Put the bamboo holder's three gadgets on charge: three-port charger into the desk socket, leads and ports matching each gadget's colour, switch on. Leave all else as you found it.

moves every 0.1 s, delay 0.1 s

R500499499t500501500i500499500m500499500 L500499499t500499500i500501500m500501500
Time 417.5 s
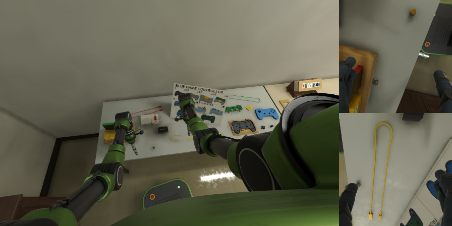C559 R532734362500600500469500595126t500425646i512574647m488574647e543647300 L442734328500600500531500405126t500575645i512426647m488426647e443648264

R499500499502497498500t500509500i500491500m500491500 L502505493500500501500t500491500i500509500m500509500
R498502500505493496500t500509502i500497501m500497501 L506514483500501504500t500488500i500512500m500512500
R493503500509486493500t500516504i500489503m500489503 L510527468501502507500t500489500i500511500m500511500
R485501501512480490500t500503499i500497499m500497499 L513537455501503510500t500489500i500511500m500511500
R477496501515475488500t500499498i500499499m500499499 L512542445503503513500t500489500i500511500m500511500
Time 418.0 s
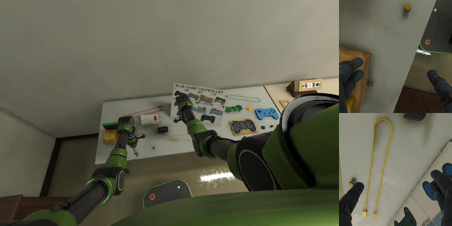C559 R530735362505600506460496591109t500438648i512565649m488565649e542648297 L444740321495600500529502404106t500562646i512439647m488439647e444649260

R470491502516473488500t500497497i500501498m500501498 L510543440506503514500t500489500i500511500m500511500
R466486502517473488500t500501500i500499500m500499500 L502530449513499512500t500489500i500511500m500511500
R463482501518473488500t500517502i500487502m500487502 L494510468520493509500t500489500i500511500m500511500
R460477501518472489500t500501500i500498500m500498500 L487485497523488503500t500489500i500511500m500511500
R458474499518472490500t500509501i500494501m500494501 L482466523522486498500t500489500i500511500m500511500
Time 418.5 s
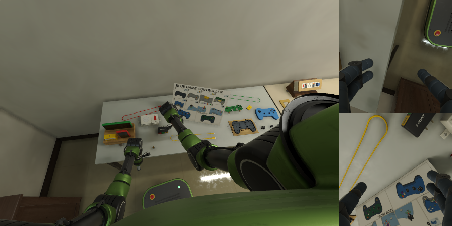C559 R517731365515593535426487566097t500444647i512558648m488558648e537651286 L445753303477596516530522407072t500545646i512456647m488456647e447656236

R457471497518472490500t500492498i500504498m500504498 L479454541519487494500t500489500i500512500m500512500
R456469496518472490500 L477449547516489492500i500507500m500507500
R457467493519473491500 L475447547514491493500t500490498i500508499m500508499
R460466490519473491500 L473447544513492493500t500496500i500504500m500504500
R468471488517477493500 L471446541512492494500t500490497i500508498m500508498
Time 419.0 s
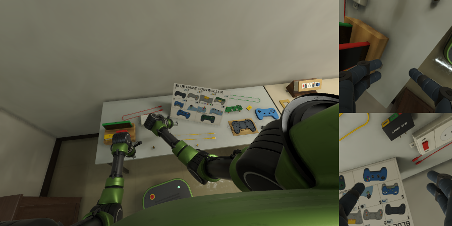C559 R498717364507578563404487526106t500438646i512561647m488561647e537654274 L436733320481591536548541422043t500530645i512470647m488470647e446656229

R479478490513482495500 L468445537512493494500t500479493i500517495m500517495
R489487493508489497500 L466444535512494495500t500501500i500500501m500500501
L464444532512495495500t500508503i500495502m500495502
L462444529512496496500t500512504
L460443525512496497500
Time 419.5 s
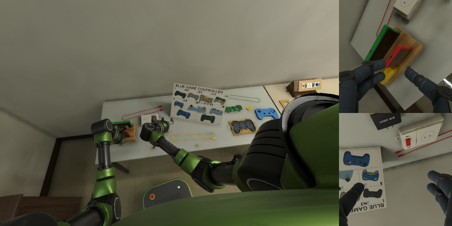C559 R490710361497567574400491504107t500437645i512562646m488562646e541656268 L421709337485585550559549435035t500526645i512474646m488474646e444656236

L465450519510497498500
L472460513508498498500
L483475506505499499500
hold
hold
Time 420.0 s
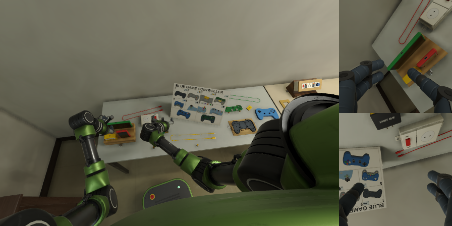C559 R491710361497567574400491504107t500437645i512562646m488562646e541656267 L409691344486579560563554444039t500529646i512473647m488473647e439655242

L501499500
hold
hold
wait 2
R501499498 L502499498
hold
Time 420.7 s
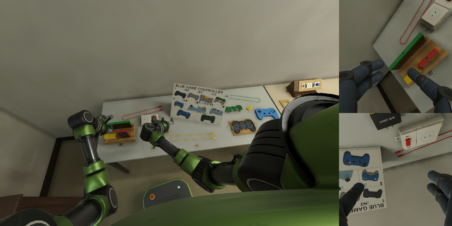C559 R491710361497567574400491504107t500437645i512562646m488562646e541656267 L408691344485578560562555444039t500529646i512473647m488473647e439655242

hold
hold
hold
R501501499 L500501499
R501507499e500507501 L500507499e500507500
R501515499e500516501 L500515499e500516500
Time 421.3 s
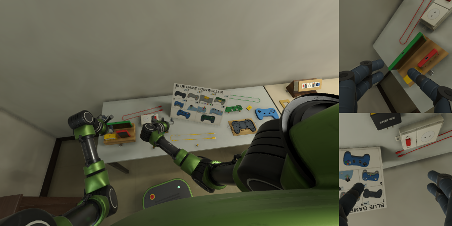C559 R491710361497567574400491504107t500437645i512562646m488562646e541656267 L409691344485578560562555444039t500529646i512473647m488473647e439655242

R501524499e499524501 L501524499e500524500
R501530500e499526501 L501530499e500527500
R500531500e499526501 L501531499e500527500
R500528500e499526501 L501528499e500526500
R500525499e499526501 L501525499e500526500
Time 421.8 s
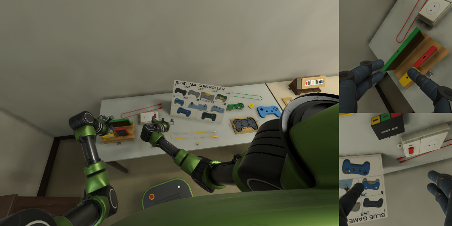C559 R491711361497567574400491504107t500437645i512562646m488562646e541654267 L409693344485578560562555444039t500529646i512473647m488473647e439654242

R501525499e500526500 L501525499e500526501
R501526499e500526500 L501526499e500526501
R501526499e500526501 L501525499e500526501
R500525499e499526501 L500524500e500526501
R500524499e500526500 L500523500e500526501
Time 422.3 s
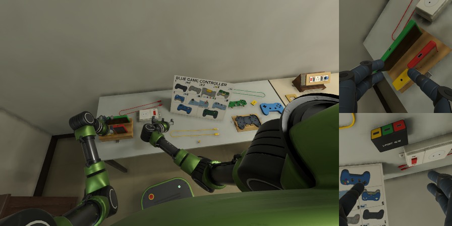C559 R491712361497567574400491504107t500437645i512562646m488562646e541654267 L409693344485578560562555444039t500529646i512473647m488473647e439654242

R500520499e500526500 L500521499e499526501
R501514500e501522500 L501514499e499521501
hold
hold
hold
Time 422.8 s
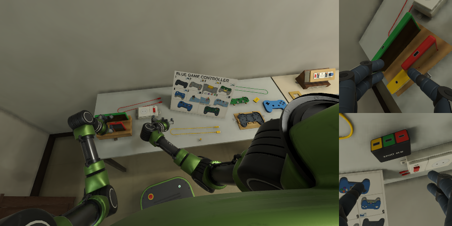C559 R491709361497567574400491504107t500437645i512562646m488562646e541655267 L409691344485578560562555444039t500529646i512473647m488473647e439655242

hold
hold
R501504489499497498500 L503496496501501500500
R501509479498494496500 L505491494502502501500
R502518469497490494500 L507487491502503501500
R502525469498489494500 L508486491502504501500
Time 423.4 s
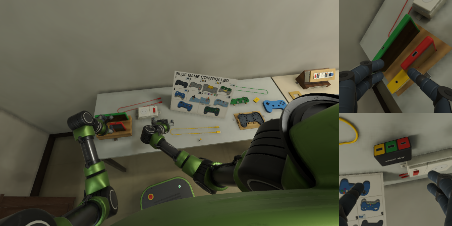C559 R491712357496569573400494500107t500437645i512562646m488562646e543656266 L410689343486578562561556444039t500529646i512473647m488473647e440655241

R501528481498491495500 L506490494
R499525495498494497500
R499516503499497498500
L500500500
hold
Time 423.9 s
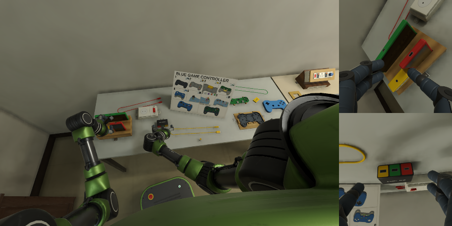C559 R491721352493571570401500490107t500437645i512562646m488562646e545656264 L411686341487577563559557443039t500529646i512473647m488473647e440655239

hold
hold
R500506509
R499514519
R498520526
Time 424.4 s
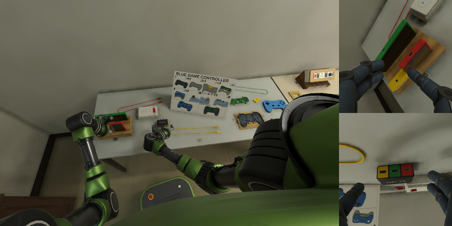C559 R490723354493571571401500489107t500437645i512562646m488562646e544656264 L411686341487577563559557443039t500529646i512473647m488473647e440655239

R498521524
R498517518
R499513512
R500507506500500501500
hold
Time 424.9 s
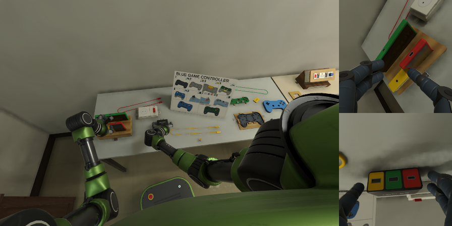C559 R490730362493571570401500489107t500437645i512562646m488562646e537655271 L411686341487577563559557443039t500529646i512473647m488473647e441655239

hold
hold
Rt500504500i500495500m500495500
Rt500512500i500487500m500487500
Rt500512500i500487500m500487500
Rt500512500i500486501m500488500
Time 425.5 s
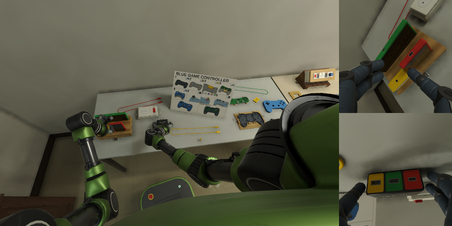C559 R490731363492571570401499490098t500442645i512558646m488556646e537654271 L411686341487577563559557443039t500529646i512473647m488473647e441655239

Rt500512500i500486501m500489500
Ri500492501m500493500
Rt500520498i500484499m500484499
Rt500532493i500475497m500473496
Rt500534492i500473496m500469495
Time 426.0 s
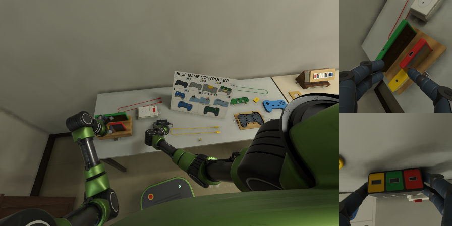C559 R489731363492571570401499490075t500454645i512547647m488547646e537654272 L411686341487577563559557443039t500529646i512473647m488473647e441655239

Rt500536491i500469495m500466494
Rm500465494
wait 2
R502494500
R501488500
R500483500499504504500
R498481500499509509500
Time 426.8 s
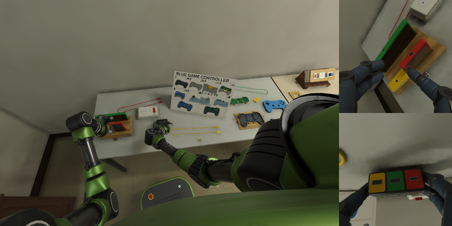C559 R490729363492571570401499490073t500456645i512546646m488547646e537655271 L411686341487577563559557443039t500529646i512473647m488473647e441655239

R497479502498515515500
R494478504498519519500
R491478506498522521500
R490480507498523522500
R489482507498523523500
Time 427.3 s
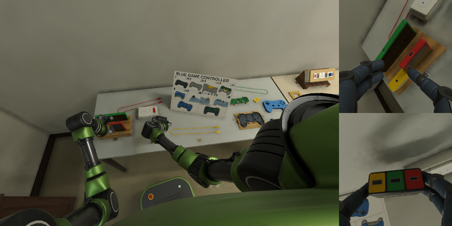C559 R487720364492571570404475514073t500456645i512546646m488547646e537655271 L411686341487577563559557443039t500529646i512473647m488473647e441655239

R488483508497523523500
R487485508497523523500
R487485509497523523500
R486487508498523523500
R487488509498523523500
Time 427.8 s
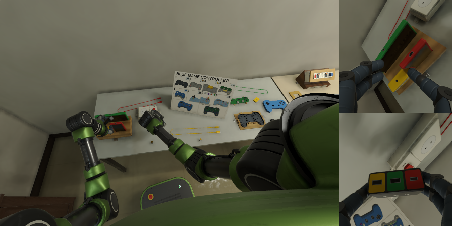C559 R482714368492571570429447546073t500456645i512546646m488547646e534653276 L411686341487577563559557443039t500529646i512473647m488473647e441655239

R486488509498522523500
R486489509497522523500
R486490509497522523500
R486491509497523523500
R486491509498523523500
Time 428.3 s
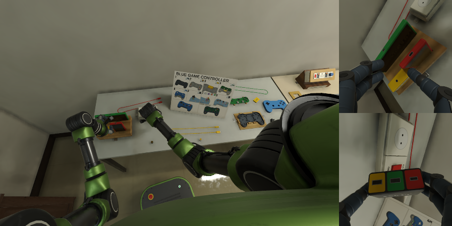C559 R475709372492571570469431566073t500456645i512546646m488546646e532652280 L411686341487577563559557443039t500529646i512473647m488473647e441655239

R486492509497523523500
R486492509498522523500
R486493509498522523500
R486494509498522523500
R486494509497523523500
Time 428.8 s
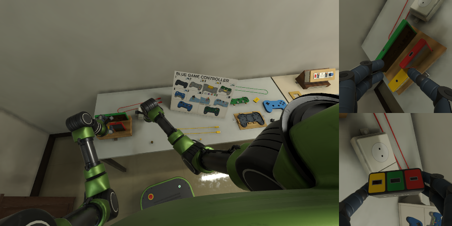C559 R469706376492571570518432571073t500456645i512546646m488546646e532651283 L411686341487577563559557443039t500529646i512473647m488473647e441655239

R486495509497523523500
R486496508498523523500
R487497508498522523500
R487498508498522523500
R488499508498522523500
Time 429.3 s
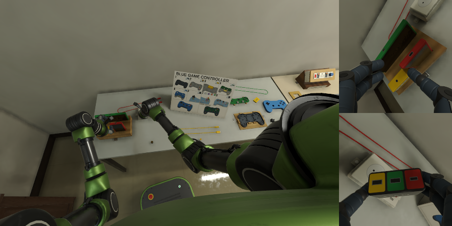C559 R462705380492571570562448559073t500456645i512546646m488546646e532651284 L411686341487577563559557443039t500529646i512473647m488473647e441655239

R488500508498523523500
R489501507498523523500
R489503506498523523500
R490505505498522523500
R492507505498522522500
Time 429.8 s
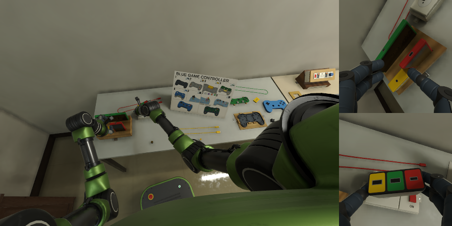C559 R457706384492571570591477534073t500456645i512546646m488546646e531651284 L411686341487577563559557443039t500529646i512473647m488473647e441655239

R495508503498518518500
R497507501499513514500
R499504500500507508500
hold
R501499499
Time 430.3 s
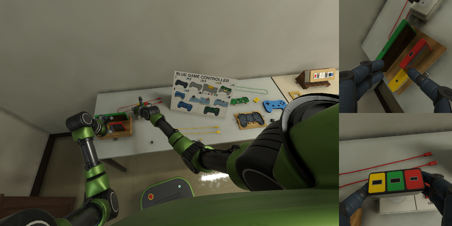C559 R455709386492571570599499513073t500456645i512546646m488547646e531651283 L411686341487577563559557443039t500529646i512473647m488473647e441655239

hold
hold
R499506498
R498512497500501499500
R498515497
R499512498
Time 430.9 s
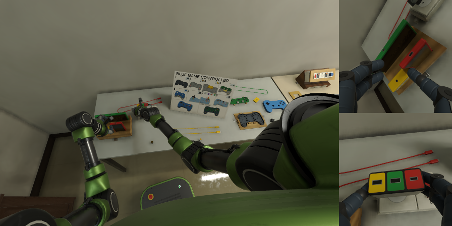C559 R454712385492571570599499512073t500456645i512546646m488547646e531651284 L411686341487577563559557443039t500529646i512473647m488473647e441655239

R500510499
R501509499
R501506499
hold
hold
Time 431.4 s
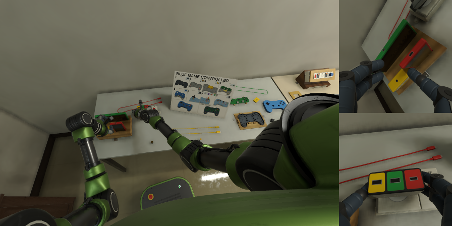C559 R454716385493571570599498512073t500456645i512546646m488546646e529650285 L411686341487577563559557443039t500529646i512473647m488473647e441655239

hold
R501504499
R501508499
R501511499
R501514499
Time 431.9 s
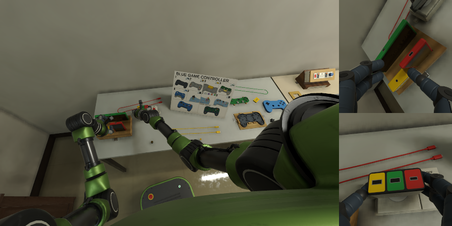C559 R454717385493571570599499512073t500456645i512546646m488546646e529650286 L411686341487577563559557443039t500529646i512473647m488473647e441655239

R501513499
R502515498
Rt500536491m500468495
hold
hold
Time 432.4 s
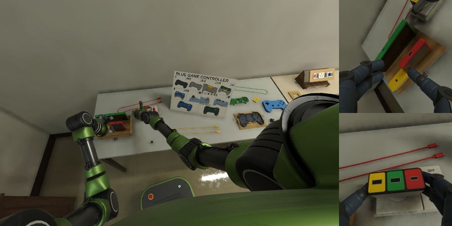C559 R453720386493570571599499512073t500456644i512546646m488547646e527649288 L411686342487577563559557443039t500529646i512473647m488473647e440655240

hold
R502506499
R502501499
R502498499
R502496499
hold
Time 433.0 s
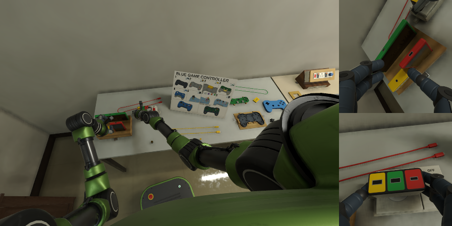C559 R454719385493571570599499512073t500456644i512546646m488547646e528649287 L411686341487577563559557443039t500529646i512473647m488473647e440655240

R501496499
hold
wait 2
Rt500530494i500475497m500473497
Rt500525497i500480499m500479499
Rt500506504i500497503m500497503
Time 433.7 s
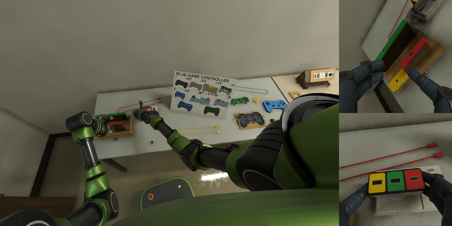C559 R454719385493571570599499512073t500456645i512546646m488547646e529650285 L411686341487577563559557443039t500529646i512473647m488473647e441655238

R501497499t500487505i500516503m500515503
Rt500474501i500524500m500524500
Rt500475498i500520498m500520498
Ri500513497m500513497
Rt500491497i500507498m500507498
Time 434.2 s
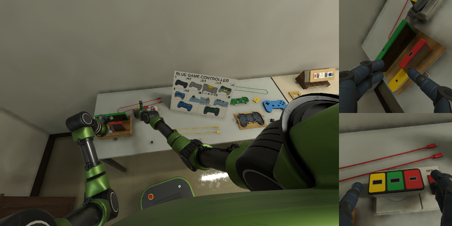C559 R454718385493571570599498512120t500431647i512569648m488569648e529650286 L411686341487577563559557443039t500529646i512473647m488473647e441655239

Rt500495499
R501498498t500502500i500496500m500496500
R501492492t500512500i500488500m500488500
R502484485i500489500m500489500
R503474474t500510499i500490499m500490499
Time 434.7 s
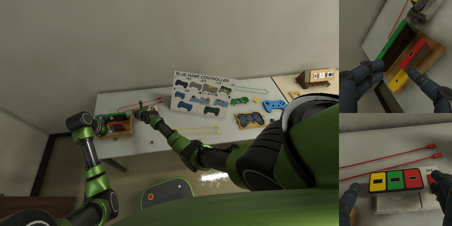C559 R454717384493571570599498512113t500434646i512565647m488565647e529650285 L411686341487577563559557443039t500529646i512473647m488473647e441655239

R504467468501500500500t500510499i500490499m500490499
R504469474505497496500t500511500i500489500m500489500
R503476485510493491500t500512500i500488500m500488500
R503482496517488485500t500512497i500487496m500487496
R504484500522484481500t500512493i500488492m500488492
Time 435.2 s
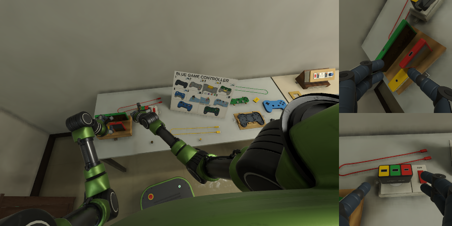C559 R455706375494566575598491516080t500451645i512548646m488548646e536654275 L411686341487577563559557443039t500529646i512473647m488473647e440655239

R506485500525481478500t500513486i500486485m500487485
R508486500525480477500t500512487i500488488m500488488
R508486500525480477500t500511491i500490492m500489492
R509488501524480477500t500511497i500490498m500490498
R509489502524479476500t500509499i500494500m500494500
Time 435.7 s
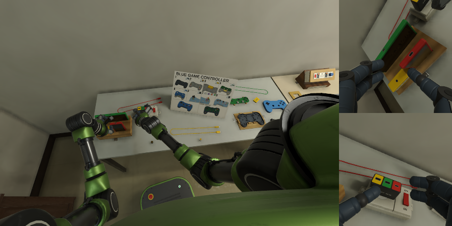C559 R458699375487538591582452532040t500470630i512528631m488528631e540655270 L411686341487577563559557443039t500529646i512473647m488473647e441655239

R510491502523479475500i500495500m500495500
R510491502523479475500t500501500i500499500m500499500
R511492502523479475500t500506497i500495498m500495498
R511492503522479475500t500503500i500497500m500497500
R511492503522478475500t500507497i500495498m500495498
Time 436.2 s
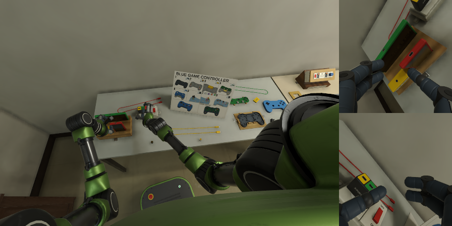C559 R461695377467514593547417529024t500479629i512521630m488521630e545656267 L411686341487577563559557443039t500529646i512473647m488473647e441655239

R511493503521478474500t500500501i500499501m500499501
R511493503520478473500
R511493504520478473500i500501501m500501501
R511493504519478473500
R512495504518478473500
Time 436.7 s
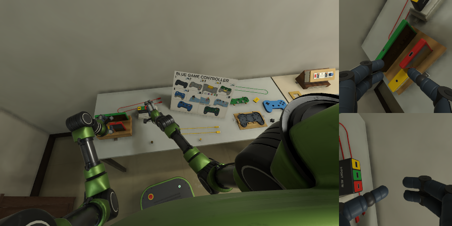C559 R465692378441505580503400509021t500481629i512519631m488519631e547656265 L411686341487577563559557443039t500529646i512473647m488473647e440655239

R511494504518478472500
R511495504517478472500
R510495504517478471500
R510495504516477471500
R510495504515477471500
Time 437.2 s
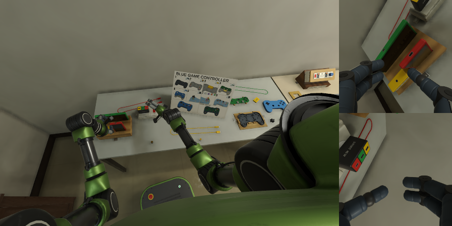C559 R469690380421516560464409478021t500480629i512519631m488519631e548656266 L411686341487577563559557443039t500529646i512473647m488473647e440655239

R510496504513477470500
R510496504513478470500
R509497504512478470500
R509498504512477470500
R508499504511477469500
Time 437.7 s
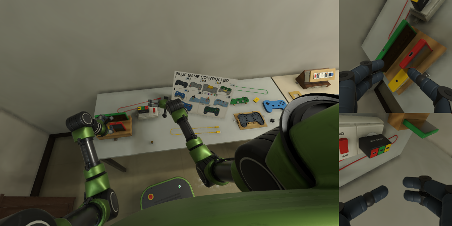C559 R473689381418543537443438446021t500480629i512519631m488519631e546655271 L411686341487577563559557443039t500529646i512473647m488473647e440655239

R508500503510477468500
R507501503509478468500
R507502503508478468500
R506504503507478468500
R506506503506478468500
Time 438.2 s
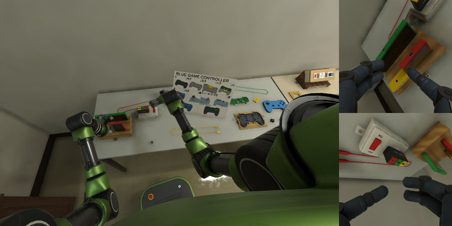C559 R477691383436574520446475420021t500480629i512519631m488519631e542654279 L411686341487577563559557443039t500529646i512473647m488473647e440655239

R504510502505478467500
R503512502504479468500
R501513500502483474500
R501511500501488481500
R501506499501493490500
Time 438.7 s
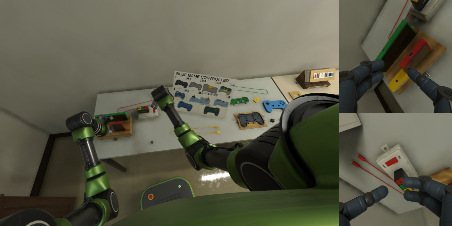C559 R479696383471595511468501405021t500480629i512519631m488519631e535651286 L411686341487577563559557443039t500529646i512473647m488473647e441655239

hold
R501500499
R500500499500500500500
hold
R500499499
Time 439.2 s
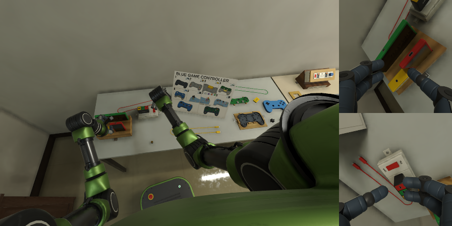C559 R479697383476597510472503404021t500480629i512519631m488519631e534650287 L411686341487577563559557443039t500529646i512473647m488473647e441655239

hold
B506504502
B516511506
B528519510
B538526513
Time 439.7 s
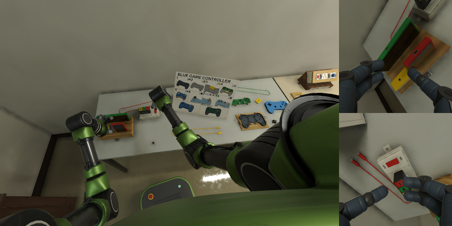C559 R478697384476596510472503404021t500480629i512519631m488519631e533650288 L410685342487576563559557443039t500529646i512473647m488473647e439655240

B546531516
B551535518
B553537519
B553536519
B549534518
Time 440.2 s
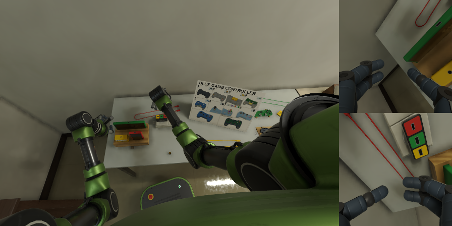C559 R480698383476597510472503404021t500480629i512519631m488519631e537650285 L411686341487577563559557443039t500529646i512473647m488473647e444655237

B542529515
B534523512
B524516508
B512508505
hold
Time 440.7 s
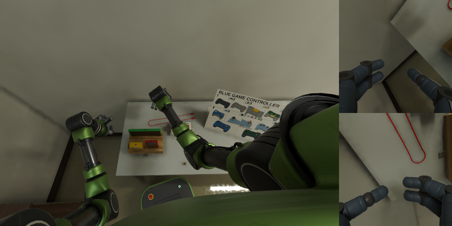C559 R481698382477597510472503404021t500480629i512519631m488519631e536650285 L412687340488577563560556443039t500529646i512473647m488473647e443655237

hold
hold
hold
hold
hold
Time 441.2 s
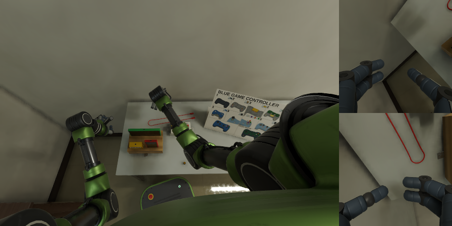C559 R479697384476597510472503404021t500480629i512519631m488519631e533650288 L411686341487577563559557443039t500529646i512473647m488473647e440655239

hold
hold
hold
hold
hold
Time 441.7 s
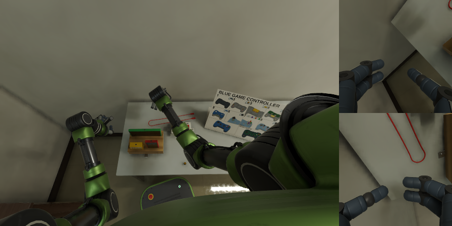C559 R479697383476597510472503404021t500480629i512519631m488519631e534650288 L411686341487577563559557443039t500529646i512473647m488473647e440655239

hold
R506503497499498497500
R514507494498495493500
R525514490496493489500
R532521488496491487500
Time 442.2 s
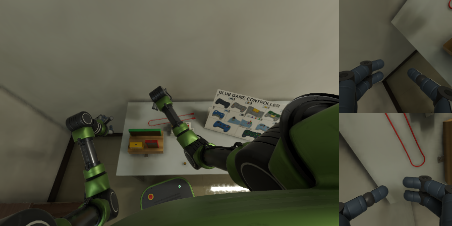C559 R482699382480598508475503403021t500480629i512519631m488519631e534650287 L411686341487577563559557443039t500529646i512473647m488473647e441655239

R534529487495491487500
R532534487496492487500
R523532491497494490500
R514528494498495493500
R506517497
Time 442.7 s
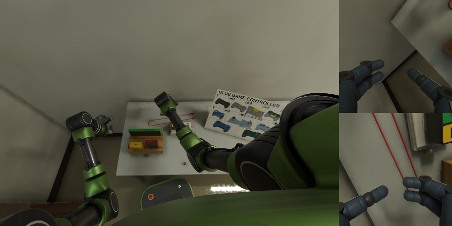C559 R495712378498600501487500401021t500480629i512519631m488519631e537652285 L411686341487577563559557443039t500529646i512473647m488473647e440655239

R502508498
hold
hold
hold
R500514498
R500530498500500499500
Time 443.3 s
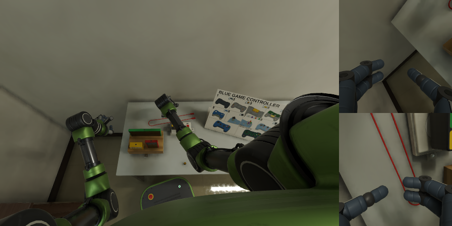C559 R496715377500600500489500401021t500480629i512519631m488519631e537652285 L411686341487577563559557443039t500529646i512473647m488473647e441655239

R499543497
R499544497
R499538497
R500529498
R500519499
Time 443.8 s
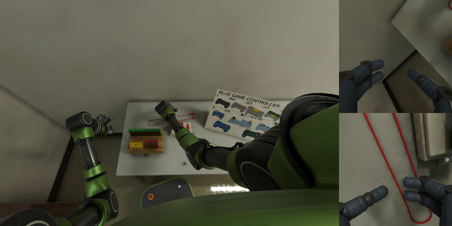C559 R495731376501600500489500401021t500480629i512519631m488519631e535651287 L411686341487577563559557443039t500529646i512473647m488473647e441655239

R500512499
R501506499
hold
hold
Rt500503501i500496500m500496500
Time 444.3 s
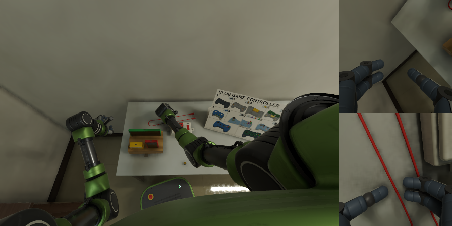C559 R495736377500600500489500401021t500481629i512519631m488519631e534650289 L411686341487577563559557443039t500529646i512473647m488473647e441655239

Rt500504501i500495500m500495500
Rt500504501i500495500m500495500
Rt500505500i500495500m500495500
Rt500505500i500495500m500495500
Rt500505500i500495500m500495500
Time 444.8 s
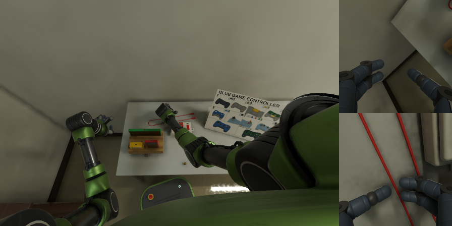C559 R495736377500600500489500401009t500486629i512513631m488513631e534650289 L411686341487577563559557443039t500529646i512473647m488473647e441655239

Rt500504501i500495500m500495500
Rt500504501i500495500m500495500
Rt500504501i500495500m500495500
Rt500505501i500495500m500494500
Rt500505500i500495499m500494499
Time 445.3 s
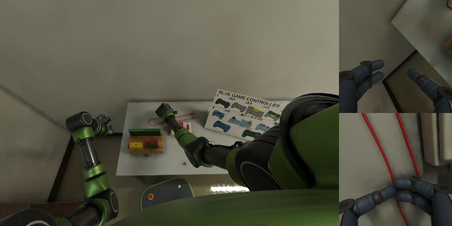C559 R495736377500600500489500401000t500493629i512506631m488506631e534650289 L411686341487577563559557443039t500529646i512473647m488473647e441655239

Rt500505500i500495499
Rt500503498i500497498m500497498
Rt500507495i500494496m500493496
Rt500511492i500491494m500490494
Rm500490494
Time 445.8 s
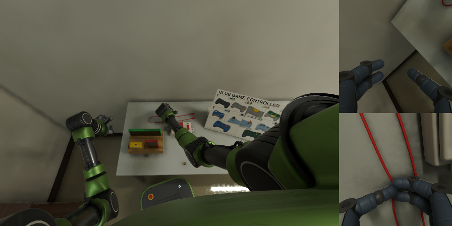C559 R495736377500600500489500401000t500495630i512504631m488504632e534650289 L411686341487577563559557443039t500529646i512473647m488473647e441655239

hold
R501499498
R501493498
R501485498
R503475500
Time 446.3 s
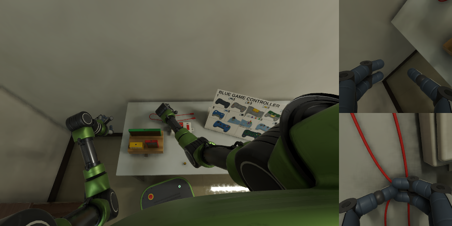C559 R495735376500600500489500401000t500495629i512503631m488503631e534650289 L411686341487577563559557443039t500529646i512473647m488473647e441655239

R505466500
R507454501
R506444501500501500500i500492495
R501436502500502499500
R495435501500503498500
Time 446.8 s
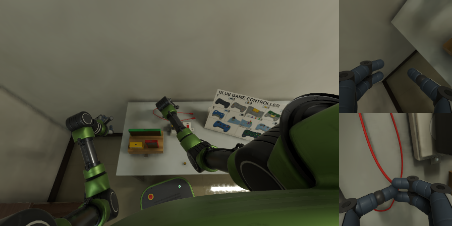C559 R497718377500600500488500401000t500495629i512503631m488503631e537652284 L411686341487577563559557443039t500529646i512473647m488473647e440655239

R488436501500505497500
R481438500500507496500 L501500499500501501500
R474440499500509495500 L505501501499506504500
R468442499500511494500 L511502503497513509500
R463445499501512494500 L523505508495521514500
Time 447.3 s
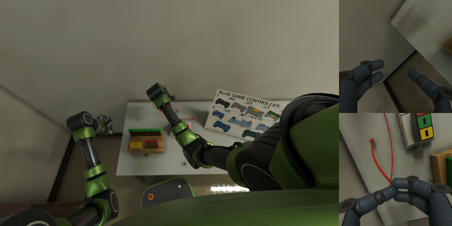C559 R490691377505600501479502402000t500495629i512503631m488503631e533650288 L412686341488577563556558441039t500529646i512473647m488473647e441655239

R458449499501513493500 L535508512494527519500
R454453498501514492500 L545511516494531521500
R451457497500516492500 L550512518494532522500
R448461497501517491500 L552513519493532521500
R447465497501518491500 L553513520493532521500
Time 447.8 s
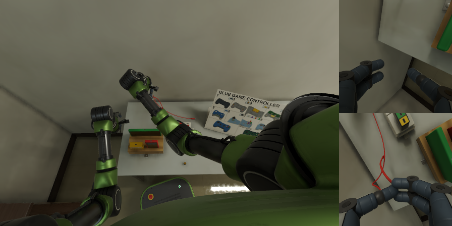C559 R472670377516599499459506409000t500496629i512503631m488503631e515639299 L428691347491579560509561421039t500529646i512473647m488473647e443655243

R451471497501517491500 L554513520493532521500
R459477497501516492500 L554513520494532521500
R473485498501512494500 L554513519494531521500
R485491498501508496500 L552513518494531522500
R495496498500504498500 L549512517493531522500
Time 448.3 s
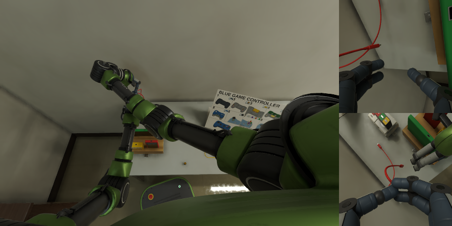C559 R454660376528596496441514421000t500496629i512503631m488503631e494618308 L451697356493583556454547425039t500529646i512473647m488473647e450652252

R499498499500502499500 L543510515494530521500
R501499499 L531506511495525516500
L518504505496518512500
L507501502498510506500
hold
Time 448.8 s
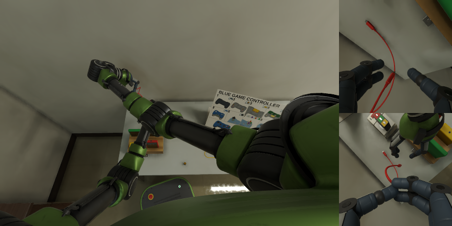C559 R452659375529595495439515422000t500496629i512503631m488503631e491615309 L465701361491585551419524446039t500529646i512473647m488473647e457649259

hold
hold
hold
hold
hold
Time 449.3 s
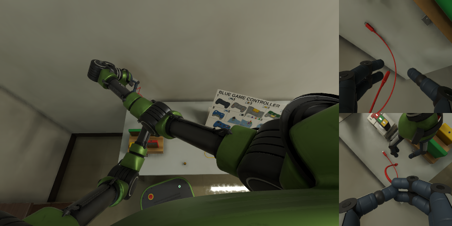C559 R452659376529595495439515422000t500496629i512503631m488503631e492615309 L465701362492585551418523448039t500529646i512473647m488473647e458649260

Lt500495500i500505500m500493500
Lt500493500i500506500m500486500
hold
hold
Lm500497500
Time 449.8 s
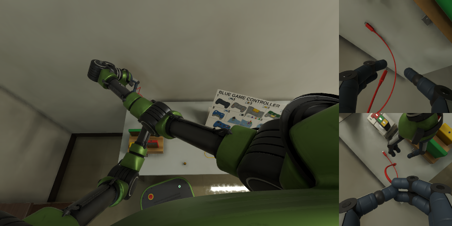C559 R453659376529595495439515422000t500496629i512503631m488503631e492615309 L465701362492585551418524448036t500523646i512478647m488461647e458649260

hold
hold
hold
hold
hold
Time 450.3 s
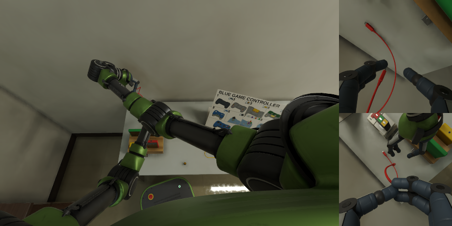C559 R453659376529595495439515422000t500496629i512503631m488503631e492615309 L465701362492585551418524448036t500522646i512478647m488459647e458649260

L501499507500496501500
L502498516499491501500
L503498523499487501500
L503498525499487501500
L500498524
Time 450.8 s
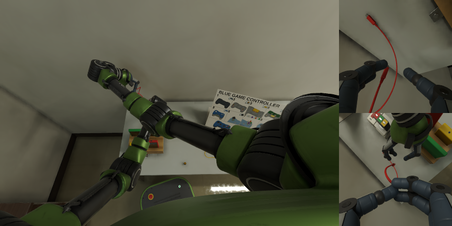C559 R453659376529595495439515422000t500496629i512503631m488503631e492615309 L466701367485586550424522439036t500522646i512478647m488459647e460646266

L497498523500496500500
L496499519
L497499514
L498499507
hold
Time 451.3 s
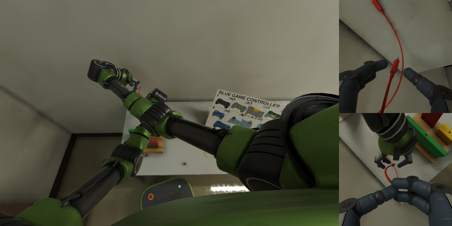C559 R453659375529596495439515422000t500496629i512503631m488503631e492615309 L465701376483586548427522435036t500522646i512478647m488459647e463639277

hold
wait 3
L500500501500499499500
L500501502
L500500502
L500500501500500499500
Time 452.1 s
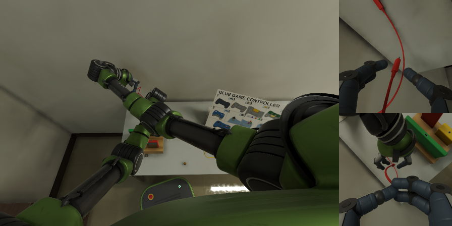C559 R453659375529596495439515422000t500496629i512503631m488503631e492615309 L464701377483586548428523434036t500522646i512478647m488459647e463638279

hold
hold
hold
Lt500491500i500509500
Lt500487500i500518495
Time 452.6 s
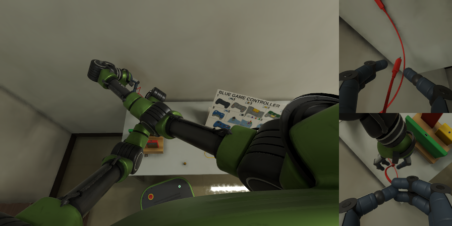C559 R453659375529596495439515422000t500496629i512503631m488503631e492615309 L464701377484586548428523434036t500522646i512479647m488459647e462637279

Li500519494
Li500514495
Lt500496500i500511496
Lt500494499i500516493
Lt500491497i500518490
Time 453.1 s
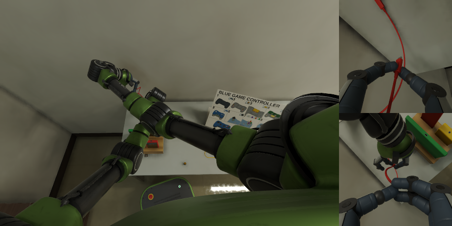C559 R453659375529595495439515422000t500496629i512503631m488503631e492615309 L464701377484586548428523434018t500512647i512495643m488459647e462637279

Lt500488495i500519488
Lt500484493i500519488
Lt500482491
hold
hold
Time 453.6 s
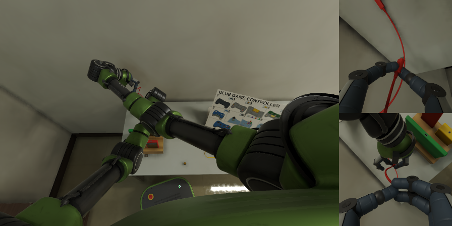C559 R453659375529596495439515422000t500496629i512503631m488503631e492615309 L464701377484586548428523434016t500511646i512496643m488459647e462637279

hold
Lt500481490i500513491
Lt500480489i500514491
hold
Lt500484491i500518490
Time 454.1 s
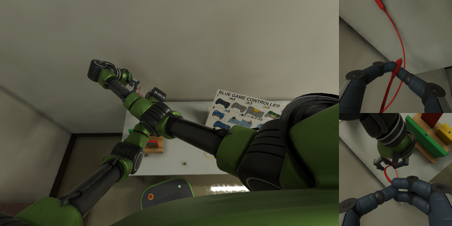C559 R453659375529596495439515422000t500496629i512503631m488503631e492615309 L464701377484586548428523434015t500508644i512493643m488459647e462637279

Lt500485492
Li500519489
hold
hold
hold
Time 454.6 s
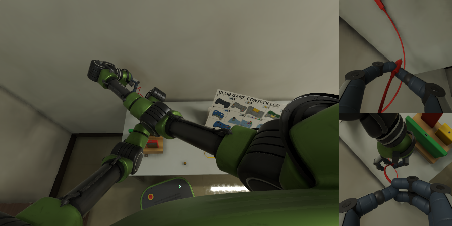C559 R453659375529596495439515422000t500496629i512503631m488503631e492615309 L464701377484586548428523434014t500507644i512493643m488459647e462637279

Rt500507494i500495496m500495495
Rt500494498i500507499m500507498
Rt500484500i500520500m500520500
Rt500479502i500524501m500524501
Rt500481502
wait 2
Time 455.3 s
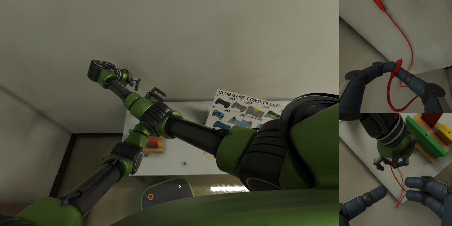C559 R453659375529595495439515422031t500476630i512524631m488525631e492615309 L464701377484586548428523434014t500507644i512493643m488459647e462637279

hold
hold
hold
R500496499
R498491499
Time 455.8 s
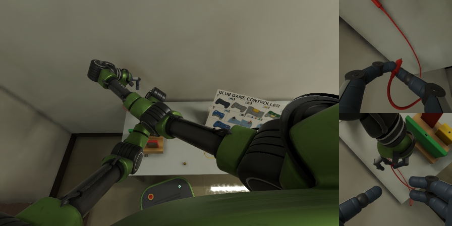C559 R452659375529595495439515422040t500471630i512528631m488528631e492615309 L464701377484586548428523434014t500507644i512493643m488459647e462637279

R496482500
R492472500
R497469506501502502500
R508475516502505505500
R525484529505509509500
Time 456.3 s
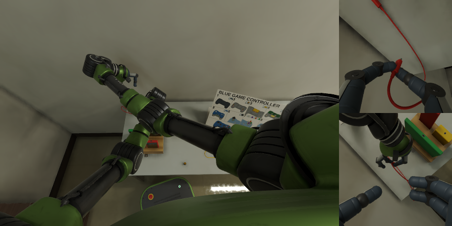C559 R450651376529596495438515423040t500471630i512528631m488528631e489611310 L464701377484586548428523434014t500507644i512493643m488459647e463637279

R540489541507513512500 L501499499
R553491547510515515500
R560493547511517515500
R564495543512516515500
R566496538513516514500
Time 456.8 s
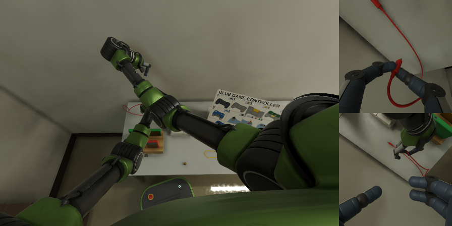C559 R466646393511599502423510437040t500471630i512528631m488528631e501616317 L464701377484586548428523434014t500507644i512493643m488459647e462637279

R568497532515516514500
R571499526516516514500
R573503518518516513500
R575507508519515512500
R572513494521514510500
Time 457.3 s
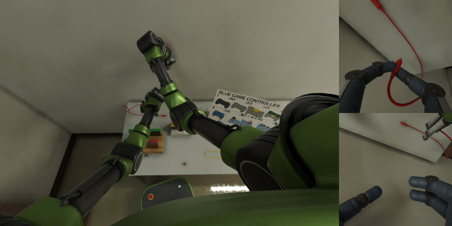C559 R495646408492597523409503458040t500471630i512528631m488528631e520628318 L464701377484586548428523434014t500507644i512493643m488459647e462637279

R567520479522512508500
R553527462521508505500
R536533449519504501500
R517537440515498498500 L501498498500503500500
R502539436511494495500 L503498497500509499500
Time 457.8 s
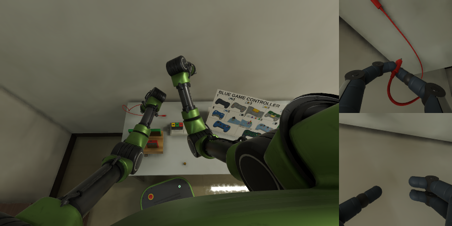C559 R521655399487584553404502474040t500471630i512528631m488528631e538649293 L464701377484586548428523434014t500507644i512493643m488459647e462637279

R491540435508489493500 L510498494500516499500
R485539435506486491500 L519497490500523498500
R482539435504484490500 L528496486500528498500
R481538436503482489500 L534496484500531498500
R482538436502480488500 L538496483500532498500
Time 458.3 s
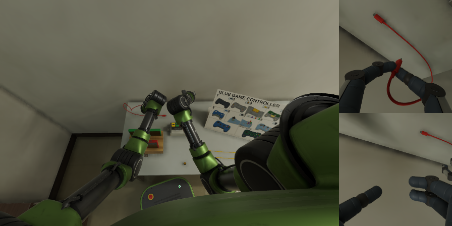C559 R519672373486578561410516460040t500471630i512528631m488528631e551656259 L470700375497586550415524454014t500507644i512493643m488459647e461642273

R483538436501477487500 L540495483500531498500
R485537435500476486500 L541496482499531498500
R487537435500474485500 L543496482499531497500
R491538435500472484500 L543497482500531497500
R496539435500470483500 L544497482500531497500
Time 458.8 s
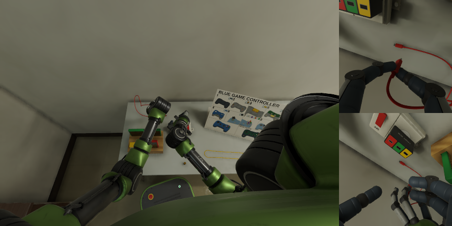C559 R512688345483580558432533434040t500471630i512528631m488528631e570653240 L488699368523587544404527497014t500507644i512493643m488459647e461647264

R500535442500472484500 L543498482500531497500
R502528455500478488500 L543498482500531497500
R502518472500485492500 L541500483500531497500
L540502484500531498500
L537504485500531498500
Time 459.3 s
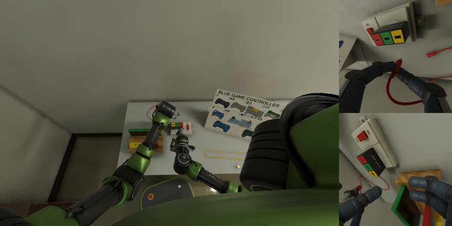C559 R511702323480583551468544416040t500471630i512528631m488528631e589645237 L507698361543586528414531540014t500507644i512493643m488459647e462649260

R499500498 L534506486499531497500
L527508489499528497500
L518508493500522498500
L509507496501514499500
L502504497500507499500
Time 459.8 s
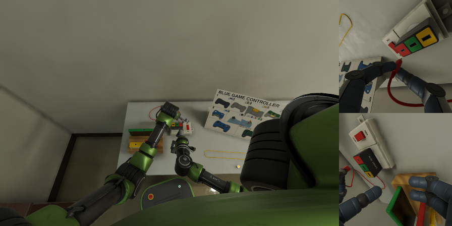C559 R511703322480584551471544415040t500471630i512528631m488528631e590645237 L522701355554584506439533572014t500507644i512493643m488459647e464647262

hold
hold
hold
hold
hold
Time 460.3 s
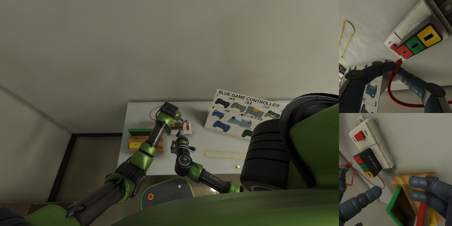C559 R511703322480584551471544415040t500471630i512528631m488528631e590645237 L522702355555584502444534576014t500507644i512493643m488459647e464647262

hold
R498499498 L499499499
L498499499
hold
hold
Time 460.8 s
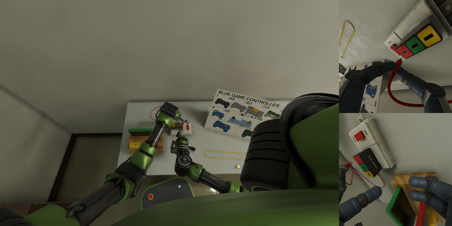C559 R511703322480584551471544415040t500471630i512528631m488528631e590645237 L522702355555584502444534576014t500507644i512493643m488459647e464647262

hold
hold
hold
hold
hold
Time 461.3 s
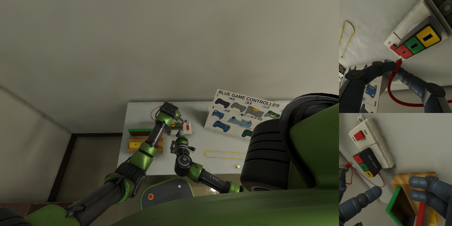C559 R511703322480584551471544415040t500471630i512528631m488528631e590645237 L522702355555584502444534576014t500507644i512493643m488459647e464647262

hold
hold
hold
hold
hold
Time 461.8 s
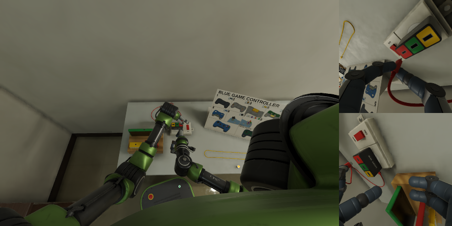C559 R511703322480584551471544415040t500471630i512528631m488528631e590645237 L522702355555584502444534576014t500507644i512493643m488459647e464647262

hold
hold
hold
hold
hold
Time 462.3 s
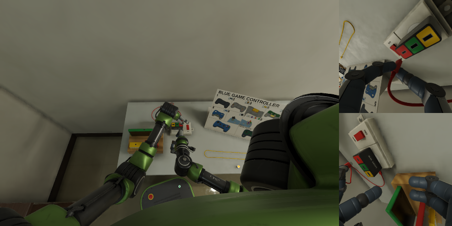C559 R511703322480584551471544415040t500471630i512528631m488528631e590645237 L522702355555584502444534576014t500507644i512493643m488459647e464647262

hold
hold
hold
hold
hold
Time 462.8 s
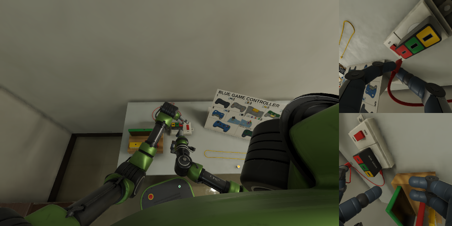C559 R511703322480584551471544415040t500471630i512528631m488528631e590645237 L522702355555584502444534576014t500507644i512493643m488459647e464647262

hold
hold
hold
hold
hold
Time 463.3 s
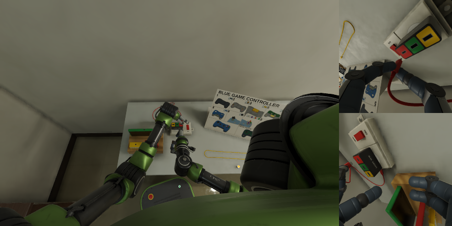C559 R511703322480584551471544415040t500471630i512528631m488528631e590645237 L522702355555584502444534576014t500507644i512493643m488459647e464647262

hold
hold
hold
hold
hold
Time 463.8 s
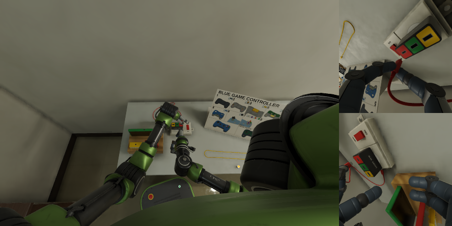C559 R511703322480584551471544415040t500471630i512528631m488528631e590645237 L522702355555584502444534576014t500507644i512493643m488459647e464647262

hold
hold
hold
hold
hold
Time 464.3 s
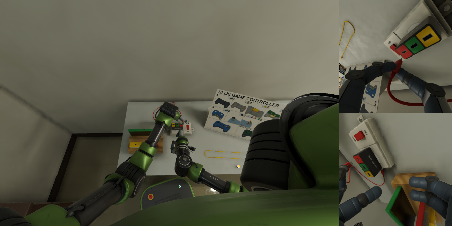C559 R511703322480584551471544415040t500471630i512528631m488528631e590645237 L522702355555584502444534576014t500507644i512493643m488459647e464647262

hold
L500504498501499503500
L499509498501499506500
L500511498501499506500
L500510498
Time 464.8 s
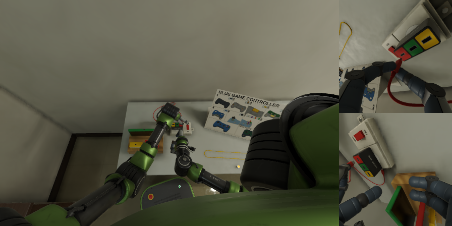C559 R511703322480584551471544415040t500471630i512528631m488528631e590645237 L522704355551586503442531575014t500507644i512493643m488459647e464647262

L500508498
L499506499
L499504499
L499504499
hold
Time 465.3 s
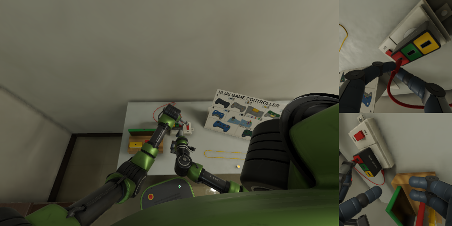C559 R511703322480584551471544415040t500471630i512528631m488528631e590645237 L522707355550587504442530575014t500507644i512492642m488459647e465647263

L499503499
hold
hold
hold
L499499498
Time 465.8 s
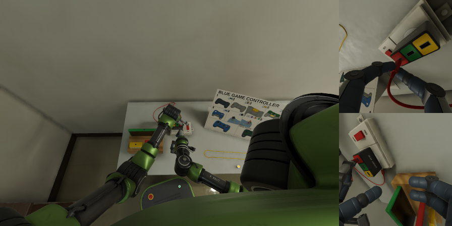C559 R511703322480584551471544415040t500471630i512528631m488528631e590645237 L522708355550587504442530575014t500507644i512492642m488459647e465647263

L499496498
L499492498
L499489499
hold
hold
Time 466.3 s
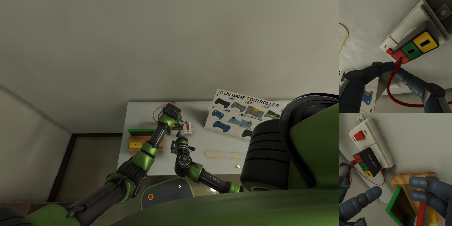C559 R511703322480584550471544415040t500471630i512528631m488528631e590645237 L522705354549587504442530575014t500507644i512492642m488459647e465647262

hold
hold
L500501500500501499500
L500503500
L500504499
L500504499501500499500
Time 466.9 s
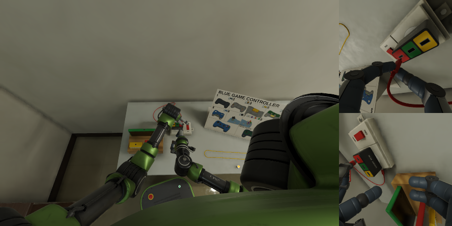C559 R511703322480584551471544415040t500471630i512528631m488528631e590645237 L522706355550587503442530576014t500507644i512492642m488459647e465647263

L500504499
L500505498
L499505498
L499505499
L499504499
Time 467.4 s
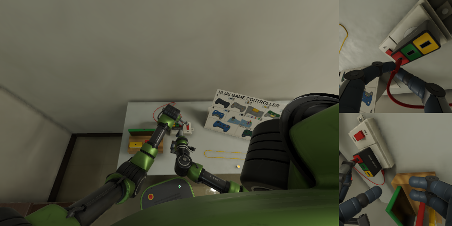C559 R511703322480584551471544415040t500471630i512528631m488528631e590645237 L522707355551586504443530576014t500507644i512492642m488459647e465647262

hold
hold
hold
hold
L500505499
L500507499
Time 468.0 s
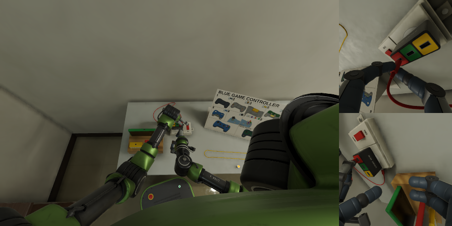C559 R511703322480584551471544415040t500471630i512528631m488528631e590645237 L522708355551586504442530576014t500507643i512492642m488459647e465647263

L499510499
L499511499
L499513498
L499512499
L499511499
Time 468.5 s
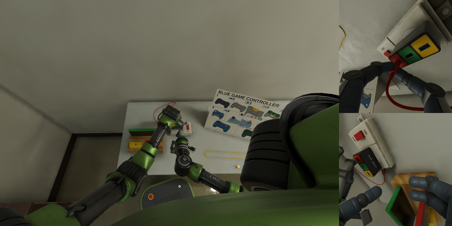C559 R511703322480584551471544415040t500471630i512528631m488528631e590645238 L522710356551586504443530576013t500505643i512491642m488459647e465646264

hold
hold
L500509498
L500505497
L500501497
L500501497
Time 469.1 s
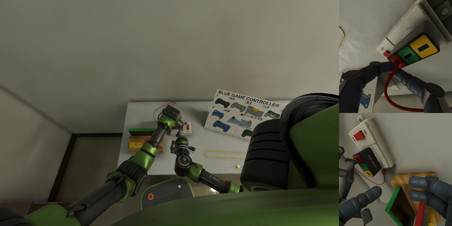C559 R511703322480584551471544415040t500471630i512528631m488528631e590645238 L522710356551586504443530576013t500504642i512490642m488459647e465646264

hold
hold
hold
L500502498t500520503i500489499
Lt500521503i500490498
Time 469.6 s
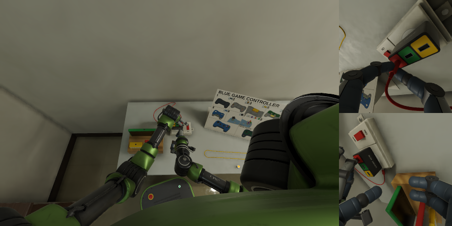C559 R511703322480584551471544415040t500471630i512528631m488528631e590645237 L522709355551586504443530576014t500505643i512490642m488459647e465647263

Lt500521503i500490498
Lt500523501i500488500
Lt500514501i500494503
Lt500499500i500500504
Lt500490500i500504504
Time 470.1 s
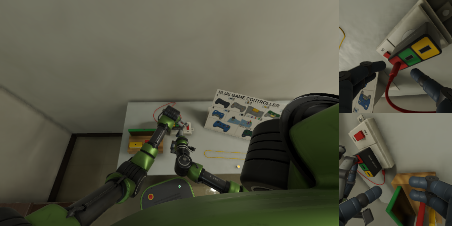C559 R511703322480584550471544415040t500471630i512528631m488528631e590645237 L522710355551586504442530576050t500535646i512476642m488459647e465647263

Lt500489500i500502504
hold
Li500500501
hold
Lt500499500
hold
Rt500504500i500495500m500495500 L498498499
R501494496t500505500 L491493499
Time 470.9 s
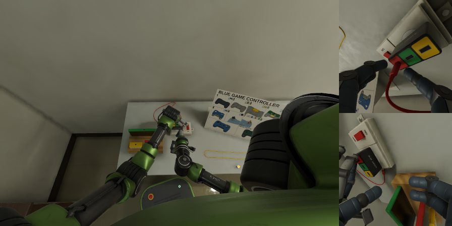C559 R511703322480584551471544415040t500471630i512528631m488528631e590645237 L522710355551586504442530576037t500522646i512478646m488459647e465647263

R502487492t500505500i500495500m500495500 L481486498
R505477485t500505500i500495500m500495500 L467477497
R506469482t500502499i500499499m500498499 L459471497500501500500
R505463487t500505497i500496498m500496498 L465471497501507500500
R503459497t500502499i500498499m500498499 L479476498501514499500
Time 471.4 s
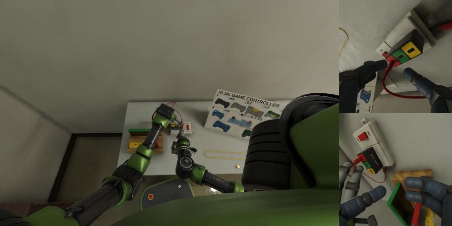C559 R513697318480584551471544415026t500478629i512521631m488521631e595643238 L513704354551586504443530576036t500522646i512478646m488459647e461649259

R503452514t500505498i500496499m500496499 L490478498502519499500
R506447529t500508497i500494498m500494498 L494476498503521499500
R508448545500500500500t500500501i500500501m500500501 L493473498503521499500
R510455554500501501500t500496503 L493472497503521499500
R511467555498505508500t500495503 L493473498503520499500
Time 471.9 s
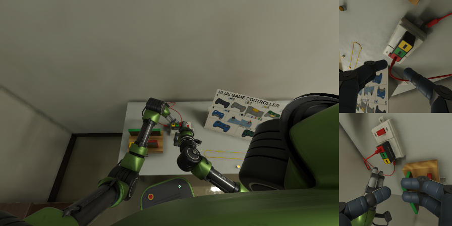C559 R515677325480584550471543415014t500485626i512516629m488516629e589643230 L507693354551586494464528589036t500522646i512478646m488459647e457649260

R511477550496510517500 L494476498503520499500
R510486541493515525500 L496481499502517499500
R509491533492518530500 L498487498501513499500
R508495527491520532500 L499493498501508500500
R507496523491522532500
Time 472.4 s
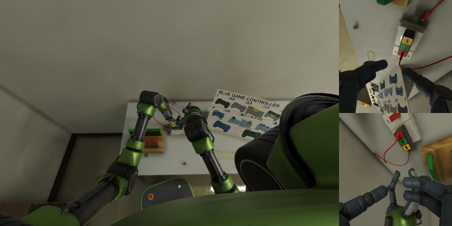C559 R519667346466581547449527418021t500480629i512519630m488519630e565651230 L505684353549585483490525596036t500522646i512478646m488459647e457648263

R506498521491523531500
R505499520492523531500
R505500520492524531500
R505501518493524531500
R504501517493525530500
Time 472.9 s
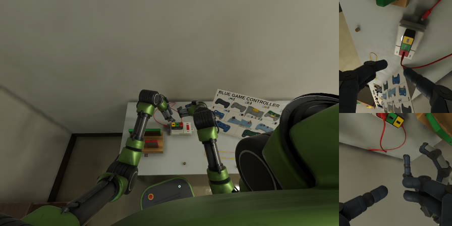C559 R521666356447566553422485439021t500480629i512519630m488519630e557653236 L505683353548586482493525597036t500522646i512478646m488459647e457647264

R504502516493525530500 L500499499
R503501516493525529500
R503502516493526529500
R502502515493526529500
R503503515493527529500
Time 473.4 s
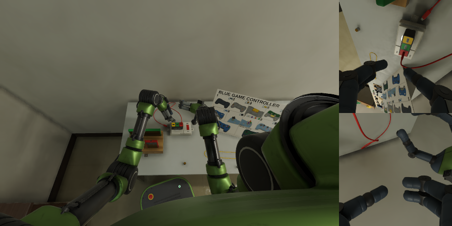C559 R523666364443547568422444474021t500480629i512519630m488519630e554654240 L505683353548586482493525597036t500522646i512478646m488459647e457647264

R502503514493527529500
R502503514493528528500
R501503513493528527500
R501504513493528527500
R501504513493528527500
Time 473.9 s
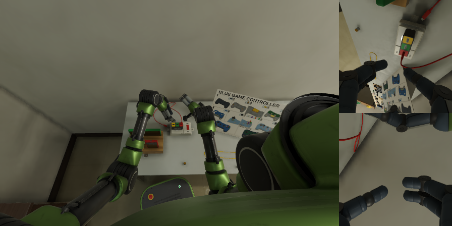C559 R524667371458533584449414509021t500480629i512519630m488519630e554655243 L505683353548586482493525597036t500522646i512478646m488459647e457647264

R501504514493529527500
R501504513492529527500
R500504513492529527500
R501505513492529527500
R500505513492529527500
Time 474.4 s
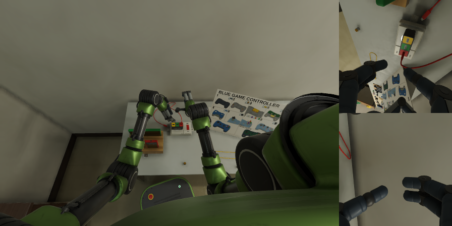C559 R525670378484532594496405531021t500480629i512519630m488519630e553656249 L505683353548586482493525597036t500522646i512478646m488459647e457647264

R501505512491529526500
R501504512491529526500
R501505512491529526500
R501506512491529526500
R501507512490528526500
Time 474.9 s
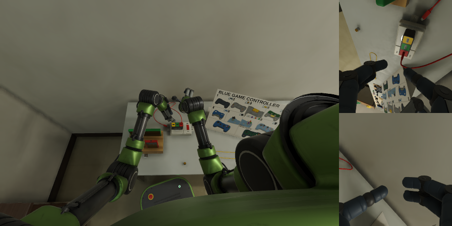C559 R526672383510543590547418533021t500480629i512519630m488519630e551656259 L505683353548586482493525597036t500522646i512478646m488459647e457647264

R501507512490528527500
R501507512489528527500
R502508512489528527500
R502509512489527527500
R502510511489527527500
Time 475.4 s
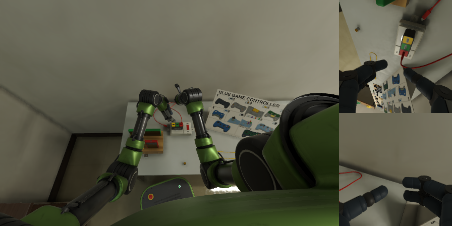C559 R527676389525563574585449515021t500480629i512519630m488519630e548656270 L505683353548586482493525597036t500522646i512478646m488459647e457648264

R502511510488527527500
R502511509488525526500
R502508506492517518500
hold
R500500500499502503500
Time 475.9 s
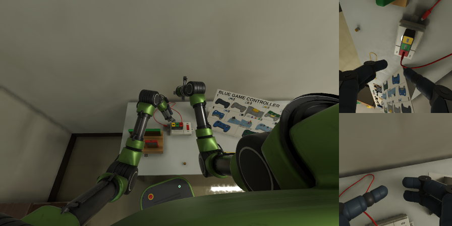C559 R528682393520583552598485486021t500480629i512519630m488519630e548654279 L505683353548586482493525597036t500522646i512478646m488459647e457647263

hold
R499499499500500500500
hold
hold
R501505501496508509500
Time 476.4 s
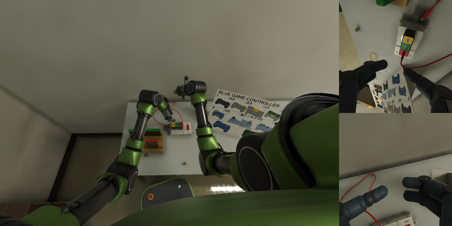C559 R528682393519584551598487484021t500480629i512519630m488519630e548654279 L505683353548586482493525597036t500522646i512478646m488459647e457648264

R502511504492517518500
R503518506488523526500
R503521507488523528500
R502519505490519524500
R501516502492514517500
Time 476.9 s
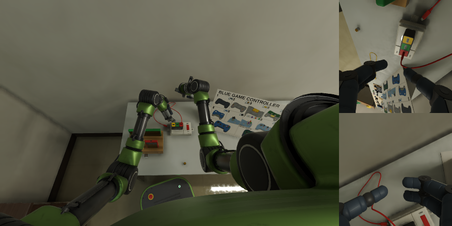C559 R529688395507593537592508463021t500480629i512519630m488519630e549653283 L505683353548586482493525597036t500522646i512478646m488459647e457647264

R500509499496508509500
R499503499498503504500
hold
hold
R500499499
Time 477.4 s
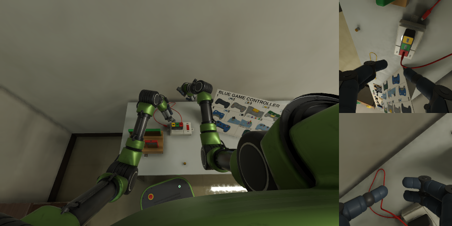C559 R529692396496595530584519450021t500480629i512519630m488519630e550653284 L505683353548586482493525597036t500522646i512478646m488459647e457648264

hold
hold
B502504504
B506516514
B512531528
B516543539
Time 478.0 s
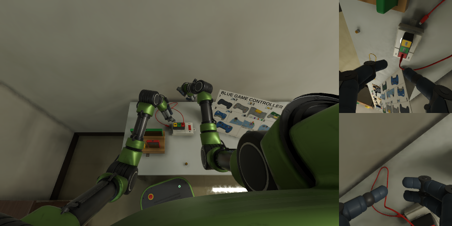C559 R527692396495595530584520450021t500480629i512519630m488519630e549653284 L503683353548586482493525597036t500522646i512478646m488459647e455648264

B517547544
B516544540
B512531528
B505514513
hold
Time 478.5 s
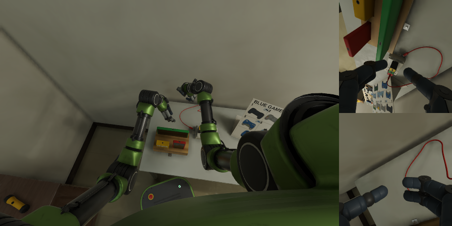C559 R531692395497595530585518450021t500480629i512519630m488519630e556653283 L507683352550585482493525597036t500522646i512478646m488459647e463647263

hold
hold
hold
hold
hold
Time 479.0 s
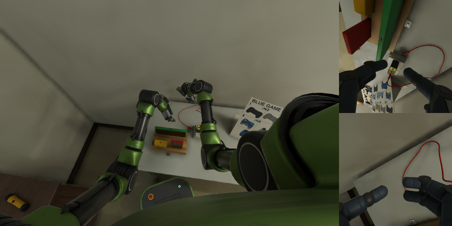C559 R528692396496595530585520450021t500480629i512519630m488519630e548653284 L504683353548586482493525597036t500522646i512478646m488459647e455648264

hold
hold
hold
hold
hold
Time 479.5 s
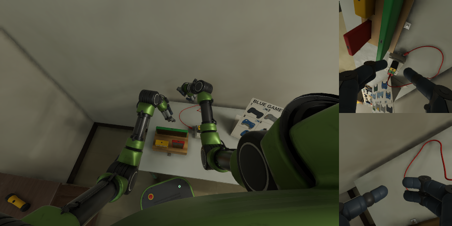C559 R529692396496595530585519450021t500480629i512519630m488519630e549653284 L505683352548586482493525597036t500522646i512478646m488459647e456648264

hold
R497504497496501499500
R497510495492503499500
R495521492487505499500
R493531490484505499500
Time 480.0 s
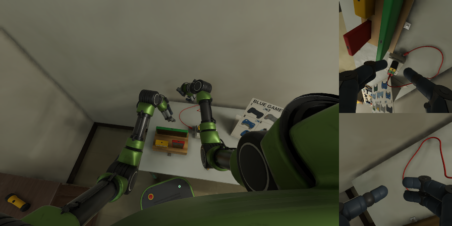C559 R529694395497597525584516448021t500480629i512519630m488519630e550653285 L505683353548586482493525597036t500522646i512478646m488459647e457647264

R492540490483505499500
R493543491484505499500
R495540492488505499500
R497531494492503499500
R498518496496502499500
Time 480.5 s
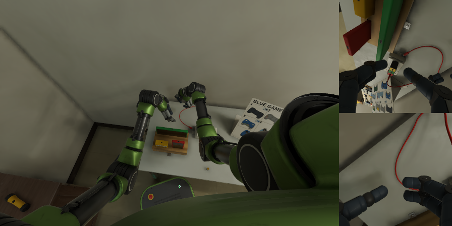C559 R526712391500600502580502439021t500480629i512519630m488519630e548650292 L505683352548586482493525597036t500522646i512478646m488459647e457648263

hold
hold
R500499499
hold
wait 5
R499514499
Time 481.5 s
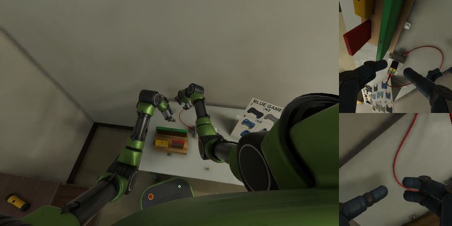C559 R526715391500600500579500439021t500480629i512519630m488519630e548650294 L505683352548586482493525597036t500522646i512478646m488459647e457648263

R497530499500499500500
R496543499
R496545499
R498538499
R499529498
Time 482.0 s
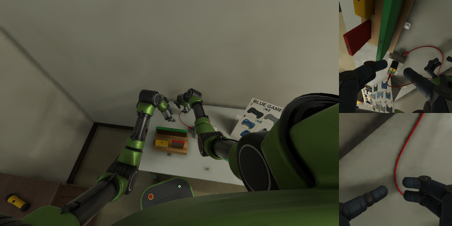C559 R525729391500600500579500439021t500480629i512519630m488519630e547648297 L505683352548586482493525597036t500522646i512478646m488459647e457648263

R499518499
R499512499
hold
R500502499
hold
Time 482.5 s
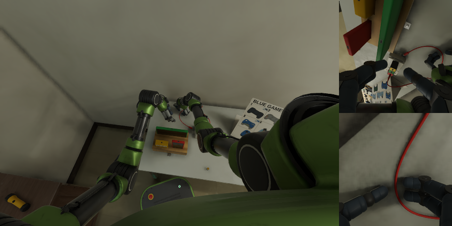C559 R525736391500600500579500439021t500480629i512519630m488519630e547647301 L505683352548586482493525597036t500522646i512478646m488459647e457648264

hold
Rt500503501i500496500m500496500
Rt500504501i500495500m500495500
hold
Rt500504500i500495500m500495500
Rt500504500i500495500m500495500
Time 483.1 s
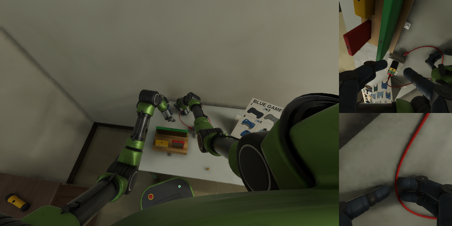C559 R525736391500600500579500439013t500484629i512514630m488514630e547647301 L505683353548586482493525597036t500522646i512478646m488459647e457648264

Rt500504500i500495500m500495500
R500500498t500504501i500495500m500495500
Rt500504501i500495500m500495500
Rt500504501i500495500m500495500
Rt500504501i500495500m500495500
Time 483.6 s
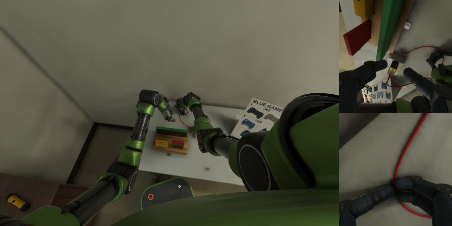C559 R525736391500600500579500439000t500491629i512507631m488507631e547647301 L505683353548586482493525597036t500522646i512478646m488459647e457648264

Rt500504501i500495500m500495500
Rt500504501i500495500m500495500
Rt500503500
Rt500505497i500496497m500496497
Rt500509494i500492495m500492495
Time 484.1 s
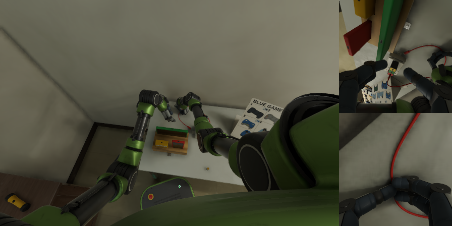C559 R525736391500600500579500439000t500493631i512503632m488504632e547647301 L505683353548586482493525597036t500522646i512478646m488459647e457648264

Rt500512491i500490493m500490493
Rt500511492
Rt500511493m500491494
hold
Ri500492495
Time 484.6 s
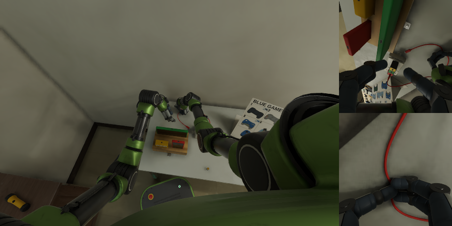C559 R525736391500600500579500439000t500494629i512502631m488502631e547647301 L505683353548586482493525597036t500522646i512478646m488459647e457648264

R500497498 L501499498
R500491498 L504500497500501501500
R500482497 L505500497
R501475496 L504499497500501501500
R502467492
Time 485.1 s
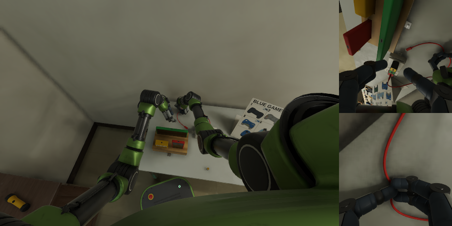C559 R525733390500600500579500439000t500494629i512502631m488502631e547647299 L506683352547586481493525597036t500522646i512478646m488459647e457647263

R504456488 L500499498
R504446484500500501500
R505440482499499503500
R504439480499498505500
R504439479499497508500
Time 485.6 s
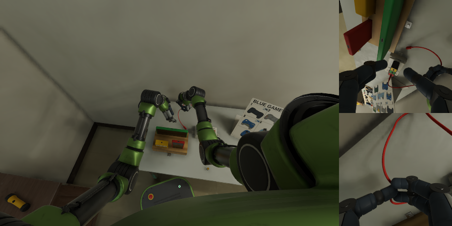C559 R526713385498600500580502440000t500495629i512502631m488502631e548651289 L506683352547586481494525597036t500522646i512478646m488459647e457647264

R504440477499496511500
R504441476499495514500
R503442474499494516500
R503442473498493519500
R503443472498492521500
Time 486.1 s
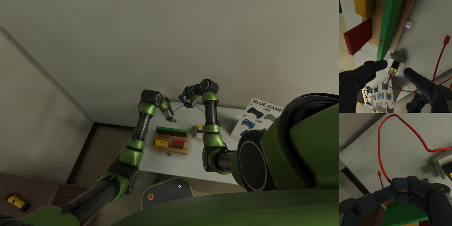C559 R528687375480598499582516445000t500495629i512502631m488502631e551654282 L506683352547586481494525597036t500522646i512478646m488459647e457647264

R502443472498491523500
R502445471499491525500
R501447470499490528500
R501452471498490529500
R501458473498489530500
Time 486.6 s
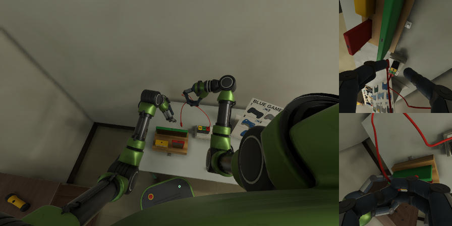C559 R528663363447585493577544455000t500495629i512502631m488502631e555654280 L506683352547586481494525597036t500522646i512478646m488459647e457647264

R501467479498490528500
R500478486498492522500
R499489492499495514500
hold
hold
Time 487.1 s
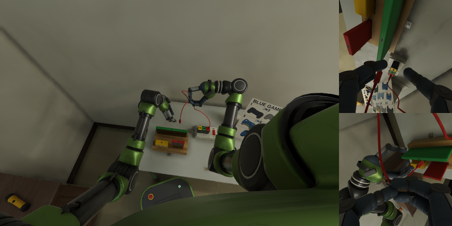C559 R528652356424563484564567462000t500495629i512502631m488502631e557654279 L506683352547586481494525597036t500522646i512478646m488459647e457647264

hold
R500499499
hold
hold
hold
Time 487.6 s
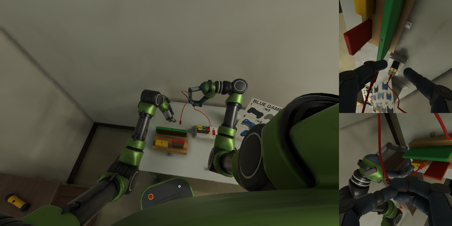C559 R528652356424562483563568462000t500495629i512502631m488502631e557654279 L506683352547586481494525597036t500522646i512478646m488459647e457647264

hold
hold
hold
hold
hold
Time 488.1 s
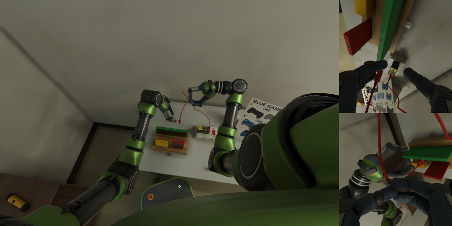C559 R528652356424562483563567462000t500495629i512502631m488502631e557654279 L506683352547586481494525597036t500522646i512478646m488459647e457647264

hold
hold
hold
hold
hold
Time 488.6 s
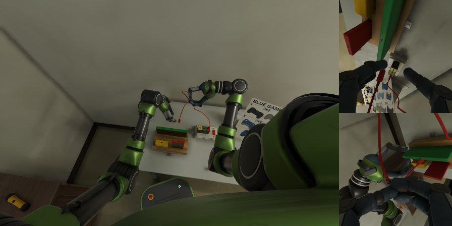C559 R528652356424562483563567462000t500495629i512502631m488502631e557654279 L506683352547586481494525597036t500522646i512478646m488459647e457647264

hold
hold
hold
hold
hold
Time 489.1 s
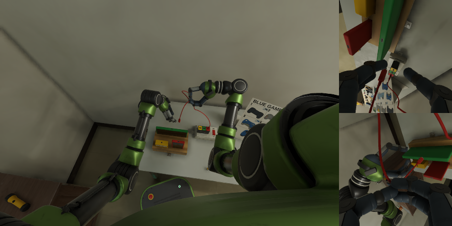C559 R528652356424562483563567462000t500495629i512502631m488502631e557654279 L506683352547586481494525597036t500522646i512478646m488459647e457647264

hold
hold
hold
hold
hold
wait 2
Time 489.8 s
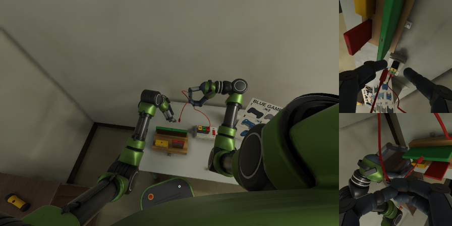C559 R528652356424562483563567462000t500495629i512502631m488502631e557654279 L506683352547586481494525597036t500522646i512478646m488459647e457647264

hold
hold
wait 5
R491499501500494500500 L494499502499505500500
R482499504500489500500 L488499506498510500500
R469499509500483500500 L480499511496515501500
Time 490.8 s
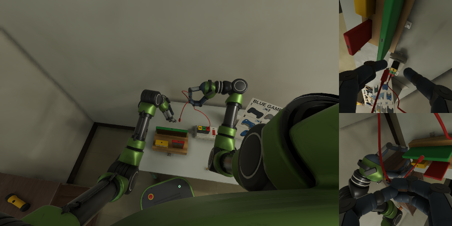C559 R528652356424562482564567463000t500495629i512502631m488502631e557654280 L506683352547586480495525597036t500522646i512478646m488459647e457647264

R462499512500481500500 L475499514496517501500
R465499511500482500500 L477498513496516500500
R474499507500485500500 L482498509497513500500
R486499502
L496498499
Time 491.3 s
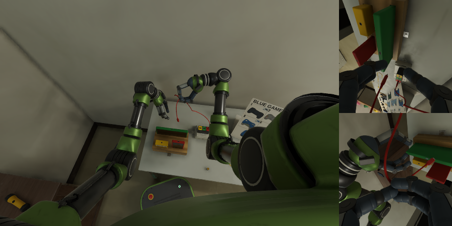C559 R515652360431562463571567480000t500495629i512502631m488502631e556650293 L497683357540585466516530594036t500522646i512478646m488459647e456641274

hold
hold
hold
hold
L499499500
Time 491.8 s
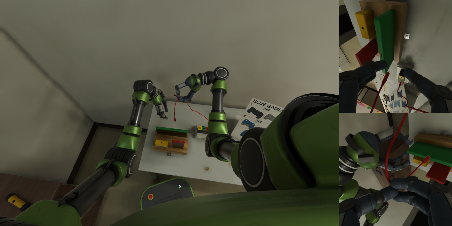C559 R513652360432562461572568482000t500495629i512502631m488502631e555649295 L496683357539585464518531593036t500522646i512478646m488459647e455641276

hold
L500499500
R499499498
hold
hold
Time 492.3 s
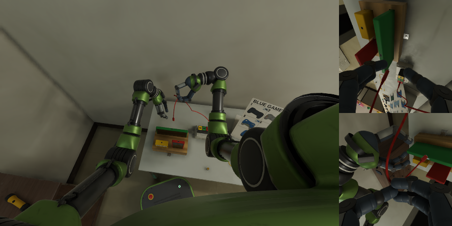C559 R513652360432562461572568482000t500495629i512502631m488502631e555649295 L496683358539585464518531593036t500522646i512478646m488459647e456641276

hold
hold
L499499498
hold
hold
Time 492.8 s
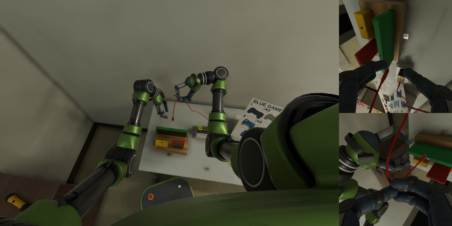C559 R513652360432562461572568482000t500495629i512502631m488502631e555649295 L496683358539585464518531593036t500522646i512478646m488459647e456641276

hold
L511501489502498498500
L523503481503496497500
L528503476503496497500
L524501479
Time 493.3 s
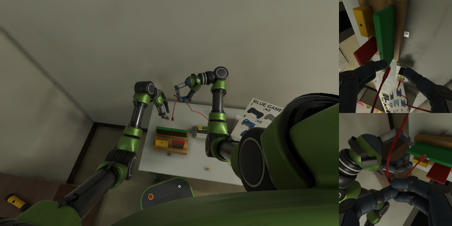C559 R513652360432562461572567482000t500495629i512502631m488502631e555649294 L500683355541585466517529594036t500522646i512478646m488459647e456643273

L518499484
L512500489
L506499494
L502499497
hold
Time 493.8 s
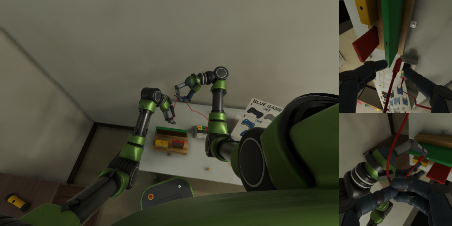C559 R513652360432562461572568482000t500495629i512502631m488502631e555649295 L507684349543585469515528595036t500522646i512478646m488459647e458645267

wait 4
L500499498
hold
hold
hold
L497500499500497499500
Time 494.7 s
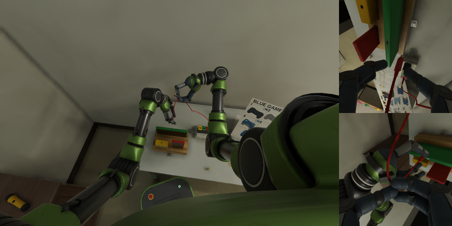C559 R513652360432562461572568482000t500495629i512502631m488502631e555649295 L508684349543585468515528595036t500522646i512478646m488459647e458646267

L496500501500494498500
L496499501500494498500
L497499500
hold
hold
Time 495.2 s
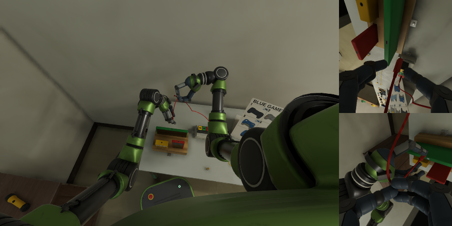C559 R513652360432562461572567482000t500495629i512502631m488502631e555649295 L507684349546584471510528596036t500522646i512478646m488459647e457646266

hold
Lt500487500i500515498
Li500518496
Li500518495
Li500512496
Lt500496499i500514494
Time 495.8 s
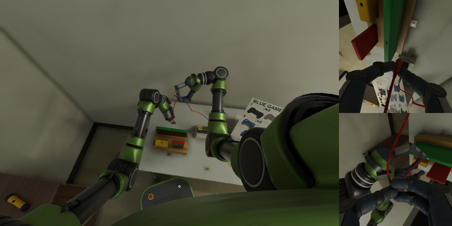C559 R513652360432562461572568482000t500495629i512502631m488502631e555649295 L507684349546584471510528596018t500512646i512493644m488459647e457646266

Lt500493498i500518490
Lt500490496i500520488
Lt500487495
Lt500484493i500519488
Lt500481492
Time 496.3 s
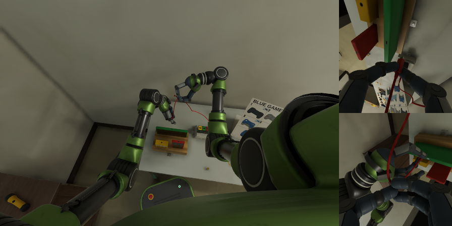C559 R513652360432562461572568482000t500495629i512502631m488502631e555649295 L507684349546584471510528596017t500512647i512497643m488459647e457646266

hold
hold
hold
Lt500482490i500514491
Lt500481489
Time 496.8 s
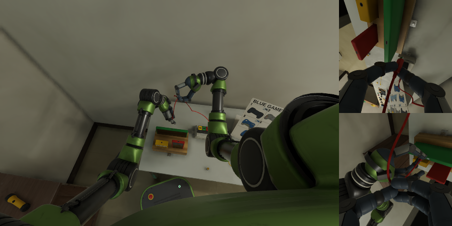C559 R513652360432562461572568482000t500495629i512502631m488502631e555649295 L507684349546584471510527596016t500510646i512495643m488459647e457646266

Li500516490
Lt500484491
Li500519489
Lt500485492
hold
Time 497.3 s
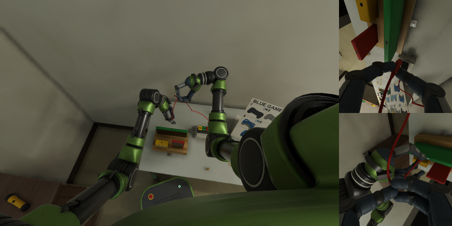C559 R513652360432562461572568482000t500495629i512502631m488502631e555649295 L507684349546584471510528596014t500507644i512492643m488459647e457646266

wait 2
Rt500507495i500495496m500495496
Rt500495499i500507499m500507499
Rt500481501i500520500m500520500
Rt500476501i500524500m500524500
Rt500482501i500519501
Ri500510500m500510500
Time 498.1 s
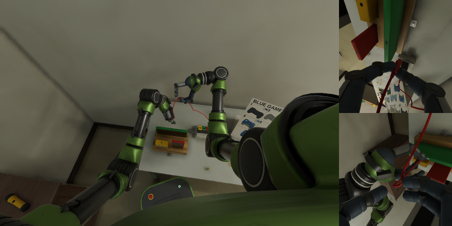C559 R513652360432562461572568482028t500476629i512521631m488521630e555649295 L507684349546584471510528596014t500507644i512492643m488459647e457646266

hold
hold
hold
hold
R502497500
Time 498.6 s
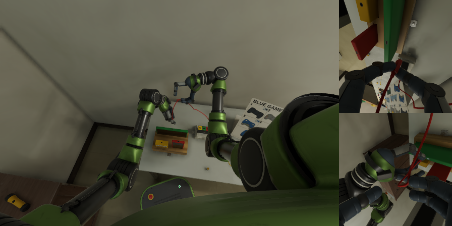C559 R513652360432562461572568482039t500471630i512528631m488528630e555649295 L507684349546584471510528596014t500507644i512492643m488459647e457646266

R505494502
R512488506 L501497493500495500500
R519482510 L504495482499488501500
R519484508498502499500 L508492469499481501500
R512494501494505496500 L510490459498478502500
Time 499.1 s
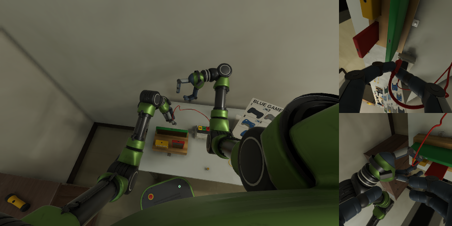C559 R518648363432562461572568482039t500471630i512528631m488528630e556648297 L508683346548584474502528596014t500507644i512492643m488459647e457647263

R502508491490509493500 L511490453498477502500
R493519483488511491500 L512491450498477501500
R488527479487512490500 L513494450498477501500
R485532477487512490500 L513498452498477501500
R484535477487512491500 L511504461498479501500
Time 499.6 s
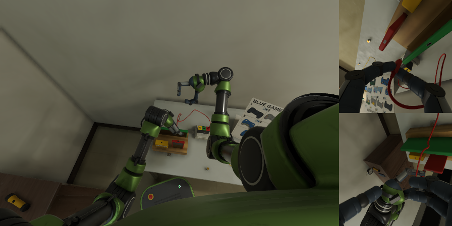C559 R517654359433563461574555462039t500471630i512528631m488528630e556650293 L513679327552585490469530590014t500507644i512492643m488459647e455654245

R484535476487512491500 L507510472498483501500
R484535476487512491500 L504511483499489501500
R484533477487512490500
R486528481489511491500 L500503497499498500500
R490519486491509493500
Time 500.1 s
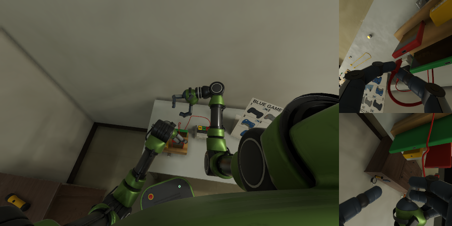C559 R511669350435565460572535440039t500471630i512528631m488528630e553655278 L516683318552585499451531582014t500507644i512492643m488459647e452656234

R494510492494507496500
R497504495
hold
hold
R500499499
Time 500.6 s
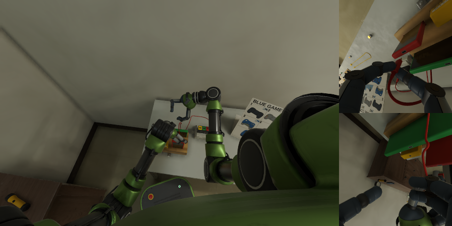C559 R509673347435565460569527432039t500471630i512528631m488528630e552656272 L516683318552585498451532581014t500507644i512492643m488459647e452656235

L499499499501500500500
hold
hold
L500499498
hold
R500499498500500499500
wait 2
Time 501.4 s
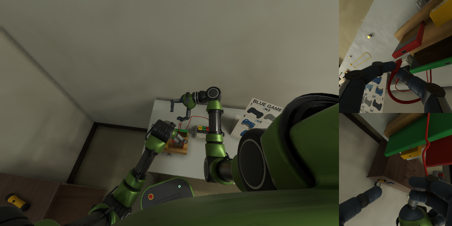C559 R509673347436565460569527432039t500471630i512528631m488528630e552656272 L516683318552585499451531581014t500507644i512492643m488459647e452656234

hold
L499506499499500503500
L499511500498501505500
L499513500498501505500
L499510499
L499508499
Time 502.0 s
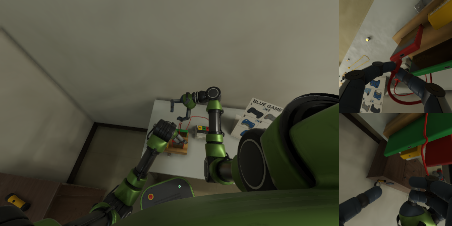C559 R509673347436566460569526432039t500471630i512528631m488528630e552656272 L516686318549587497450530581014t500507644i512492643m488459647e453656236

L499506498
L500505499
L499504498
L499504499
L499503499
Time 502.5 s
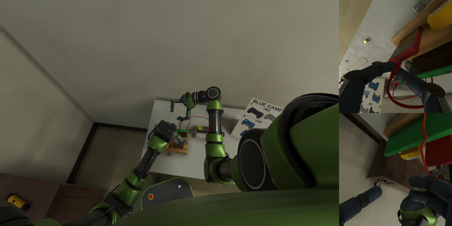C559 R509673347436566460569526432039t500471630i512528631m488528630e552656272 L516688319548588497450530581014t500507644i512492642m488459647e453656235

hold
hold
L500504498
L500507499
L499509499
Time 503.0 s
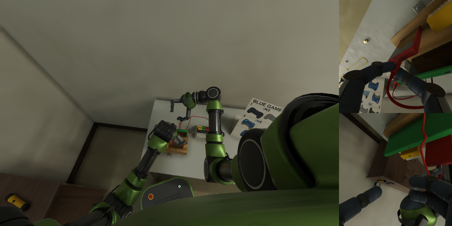C559 R509673347436566460569526432039t500471630i512528631m488528630e552656272 L516689319548588497450530581014t500507644i512492642m488459647e452656235

L499510499
L499511499
L499511498
L499511498
L500510498499500501500
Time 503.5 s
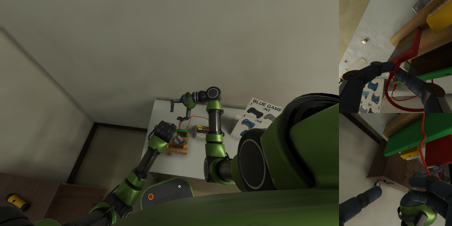C559 R509673347436566460569526432039t500471630i512528631m488528630e552656272 L516690319548587497450530581013t500505642i512490642m488459647e452656236

hold
hold
L500505497
L500501496
hold
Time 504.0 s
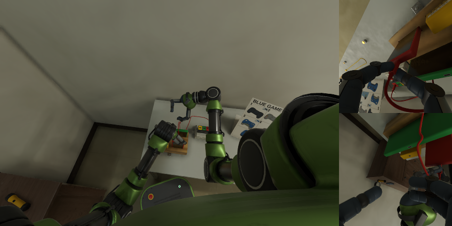C559 R509673347436566460569526432039t500471630i512528631m488528630e552656273 L516691320548588497450530581013t500504642i512490642m488459647e453656236

L501501497
hold
hold
L500502498t500509504i500503498
R500500499 Lt500521503i500490498
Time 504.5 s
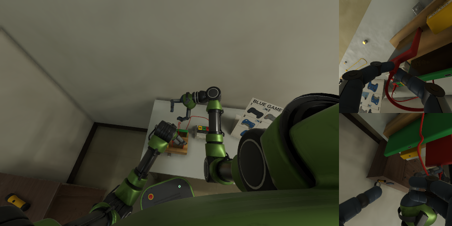C559 R509673347436566460569526432039t500471630i512528631m488528630e552656272 L516690319548588497450530581013t500505643i512490642m488459647e453656235

hold
Lt500518500i500489498
Lt500508500i500491503
Lt500499500i500497504
Lt500495500i500502504
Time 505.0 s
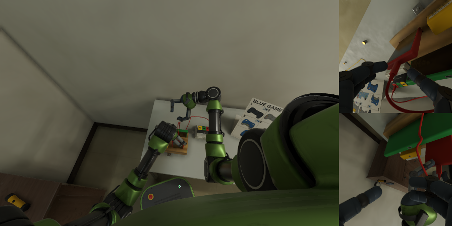C559 R509673347436565460569526432039t500471630i512528631m488528630e552656272 L516691318548588496450530581043t500529645i512478641m488459647e452656235

Lt500495500i500502504
Lt500497500
Lt500498500
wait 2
R504495501t500504500i500496500m500496500 L491493500
R509489504t500505500i500495500m500495500 L481486501
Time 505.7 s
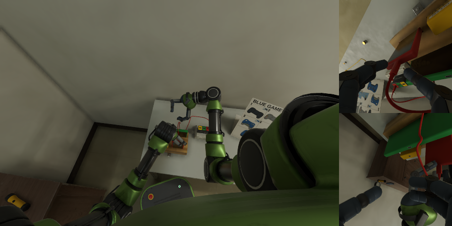C559 R509673347436565460569526432039t500471630i512528631m488528630e552656272 L516691318548588496450530581036t500522645i512479646m488459647e452656235

R517481510t500505500i500495500m500495500 L466476503
R523476513t500505500i500495500m500495500 L459470505500500499500
R528477514503505495500t500501500i500499500m500499500 L464464512500499495500
R532480514506510490500t500503498i500497499m500498499 L475461520501499490500
R538482515508514487500t500502500i500498500m500498500 L485458526501499488500
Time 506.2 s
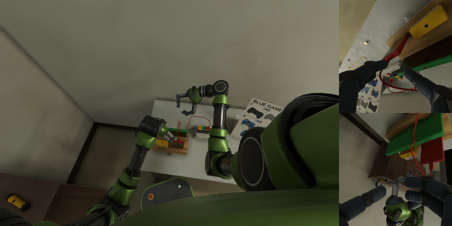C559 R518665352436568463567526431027t500477629i512521631m488521630e554655277 L502680322551586497451532581036t500522645i512479646m488459647e450656234

R544481517509514486500t500504498i500497499m500497499 L488457529501499487500
R549480520509514486500t500507497i500495498m500495498 L489456530501499488500
R551479521508515485500t500499501i500500501m500500501 L489458530501499488500
R552479521508515485500t500498502i500501501m500501501 L491464525501499489500
R551479520508515485500 L493473518500500490500
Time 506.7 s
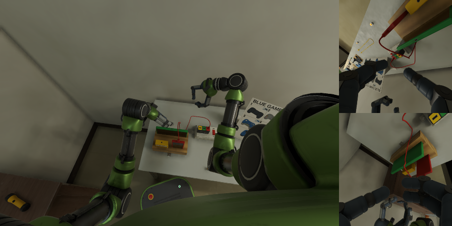C559 R538657361447583486556522420019t500482628i512518630m488518630e557654280 L497661335566575499456540581036t500522645i512479646m488459647e451654246

R549479520509515485500 L495484509
R545480518509514485500 L497493503500500497500
R534485513508512487500
R521490507506509490500
R509495503503506494500
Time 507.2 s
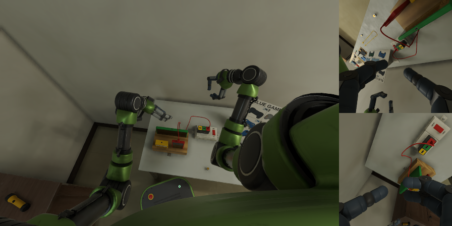C559 R558650369464593506543522413022t500480629i512519630m488519630e561652285 L496656338571570499459543581036t500522645i512479646m488459647e451653251

hold
hold
hold
hold
B500498499
B499494498
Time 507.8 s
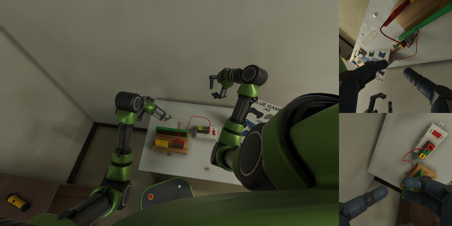C559 R560649370468594509541522411022t500480629i512519630m488519630e561652285 L496656338571570499459543581036t500522645i512479646m488459647e451653251

B497486495
B495479493
B494471490
B492464487
B491457485
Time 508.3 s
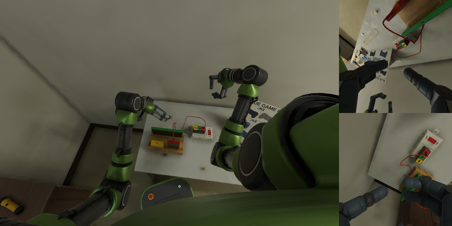C559 R560649370468594509541522411022t500480629i512519630m488519630e562652285 L497656338571570499459543581036t500522645i512479646m488459647e452653251

B490452483
B489447482
B487443480
B486439478
B485436477
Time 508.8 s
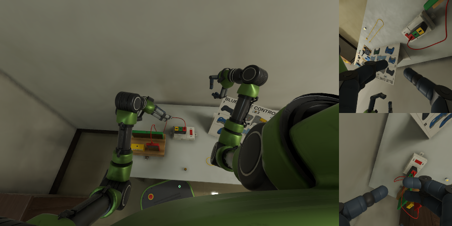C559 R560649370468594509541522411022t500480629i512519630m488519630e561652284 L496656338571570499459543581036t500522645i512479646m488459647e451653251

B485434476
B485433476
B485432476
B485432476
B485434477
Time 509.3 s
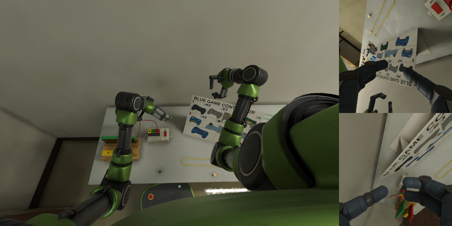C559 R559649370468594509541522411022t500480629i512519630m488519630e561652285 L496656338571571499459543581036t500522645i512479646m488459647e451653251

B485436477
B486439478
B487443479
R499499498 B489447481
B490452483
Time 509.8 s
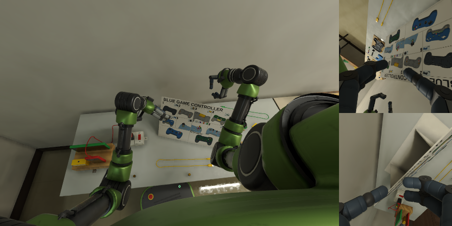C559 R559649370468594509541522411022t500480629i512519630m488519630e560652285 L496656338571571499459542581036t500522645i512479646m488459647e450653251

B491458486
B492465488
B494471490
B496478492
B497486495
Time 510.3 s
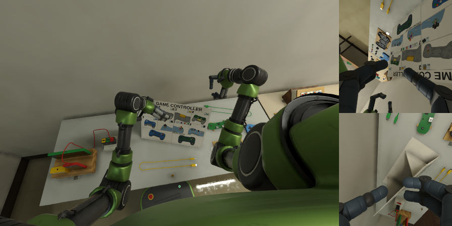C559 R559649370468594509541522411022t500480629i512519630m488519630e559652285 L495656338571571499459542581036t500522645i512479646m488459647e449653251

B498493497
hold
hold
hold
hold
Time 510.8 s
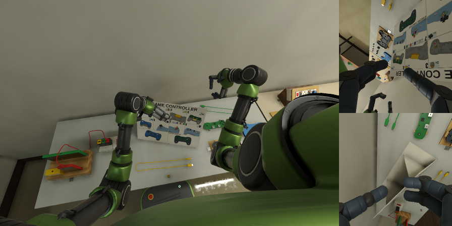C559 R559649370468594509541522411022t500480629i512519630m488519630e560652285 L496656338571570499459543581036t500522645i512479646m488459647e450653251

hold
R501501499 L501501499
R499506499e500507501 L499507499e500507501
R498515498e500516501 L498515498e500516501
R498522498e500524501 L498522498e500524501
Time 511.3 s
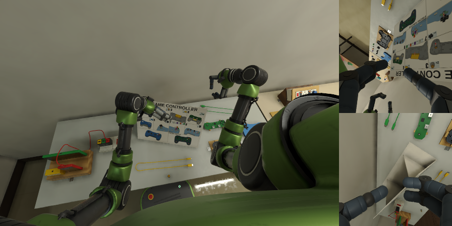C559 R560650370468594509541522411022t500480629i512519630m488519630e560652285 L496656338571571499459542581036t500522645i512479646m488459647e450653251

R499522498e500524501 L499522499e500524501
R500517499e500518501 L500517499e500518501
R500508499
hold
hold
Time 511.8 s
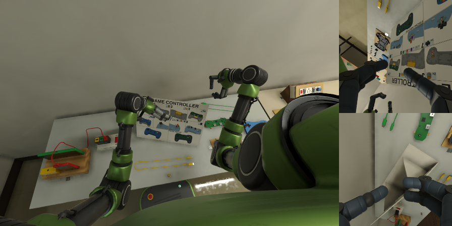C559 R560649370468594509541522411022t500480629i512519630m488519630e561652285 L496656338571570499459543581036t500522645i512479646m488459647e451653251

hold
hold
R507507503499504498500
R515516508497509496500
R526528514496513494500
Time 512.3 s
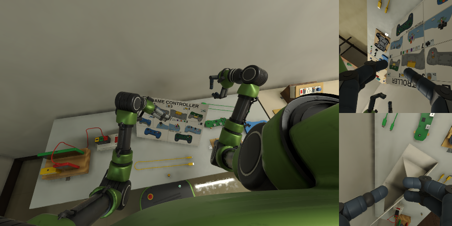C559 R560650371468594509540522411022t500480629i512519630m488519630e561652285 L496656338571570499459543581036t500522645i512479646m488459647e451653251

R533536519496514493500
R537541521496513492500
R539542522496513492500
R539543522496513493500
R539543522497513493500
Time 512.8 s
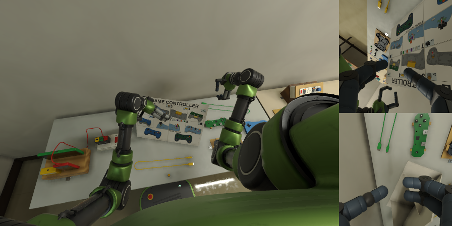C559 R574665379479597507524513404022t500480629i512519630m488519630e562652286 L496656338571570499459543581036t500522645i512479646m488459647e451653251

R538544521497512493500
R538544521497512493500
R537545521497512493500
R537546521497513493500
R535547521497513493500
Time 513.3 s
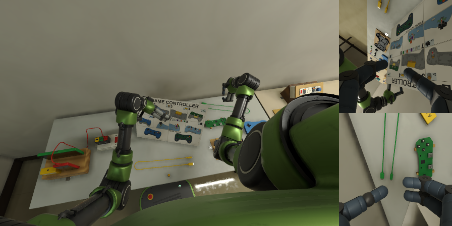C559 R591685388489599505507505400022t500480629i512519630m488519630e565650291 L496656338571570499459543581036t500522645i512479646m488459647e451653251

R532546519497513493500
R525541514497511494500
R516533509498509494500
R508520505
hold
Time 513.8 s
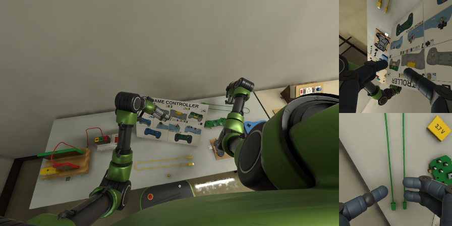C559 R604704396498600500490500401022t500480629i512519630m488519630e568646299 L496656338571570499459543581036t500522645i512479646m488459647e450653251

R501500500500501499500
hold
hold
R498515501
R498530504501500500500
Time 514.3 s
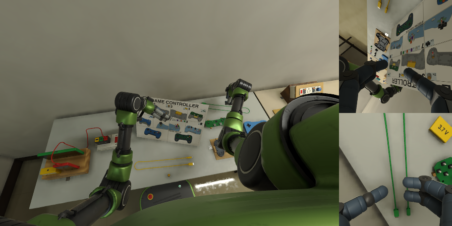C559 R605706397500600499487499401022t500480629i512519630m488519630e569645300 L496656338571570499459543581036t500522645i512479646m488459647e450653251

R497543506
R498544506
R498538503
R499528501
R499518499
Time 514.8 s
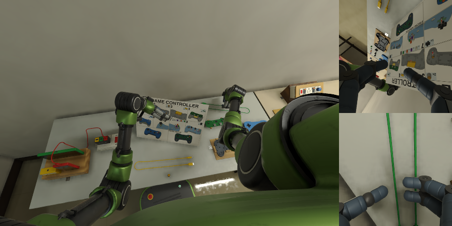C559 R604722399500600500487500401022t500480629i512519630m488519630e570642304 L496656338571570499459543581036t500522645i512479646m488459647e450653251

R499511499
R499506498
hold
hold
Rt500499501
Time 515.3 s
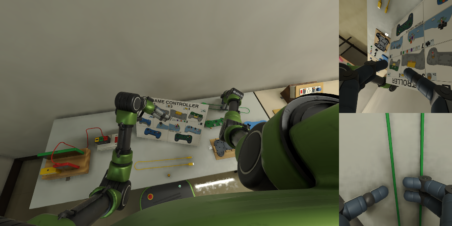C559 R604727399500600501487501401021t500481629i512519630m488519630e571641307 L496656338571570499459543581036t500522645i512479646m488459647e451653251

hold
Rt500503501i500496500m500496500
Rt500504501i500495500
Rt500504501i500495500m500495500
Rt500504500i500495500m500495500
Rt500504500i500495500m500495500
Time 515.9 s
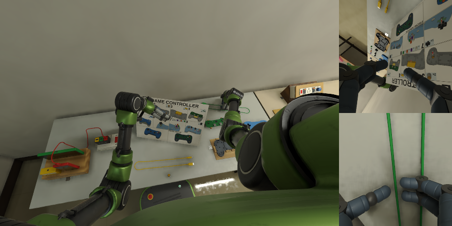C559 R604727400500600501487501401012t500485629i512514630m488515630e571641307 L496656338571570499459543581036t500522645i512479646m488459647e451653251

Rt500504500i500495500m500495500
Rt500504501i500495500m500495500
Rt500504501i500495500m500495500
Rt500504501i500495500m500495500
Rt500504501m500496500
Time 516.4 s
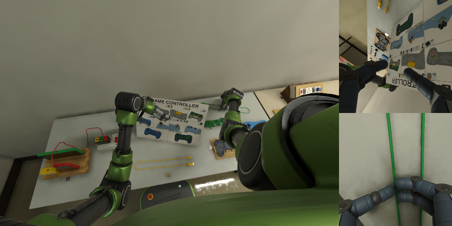C559 R604727400500600501487501401000t500491629i512507631m488507630e571641307 L496656338571570499459543581036t500522645i512479646m488459647e451653251

Rt500504501i500495500m500495500
Rt500504501i500495500m500495500
Rt500505500
Rt500503498i500497498m500497498
Rt500508495i500493496m500494496
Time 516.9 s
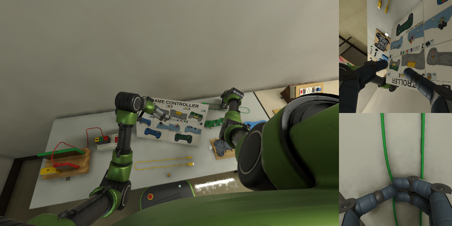C559 R604727400500600501487501401000t500494631i512504632m488504632e571641307 L496656338571570499459543581036t500522645i512479646m488459647e451653251

R499502497t500511492i500490494m500491494
Rt500512492i500490494m500491494
hold
Rt500511493
R499500497
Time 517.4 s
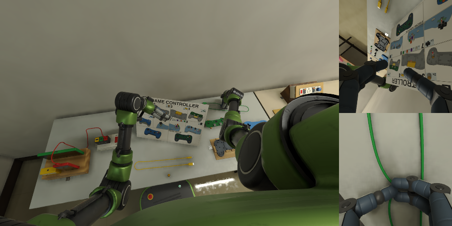C559 R604727400500600501487501401000t500495629i512503631m488503631e571641307 L496656338571570499459543581036t500522645i512479646m488459647e451653251

R499495497
R499487498
R499471499
R499457499501499500500
R499445498502497500500
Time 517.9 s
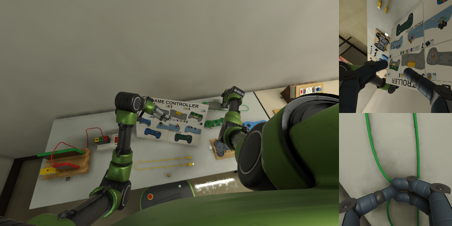C559 R604722399500600500487500401000t500495629i512503631m488503631e570642305 L496656338571570499459543581036t500522645i512479646m488459647e450653251

R500438498502496500500
R500434498502495500500
R500434499502495501500
R500434499502495501500
R500433499503494500500
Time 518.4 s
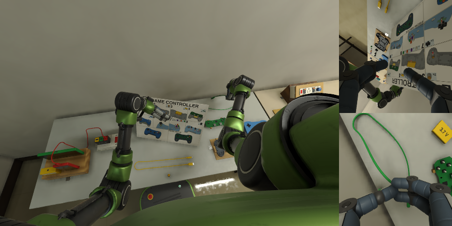C559 R604696399500600504494504400000t500496629i512503631m488503631e569645300 L496656338571570499459543581036t500522645i512479646m488459647e450653251

R499433498503494500500
R499433498503493500500
R499434498503492500500
R500434498504492500500
R500433498504491501500
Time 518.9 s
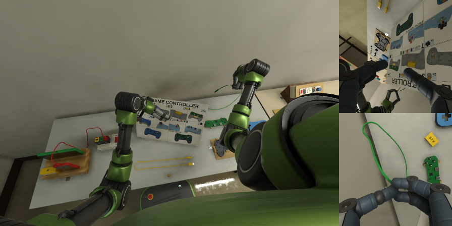C559 R604667399499600509504509400000t500496629i512503631m488503631e571643302 L496656338571570499459543581036t500522645i512479646m488459647e450653251

R500433498505491501500
R499433498505489501500
R499434497506489500500
R499434496506488500500
R500434496506487500500
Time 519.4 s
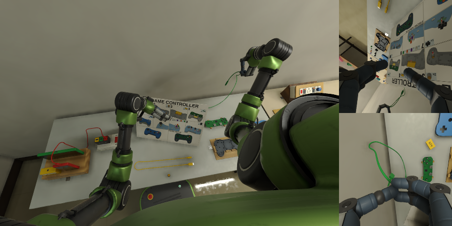C559 R604639399497599516518517403000t500496629i512503631m488503631e576638309 L496656338571570499459543581036t500522645i512479646m488459647e450653251

R499433496507486501500
R499433495507484501500
R500433494508483501500
R499434494509482500500
R500434492510480501500
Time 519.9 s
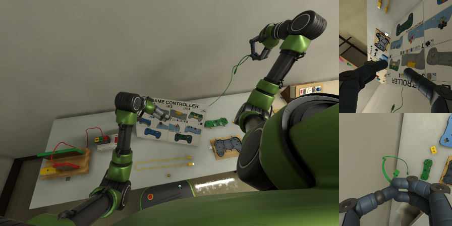C559 R604610397492596526539527412000t500496629i512503631m488503631e585627318 L496656338571570499459543581036t500522645i512479646m488459647e450653251

R499434491511478501500
R499435488513475501500
R498437485514473501500
R498442481514472501500
R498448476514471501500
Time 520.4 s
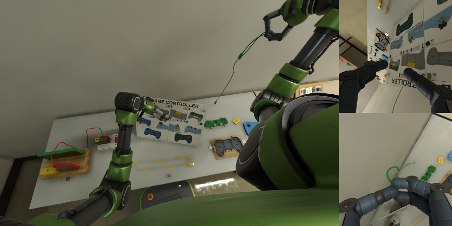C559 R603583394480590538566541437000t500496629i512503631m488503631e597613323 L496656338571570499459543581036t500522645i512479646m488459647e450653251

R497457470514472501500
R495465463513474501500
R494477456510482501500
R492486450505490500500
R491496444502496500500
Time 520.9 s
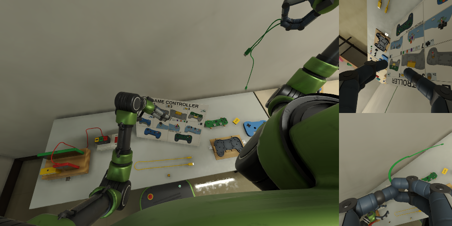C559 R601567380464582544582550473000t500496629i512503631m488503631e607604321 L496656338571570499459543581036t500522645i512479646m488459647e450653251

R490502440
R491507436
R490509435
R491510435
R490509437
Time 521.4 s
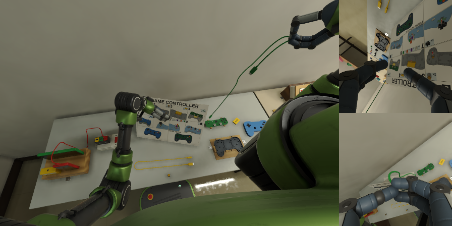C559 R598568354464582544583550476000t500496629i512502631m488503631e612612310 L496656338571570499459543581036t500522645i512479646m488459647e450653251

R491508440
R491506445
R492504451
R492503456
R494502462
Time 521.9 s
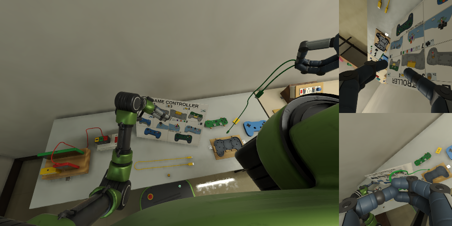C559 R595571331464582544583550475000t500496629i512502631m488503631e617618296 L496656338571570499459543581036t500522645i512479646m488459647e450653251

R495501467
R495500473
R496500479
R497500486
hold
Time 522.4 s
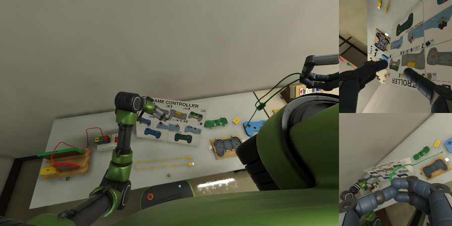C559 R593572319464582544583550475000t500496629i512502631m488503631e620620287 L496656338571570499459543581036t500522645i512479646m488459647e450653251

hold
hold
hold
hold
hold
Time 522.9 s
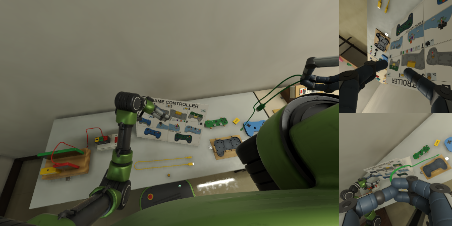C559 R593572318463582544583550475000t500496629i512502631m488503631e620620285 L496656338571570499459543581036t500522645i512479646m488459647e450653251

R499498497
R498496496500499501500
hold
hold
hold
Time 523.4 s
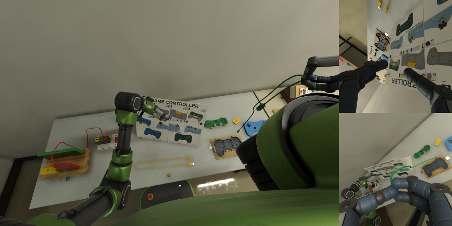C559 R593571317462582543583551476000t500496629i512502631m488503631e620620285 L496656338571570499459543581036t500522645i512479646m488459647e450653251

hold
hold
hold
R499499497
hold
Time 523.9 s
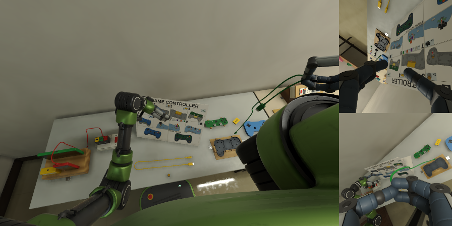C559 R593571317462582543583551476000t500496629i512502631m488503631e620620285 L496656338571570499459543581036t500522645i512479646m488459647e450653251

hold
hold
hold
hold
hold
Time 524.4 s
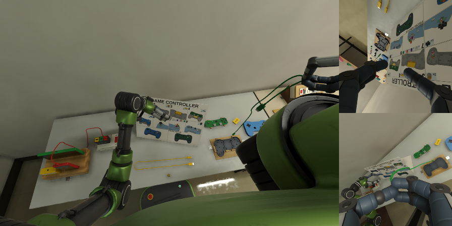C559 R593571317462582543583551476000t500496629i512502631m488503631e621620285 L496656338571570499459543581036t500522645i512479646m488459647e450653251

hold
hold
hold
hold
hold
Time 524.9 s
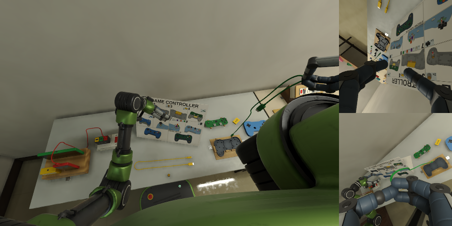C559 R593571317462582543583551476000t500496629i512502631m488503631e621620285 L496656338571570499459543581036t500522645i512479646m488459647e450653251

hold
hold
hold
hold
hold
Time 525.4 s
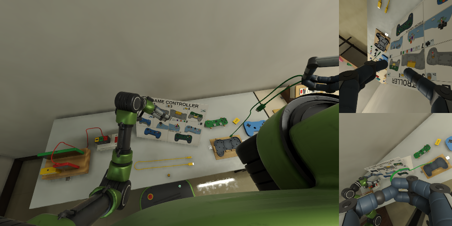C559 R593571317462582543583551476000t500496629i512502631m488503631e621620285 L496656338571570499459543581036t500522645i512479646m488459647e450653251

hold
hold
hold
hold
hold
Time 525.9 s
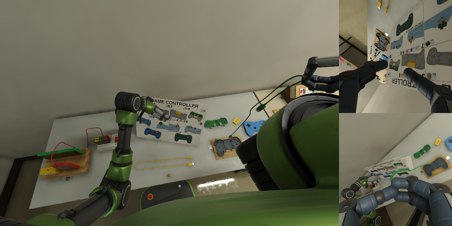C559 R593571317462582543583551476000t500496629i512502631m488503631e621620285 L496656338571570499459543581036t500522645i512479646m488459647e450653251

hold
hold
hold
hold
hold
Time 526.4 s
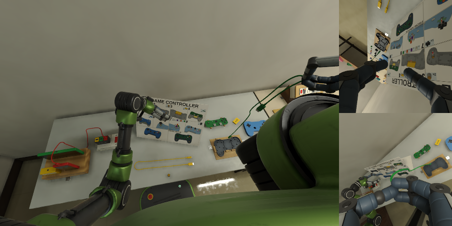C559 R593571317462582543583551476000t500496629i512502631m488503631e621620285 L496656338571570499459543581036t500522645i512479646m488459647e450653251

hold
hold
hold
hold
hold
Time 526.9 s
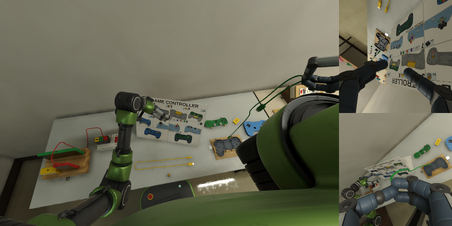C559 R593571317462582543583551476000t500496629i512502631m488503631e621620285 L496656338571570499459543581036t500522645i512479646m488459647e450653251

hold
hold
hold
hold
hold
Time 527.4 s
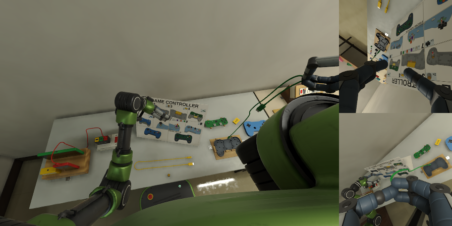C559 R593571317462582543583551476000t500496629i512502631m488503631e621620285 L496656338571570499459543581036t500522645i512479646m488459647e450653251

hold
hold
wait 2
B500501500
B499507502
B499517505
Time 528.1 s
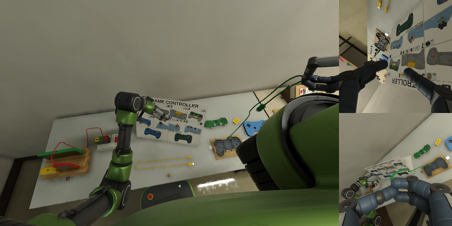C559 R593571317462582543583551476000t500496629i512502631m488503631e621620285 L496656338571570499459543581036t500522645i512479646m488459647e450653251

B497530508
B496541511
B495551514
B495559517
B494565519
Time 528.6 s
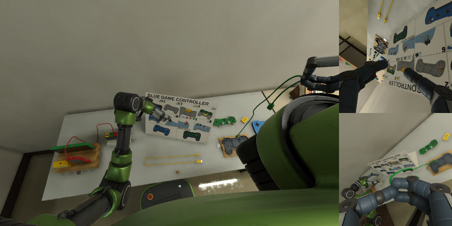C559 R591571317462582543583551476000t500496629i512502631m488503631e619619285 L494656338571571499459543581036t500522645i512479646m488459647e449653250

B493568520
B493569520
B493569519
B493566519
B494561518
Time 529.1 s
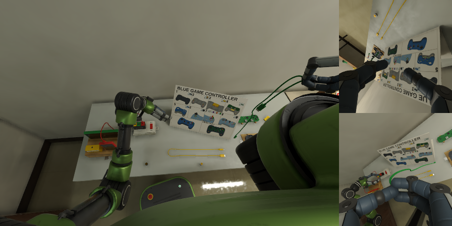C559 R593571317462582543583551476000t500496629i512502631m488503631e621620285 L496656338571570499459543581036t500522645i512479646m488459647e450653251

B495554516
B496546513
B496536510
B498524507
B499512503
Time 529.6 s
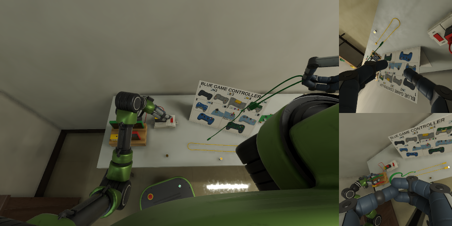C559 R593571317463582543583551476000t500496629i512502631m488503631e622620286 L497656339571570499459543581036t500522645i512479646m488459647e452653252

R504501500
hold
hold
hold
hold
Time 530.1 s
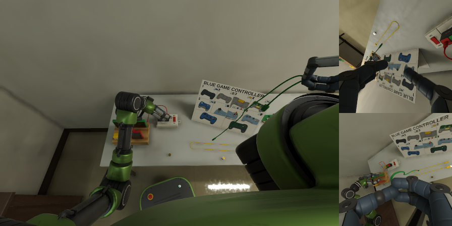C559 R593571317462582543583551476000t500496629i512502631m488503631e620620285 L496656338571571499459543581036t500522645i512479646m488459647e449653251

hold
hold
hold
hold
hold
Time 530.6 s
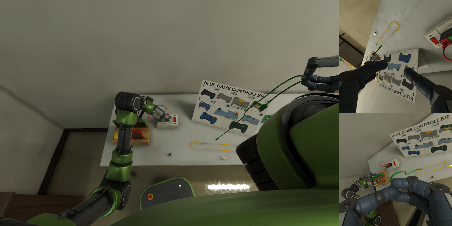C559 R593571317462582543583551476000t500496629i512502631m488503631e621620285 L496656338571570499459543581036t500522645i512479646m488459647e450653251

hold
hold
hold
hold
hold
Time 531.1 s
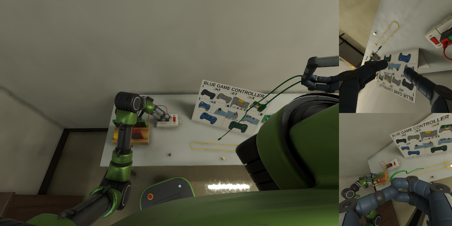C559 R593571317462582543583551476000t500496629i512502631m488503631e621620285 L496656338571570499459543581036t500522645i512479646m488459647e450653251

hold
hold
hold
hold
hold
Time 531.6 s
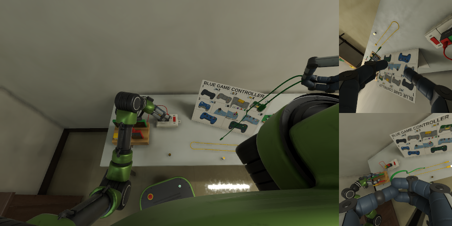C559 R593571317462582543583551476000t500496629i512502631m488503631e620620285 L496656338571570499459543581036t500522645i512479646m488459647e450653251

hold
hold
hold
hold
hold
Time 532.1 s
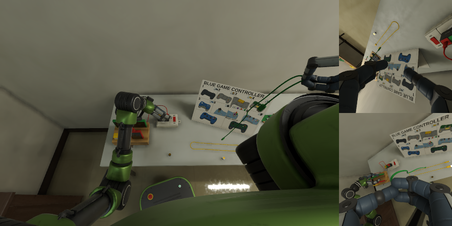C559 R593571317462582543583551476000t500496629i512502631m488503631e620620285 L496656338571570499459543581036t500522645i512479646m488459647e450653251

hold
hold
hold
R499506507500499501500 L501509496501503503500
R498515517500498503500 L502520493502507505500
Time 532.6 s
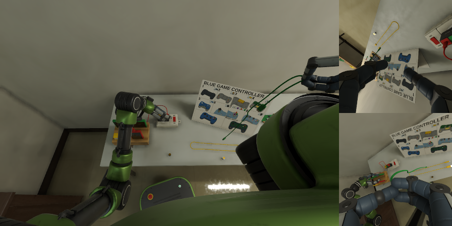C559 R593571317462582543583551476000t500496629i512502631m488503631e621620285 L496656338571570499459543581036t500522645i512479646m488459647e450653251

R495527528500497506500 L504534489503510508500
R490537534500496509500 L505543487503512509500
R484543534499495510500 L506550485503512510500
R478547529499494511500 L507552483503512510500
R473548523498494511500 L506552483504512510500
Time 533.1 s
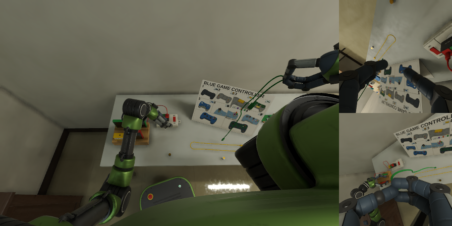C559 R590583329452578541578558479000t500496629i512502631m488503631e607631289 L497670334562578492466536587036t500522645i512479646m488459647e450654246

R469549518497494511500 L506549483504512509500
R467548514495494511500 L505540486503511508500
R464548510494494510500 L504528490503509507500
R463547507494494509500 L502515495
R461547505493494509500
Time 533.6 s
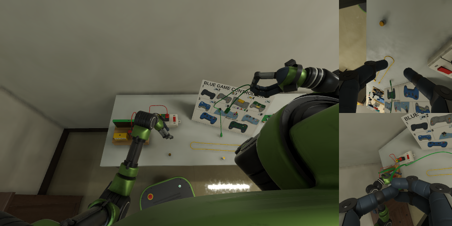C559 R577604337437571531570570482000t500496629i512502631m488503631e584646285 L500690328549586486477528593036t500522645i512479646m488459647e450655239

R461546503492493508500
R460546501491493507500 L499499499500500500500
R459545500491493505500
R458545499490493505500
R458544497490493504500
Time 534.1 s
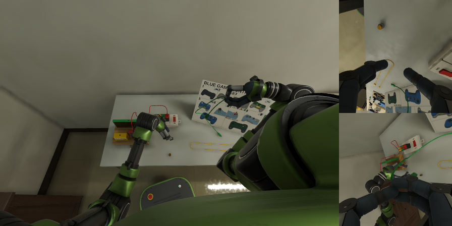C559 R560625339426566515563575480000t500496629i512502631m488503631e566654276 L500692328547587486479527594036t500522645i512479646m488459647e450655239

R458544496490493503500
R458543495489493502500
R457543495489492501500
R457543495489491500500
R457543495489491499500
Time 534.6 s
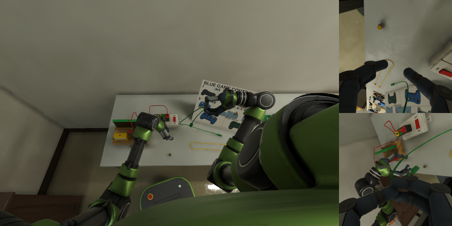C559 R541644337423563496562574475000t500496629i512502631m488503631e555656267 L500692328547587486479527594036t500522645i512479646m488459647e451655239

R457543496489491499500
R459542495490491498500
R467534496492493498500
R477524497495495498500
R488513498
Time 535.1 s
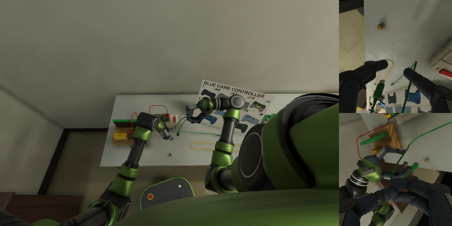C559 R524662335426562476567569472000t500496629i512502631m488503631e552656263 L500692328547587486479527594036t500522645i512479646m488459647e451655239

R495505499
R499500499500500500500
hold
hold
hold
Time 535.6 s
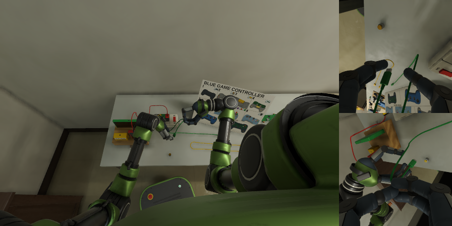C559 R521666335427562472568568472000t500496629i512502631m488503631e552656263 L500692328547587486479527594036t500522645i512479646m488459647e451655239

hold
hold
R500499500
hold
hold
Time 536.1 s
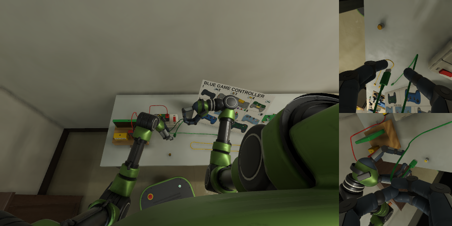C559 R521666335427562473568568472000t500496629i512502631m488503631e552656263 L500692328547587486479527594036t500522645i512479646m488459647e451655239

hold
hold
L503498500499506501500
L506496501498513502500
L508495503497518503500
L509495503497519503500
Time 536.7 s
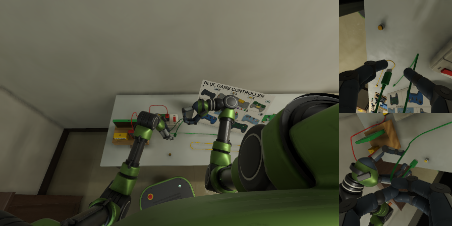C559 R521666336427562473568568472000t500496629i512502631m488503631e552656263 L501691328546587482484527595036t500522645i512479646m488459647e451655241

L509495503497519503500
L509495503498520503500
L509495503498520503500
L509495501498518503500
L512497495498512502500
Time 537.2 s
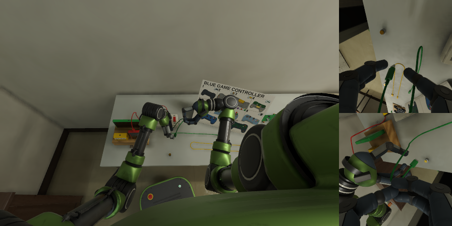C559 R521666335427562473568568472000t500496629i512502631m488503631e552656263 L505689330534588467511531594036t500522645i512479646m488459647e455652252

L514499489499506501500
L514500486
L511499488
L506499492500500500500
hold
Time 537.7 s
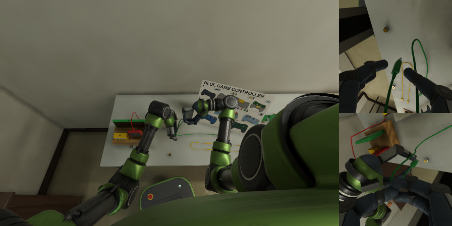C559 R521666335427562473568568472000t500496629i512502631m488503631e552656263 L510689326528588462520533592036t500522645i512479646m488459647e458651253

hold
hold
hold
hold
L500501500501497498500
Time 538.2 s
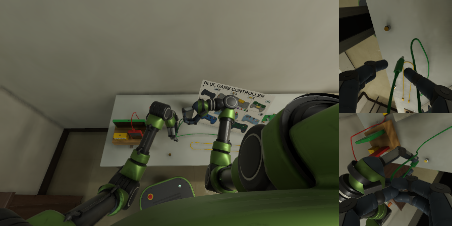C559 R521666335427562473568568472000t500496629i512502631m488503631e552656263 L511689325528588462520533592036t500522645i512479646m488459647e458651253

L501502501502494496500
hold
L500500500501497498500
hold
hold
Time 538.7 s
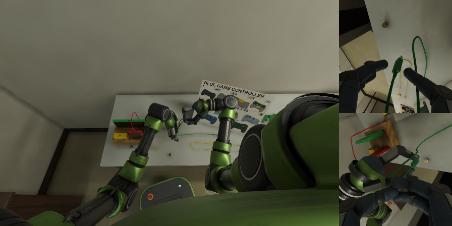C559 R521666335427562473568568472000t500496629i512502631m488503631e552656263 L512690326533587465516531594036t500522645i512479646m488459647e457652251

Lt500491500i500509500
Lt500487500i500518495
Li500519494
Li500514495
Lt500495500i500513495
Lt500492499i500518492
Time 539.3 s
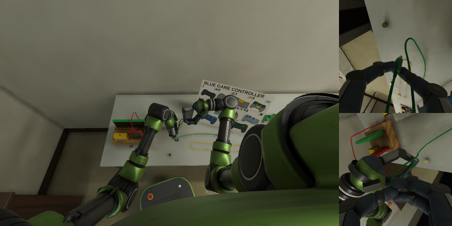C559 R521666335427562473568568472000t500496629i512502631m488503631e552656263 L512690326533588465516531594019t500513646i512493643m488459647e457652251

Lt500488497i500517491
Lt500485494
Lt500482492
Lt500480489
hold
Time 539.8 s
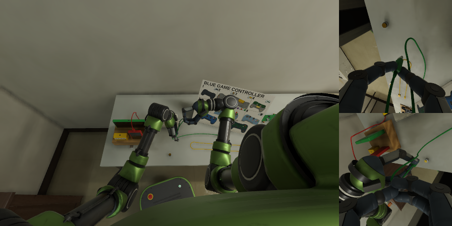C559 R521666335427562473568568472000t500496629i512502631m488503631e552656263 L512690326533588465516531594017t500511647i512494644m488459647e457652251

hold
hold
Lt500492496i500510495
Lt500481489i500516491
hold
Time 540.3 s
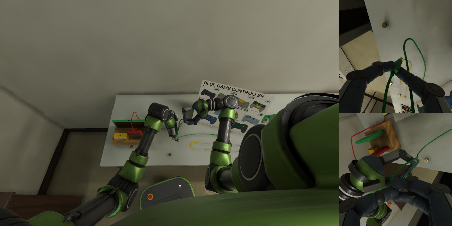C559 R521666335427562473568568472000t500496629i512502631m488503631e552656263 L512690326533588465516531594016t500509645i512492644m488459647e457652251

Lt500482490
Lt500484491i500518491
Li500519490
hold
hold
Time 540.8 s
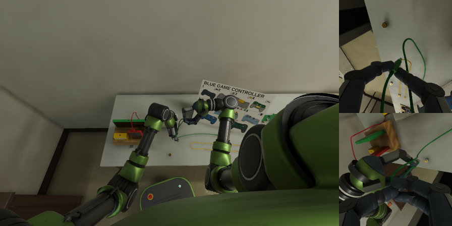C559 R521666335427562473568568472000t500496629i512502631m488503631e552656263 L512690326533588465516531594015t500506644i512490644m488459647e457652251

hold
Rt500507495i500495496m500494496
Rt500494499i500507499m500506499
Rt500484500i500520500m500520500
Rt500480501i500524500m500524500
Rt500481501i500519500
hold
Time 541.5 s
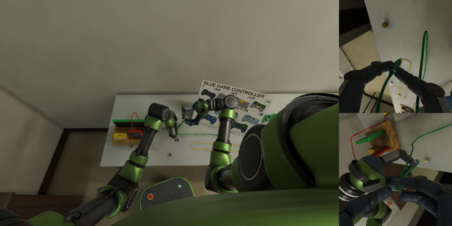C559 R521666335427562473568568472018t500483629i512518631m488519631e552656263 L512690326533588465516531594015t500506644i512490644m488459647e457652251

hold
hold
hold
hold
hold
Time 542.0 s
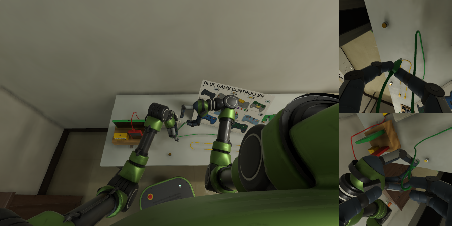C559 R521666335427562473568568472039t500471629i512528631m488528630e552656263 L512690326533588465516531594015t500506644i512490644m488459647e457652251

hold
L498495489500497500500
L496487471500492501500
L491480464500487502500
L486478472499483503500
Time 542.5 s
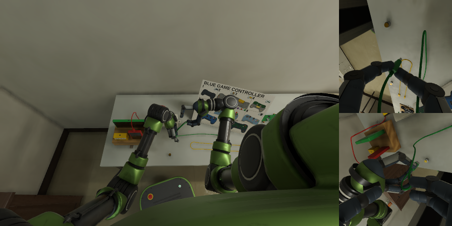C559 R521666335427562472568568472040t500471629i512528631m488528630e552656263 L511688323534588466513531594015t500506644i512490644m488459647e456653248

R502497498 L481481493499480503500
R506494501 L479486513498479503500
R513489505 L478492529498478504500
R520482508 L477496542499479504500
R519482508503501502500 L478501550499479504500
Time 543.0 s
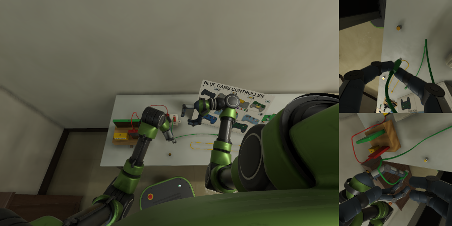C559 R523664336427562473568568472040t500471629i512528631m488528630e553656265 L504681322539589475484533593015t500506644i512490644m488459647e454654244

R509487507508502505500 L480505554499481503500
R493498507514505509500 L482509556499482503500
R479508509521508512500 L484513557500484503500
R470516510525511513500 L487517557501486503500
R466523510526514512500 L490521556501488502500
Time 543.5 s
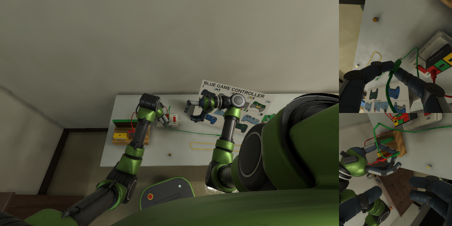C559 R525661340420559485561577479040t500471629i512528631m488528630e553656264 L496684345540590484457534584015t500506644i512490644m488459647e456650259

R466527509525516509500 L493521550500491502500
R468531509523518506500 L496519540500493501500
R470534507521519503500 L498513526501496501500
R473536505520520499500
R475538502519521496500 L500501503
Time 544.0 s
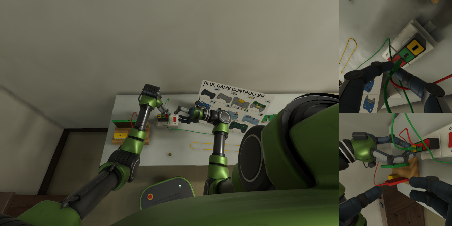C559 R511672346415546523547588497040t500471629i512528631m488528630e549656248 L493692365540591489446533577015t500506644i512490644m488459647e459642274

R478539500518521492500
R482542498517520488500
R485543497516519485500
R489543494515518481500
R494541491514517477500
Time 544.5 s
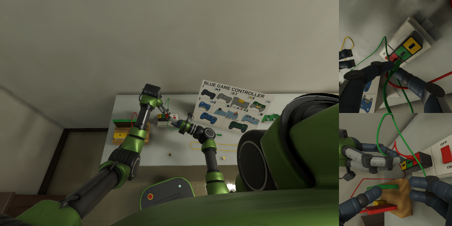C559 R502690348433545559558581504040t500471629i512528631m488528630e552653234 L493693367540591490445532577015t500506644i512490644m488459647e459641275

R499533488512515476500
R503522489509511480500
R504511492505506487500
R503504496
R501501498501501497500
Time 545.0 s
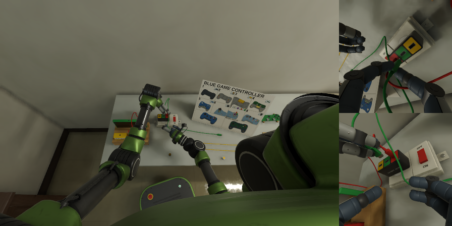C559 R502703345460550577580560503040t500471629i512528631m488528630e561650227 L493693367540591490445532577015t500506644i512490644m488459647e459641275

hold
hold
hold
hold
hold
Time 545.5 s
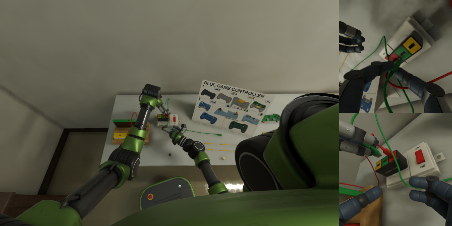C559 R502703344462550578581558502040t500471629i512528631m488528630e562650226 L493693367540591490445532577015t500506644i512490644m488459647e459641275

hold
hold
hold
hold
hold
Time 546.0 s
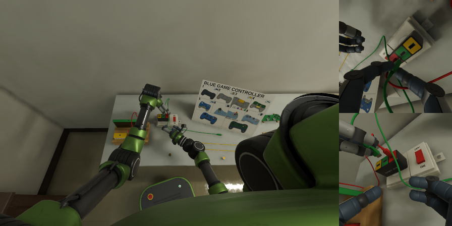C559 R502703344462550578581558502040t500471629i512528631m488528630e562650226 L493693367540591490445532577015t500506644i512490644m488459647e459641275

hold
hold
hold
hold
hold
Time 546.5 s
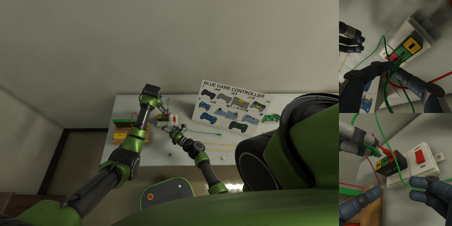C559 R502703344462550578581558502040t500471629i512528631m488528630e562650226 L493693367540591490445532577015t500506644i512490644m488459647e459641275

hold
hold
hold
hold
hold
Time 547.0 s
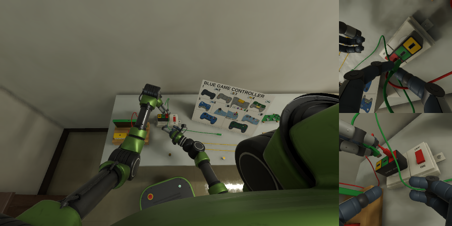C559 R502703344462550578581558502040t500471629i512528631m488528630e562650226 L493693367540591490445532577015t500506644i512490644m488459647e459641275

hold
hold
hold
hold
hold
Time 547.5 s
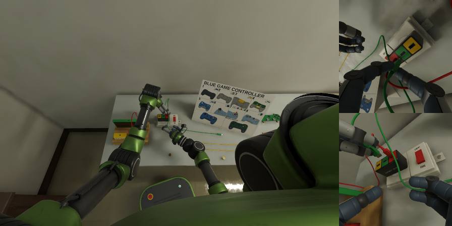C559 R502703344462550578581558502040t500471629i512528631m488528630e562650226 L493693367540591490445532577015t500506644i512490644m488459647e459641275

L497505498501500499500
L496510498
L496513497501500499500
L498510498
L499507499
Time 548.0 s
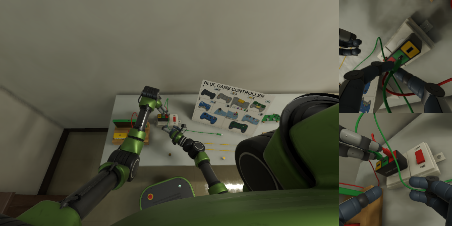C559 R502703344462550578581558502040t500471629i512528631m488528630e562650226 L492696366540591491446532578015t500506644i512490644m488459647e458642274

L500506499
L500505499
L500504499
hold
hold
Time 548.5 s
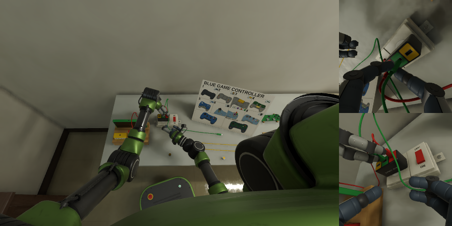C559 R502703344462550578581558502040t500471629i512528631m488528630e562650227 L492698367541591491446532578014t500506643i512489644m488459647e458642274

hold
L500504499
L500506499
L500508499
L499510498
L499511499
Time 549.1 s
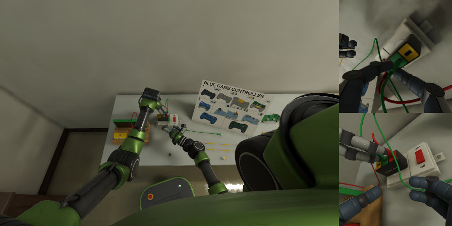C559 R502703345462550578581558502040t500471629i512528631m488528630e562650227 L492699367541591491446532578014t500504642i512488643m488459647e458642274

L499512498
L500512498
L500513498
hold
L500511497
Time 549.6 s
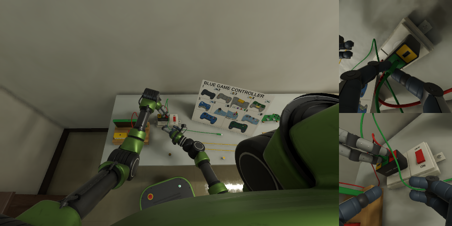C559 R502703345462550578581558502040t500471629i512528631m488528630e562650227 L492701368541591491446532578011t500501640i512486644m488459647e458642275

hold
hold
L501504497
L501500497
L501499497
hold
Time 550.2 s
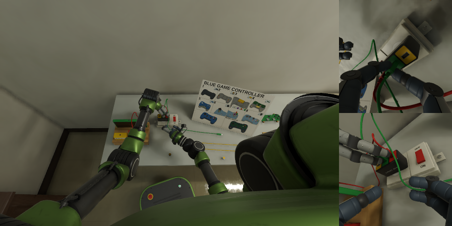C559 R502703345462550578581558502040t500471629i512528631m488528630e562650227 L492701367541591491446532578012t500501641i512486644m488459647e458642275

hold
hold
L501503498
L501505498
L501507498
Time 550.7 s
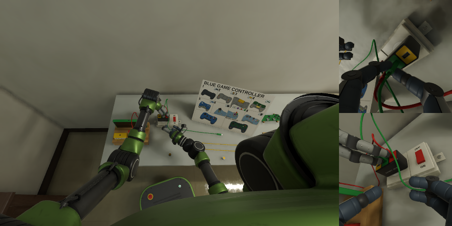C559 R502703344462550578581558502040t500471629i512528631m488528630e562650226 L492701367541591491446532578012t500502641i512486644m488459647e458642274

L501509498
L501511498
L501512498
hold
hold
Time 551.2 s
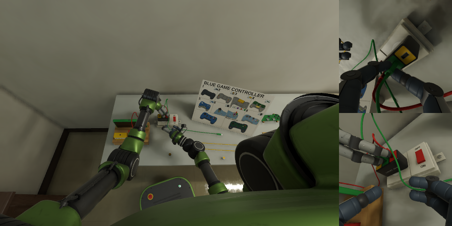C559 R502703345462550578581558502040t500471629i512528631m488528630e562650227 L492702368541591491446532578011t500501640i512485644m488459647e458642276

hold
hold
L502505496
L502500496
L502500496
L502500497
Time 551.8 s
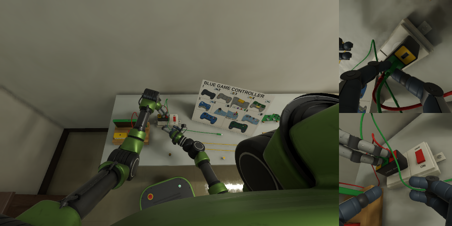C559 R502703345462550578581558502040t500471629i512528631m488528630e562650227 L492701367541591491446532578012t500501640i512486644m488459647e458642275

Lt500489494
hold
hold
Lt500509504i500503498
Lt500522505i500488499
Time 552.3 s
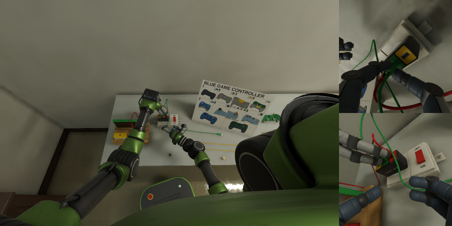C559 R502703344462550578581558502040t500471629i512528631m488528630e562650226 L492701367540591491446532578012t500502641i512486645m488459647e458642274

Lt500523505i500490498
Lt500522502i500488499
Lt500523502i500496501
Lt500513500i500501502
L499499499t500497500i500503503
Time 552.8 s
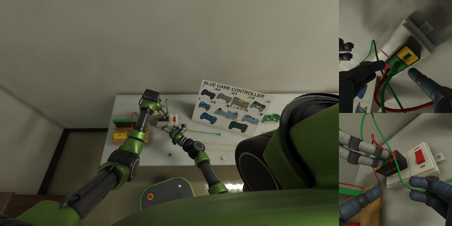C559 R502703344462550578581558502040t500471629i512528631m488528630e562650226 L492702367540591491446532578049t500533646i512475644m488459647e458642274

Lt500490500i500503502
Lt500489500
hold
hold
hold
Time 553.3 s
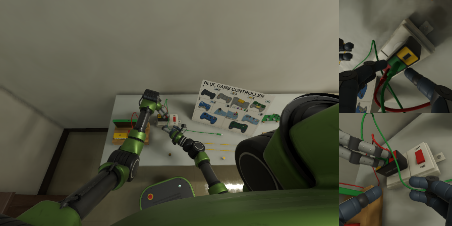C559 R502703344462550578581558502040t500471629i512528631m488528630e562650226 L492702366541591491446532578037t500523646i512478646m488459647e458642274

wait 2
R502496494t500504500i500496500m500496500 L491493500
R505492488t500505500i500495500m500495500 L481486501
R510486478t500505500i500495500m500495500 L467477503
R512480473t500505500i500495500m500495500 L459471500
R507472478499500501500t500502500i500498500m500498500 L467469484501500499500
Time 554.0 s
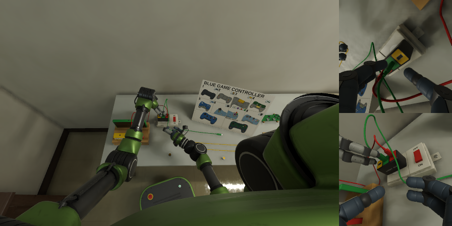C559 R504700340462550578581558502030t500476629i512523631m488523630e562648222 L485697367541591491446532578037t500523646i512478646m488459647e456643273

R500464490498500501500t500503499i500498499m500498499 L481470467503499499500
R495455502496500501500t500502500i500497500m500498500 L491465460506499498500
R494448507495500500500t500503498i500498499m500498499 L493458469509498497500
R497447510494500500500t500507497i500495498m500495498 L491456497511498496500
R500450511493500500500t500501500i500499500m500499500 L490460525512497495500
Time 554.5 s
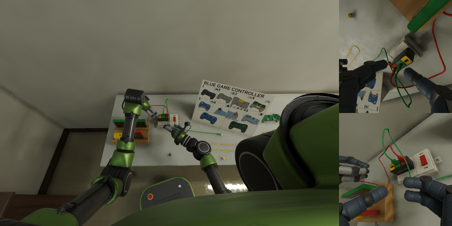C559 R504683338462554575581559499022t500481628i512520630m488520630e565645215 L477681357543590500445527579037t500523646i512478646m488459647e451649262

R506455513491501500500t500503499i500497499m500497499 L490472549511497496500
R512458515489502499500t500497503i500501502m500501502 L492483560510498496500
R521463517486504498500t500497502 L494494564508498497500
R531467518483506497500 L495501563506499498500
R540476517481509497500i500501500 L497505553505499499500
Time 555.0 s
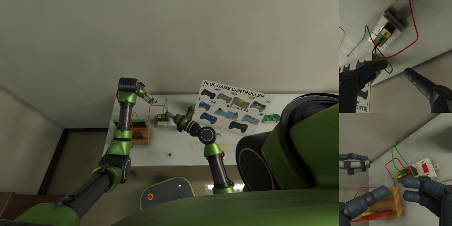C559 R509665344464565567582556489020t500481629i512518631m488519631e559647219 L474672378548587514444518581037t500523646i512478646m488459647e450644271

R532487511485507498500 L498507540
R518495504 L499505522
L500502509
L500500500501499500500
hold
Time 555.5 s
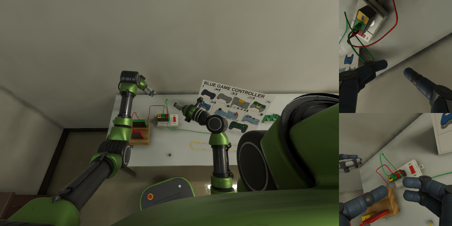C559 R519660347470576558582552474021t500480629i512519631m488519631e552651227 L473674392548586517443516581037t500523646i512478646m488459647e450637283

R499500499
hold
hold
L500500500
R500500499
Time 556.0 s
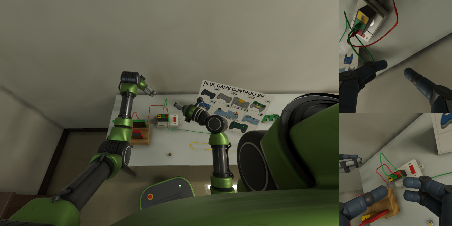C559 R519661348470576558582552474021t500480629i512519631m488519631e552651227 L473674392548586518443516581037t500523646i512478646m488459647e450637282

L500499500
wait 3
B500501500
B502507500
B506520500
B511535499
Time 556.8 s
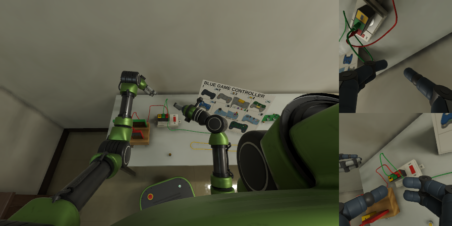C559 R518661348470576558582552474021t500480629i512519631m488519631e551651228 L473674392548586518443516581037t500523646i512478646m488459647e449637283

B515547499
B518556499
B519560500
R500500499 B519560499
B517555499
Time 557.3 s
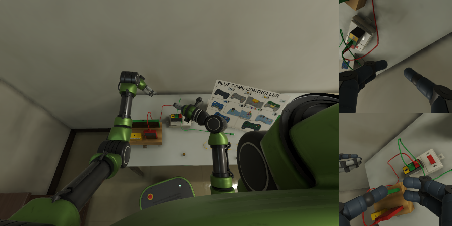C559 R518661348470576558582552474021t500480629i512519631m488519631e553651228 L472675392549586518443516581037t500523646i512478646m488459647e450637283

B515547499
B511535500
B507521500
hold
hold
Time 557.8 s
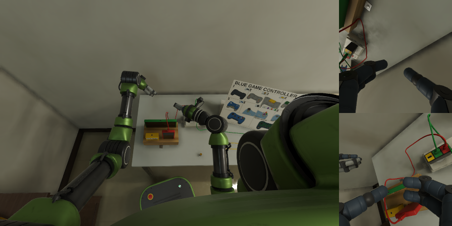C559 R520661348471576558582551474021t500480629i512519631m488519631e554651227 L474674392549585518443516581037t500523646i512478646m488459647e453637283

hold
hold
L497500499
hold
hold
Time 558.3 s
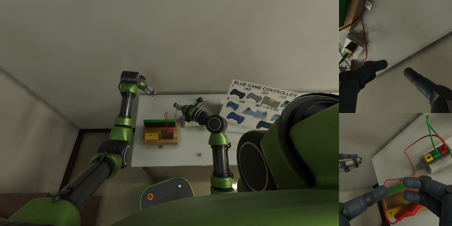C559 R518661348470576558581552474021t500480629i512519631m488519631e551651228 L473674392548586518443516581037t500523646i512478646m488459647e449637283

R500499499
hold
hold
hold
hold
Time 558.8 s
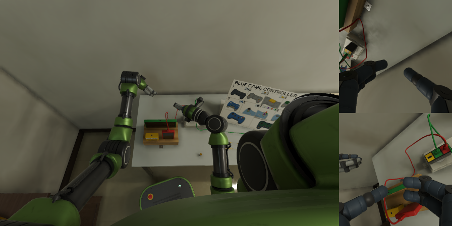C559 R519661348470576558582552474021t500480629i512519631m488519631e552651228 L473674392548586518443516581037t500523646i512478646m488459647e450637283

R502493499497503500500
R509487499494508499500
R521487499490513499500
R521492499492511499500
hold
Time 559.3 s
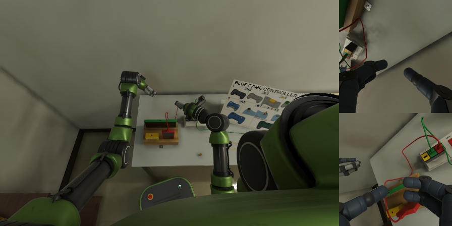C559 R521658348475579555580549465022t500480629i512519631m488519631e552652229 L473674392548586518443516581037t500523646i512478646m488459647e450637283

R504499498498502500500
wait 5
R500499498
hold
hold
R509491507498504500500
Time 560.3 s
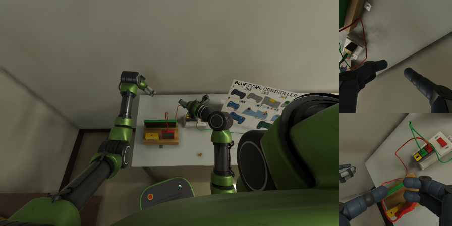C559 R525657347478582553578547458022t500480629i512519631m488519631e551652230 L473674392548586518443516581037t500523646i512478646m488459647e450637283

R520483516496508500500
R534479521493513501500
R544484520491516502500
R550492514490518502500
R552499508489520501500
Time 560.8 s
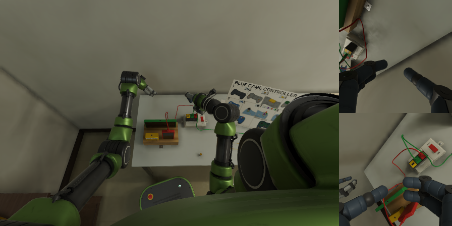C559 R535652353483585549571545446022t500480629i512519631m488519631e550655241 L473674392548586518443516581037t500523646i512478646m488459647e450637283

R551506502489520501500
R550511498489520501500
R549517496489520502500
R548521494489520501500
R547525492489520501500
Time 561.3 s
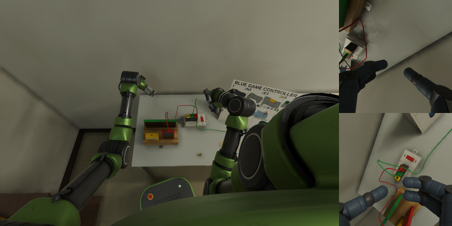C559 R557655355493592538550536421022t500480629i512519631m488519631e548656250 L473674392548586518443516581037t500523646i512478646m488459647e450637283

R547529490489519501500
R546533489489519502500
R545536488489520501500
R543541488489520501500
R540544488489519501500
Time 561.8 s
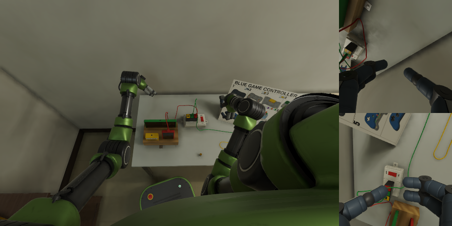C559 R578668351499597523524522405022t500480629i512519631m488519631e548656252 L473674392548586518443516581037t500523646i512478646m488459647e450637283

R537549489489518501500
R533552489490518501500
R527556490491517501500
R521556492492515501500
R513550494493511500500
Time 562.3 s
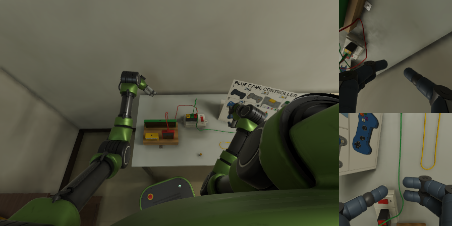C559 R594690346501600507496507400022t500480629i512519631m488519631e548656254 L473674392548586518443516581037t500523646i512478646m488459647e450637283

R507539496495508500500
R502523497
hold
hold
R499499499
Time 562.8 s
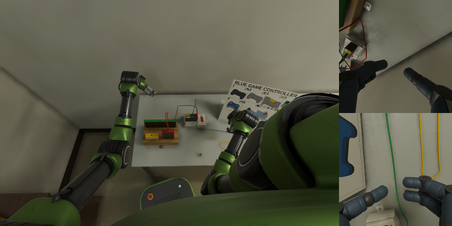C559 R598706345500600499485499401022t500480629i512519631m488519631e548656255 L473674392548586518443516581037t500523646i512478646m488459647e450637283

hold
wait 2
R499515500
R499531500
R499544500
R500545500
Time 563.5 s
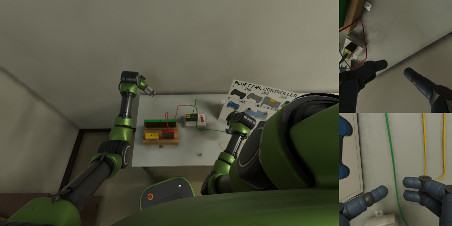C559 R597712345500600499485499401022t500480629i512519631m488519631e549656255 L473674392548586518443516581037t500523646i512478646m488459647e450637283

R500538500
R500530499
R500519499
R500512499
R499506499
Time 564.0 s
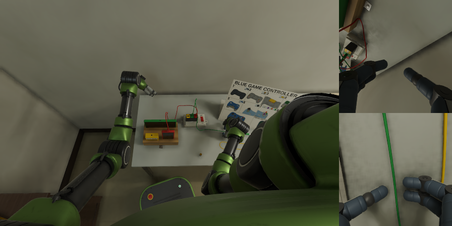C559 R597727345500600499485499401022t500480629i512519631m488519631e549656256 L473674392548586518443516581037t500523646i512478646m488459647e450637283

R499502499
hold
hold
Rt500504501i500495500m500495500
hold
Rt500504501i500495500m500495500
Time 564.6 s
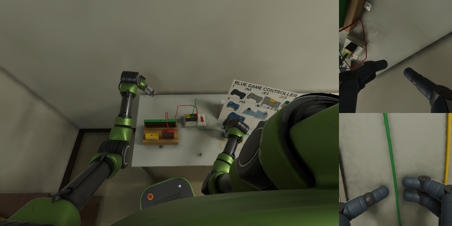C559 R598727346501600500485500401017t500482629i512517631m488517631e549656256 L473674392548586518443516581037t500523646i512478646m488459647e450637283

Rt500504501i500495500m500495500
Rt500504501i500495500m500495500
Rt500504501i500495500m500495500
Rt500504501i500495500m500495500
Rt500504501i500495500m500495500
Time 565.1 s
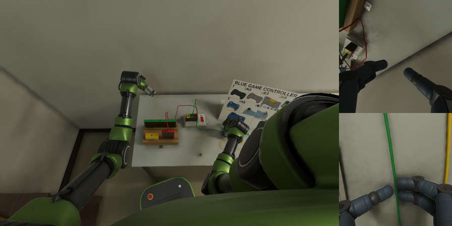C559 R598727346501600500485500401003t500489629i512510631m488509631e549656256 L473674392548586518443516581037t500523646i512478646m488459647e450637283

Rt500504501i500495500m500495500
Rt500504501i500495500m500494500
Rt500505501i500495500m500494500
Rt500505500i500495499
Rt500502499i500497499m500497498
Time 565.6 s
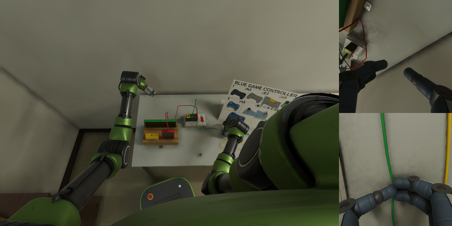C559 R598727346501600500485500401000t500493630i512504632m488504632e550656256 L473674392548586518443516581037t500523646i512478646m488459647e450637283

Rt500507495i500494496m500493495
Rt500510492i500491494m500491493
Rt500512492i500491494m500490493
Rt500511493m500490494
hold
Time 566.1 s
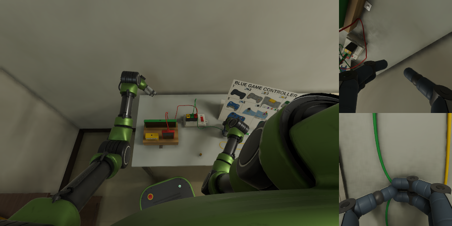C559 R598727346501600500485500401000t500494629i512503631m488503631e549656256 L473674392548586518443516581037t500523646i512478646m488459647e450637283

hold
R499496498 L500499498
R499489498 L499498497
R500479498 L499498496
R501471499
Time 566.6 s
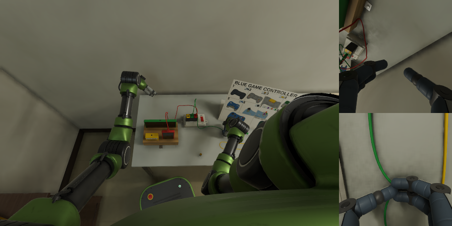C559 R597726346500600500485500401000t500495629i512502631m488502631e549656256 L473674392548586517443516581037t500523646i512478646m488459647e450637282

R502460499 L499499498
R501449500
R498441501
R495438502
R491438503
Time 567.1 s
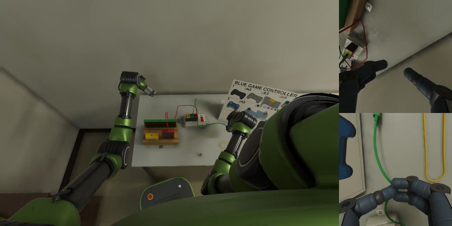C559 R598706346501600500485500401000t500495629i512502631m488502631e549656255 L473674391548586517443516581037t500523646i512478646m488459647e450637282

R487438504501499500500
R483439505502497501500
R478441506504494501500
R475443507505491502500
R471445508507489502500
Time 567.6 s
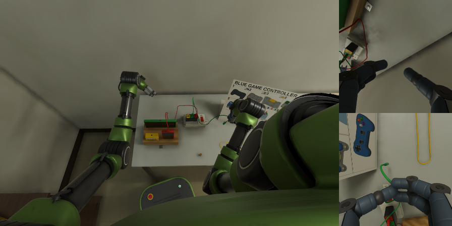C559 R591680348500600503489503401000t500495629i512502631m488502631e551656258 L473674391548586518443516581037t500523646i512478646m488459647e450637282

R468447509508487502500
R464450509509486502500
R461452510509485502500
R458455511510484502500
R456458512510483503500
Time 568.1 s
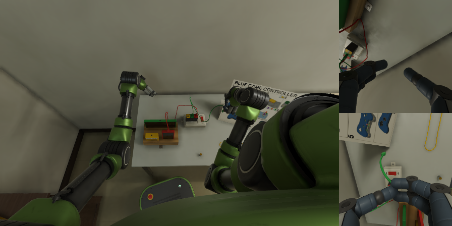C559 R576658353496599515508515402000t500495629i512502631m488502631e553656262 L473674391548586518443516581037t500523646i512478646m488459647e450637282

R454461513511481503500
R452464514512480503500
R450467514513480503500
R448470514513480503500
R447473514513479503500
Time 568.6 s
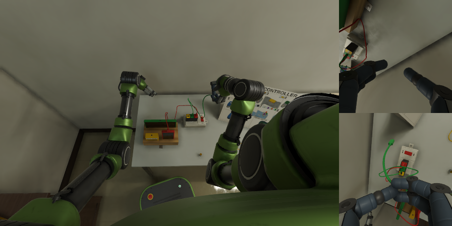C559 R556642360486595529534532412000t500495629i512502631m488502631e554656268 L473674391548586518443516581037t500523646i512478646m488459647e450637282

R445476515514477503500
R445479515514477504500
R443483516515476504500
R443486516515476504500
R442490517516475504500
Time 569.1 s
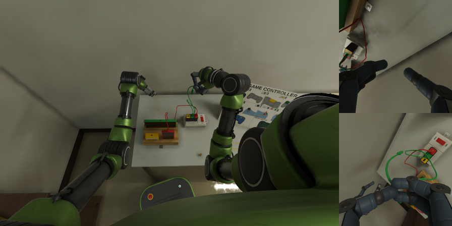C559 R532633367471587540559550436000t500495629i512502631m488502631e553655273 L473674391548586518443516581037t500523646i512478646m488459647e450637282

R443494516516474504500
R444500516516473504500
R445506516517473504500
R449513515516474504500
R455519514516476504500
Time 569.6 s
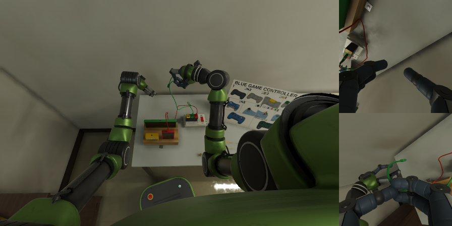C559 R507632375450574544574564477000t500495629i512502631m488502631e551655277 L473674391548586518443516581037t500523646i512478646m488459647e450637282

R463526511514477504500
R471532508513479503500
R481532505511483503500
R489527502508488502500
R496517500
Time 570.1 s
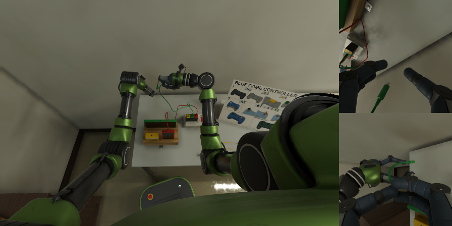C559 R493644379433564539572568513000t500495629i512502631m488502631e549654280 L473674391548586518443516581037t500523646i512478646m488459647e450637282

R499508499
hold
hold
hold
hold
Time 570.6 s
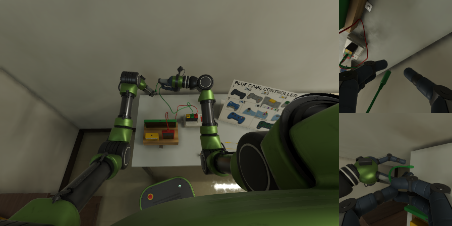C559 R492647379432562538571568517000t500495629i512502631m488502631e550654280 L473674391548586518443516581037t500523646i512478646m488459647e450637282

hold
L500498498
hold
hold
hold
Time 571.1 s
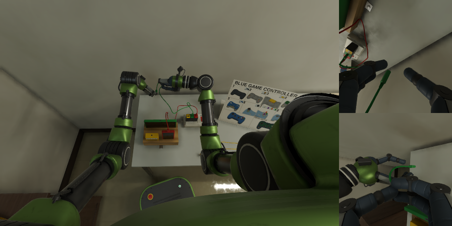C559 R492647379432562538571568516000t500495629i512502631m488502631e550654280 L473674391548586518443516581037t500523646i512478646m488459647e450637282

hold
hold
hold
hold
hold
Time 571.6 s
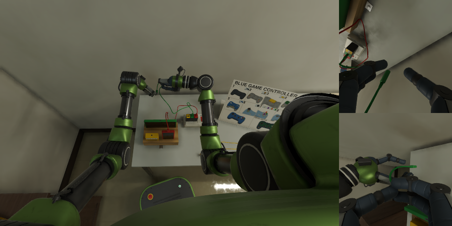C559 R492647379432562538571568516000t500495629i512502631m488502631e550654280 L473674391548586518443516581037t500523646i512478646m488459647e450637282

hold
hold
hold
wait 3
L507493498504503506500
L515489498507505510500
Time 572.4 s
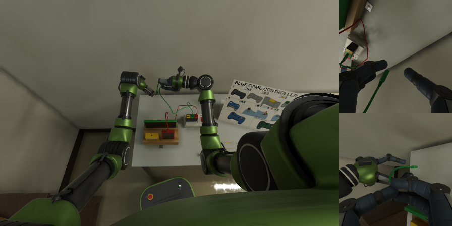C559 R492647379432562538571568516000t500495629i512502631m488502631e550654280 L473674391548586518443516581037t500523646i512478646m488459647e450637282

L523490498506505510500
L525496499
L521500500501501502500
L515501500
L508500500
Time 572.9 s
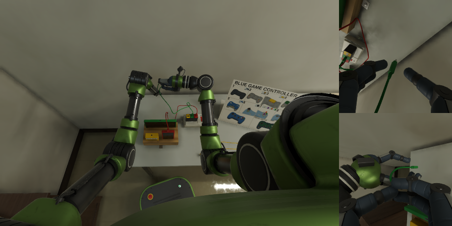C559 R492647379432562538571568516000t500495629i512502631m488502631e549654280 L481672391540589521446505584037t500523646i512478646m488459647e455637281

hold
R499499498 L500499499
hold
hold
L500500498500500497500
L501501497500501495500
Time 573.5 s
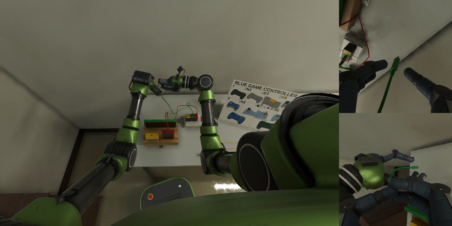C559 R492647379432562538571568516000t500495629i512502631m488502631e549654280 L483672392540589521446505584037t500523646i512478646m488459647e456637281

L501501497501501495500
hold
hold
hold
Lt500486500i500515498
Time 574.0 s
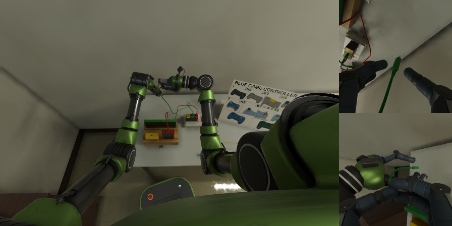C559 R492647379432562538571568516000t500495629i512502631m488502631e550654280 L484672391545587521447507585037t500523646i512478646m488459647e455638280

Li500518496
Li500518495
Li500512496
Lt500496499i500514494
Lt500494497i500518491
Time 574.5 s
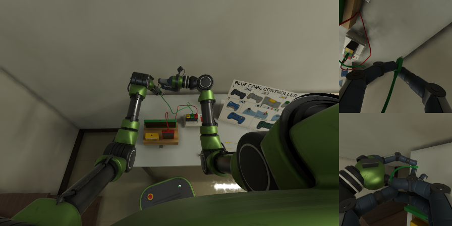C559 R492647379432562538571568516000t500495629i512502631m488502631e549654280 L484672391545587521447507585018t500512647i512494643m488459647e455638280

Lt500491496i500519489
Lt500488494i500519488
Lt500484492i500519487
Lt500481491
hold
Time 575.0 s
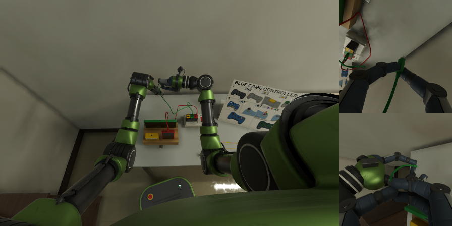C559 R492647379432562538571568516000t500495629i512502631m488502631e549654280 L484672391545587521447507585017t500513646i512498642m488459647e455638280

hold
Lt500482491i500513491
Lt500480490i500514490
Lt500481491
Lt500483492i500517490
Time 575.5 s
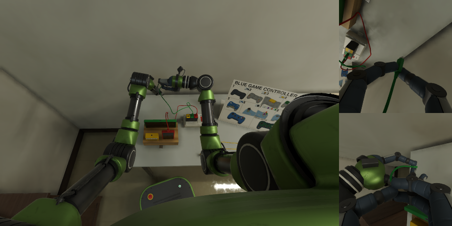C559 R492647379432562538571568516000t500495629i512502631m488502631e549654280 L484672391545587521447507585016t500510645i512495642m488459647e455638280

hold
Lt500485492i500519489
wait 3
Rt500507494i500495496m500494495
Rt500495499i500507499m500507499
Rt500481501i500520500m500520500
Rt500476502i500524501m500524501
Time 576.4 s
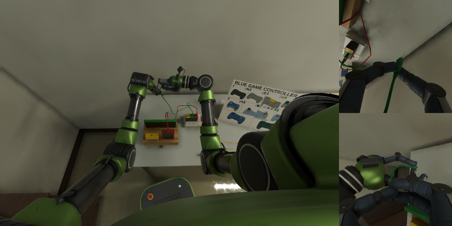C559 R492647379432562538571568516000t500493628i512505630m488505630e549654280 L484672391545587521447507585015t500509645i512494641m488459647e455638280

Ri500519501m500519500
hold
hold
hold
hold
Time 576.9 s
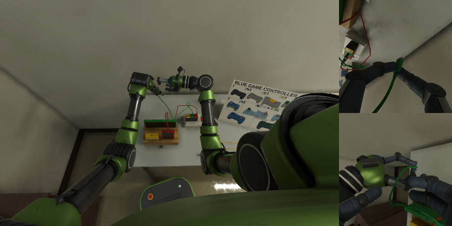C559 R492647379432562538571568516039t500471630i512528631m488527630e549654280 L484672391545587521447507585015t500509645i512494641m488459647e455638280

hold
R501497498
R505494495
R512488492 L500499489499499498500
R519482488 L502499471497497496500
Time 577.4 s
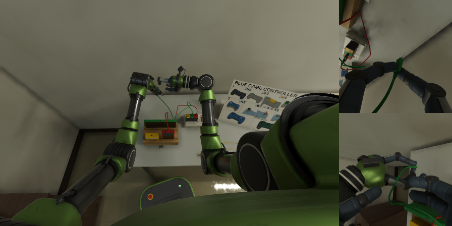C559 R493646379432562538571568516040t500471630i512528631m488528630e550654280 L484672391545587521447507585015t500509645i512494641m488459647e455638280

R524486482497501498500 L504499454496495494500
R524499474492504495500 L506499444496494493500
R523516467487507493500 L506500442497494493500
R521530463486508492500 L506502442497495493500
R520538461486508492500 L505505442497495493500
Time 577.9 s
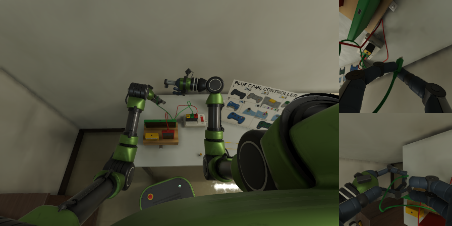C559 R503646370437569535575565506040t500471630i512528631m488528630e551655274 L486672372551584521442515580015t500509645i512494641m488459647e453647266

R520542461486508492500 L506509443496495493500
R519543461486508493500 L505513450496495494500
R519543462486507493500 L504516463497496494500
R518543462486507493500 L502514477
R518544463486507492500 L500509489
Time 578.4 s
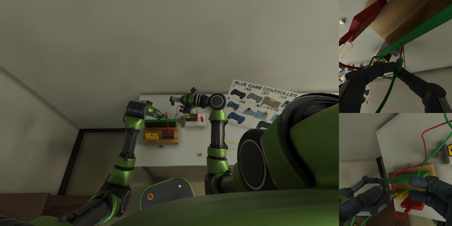C559 R512665353449582526581556484040t500471630i512528631m488528630e551656256 L489677351557580521438524575015t500509645i512494641m488459647e451654247

R518544463486508492500 L500503496499500499500
R518544463486508492500
R515538467486508492500 L500500499
R511528476488507493500
R506516486491505495500
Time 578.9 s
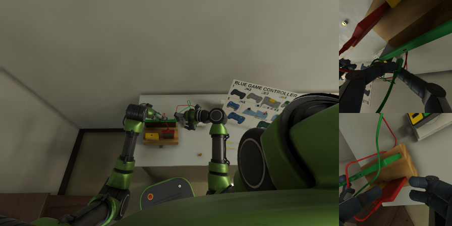C559 R520683338461591513584541464040t500471630i512528631m488528630e550655241 L489679349558579520438526574015t500509645i512494641m488459647e450655244

R503507493
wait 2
L500499499
hold
L500502499
L499508500500500501500
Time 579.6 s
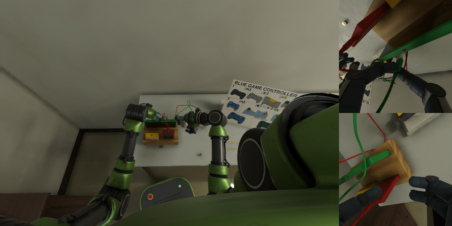C559 R521686336464593508584536459040t500471630i512528631m488528630e550654238 L489679350558579520438526574015t500509645i512494641m488459647e450655244

L499512501499500501500
L499512500
L500509500
L500507499
L500505499
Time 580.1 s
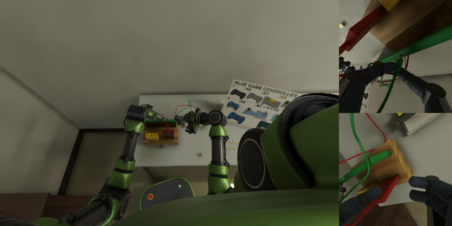C559 R521686336464593508584536459040t500471630i512528631m488528630e550654238 L488683350557580519438527574015t500509645i512494641m488459647e450655244

L500505498
hold
L500504499
hold
hold
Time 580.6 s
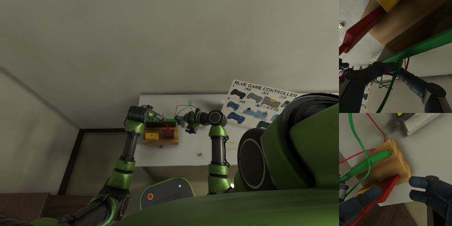C559 R521686336464593509584536459040t500471630i512528631m488528630e550654239 L489684350557579520438526574015t500508644i512494641m488459647e450655244

hold
L500506498
L500508498
L499510499
L499512499
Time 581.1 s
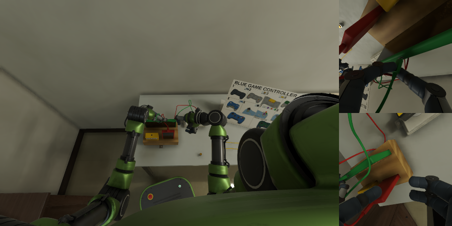C559 R521686336464593509584536459040t500471630i512528631m488528630e550654239 L489685351557579520438526574014t500508644i512493641m488459647e450655244

L499514499
L500515499
L500514498
hold
hold
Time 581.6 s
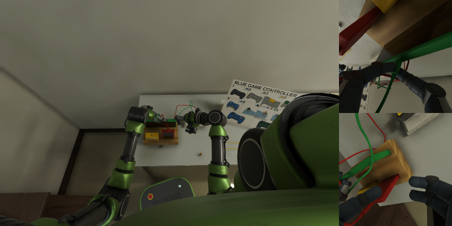C559 R521686336464593509584536459040t500471630i512528631m488528630e549654239 L488686351558579520438526574014t500507643i512492641m488459647e450655245

hold
L500506498
L500502497
L500502498
L500502498
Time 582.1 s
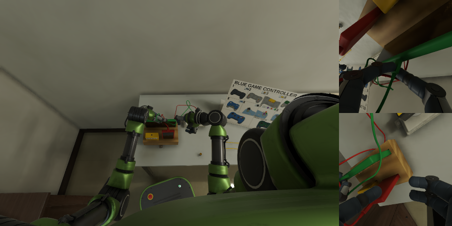C559 R521686336464593509584536459040t500471630i512528631m488528630e549654239 L488686351557580520438526574014t500507643i512492641m488459647e450655244

hold
hold
hold
Lt500508503i500501499
Lt500520502i500489500
Lt500519501i500490498
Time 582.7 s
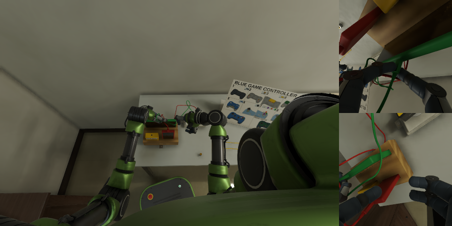C559 R521686336464593509584536459040t500471630i512528631m488528630e550654239 L488686351557580520438526574018t500511645i512492640m488459647e450655244

Lt500518499i500489499
Lt500507500i500490503
Lt500499501i500496505
Lt500494501i500500504
Lt500494500i500500504
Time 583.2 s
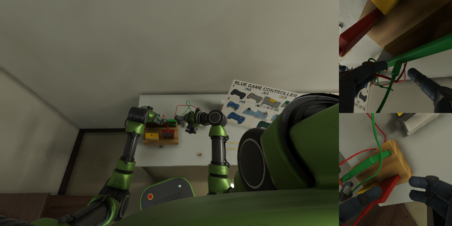C559 R521686336464593509584536459040t500471630i512528631m488528630e550654239 L489687350557580520438526574042t500528646i512479643m488459647e450655243

Lt500496500
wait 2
Lt500499500
hold
R500499499 L499499499
R501497499 L497495498
R502494499 L493489497
R503489498 L489481495
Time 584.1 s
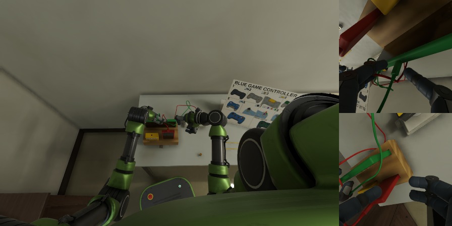C559 R521686336464593508584536459040t500471630i512528631m488528630e550654239 L488686350557580520438526574037t500522646i512479646m488459647e450655243

R505486497 L485475494
R506482497 L481470492
R507480497 L479466492
R508478497 L477463491
R508479497 L477462491
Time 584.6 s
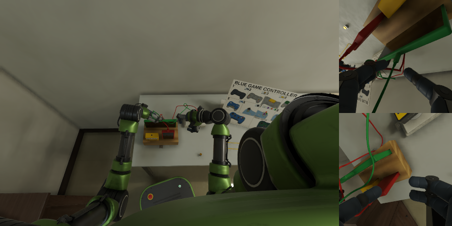C559 R523680335464593509584536459040t500471630i512528631m488528630e549654239 L482676348557580520438526574036t500522646i512479646m488459647e449655243

R508481497 L477463491
R506484498 L479466492500500500500
L486477495
R501495499
hold
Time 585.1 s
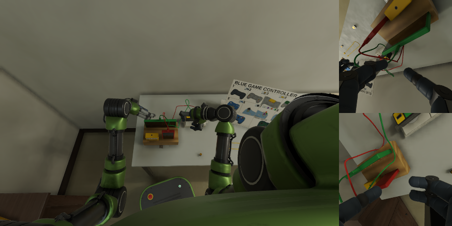C559 R527673334464593509584536459040t500471630i512528631m488528630e548655242 L473661345557580520438526574036t500522646i512479646m488459647e447654245

R500499499
hold
hold
hold
hold
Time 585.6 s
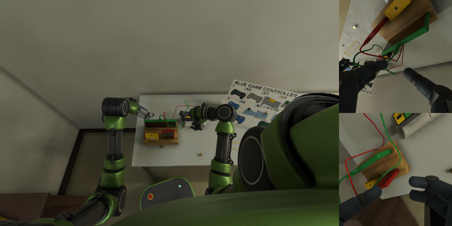C559 R527672334464593509584536459040t500471630i512528631m488528630e548655242 L472661345557580520438526574036t500522646i512479646m488459647e447654246

hold
hold
hold
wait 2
R500498499 L500498498
R500494499e500495500 L500494498e500495500
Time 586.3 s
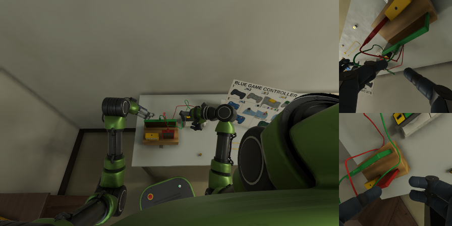C559 R527672334464593509584536459040t500471630i512528631m488528630e548655242 L472661345557580520438526574036t500522646i512479646m488459647e447654246

R500488499e500488500 L500487499e500488500
R500480499e500480500 L500479499e500480500
R500473498e500476501 L500472499e500475502
R500468498e501475503 L500468499e500473503
R500469499e501475503 L500469499e500474503
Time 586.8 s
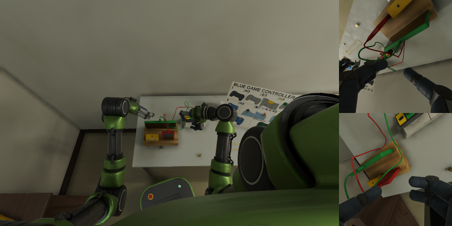C559 R527672334464593509584536459040t500471630i512528631m488528630e548655242 L472660345557580520438526574036t500522646i512479646m488459647e447654246

R500472499e500475502 L500472499e500474501
R500474499e500475501 L500474499e500474500
R500474499e500474500 L500474499e500474500
R500474499e500474500 L500474498e500474500
R500474499e500474500 L499475498e500474499
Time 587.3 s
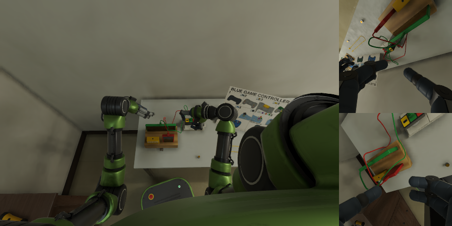C559 R527670334464593508584536459040t500471630i512528631m488528630e548655242 L472659345557580520438526574036t500522646i512479646m488459647e447654247

R500474499e500474500 L499474498e500474499
R500474499e500474500 L500474499e500474500
R500474499e500474500 L500474499e500474500
R500474499e500474500 L500475499e500474500
R500477498e500474499 L500478499e500474498
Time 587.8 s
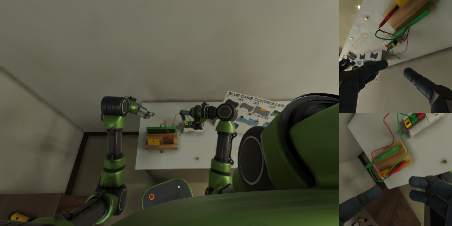C559 R527671334464593509584536459040t500471630i512528631m488528630e548655242 L472659345557580520438526574036t500522646i512479646m488459647e447654246

R500483498e500477498 L500483499e500478497
hold
hold
hold
hold
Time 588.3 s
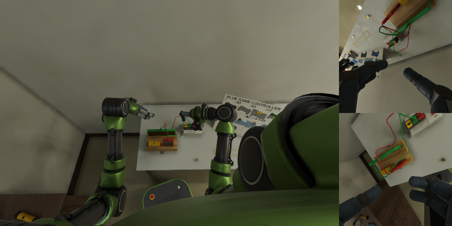C559 R527673334464593508584536459040t500471630i512528631m488528630e548655242 L472661345557580520438526574036t500522646i512479646m488459647e447654246

hold
hold
B500499500
B501493498
B502482495
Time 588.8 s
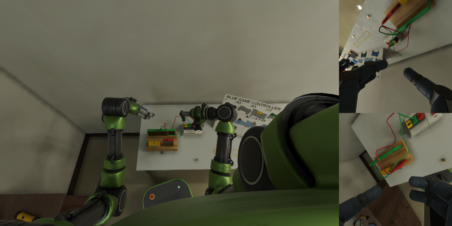C559 R527672334464593508584536459040t500471630i512528631m488528630e548655242 L472661345557580520438526574036t500522646i512479646m488459647e447654246

R501500500 B503468492
B504456490
B505447488
B505442486
B505440485
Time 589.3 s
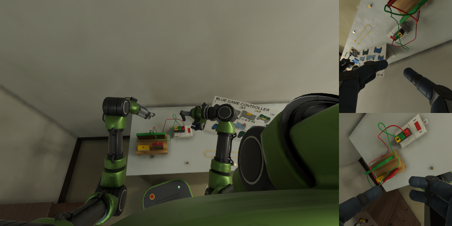C559 R527672335464593509584536459040t500471630i512528631m488528630e546655241 L473661345557580520438526574036t500522646i512479646m488459647e445654245

B505440485
B505444486
B505450487
B504460490
B503470493
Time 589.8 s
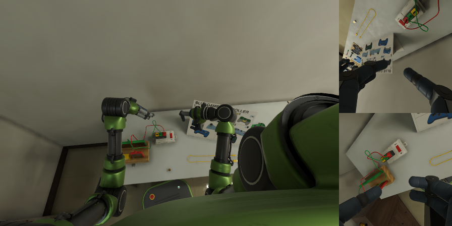C559 R526672334464593508584536459040t500471630i512528631m488528630e545655240 L472660344557580520438526574036t500522646i512479646m488459647e444654244

B502483496
hold
hold
hold
hold
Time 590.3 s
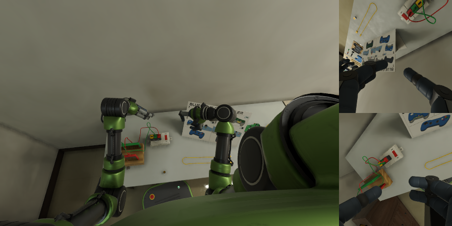C559 R526672334464593509584536459040t500471630i512528631m488528630e548655241 L472661344557580520438526574036t500522646i512479646m488459647e447654245

hold
hold
hold
hold
hold
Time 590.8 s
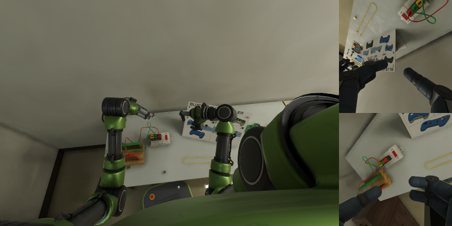C559 R526672334464593508584536459040t500471630i512528631m488528630e548655241 L472661345557580520438526574036t500522646i512479646m488459647e447654245

hold
R506505505503498494500t500505500i500495500m500495501
R516513512506495487500
R532525517510491479500t500505500i500495500m500495500
R543534517512487474500t500505500i500495500m500494500
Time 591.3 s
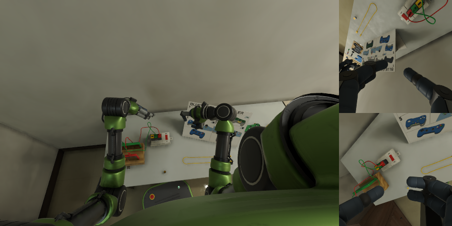C559 R530675337472595511588530464032t500475630i512524631m488524631e549655243 L472660345557580520438526574036t500522646i512479646m488459647e447654246

R552540513511483471500t500502499i500498499m500498499
R555542508510480470500t500505497i500496498m500496498
R556542502508478471500t500502499i500498499m500498499
R555541497506475472500t500505498i500496499m500496499
R553540492503473474500t500508497i500494498m500494498
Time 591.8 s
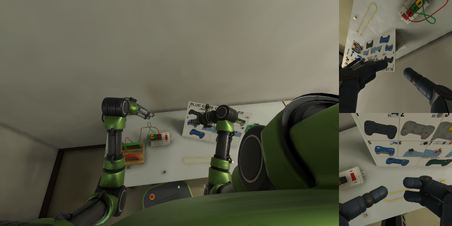C559 R553693342508597524599494492022t500480628i512519629m488519630e548655245 L472660345557580520438526574036t500522646i512479646m488459647e447654246

R550539489500471476500t500500501i500500501m500499500
R545539485498469478500t500496503m500502502
R541538482496468481500t500495503
R536538478493466483500
R533538475491466486500m500501500
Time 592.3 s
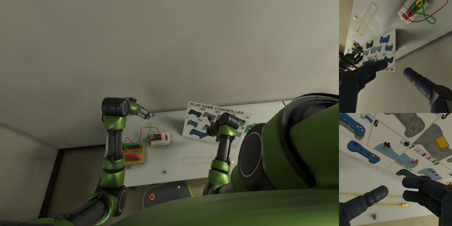C559 R574710337526591532586463535021t500480629i512518630m488518631e546655244 L472661345557580520438526574036t500522646i512479646m488459647e447654246

R528538472489465489500
R524538468488465492500
R519537465486465495500
R515536461484465498500
R511534458482465501500
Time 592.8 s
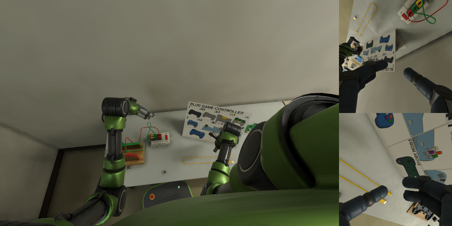C559 R585727324522593529550463578021t500480629i512518630m488519631e544655245 L472661345557580520438526574036t500522646i512479646m488459647e447654246

R506531456481466504500
R500528455480468506500
R495524456480470508500
R492517463483476508500
R491510474487483507500
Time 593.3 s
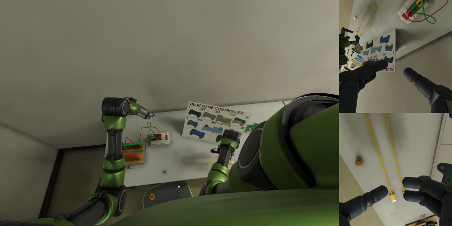C559 R586740305505600509507491599021t500480629i512518630m488519631e544655247 L472661345557580520438526574036t500522646i512479646m488459647e447654246

R494504485493491504500
hold
R499500498499499500500
hold
hold
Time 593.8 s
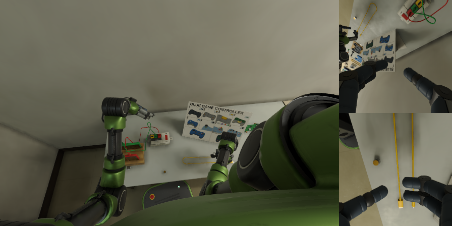C559 R584742300499600500496500600021t500480629i512519630m488519631e544655247 L472661345557580520438526574036t500522646i512479646m488459647e447654246

R500515501
R500531502
R500544504
R500545504
R500538503
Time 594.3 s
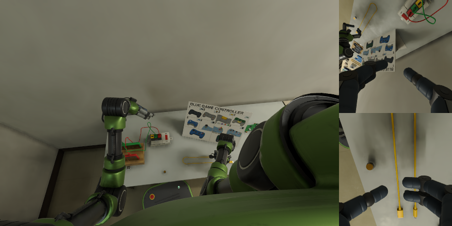C559 R584752301500600500496500600021t500480629i512519630m488519631e547656251 L472660345557580520438526574036t500522646i512479646m488459647e447654246

R499529501
R499519499
R499512499
R500506498
R500502499
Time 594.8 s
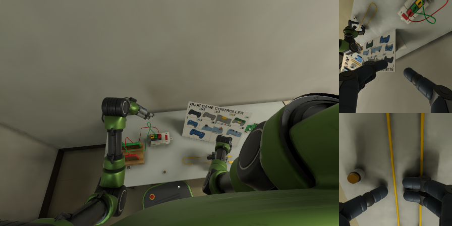C559 R584763302500600500496500600021t500480629i512519630m488519631e550656258 L472660345557580520438526574036t500522646i512479646m488459647e447654246

hold
hold
Rt500503501i500496500m500496500
Rt500504501i500495500m500495500
Rm500495500
Rt500504501i500495500m500495500
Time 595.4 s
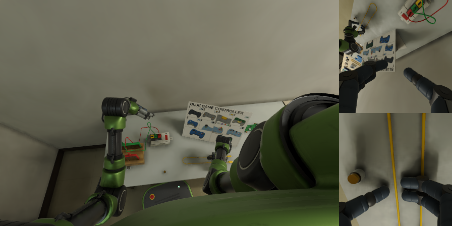C559 R584763302500600499496501600014t500483629i512515630m488515631e551656258 L472661345557580520438526574036t500522646i512479646m488459647e447654246

Rt500504501i500495500m500495500
Rt500504501i500495500m500495500
Rt500504501i500495500m500495500
Rt500504501i500495500m500495500
Rt500504501i500495500m500495500
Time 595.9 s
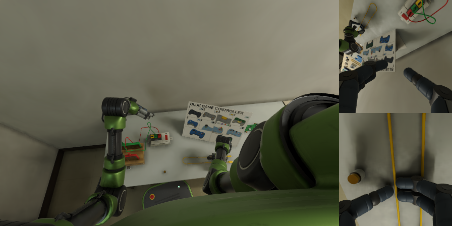C559 R584763302500600499496501600001t500489629i512508630m488508631e551656258 L472661345557580520438526574036t500522646i512479646m488459647e447654246

Rt500504501i500495500m500495500
Rt500504501i500495500m500495500
Rt500504501i500495500m500495500
Rt500505500m500496499
Rt500504497i500496497m500496497
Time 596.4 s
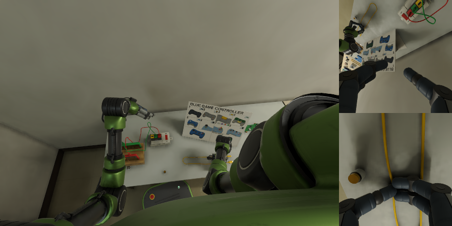C559 R584763302500600500496500600000t500493630i512504632m488503632e551656258 L472660345557580520438526574036t500522646i512479646m488459647e447654246

Rt500508494i500493495m500492495
Rt500511492i500490494m500490493
hold
hold
Ri500492495
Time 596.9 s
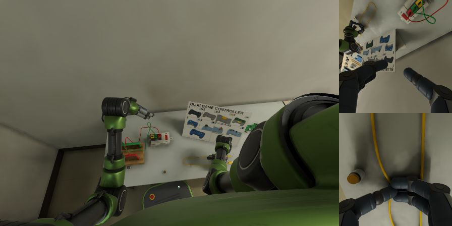C559 R584763302500600500496500600000t500494629i512502631m488502631e551656258 L472660345557580520438526574036t500522646i512479646m488459647e447654246

hold
hold
hold
hold
hold
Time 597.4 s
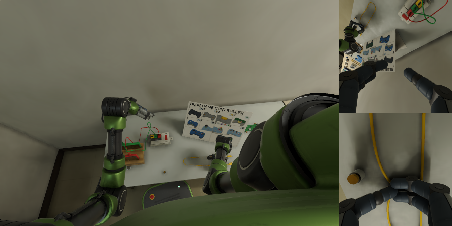C559 R584763302500600500496500600000t500494629i512502631m488502631e551656258 L472660345557580520438526574036t500522646i512479646m488459647e447654246

hold
hold
R500494500 L503511493499502501500
R500487501501501499500 L505524486498504502500
R500477504502505500500 L508539478497505503500
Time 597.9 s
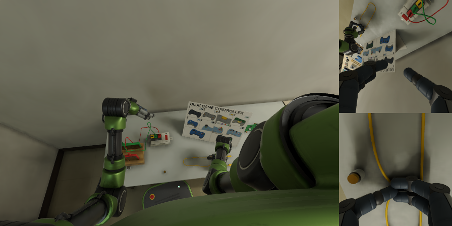C559 R584763302500600500496500600000t500494629i512502631m488502631e551656258 L473662344557580519438526574036t500522646i512479646m488459647e447654245

R497471508504510500500 L509546474497505503500
R491466516505518501500 L510550471497504503500
R482465523506525502500 L510551470497504503500
R473469526505529503500 L510551471497504502500
R467475527504530504500 L510552472497504502500
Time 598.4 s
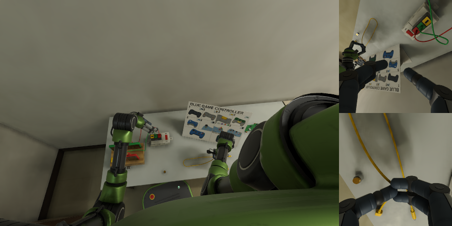C559 R580750308500600506519494598000t500494629i512502631m488502631e548656253 L477683333554583511442527577036t500522646i512479646m488459647e447656233

R462481524501530506500 L511552472497504502500
R460484521500529507500 L510552471497504503500
R457486518497528508500 L511551470497505503500
R455488516495527509500 L510551471498505502500
R452488514493526510500 L511551471498504502500
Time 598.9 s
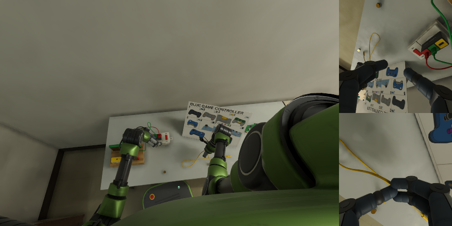C559 R564742318495600507559497581000t500494629i512502631m488502631e548656252 L482705321551586503447529579036t500522646i512479646m488459647e445656221

R449489512491526511500 L510552471497504502500
R446488510489525512500 L511552471497504503500
R444487508486524513500 L510550472497505503500
R442485505484523514500 L509542476497505503500
R441483502481522515500 L506532482497504502500
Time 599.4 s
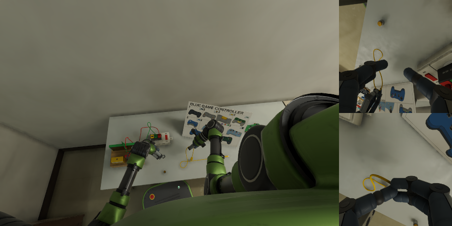C559 R541737323481598495583519552000t500494629i512502631m488502631e550656255 L486728309548588496451531582036t500522646i512479646m488459647e443656216

R442481500479520516500 L504518489498503501500
R444479498478517517500
R448477495476514517500
R452475493475512517500
R459473491474510517500
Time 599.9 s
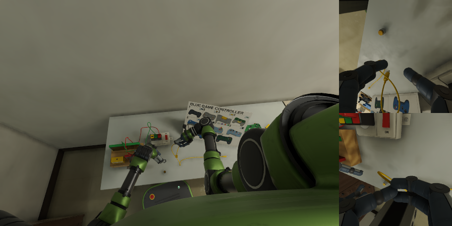C559 R516728322456586473585550518000t500494629i512502631m488502631e551656259 L487734305547588492453532582036t500522646i512479646m488459647e443656216

R468472489474508516500
R480476490479505513500
R490483491485502510500
R497491494
hold
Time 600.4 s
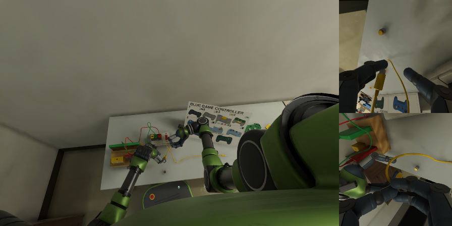C559 R505717318438563454574567493000t500494629i512502631m488502631e551656264 L488734305547588492453532582036t500522646i512479646m488459647e443656216

hold
hold
hold
hold
L500500499
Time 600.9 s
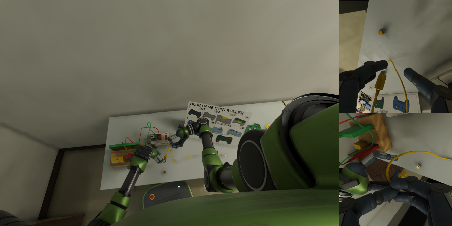C559 R505717317437562453573568492000t500494629i512502631m488502631e551656264 L487734305547588492453532582036t500522646i512479646m488459647e443656216

hold
hold
hold
hold
hold
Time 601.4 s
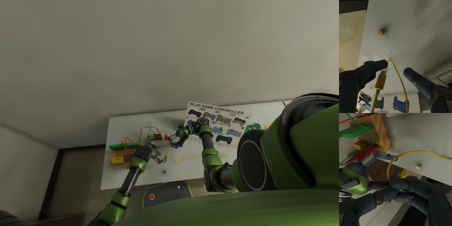C559 R505717317437562453573568492000t500494629i512502631m488502631e551656264 L487734305547588492453532582036t500522646i512479646m488459647e443656216

hold
hold
hold
hold
hold
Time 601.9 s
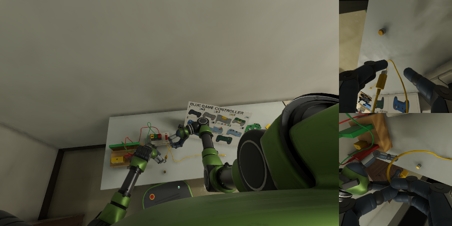C559 R505717317437562453573568492000t500494629i512502631m488502631e551656264 L487734305547588492453532582036t500522646i512479646m488459647e443656216

hold
hold
hold
hold
hold
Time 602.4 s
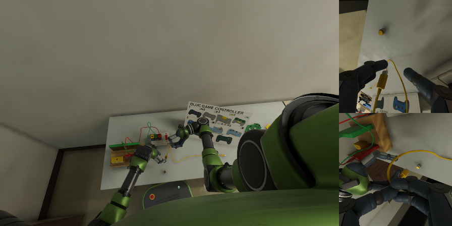C559 R505717317437562453573568492000t500494629i512502631m488502631e551656264 L487734305547588492453532582036t500522646i512479646m488459647e443656216

hold
L503498501498506501500
L506495503495512502500
L508493506493516503500
R500499500 L508493506492517503500
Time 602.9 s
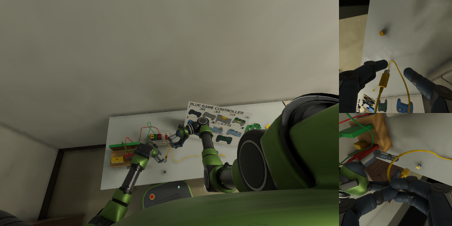C559 R505717318437562453573568492000t500494629i512502631m488502631e551656265 L489734306545588486460534585036t500522646i512479646m488459647e444656219

L508493505492518503500
L507493505492518503500
L507492504492518503500
L509493503493517503500
L513495499495512502500
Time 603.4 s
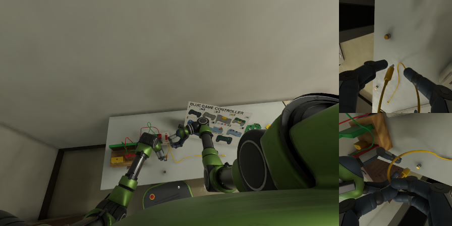C559 R505717317437562453573568492000t500494629i512502631m488502631e551656264 L492731308534587465481543588036t500522646i512479646m488459647e448656231

L518498494
L517500491
L514500492
hold
L503500497
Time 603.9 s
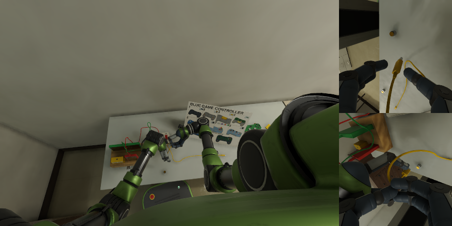C559 R505717317437562453573568492000t500494629i512502631m488502631e551656264 L498730306530586459487546588036t500522646i512479646m488459647e450656235

hold
hold
L500500500502496498500
L500500501504493496500
L500500500504493496500
L500500499503496498500
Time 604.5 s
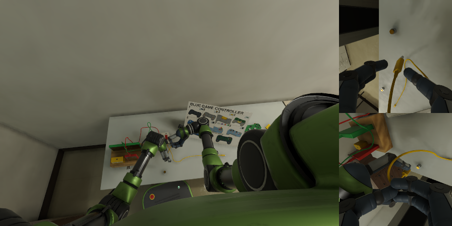C559 R505717317437562453573568492000t500494629i512502631m488502631e551656264 L498730306533586462485545588036t500522646i512479646m488459647e450656234

hold
hold
hold
Lt500487500i500517497
Li500518496
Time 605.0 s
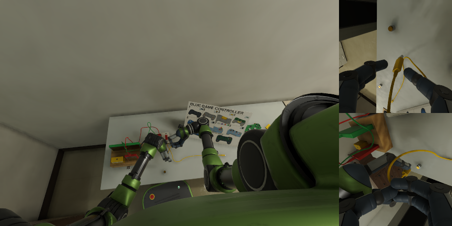C559 R505717318437562453573568492000t500494629i512502631m488502631e551656264 L499731306536587465483543589036t500522646i512479646m488459647e449656232

Li500518495
Li500511496
Lt500494499i500516493
Lt500490497i500519490
Lt500487495i500520488
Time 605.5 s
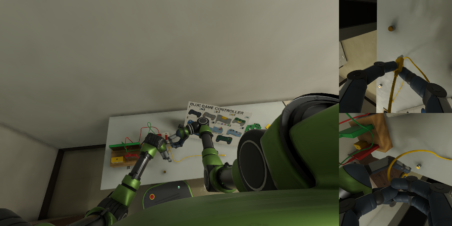C559 R505717318437562453573568492000t500494629i512502631m488502631e551656264 L499731306536587465483543589019t500513647i512495644m488459647e449656232

Lt500483493
Lt500481490
Lt500479489
hold
hold
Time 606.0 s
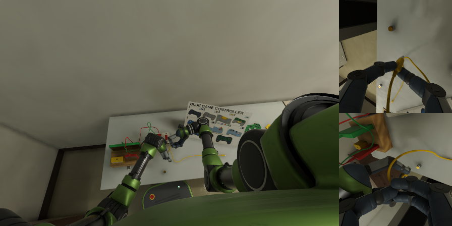C559 R505717318437562453573568492000t500494629i512502631m488502631e551656264 L499731306536587465483543589016t500510646i512494644m488459647e449656232

Lt500492497i500511494
Lt500483491i500516491
hold
Li500516491
Lt500484492
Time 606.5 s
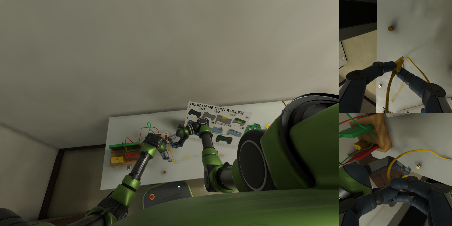C559 R505717317437562453573568492000t500494629i512502631m488502631e551656264 L499731306536587465483543589016t500509645i512492644m488459647e449656232

hold
Lt500485492
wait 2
Rt500507495i500495496m500495496
Rt500495499i500508499m500507499
Rt500484501i500517500m500517500
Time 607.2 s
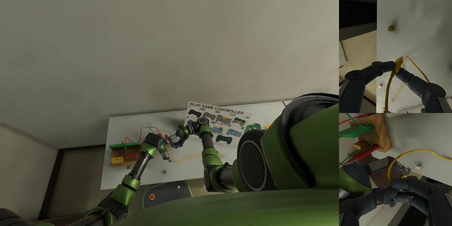C559 R505717318437562453573568492000t500494628i512502630m488502631e551656264 L499731306536587465483543589016t500508644i512492644m488459647e449656232

Rt500478501i500521500m500521500
Rt500481502i500520501m500520501
Rt500490500
Rt500496500
hold
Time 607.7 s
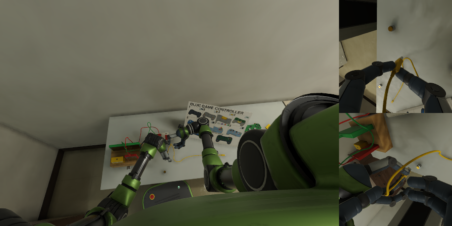C559 R505717318437562453573568492038t500472630i512527631m488526631e551656264 L499731306536587465483543589016t500508644i512492644m488459647e449656232

hold
hold
R502498500
R505494503
R511488507 L499495489501498500500
R517482512 L498487472502495500500
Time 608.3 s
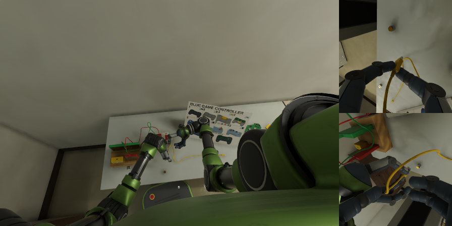C559 R506716318437562453573568492040t500471629i512528631m488528631e551656264 L499730306536587465483543589016t500508644i512492644m488459647e449656232

R517483513503502499500 L492479464503490500500
R510491509509506498500 L484473472504486499500
R499503504514509497500 L475474492505483499500
R491513501518511497500 L468478513506481499500
R487520501519511497500 L466485530506481500500
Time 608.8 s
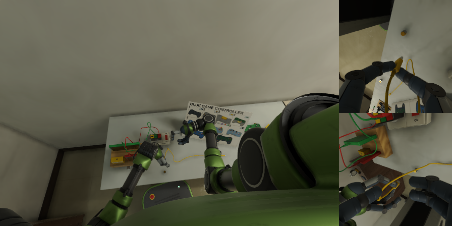C559 R510712323436568465574567494040t500471629i512528631m488528631e551656262 L493721297541588477467538587016t500508644i512492644m488459647e442656217

R484524501519512497500 L466491542505483500500
R483526501519512497500 L469497548505485500500
R482527501519512497500 L472502551504487500500
R481528500519512497500 L476506551504488500500
R480528499519512496500 L478510552504489500500
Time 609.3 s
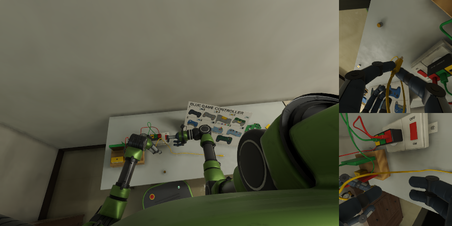C559 R503723325436577497577564500040t500471629i512528631m488528631e551656249 L479719316546589494448532579016t500508644i512492644m488459647e445656220

R480529497519512496500 L481514551504490501500
R480528498519511497500 L484518551503491501500
R481527498519511497500 L488519546503493501500
R482526498518511497500 L492517538502495500500
R485523498517510497500 L495512525502497500500
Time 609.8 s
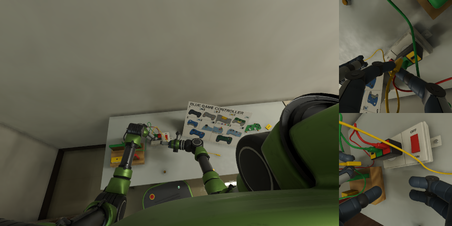C559 R495736325442576528580560504040t500471629i512528631m488528631e554655241 L472726339546589504437529572016t500508644i512492644m488459647e448656238

R487519497515510498500 L498506512501498500500
R491514497513508498500 L499502503
R494509497510506498500
R497505498507504498500
hold
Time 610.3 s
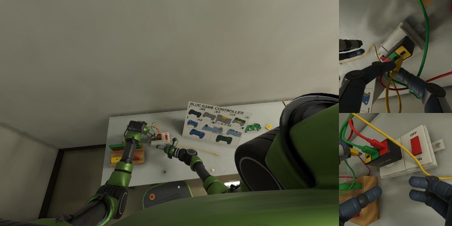C559 R490743325449570550583556505040t500471629i512528631m488528631e559654241 L471729344546589505436529571016t500508644i512492644m488459647e448655244

R500500499502501500500
hold
R500499499
hold
L501502499500500501500
L501507500500500502500
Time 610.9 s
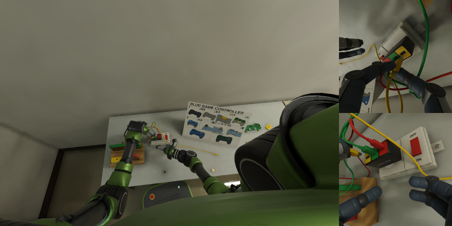C559 R490743325450569552583556505040t500471629i512528631m488528631e560654241 L471729344546589505436529571016t500508644i512492644m488459647e448655244

L502510501501500503500
L501511500
L501509500
L500507499500500500500
L500505499
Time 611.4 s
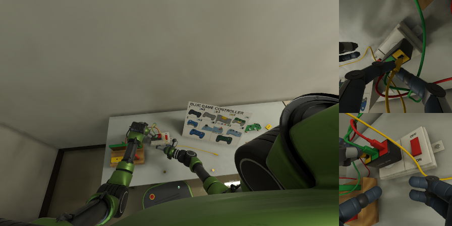C559 R490743325450569552583556505040t500471629i512528631m488528631e560654241 L472733344543590506435526571016t500508644i512491644m488459647e449654245

L500504499
L500504499
hold
hold
hold
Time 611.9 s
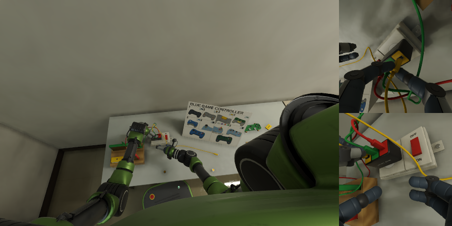C559 R490743326450569552583556505040t500471629i512528631m488528631e560654242 L472734344543590506435527571015t500507644i512491643m488459647e449654247

L500504499
L500506499
L500508499
L500509499
L499510498
L499511498
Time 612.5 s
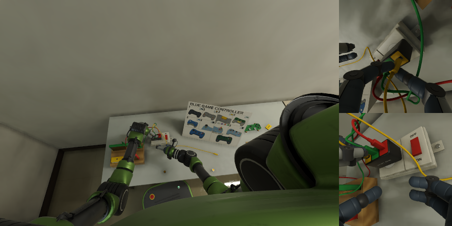C559 R490743326450569552583556505040t500471629i512528631m488528631e560654242 L472735345543590506435526571015t500506643i512490643m488459647e449654248

L499512498
L500513498
L500514498
L501514498
L501514497
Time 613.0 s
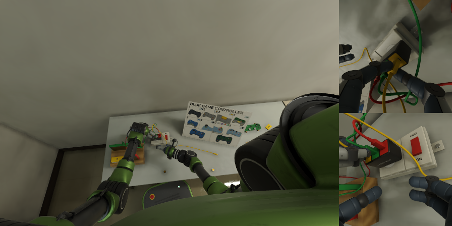C559 R490743326450569552583556505040t500471629i512528631m488528631e560654242 L471737346543590506435526571013t500504641i512488643m488459647e449654249

hold
hold
L502511497
L502506496
L502501496
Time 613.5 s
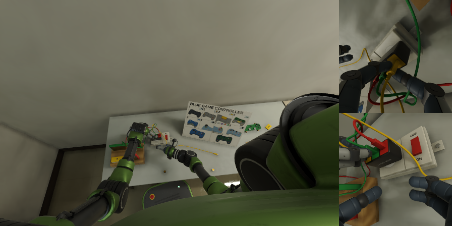C559 R490743326450569552583556506040t500471629i512528631m488528631e560654243 L471737346543590506435526571012t500502640i512487643m488459647e449654250

L502501496
hold
hold
hold
Lt500509504i500502498
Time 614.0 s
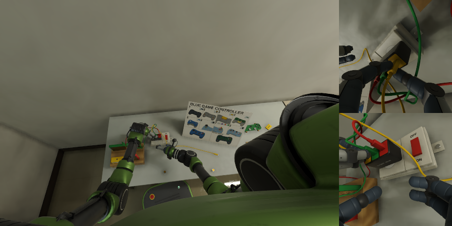C559 R490743325450569552583556505040t500471629i512528631m488528631e560654241 L471736344543590506435527571013t500504642i512488644m488459647e449654247

Lt500522504i500489498
L502503498t500523504i500490498
Lt500521501i500488499
Lt500522500i500494502
Lt500504500i500499504
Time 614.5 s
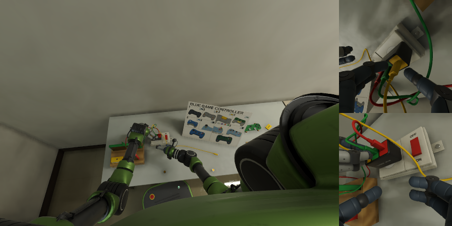C559 R490743325450569552583556505040t500471629i512528631m488528631e560654241 L472737344543590506435527571040t500526646i512479642m488459647e449654247

Lt500493500i500502504
Lt500488500
hold
Lt500495500
hold
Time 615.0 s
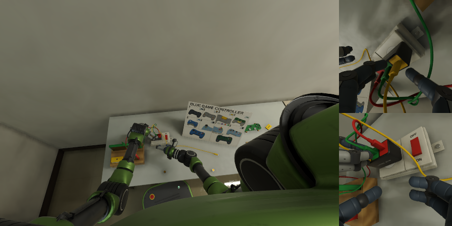C559 R490743325450569552583556505040t500471629i512528631m488528631e560654241 L472737344543590506435527571039t500525646i512478646m488459647e449654247

hold
hold
L497494499
L494488498
L489479498
L485473497
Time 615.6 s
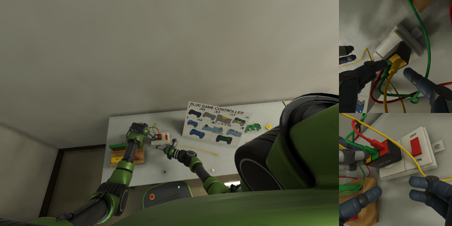C559 R490743325450569552583556505040t500471629i512528631m488528631e560654241 L470735344543590506435526571036t500522646i512478646m488459647e449654246

L480465497
L477461496
L478461496
L480464497
L487476497
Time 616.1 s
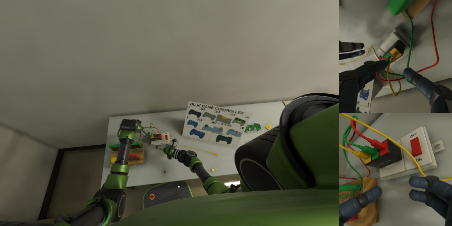C559 R490743325450569552583556505040t500471629i512528631m488528631e560654241 L462720343543590506435526571036t500522646i512478646m488459647e447655241

hold
hold
hold
R504495496t500504500i500496500m500495500 L497485498
R508489491t500505500i500495500 L494470497
R514481484t500505500i500495500m500495500 L491454492501499500500
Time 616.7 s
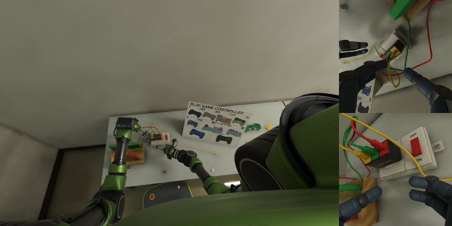C559 R490743325450569552583556505038t500472629i512527631m488527631e560654241 L459715342543590506435527571036t500522646i512478646m488459647e446655240

R517476481t500505500i500495500m500495500 L491448487501498499500
R514480485500497498500t500501500i500499500m500499500 L491445480
R509489492500492495500t500503499i500497499m500497499 L492446474500497499500
R507497500499485490500t500502500i500497500m500498500 L493450467500497499500
R511502502498479486500t500504499i500497499m500497499 L494455462500496499500
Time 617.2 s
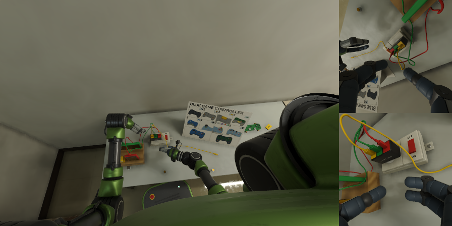C559 R496735320450570551584554508026t500478629i512522631m488521631e562651230 L455693337544590508434526570036t500522646i512478646m488459647e446656236

R516504504498474482500t500507497i500495498m500494498 L495461455501496499500
R522506504497470480500t500500501i500499500m500499500 L497467449501496499500
R525506504497468478500i500501501m500501501 L499475444501496498500
R527506504497466477500t500497502 L500482441501496498500
R527506504497466477500 L502491440501495498500
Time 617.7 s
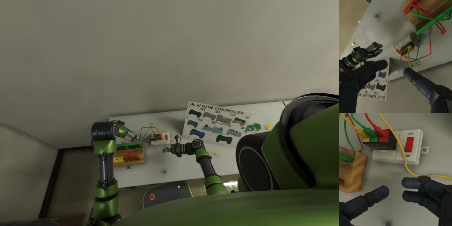C559 R503737321454583530586533540019t500481629i512518630m488518630e555654237 L454677318544589513429526566036t500522646i512478646m488459647e447656220

R527506505497466477500 L502499439501495499500
R525506505497466477500 L503511441501494499500
R524505504497465477500 L503520446501495498500
R521505503497465477500 L503526460501496498500
R519505503497467477500 L502526475501497499500
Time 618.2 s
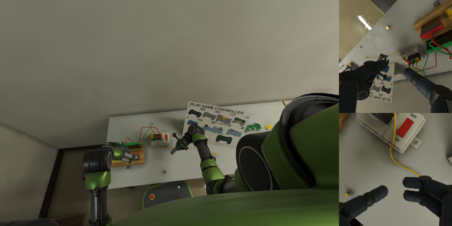C559 R515740322475597508562509578021t500480630i512519630m488519631e552656252 L454678293545588518425526561036t500522646i512478646m488459647e449649190

R513504503498473481500 L501519489
R507502502498480486500 L501510496500499500500
R503501501499488492500
hold
hold
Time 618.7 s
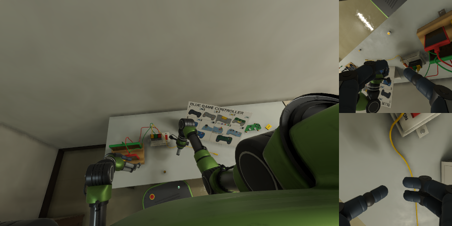C559 R521742323499600501530500595021t500480630i512519630m488519631e551656262 L455685286545587520424527559036t500522646i512478646m488459647e450645180

hold
hold
hold
B499496500
B497485500
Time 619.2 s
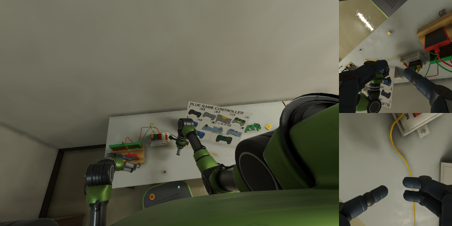C559 R521742323500600501529499596021t500480630i512519630m488519631e550656263 L455685286545587520424527559036t500522646i512478646m488459647e449645180

B495469500
B493456500
B491449500
B491448500
B492454500
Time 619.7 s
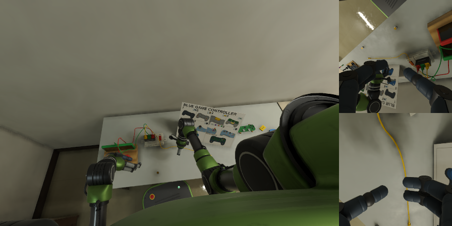C559 R523742323500600501529499596021t500480630i512519630m488519631e552656263 L456685287546587520424527559036t500522646i512478646m488459647e450645180

R497499499500500500500 B494467500
B497485500
R493498498
hold
hold
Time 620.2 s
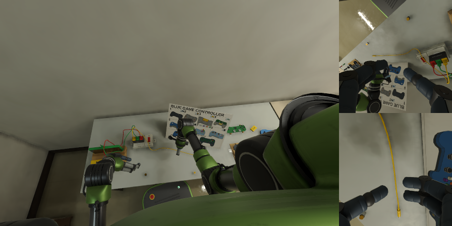C559 R518742323500600500529500596021t500480630i512519630m488519631e547656262 L453685286545587520423526559036t500522646i512478646m488459647e447645180

hold
hold
hold
hold
hold
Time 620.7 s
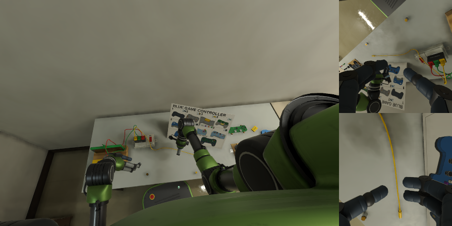C559 R521742323500600500529500596021t500480630i512519630m488519631e550656262 L455685286545587520424527559036t500522646i512478646m488459647e449645180

hold
hold
hold
hold
R501516500
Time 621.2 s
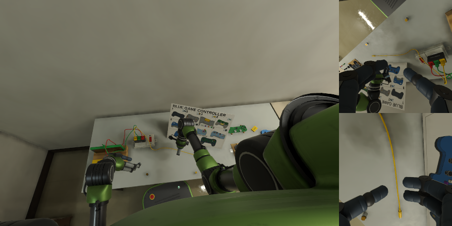C559 R521742323500600500529500596021t500480630i512519630m488519631e551656263 L455685286545587520424527559036t500522646i512478646m488459647e450645180

R501531499
R501544499
R500544500
R500538500
R500529500
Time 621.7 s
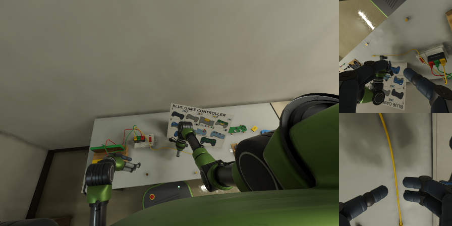C559 R521754323500600500529500596021t500480630i512519630m488519631e548656268 L455685286545587520424527559036t500522646i512478646m488459647e449645180

R500520499
R501513499
hold
hold
R501502499500500500500
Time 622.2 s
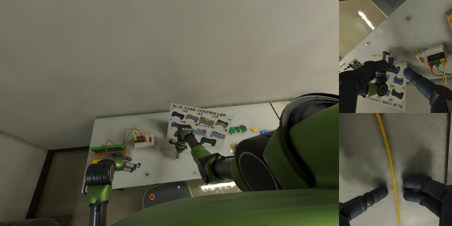C559 R521763323500600500529500596021t500480629i512519630m488519631e547655275 L455685286545587520424527559036t500522646i512478646m488459647e449645180

hold
Rt500499501
R501501500t500503501i500496500m500496500
Rt500504501i500495500m500495500
Ri500495500m500495500
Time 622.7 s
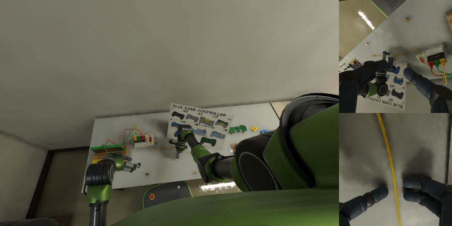C559 R521763323500600500529500596020t500481629i512518630m488518631e547655275 L455685286545587520424527559036t500522646i512478646m488459647e450645180

Rt500504501i500495500m500495500
Rt500504501i500495500m500495500
Rt500504501i500495500m500495500
Rt500504501i500495500m500495500
Rt500504501i500495500m500495500
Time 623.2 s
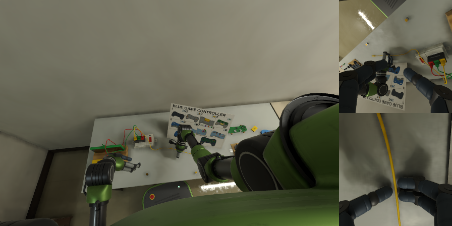C559 R521763323500600500529500596005t500488629i512511631m488510631e547655275 L455685287545587520424527559036t500522646i512478646m488459647e450645180

Rt500504501i500495500m500495500
Rt500504501i500495500m500495500
Rt500504501i500495500m500495500
Rt500504501i500495500m500495500
Rt500501500i500498499m500498499
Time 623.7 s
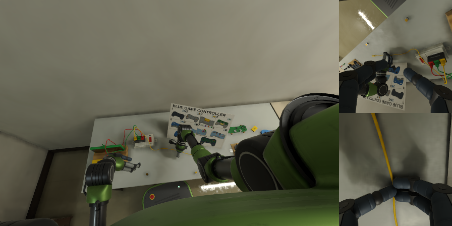C559 R521763323500600500529500596000t500493629i512505631m488504632e547655275 L455685287545587520424527559036t500522646i512478646m488459647e450645180

Rt500504497i500496497m500495497
Rt500508495i500493495m500492495
Rt500511493i500491494m500490494
hold
hold
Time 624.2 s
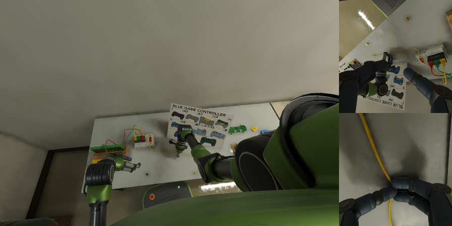C559 R521763323500600500529500596000t500494629i512503631m488502631e547655275 L455685286545587520424527559036t500522646i512478646m488459647e450645180

hold
R500494499 L498512503
R500487499 L496525507
R502478499 L494539512
R503471498 L493546514
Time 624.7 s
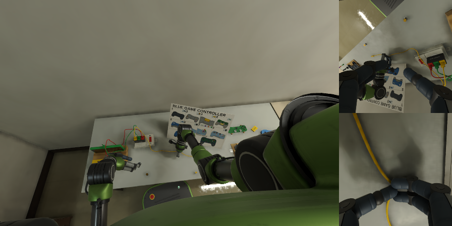C559 R521761323500600500529500596000t500494629i512502631m488502631e547655273 L454690288545587519424527559036t500522646i512478646m488459647e450645181

R502459497 L492549515
R498447495500501500500 L492550515
R489440497500505500500 L491551514
R480439499499510500500 L492550514
R470443502498516501500 L492542512
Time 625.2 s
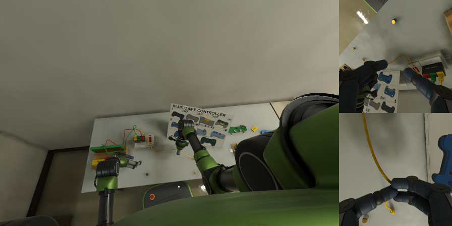C559 R520741322500600500532500595000t500494629i512502630m488502631e550656262 L451712295546587519424527559036t500522646i512478646m488459647e452648188

R462447504497520501500 L494532509
R455452504496522502500 L496519506
R451456504494523503500
R448460503492523504500
R447462501489523505500
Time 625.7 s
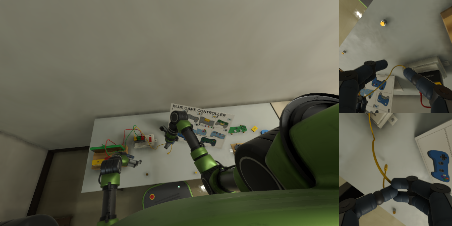C559 R502720324497600495559505581000t500495629i512502630m488502631e550656262 L449722298545587519424527559036t500522646i512478646m488459647e452651194

R445465498487522506500
R444466497485521506500
R444468494482519507500
R445468492479517507500
R449470489476515507500
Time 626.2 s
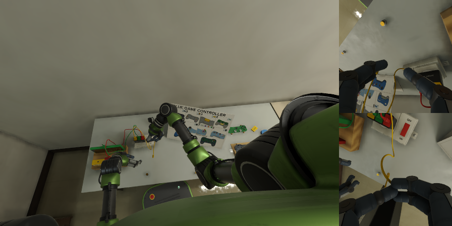C559 R478705323486596477579525555000t500495629i512502630m488502631e545656270 L449722298545587520424527559036t500522646i512478646m488459647e452651194

R456471488475512506500
R470478488479508505500
R484486491484505504500
R495494494
hold
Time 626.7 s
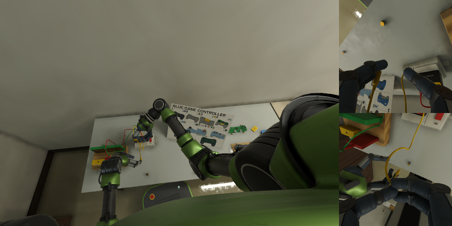C559 R463695317474584451583545533000t500495629i512502630m488502631e539654278 L449722298545587520424527559036t500522646i512478646m488459647e452651194

hold
hold
hold
hold
hold
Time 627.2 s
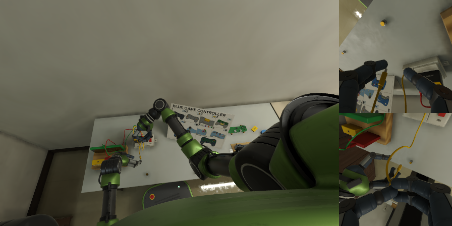C559 R462695317474583450583546532000t500495629i512502630m488502631e539654278 L449722298545587520424527559036t500522646i512478646m488459647e452651194

hold
hold
hold
hold
hold
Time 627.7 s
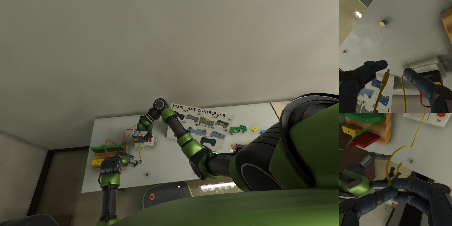C559 R463695317474583450583546532000t500495629i512502630m488502631e539654278 L449722298545587520424527559036t500522646i512478646m488459647e452651194

hold
hold
hold
hold
hold
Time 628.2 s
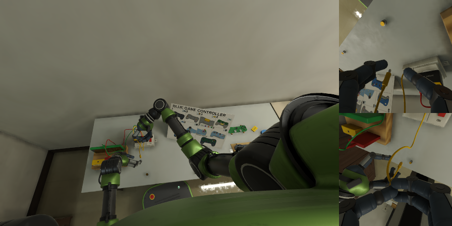C559 R463695317474583450583546532000t500495629i512502630m488502631e539654278 L449722298545587520424527559036t500522646i512478646m488459647e452651194

hold
hold
hold
hold
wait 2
L506493504496500503500
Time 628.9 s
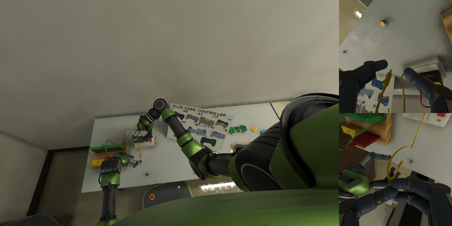C559 R463695317474583450583546532000t500495629i512502630m488502631e539654278 L449722298545587520424527559036t500522646i512478646m488459647e452651194

L512487509493500506500
R501500500 L518487514493500506500
R501500500 L521494512496499504500
L519500510
L515501506
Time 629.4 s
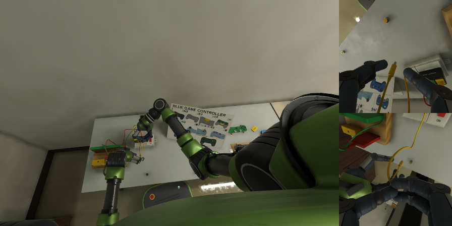C559 R463695317474583450583546532000t500495629i512502630m488502631e539654278 L454719302540591514422526557036t500522646i512478646m488459647e447653199

hold
L504500500
hold
hold
hold
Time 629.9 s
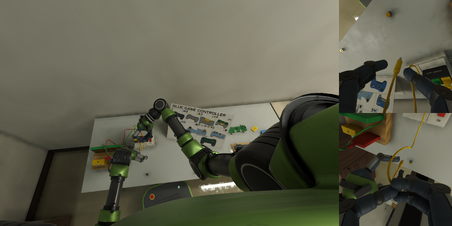C559 R463695317474583450583546532000t500495629i512502630m488502631e539654278 L457720304540591514421526556036t500522646i512478646m488459647e445653200

L501501501501501499500
L501502503502501499500
L501502502502501499500
hold
hold
hold
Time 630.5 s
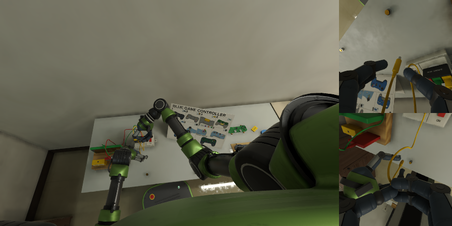C559 R463695317474583450583546532000t500495629i512502630m488502631e539654278 L457720304541590515422526557036t500522646i512478646m488459647e445653201

Lt500487500i500515498m500517500
Li500517497m500516501
Li500517496m500516500
Lm500516499
Lt500495499i500513495m500516498
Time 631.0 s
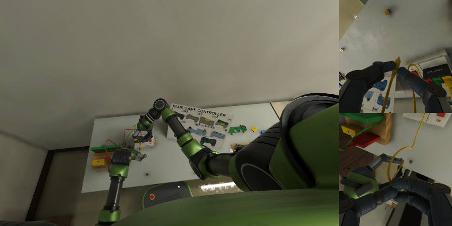C559 R463695317474583450583546532000t500495629i512502630m488502631e539654278 L457720304541590515422526557010t500512646i512493644m488476647e445653200

Lt500492497i500517492m500516497
Lt500490496i500519491m500512498
Lt500487494i500520488
Lt500485493
Lt500483492i500520488
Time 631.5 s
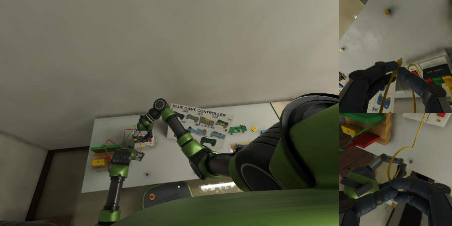C559 R463695317474583450583546532000t500495629i512502630m488502631e539654278 L457720304541590515422526557000t500511646i512495644m488495645e445653200

hold
hold
Lt500483491i500513492m500512492
Lt500482490m500520488
Lt500483491i500514491m500520487
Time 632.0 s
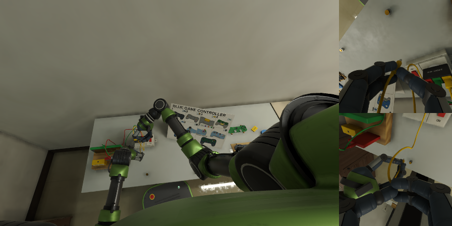C559 R463695317474583450583546532000t500495629i512502630m488502631e539654278 L457720304541590515422526557000t500507644i512495644m488499642e445653200

Li500508495m500519487
Lm500514489
Lm500512490
hold
Lm500512490
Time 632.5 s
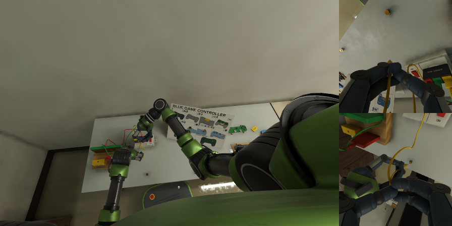C559 R463695317474583450583546532000t500495629i512502630m488502631e539654278 L457720304541590515422526557000t500504642i512501640m488502639e445653200

Lm500513490
Lm500513490
Lt500488494m500513490
hold
Lm500513490
Lm500513490
Lt500505503i500489506m500491506
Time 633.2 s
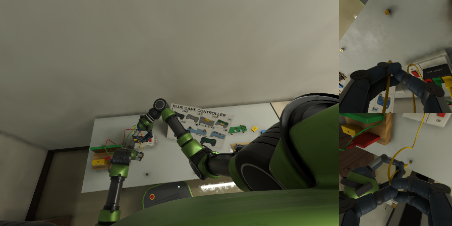C559 R463695317474583450583546532000t500495629i512502630m488502631e539654278 L457720304541590515422526557000t500504642i512501640m488501639e445653200

Lt500518503i500482506m500481507
Li500483505m500480507
Lt500513501i500484502m500481504
Li500485501m500480503
Li500485500m500480501
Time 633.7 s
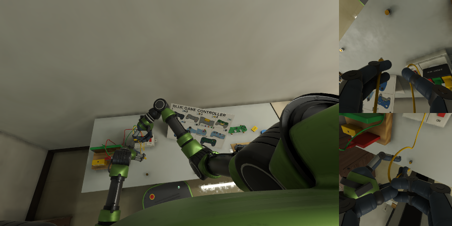C559 R463695317474583450583546532000t500495629i512502630m488502631e539654278 L457720304541590515422526557021t500521645i512483646m488481646e445653200

Li500485500m500483500
Li500497500m500488498
Li500506500m500494499
Li500510500m500498499
Li500508500
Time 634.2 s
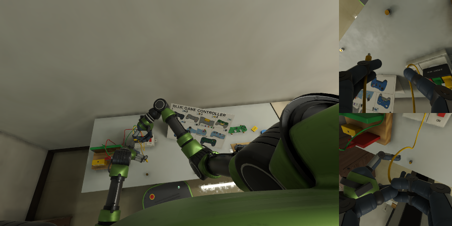C559 R463695317474583450583546532000t500495629i512502630m488502631e539654278 L457720304541590515422526557041t500522645i512470647m488459647e445653200

hold
hold
Li500501500
hold
hold
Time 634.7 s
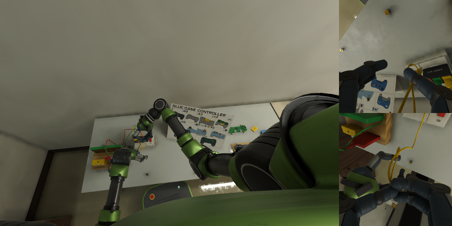C559 R463695317474583450583546532000t500495629i512502630m488502631e539654278 L457720304541590515422526557037t500522645i512478647m488459646e445653200

hold
hold
hold
hold
hold
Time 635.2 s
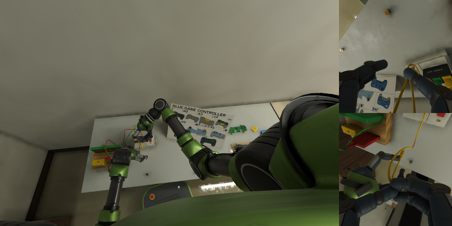C559 R463695317474583450583546532000t500495629i512502630m488502631e539654278 L457720304541590515422526557037t500522645i512478646m488459646e445653200

hold
hold
hold
hold
hold
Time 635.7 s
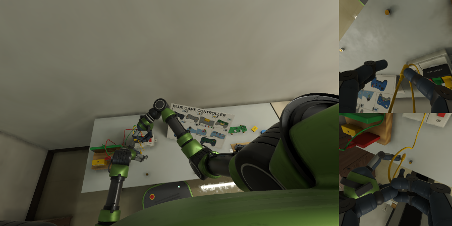C559 R463695317474583450583546532000t500495629i512502630m488502631e539654278 L457720304541590515422526557037t500522645i512478646m488459646e445653200

hold
hold
hold
hold
hold
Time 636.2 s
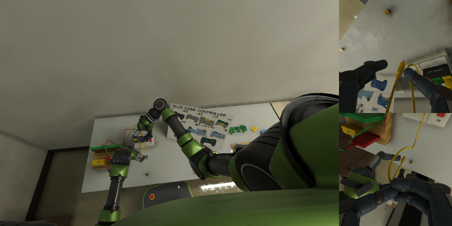C559 R463695317474583450583546532000t500495629i512502630m488502631e539654278 L457720304541590515422526557037t500522645i512478646m488459646e445653200

hold
hold
hold
hold
hold
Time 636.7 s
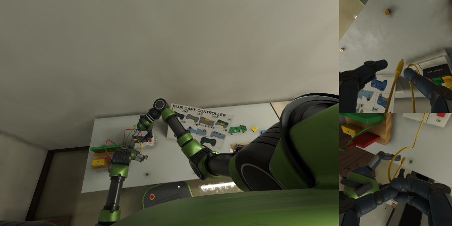C559 R463695317474583450583546532000t500495629i512502630m488502631e539654278 L457720304541590515422526557037t500522645i512478646m488459646e445653200

hold
hold
hold
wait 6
L501502503503500498500
L502504506506500497500
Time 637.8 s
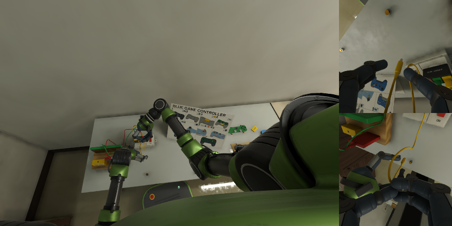C559 R463695317474583450583546532000t500495629i512502630m488502631e539654278 L457720304541590515422526557037t500522645i512478646m488459646e445653200

L502504506
hold
hold
hold
Lt500491500i500509500m500509500
Lt500487500i500517496m500514502
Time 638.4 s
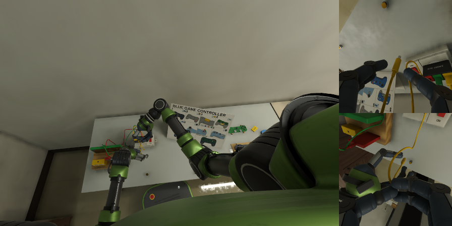C559 R463695317474583450583546532000t500495629i512502630m488502631e539654278 L458722306543588519423525559036t500522645i512479647m488459646e446653200

Li500518495m500514501
Li500513496m500515500
Lt500495500i500512496m500516499
Lt500492498i500517493m500516498
Lt500488497i500518491m500516497
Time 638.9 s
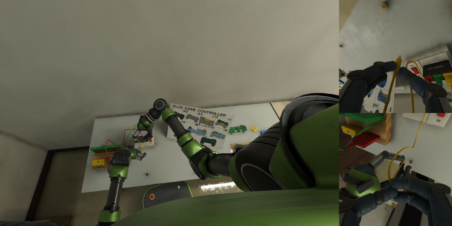C559 R463695317474583450583546532000t500495629i512502630m488502631e539654278 L458722306543588519423525559008t500513647i512494644m488481647e446653200

Lt500485495i500519490m500512498
Lt500482493i500520488
Lt500480490
hold
hold
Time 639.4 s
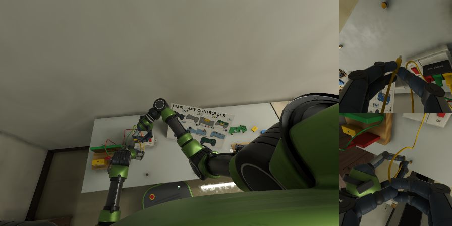C559 R463695317474583450583546532000t500495629i512502630m488502631e539654278 L458722306543588519423525559000t500510647i512494645m488495645e446653200

hold
Lt500482489i500514491m500511492
Lt500481489i500515491m500515490
Lm500517489
Lt500484491i500518491m500514490
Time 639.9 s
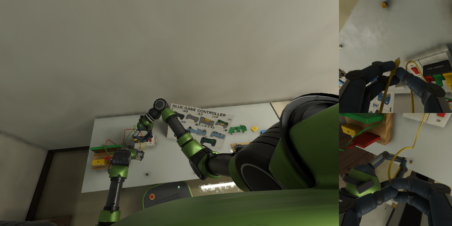C559 R463695317474583450583546532000t500495629i512502630m488502631e539654278 L458722306543588519423525559000t500508645i512491644m488501640e446653200

Lm500512490
Li500517491
Li500516491
hold
hold
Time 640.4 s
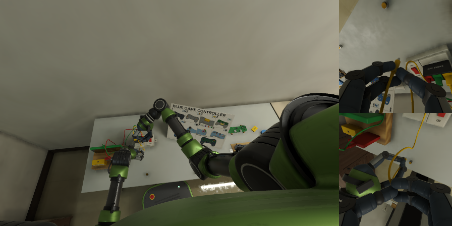C559 R463695317474583450583546532000t500495629i512502630m488502631e539654278 L458722306543588519423525559000t500508644i512491644m488503638e446653200

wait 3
Rt500504496i500498497m500498496
Rt500490500i500512500m500512499
Rt500478501i500523500m500519500
Rt500480502i500520501m500523501
Rt500485501i500516501m500517501
Ri500508500
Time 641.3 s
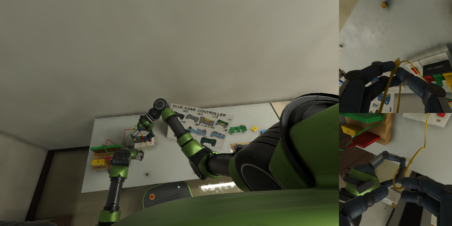C559 R463695317474583450583546532024t500478629i512520630m488518631e539654278 L458722306543588519423525559000t500508644i512491643m488503638e446653200

Rm500504500
hold
hold
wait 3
L500490499
L499478499500499500500
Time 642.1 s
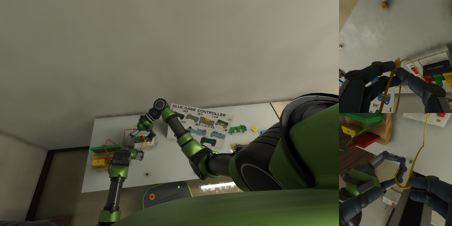C559 R463695317474583450583546532040t500471630i512528631m488528631e539654278 L458722306543588519423525559000t500508644i512491643m488503638e446653200

R502495501 L496460499501497500500
R504490504 L493448498500496500500
R506481510 L487440497500495500500
R508475514 L482438497500494500500
R501485508500505503500 L474441496500493499500
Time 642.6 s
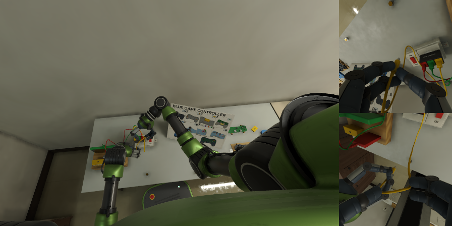C559 R464691320473583450583546532040t500471629i512528631m488528631e539654279 L455703306542588522420525555000t500508644i512491643m488503638e447652198

R490502496500511506500 L468445495500492499500
R478522483500516508500 L461450494500491499500
R470533475501517508500 L455456493500490500500
R467540471501516508500 L449464492500489500500
R466543470501515508500 L444473492500488500500
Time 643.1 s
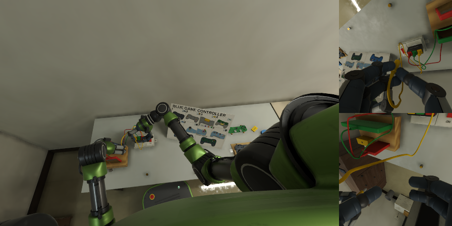C559 R456695316458580456583553517040t500471630i512528631m488528631e542655273 L439680304540587528414525544000t500508644i512491643m488503638e452653200

R466543470501515508500 L440483492500487500500
R466543470501515508500 L438494492499487500500
R467542471501516508500 L438506492499487500500
R469541471501516508500 L440517491499487500500
R476533476501514507500 L445527492500488500500
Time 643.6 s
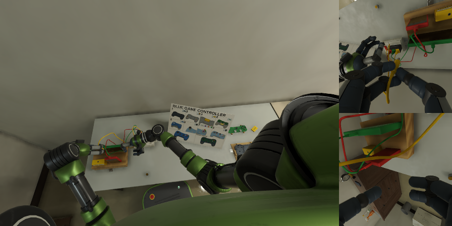C559 R441713304441574468578562500040t500471630i512528631m488528631e546656265 L412676301535587534407527527000t500508644i512491643m488503638e456655211

R485524483501511506500 L450536492500488500500
R493513491501507504500 L458545494500490500500
L464552495500491500500
L472556496500492501500
L478559496500493501500
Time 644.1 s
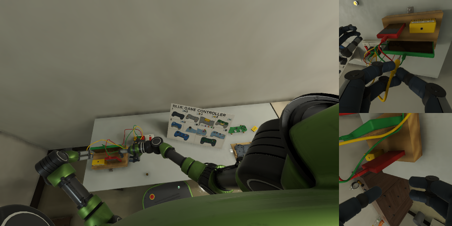C559 R435721299433570477574567491040t500471630i512528631m488528631e547656263 L392694299531587539405528512000t500508644i512491643m488503638e455656218

L485562497500494501500
R501499498 L490563497500495501500
L495554498500496501500
L498540498500497501500
L500522499
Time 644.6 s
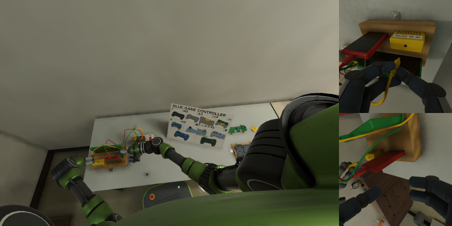C559 R436721299433570477574567491040t500471630i512528631m488528631e548656262 L386720298527587541404528505000t500508644i512491643m488503638e454656219

hold
L501502500
hold
hold
hold
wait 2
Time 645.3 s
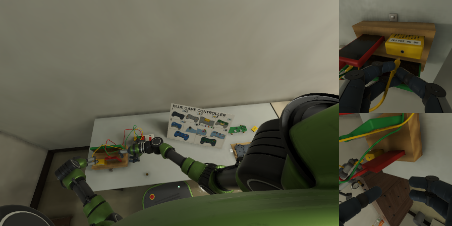C559 R435721299433570477574567491040t500471630i512528631m488528631e547656262 L386724298526587542404527504000t500508644i512491643m488503638e454656220

L501498499
hold
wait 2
L501505499497500500500
L500510499494500500500
L500512499494500501500
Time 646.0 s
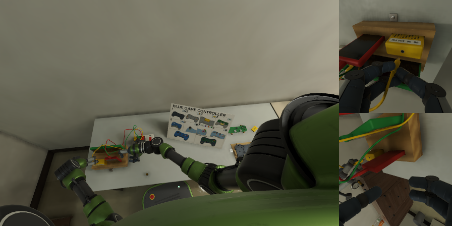C559 R435721299433570477574567491040t500471630i512528631m488528631e547656263 L386724298526587541404527504000t500508644i512491643m488503638e454656220

L500510499
L501508499
L501506499500500500500
L501505499
L500504499
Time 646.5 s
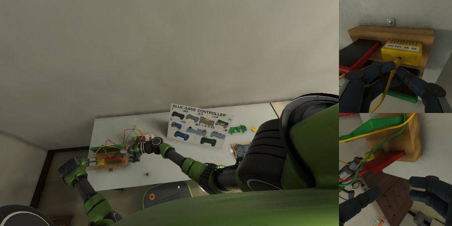C559 R436721299433570477574567491040t500471630i512528631m488528631e548656262 L386729298526589536404527502000t500508644i512491643m488503638e452656221

hold
hold
hold
L501503500
L501506499
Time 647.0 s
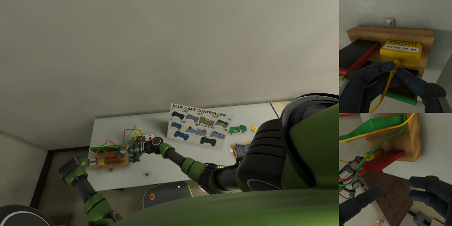C559 R435721299433570477574567491040t500471630i512528631m488528631e547656263 L385729298526589537404527502000t500508644i512491643m488503638e451656221

L501508499
L501508499
L501509499
L501511499
L501511500
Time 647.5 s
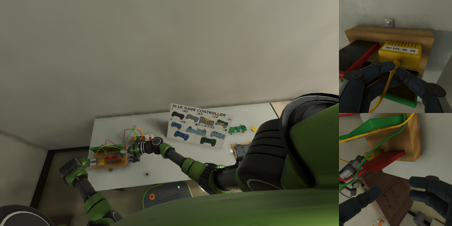C559 R435721299433570477573567491040t500471630i512528631m488528631e547656263 L385731298526589537404527502000t500507643i512490643m488503638e450656222

L501511499
hold
hold
hold
hold
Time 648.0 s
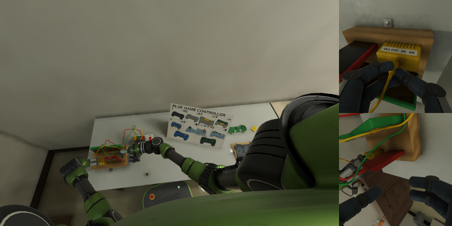C559 R435721299433570477573567491040t500471630i512528631m488528631e546656263 L384732298526589537404527502000t500506642i512489643m488503637e449656223

L502505499
L503501499
L503500499
hold
hold
hold
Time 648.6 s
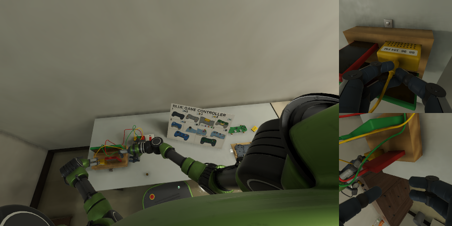C559 R436721299433570477574567491040t500471630i512528631m488528631e548656263 L385732298526589536404527502000t500506643i512489643m488503637e451656222

Lt500507503i500499499m500492507
Lt500522503i500490498m500480508
Lm500480508
Lt500521501i500490497m500481505
Lt500520500i500491501m500482503
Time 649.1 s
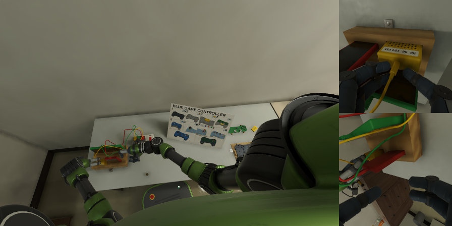C559 R435721299433570477574567491040t500471630i512528631m488528631e547656263 L386732298526589537404527502022t500523645i512482641m488486645e451656222

Lt500523499i500495502m500483501
Lt500522499i500498502m500484500
Lt500516501i500501501m500485499
L500503499
hold
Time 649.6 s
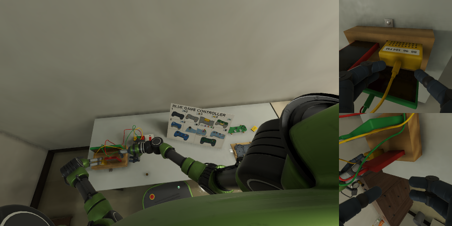C559 R435721299433570477573567491040t500471630i512528631m488528631e547656263 L385732298525590537404526502058t500545645i512476642m488462647e451656222

Lt500505500i500501501m500498500
Lt500504499i500501502
Li500501503
Lt500502500
Li500501502
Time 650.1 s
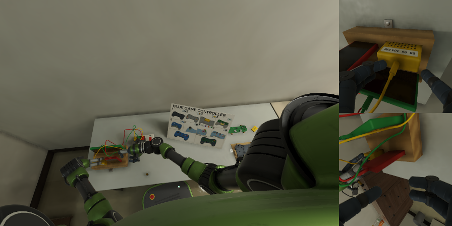C559 R436721299433570477574567491040t500471630i512528631m488528631e548656262 L386732298526589536404527502067t500552645i512477645m488459647e451656222

L500497498i500501501
L498493495
L496485489
L494477483i500501500
L492469477
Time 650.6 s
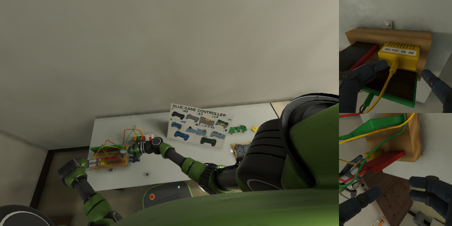C559 R436721299433570477574567491040t500471630i512528631m488528631e548656262 L385729296526589536404527502067t500553645i512478646m488459647e452656221

L491464473
L490461471
L489460470
L490462471
L491466475
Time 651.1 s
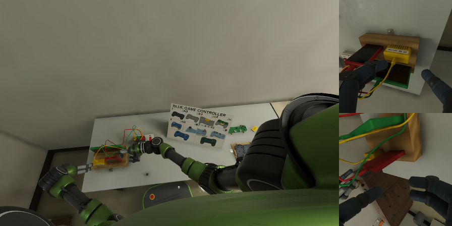C559 R435721299433570477574567491040t500471630i512528631m488528631e547656263 L380714284526589537404527502067t500553645i512479646m488459647e457656219

L494475481
L497486490
hold
hold
hold
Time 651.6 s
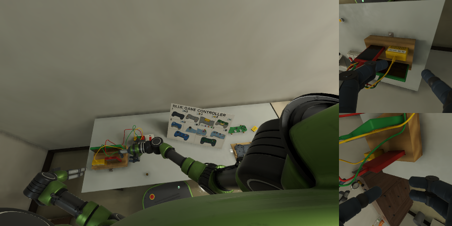C559 R435721299433570477574567491040t500471630i512528631m488528631e547656263 L378706278526589537404527502067t500553645i512479646m488459647e458656220

R505495501t500496500i500504500m500504500
R511489503t500493504i500507504m500507504
R519480506
R524476507 L501499498
R522482509504498497500
R517492510510496493500
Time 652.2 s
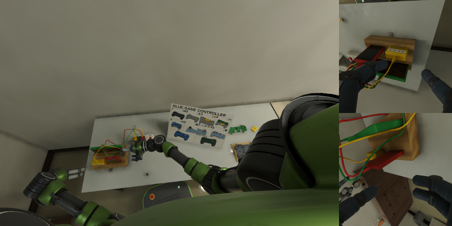C559 R440716301433570477574567491053t500464633i512534634m488534635e552656259 L378706278526589536404527502067t500553645i512479646m488459647e458656220

R517503519517493489500
R522510528522490485500
R528515538525488482500
R533518544526487481500
R535521547526487480500
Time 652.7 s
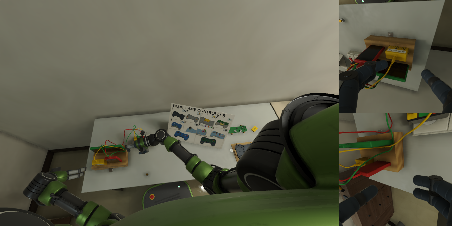C559 R450717311447584489583554514054t500464633i512535634m488535635e552657259 L378706278526589536404527502067t500553645i512479646m488459647e458656220

R537523547525486479500
R536525547524486478500
R536527546523486477500
R533530543522486476500
R529532538521486476500
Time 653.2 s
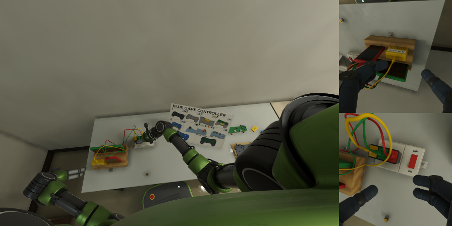C559 R465728332475596515588516546053t500464633i512535634m488535635e547656266 L378706278526589536404527502067t500553645i512479646m488459647e458656220

R521528527516489480500
R512521516511492486500
R506512506506496493500
R502505501503498497500
R501501499
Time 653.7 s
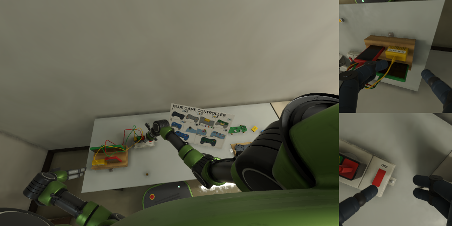C559 R474739344496594534579482559053t500464633i512535634m488535635e542655271 L378706278526589536404527502067t500553645i512479646m488459647e458656220

hold
hold
R500510499
R499520499
R500525499
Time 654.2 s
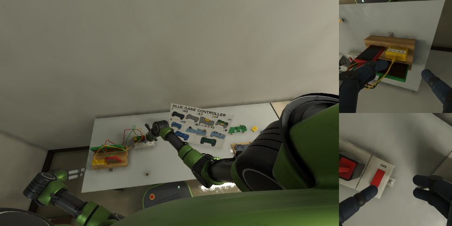C559 R474741344497594535579481559053t500464633i512535634m488535635e541655272 L378706278526589536404527502067t500553645i512479646m488459647e458656220

R500521500
R501517500
R501513500
R500510499
R501509499
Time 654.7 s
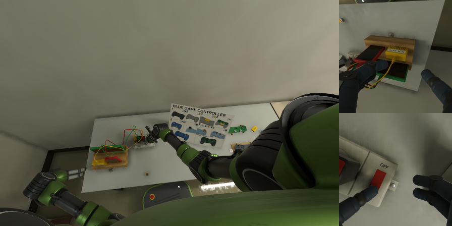C559 R474749344497594535579481559053t500465633i512535634m488535635e539654275 L378706278526589536404527502067t500553645i512479646m488459647e458656220

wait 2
Rt500497502
hold
Rt500496503
hold
Rt500495503
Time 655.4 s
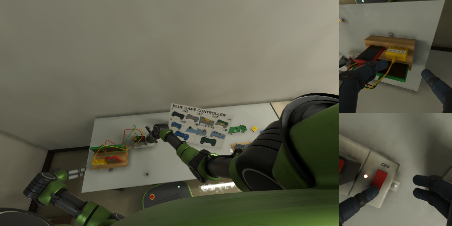C559 R473750344496594534579482559051t500466632i512535634m488535635e538654277 L378706278526589537404527502067t500553645i512479646m488459647e458656221

R502504500t500495503
R503499500501500498500
R503491500502500497500t500495503
R503476500t500495503
R501459500t500497501
R501444499t500502499
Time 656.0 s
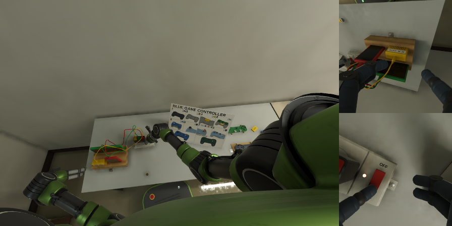C559 R474747344497594535578480559056t500461635i512535634m488535635e539654274 L378706278526589536404527502067t500553645i512479646m488459647e458656220

R501438498t500503498
R501435499t500503498 L501499499
R501436500
R501440500
R501446500
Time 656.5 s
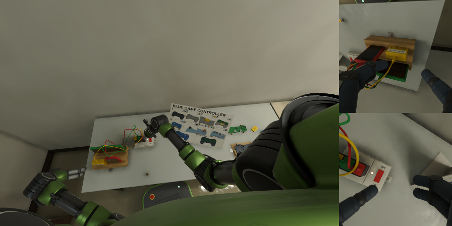C559 R474722344498593536578479559053t500464634i512535634m488535635e544656268 L378706278526589537404527502067t500553645i512479646m488459647e458656220

R501457500
R501469499
R501483499
R501492499
hold
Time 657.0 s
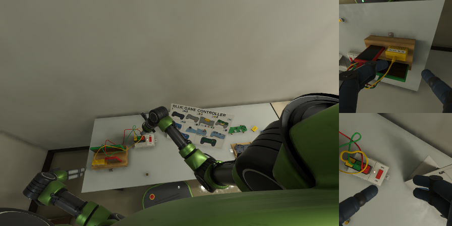C559 R474704344498593536578479559053t500464634i512535634m488535635e544656268 L378706278526589536404527502067t500553645i512479646m488459647e458656220

hold
hold
R505498489
R510495478
R517491462
R521489453
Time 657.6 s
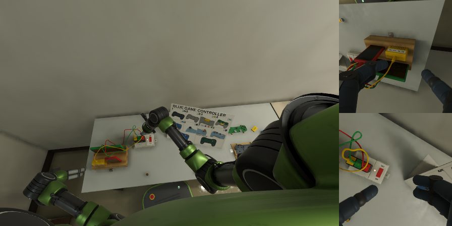C559 R476703341498593536578479559053t500464634i512535634m488535635e546656266 L378706278526589536404527502067t500553645i512479646m488459647e458656220

R523488448
R522488450
R518490460
R513493472
R507496485
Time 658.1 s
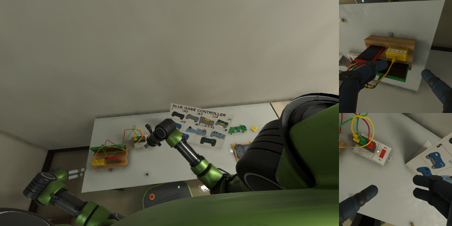C559 R484699322498593536578479559053t500464634i512535634m488535635e559656252 L378706278526589537404527502067t500553645i512479646m488459647e458656220

hold
R501500498
hold
R501500499
hold
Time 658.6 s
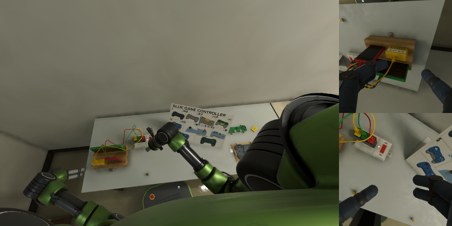C559 R486698318498593536578479559053t500464634i512535634m488535635e562655249 L378706278526589536404527502067t500553645i512479646m488459647e458656220

hold
hold
hold
hold
hold
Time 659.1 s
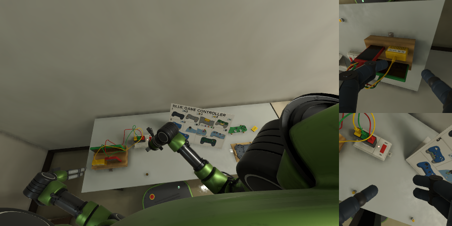C559 R486698318498593536578479559053t500464634i512535634m488535635e562655249 L378706278526589536404527502067t500553645i512479646m488459647e458656220

done
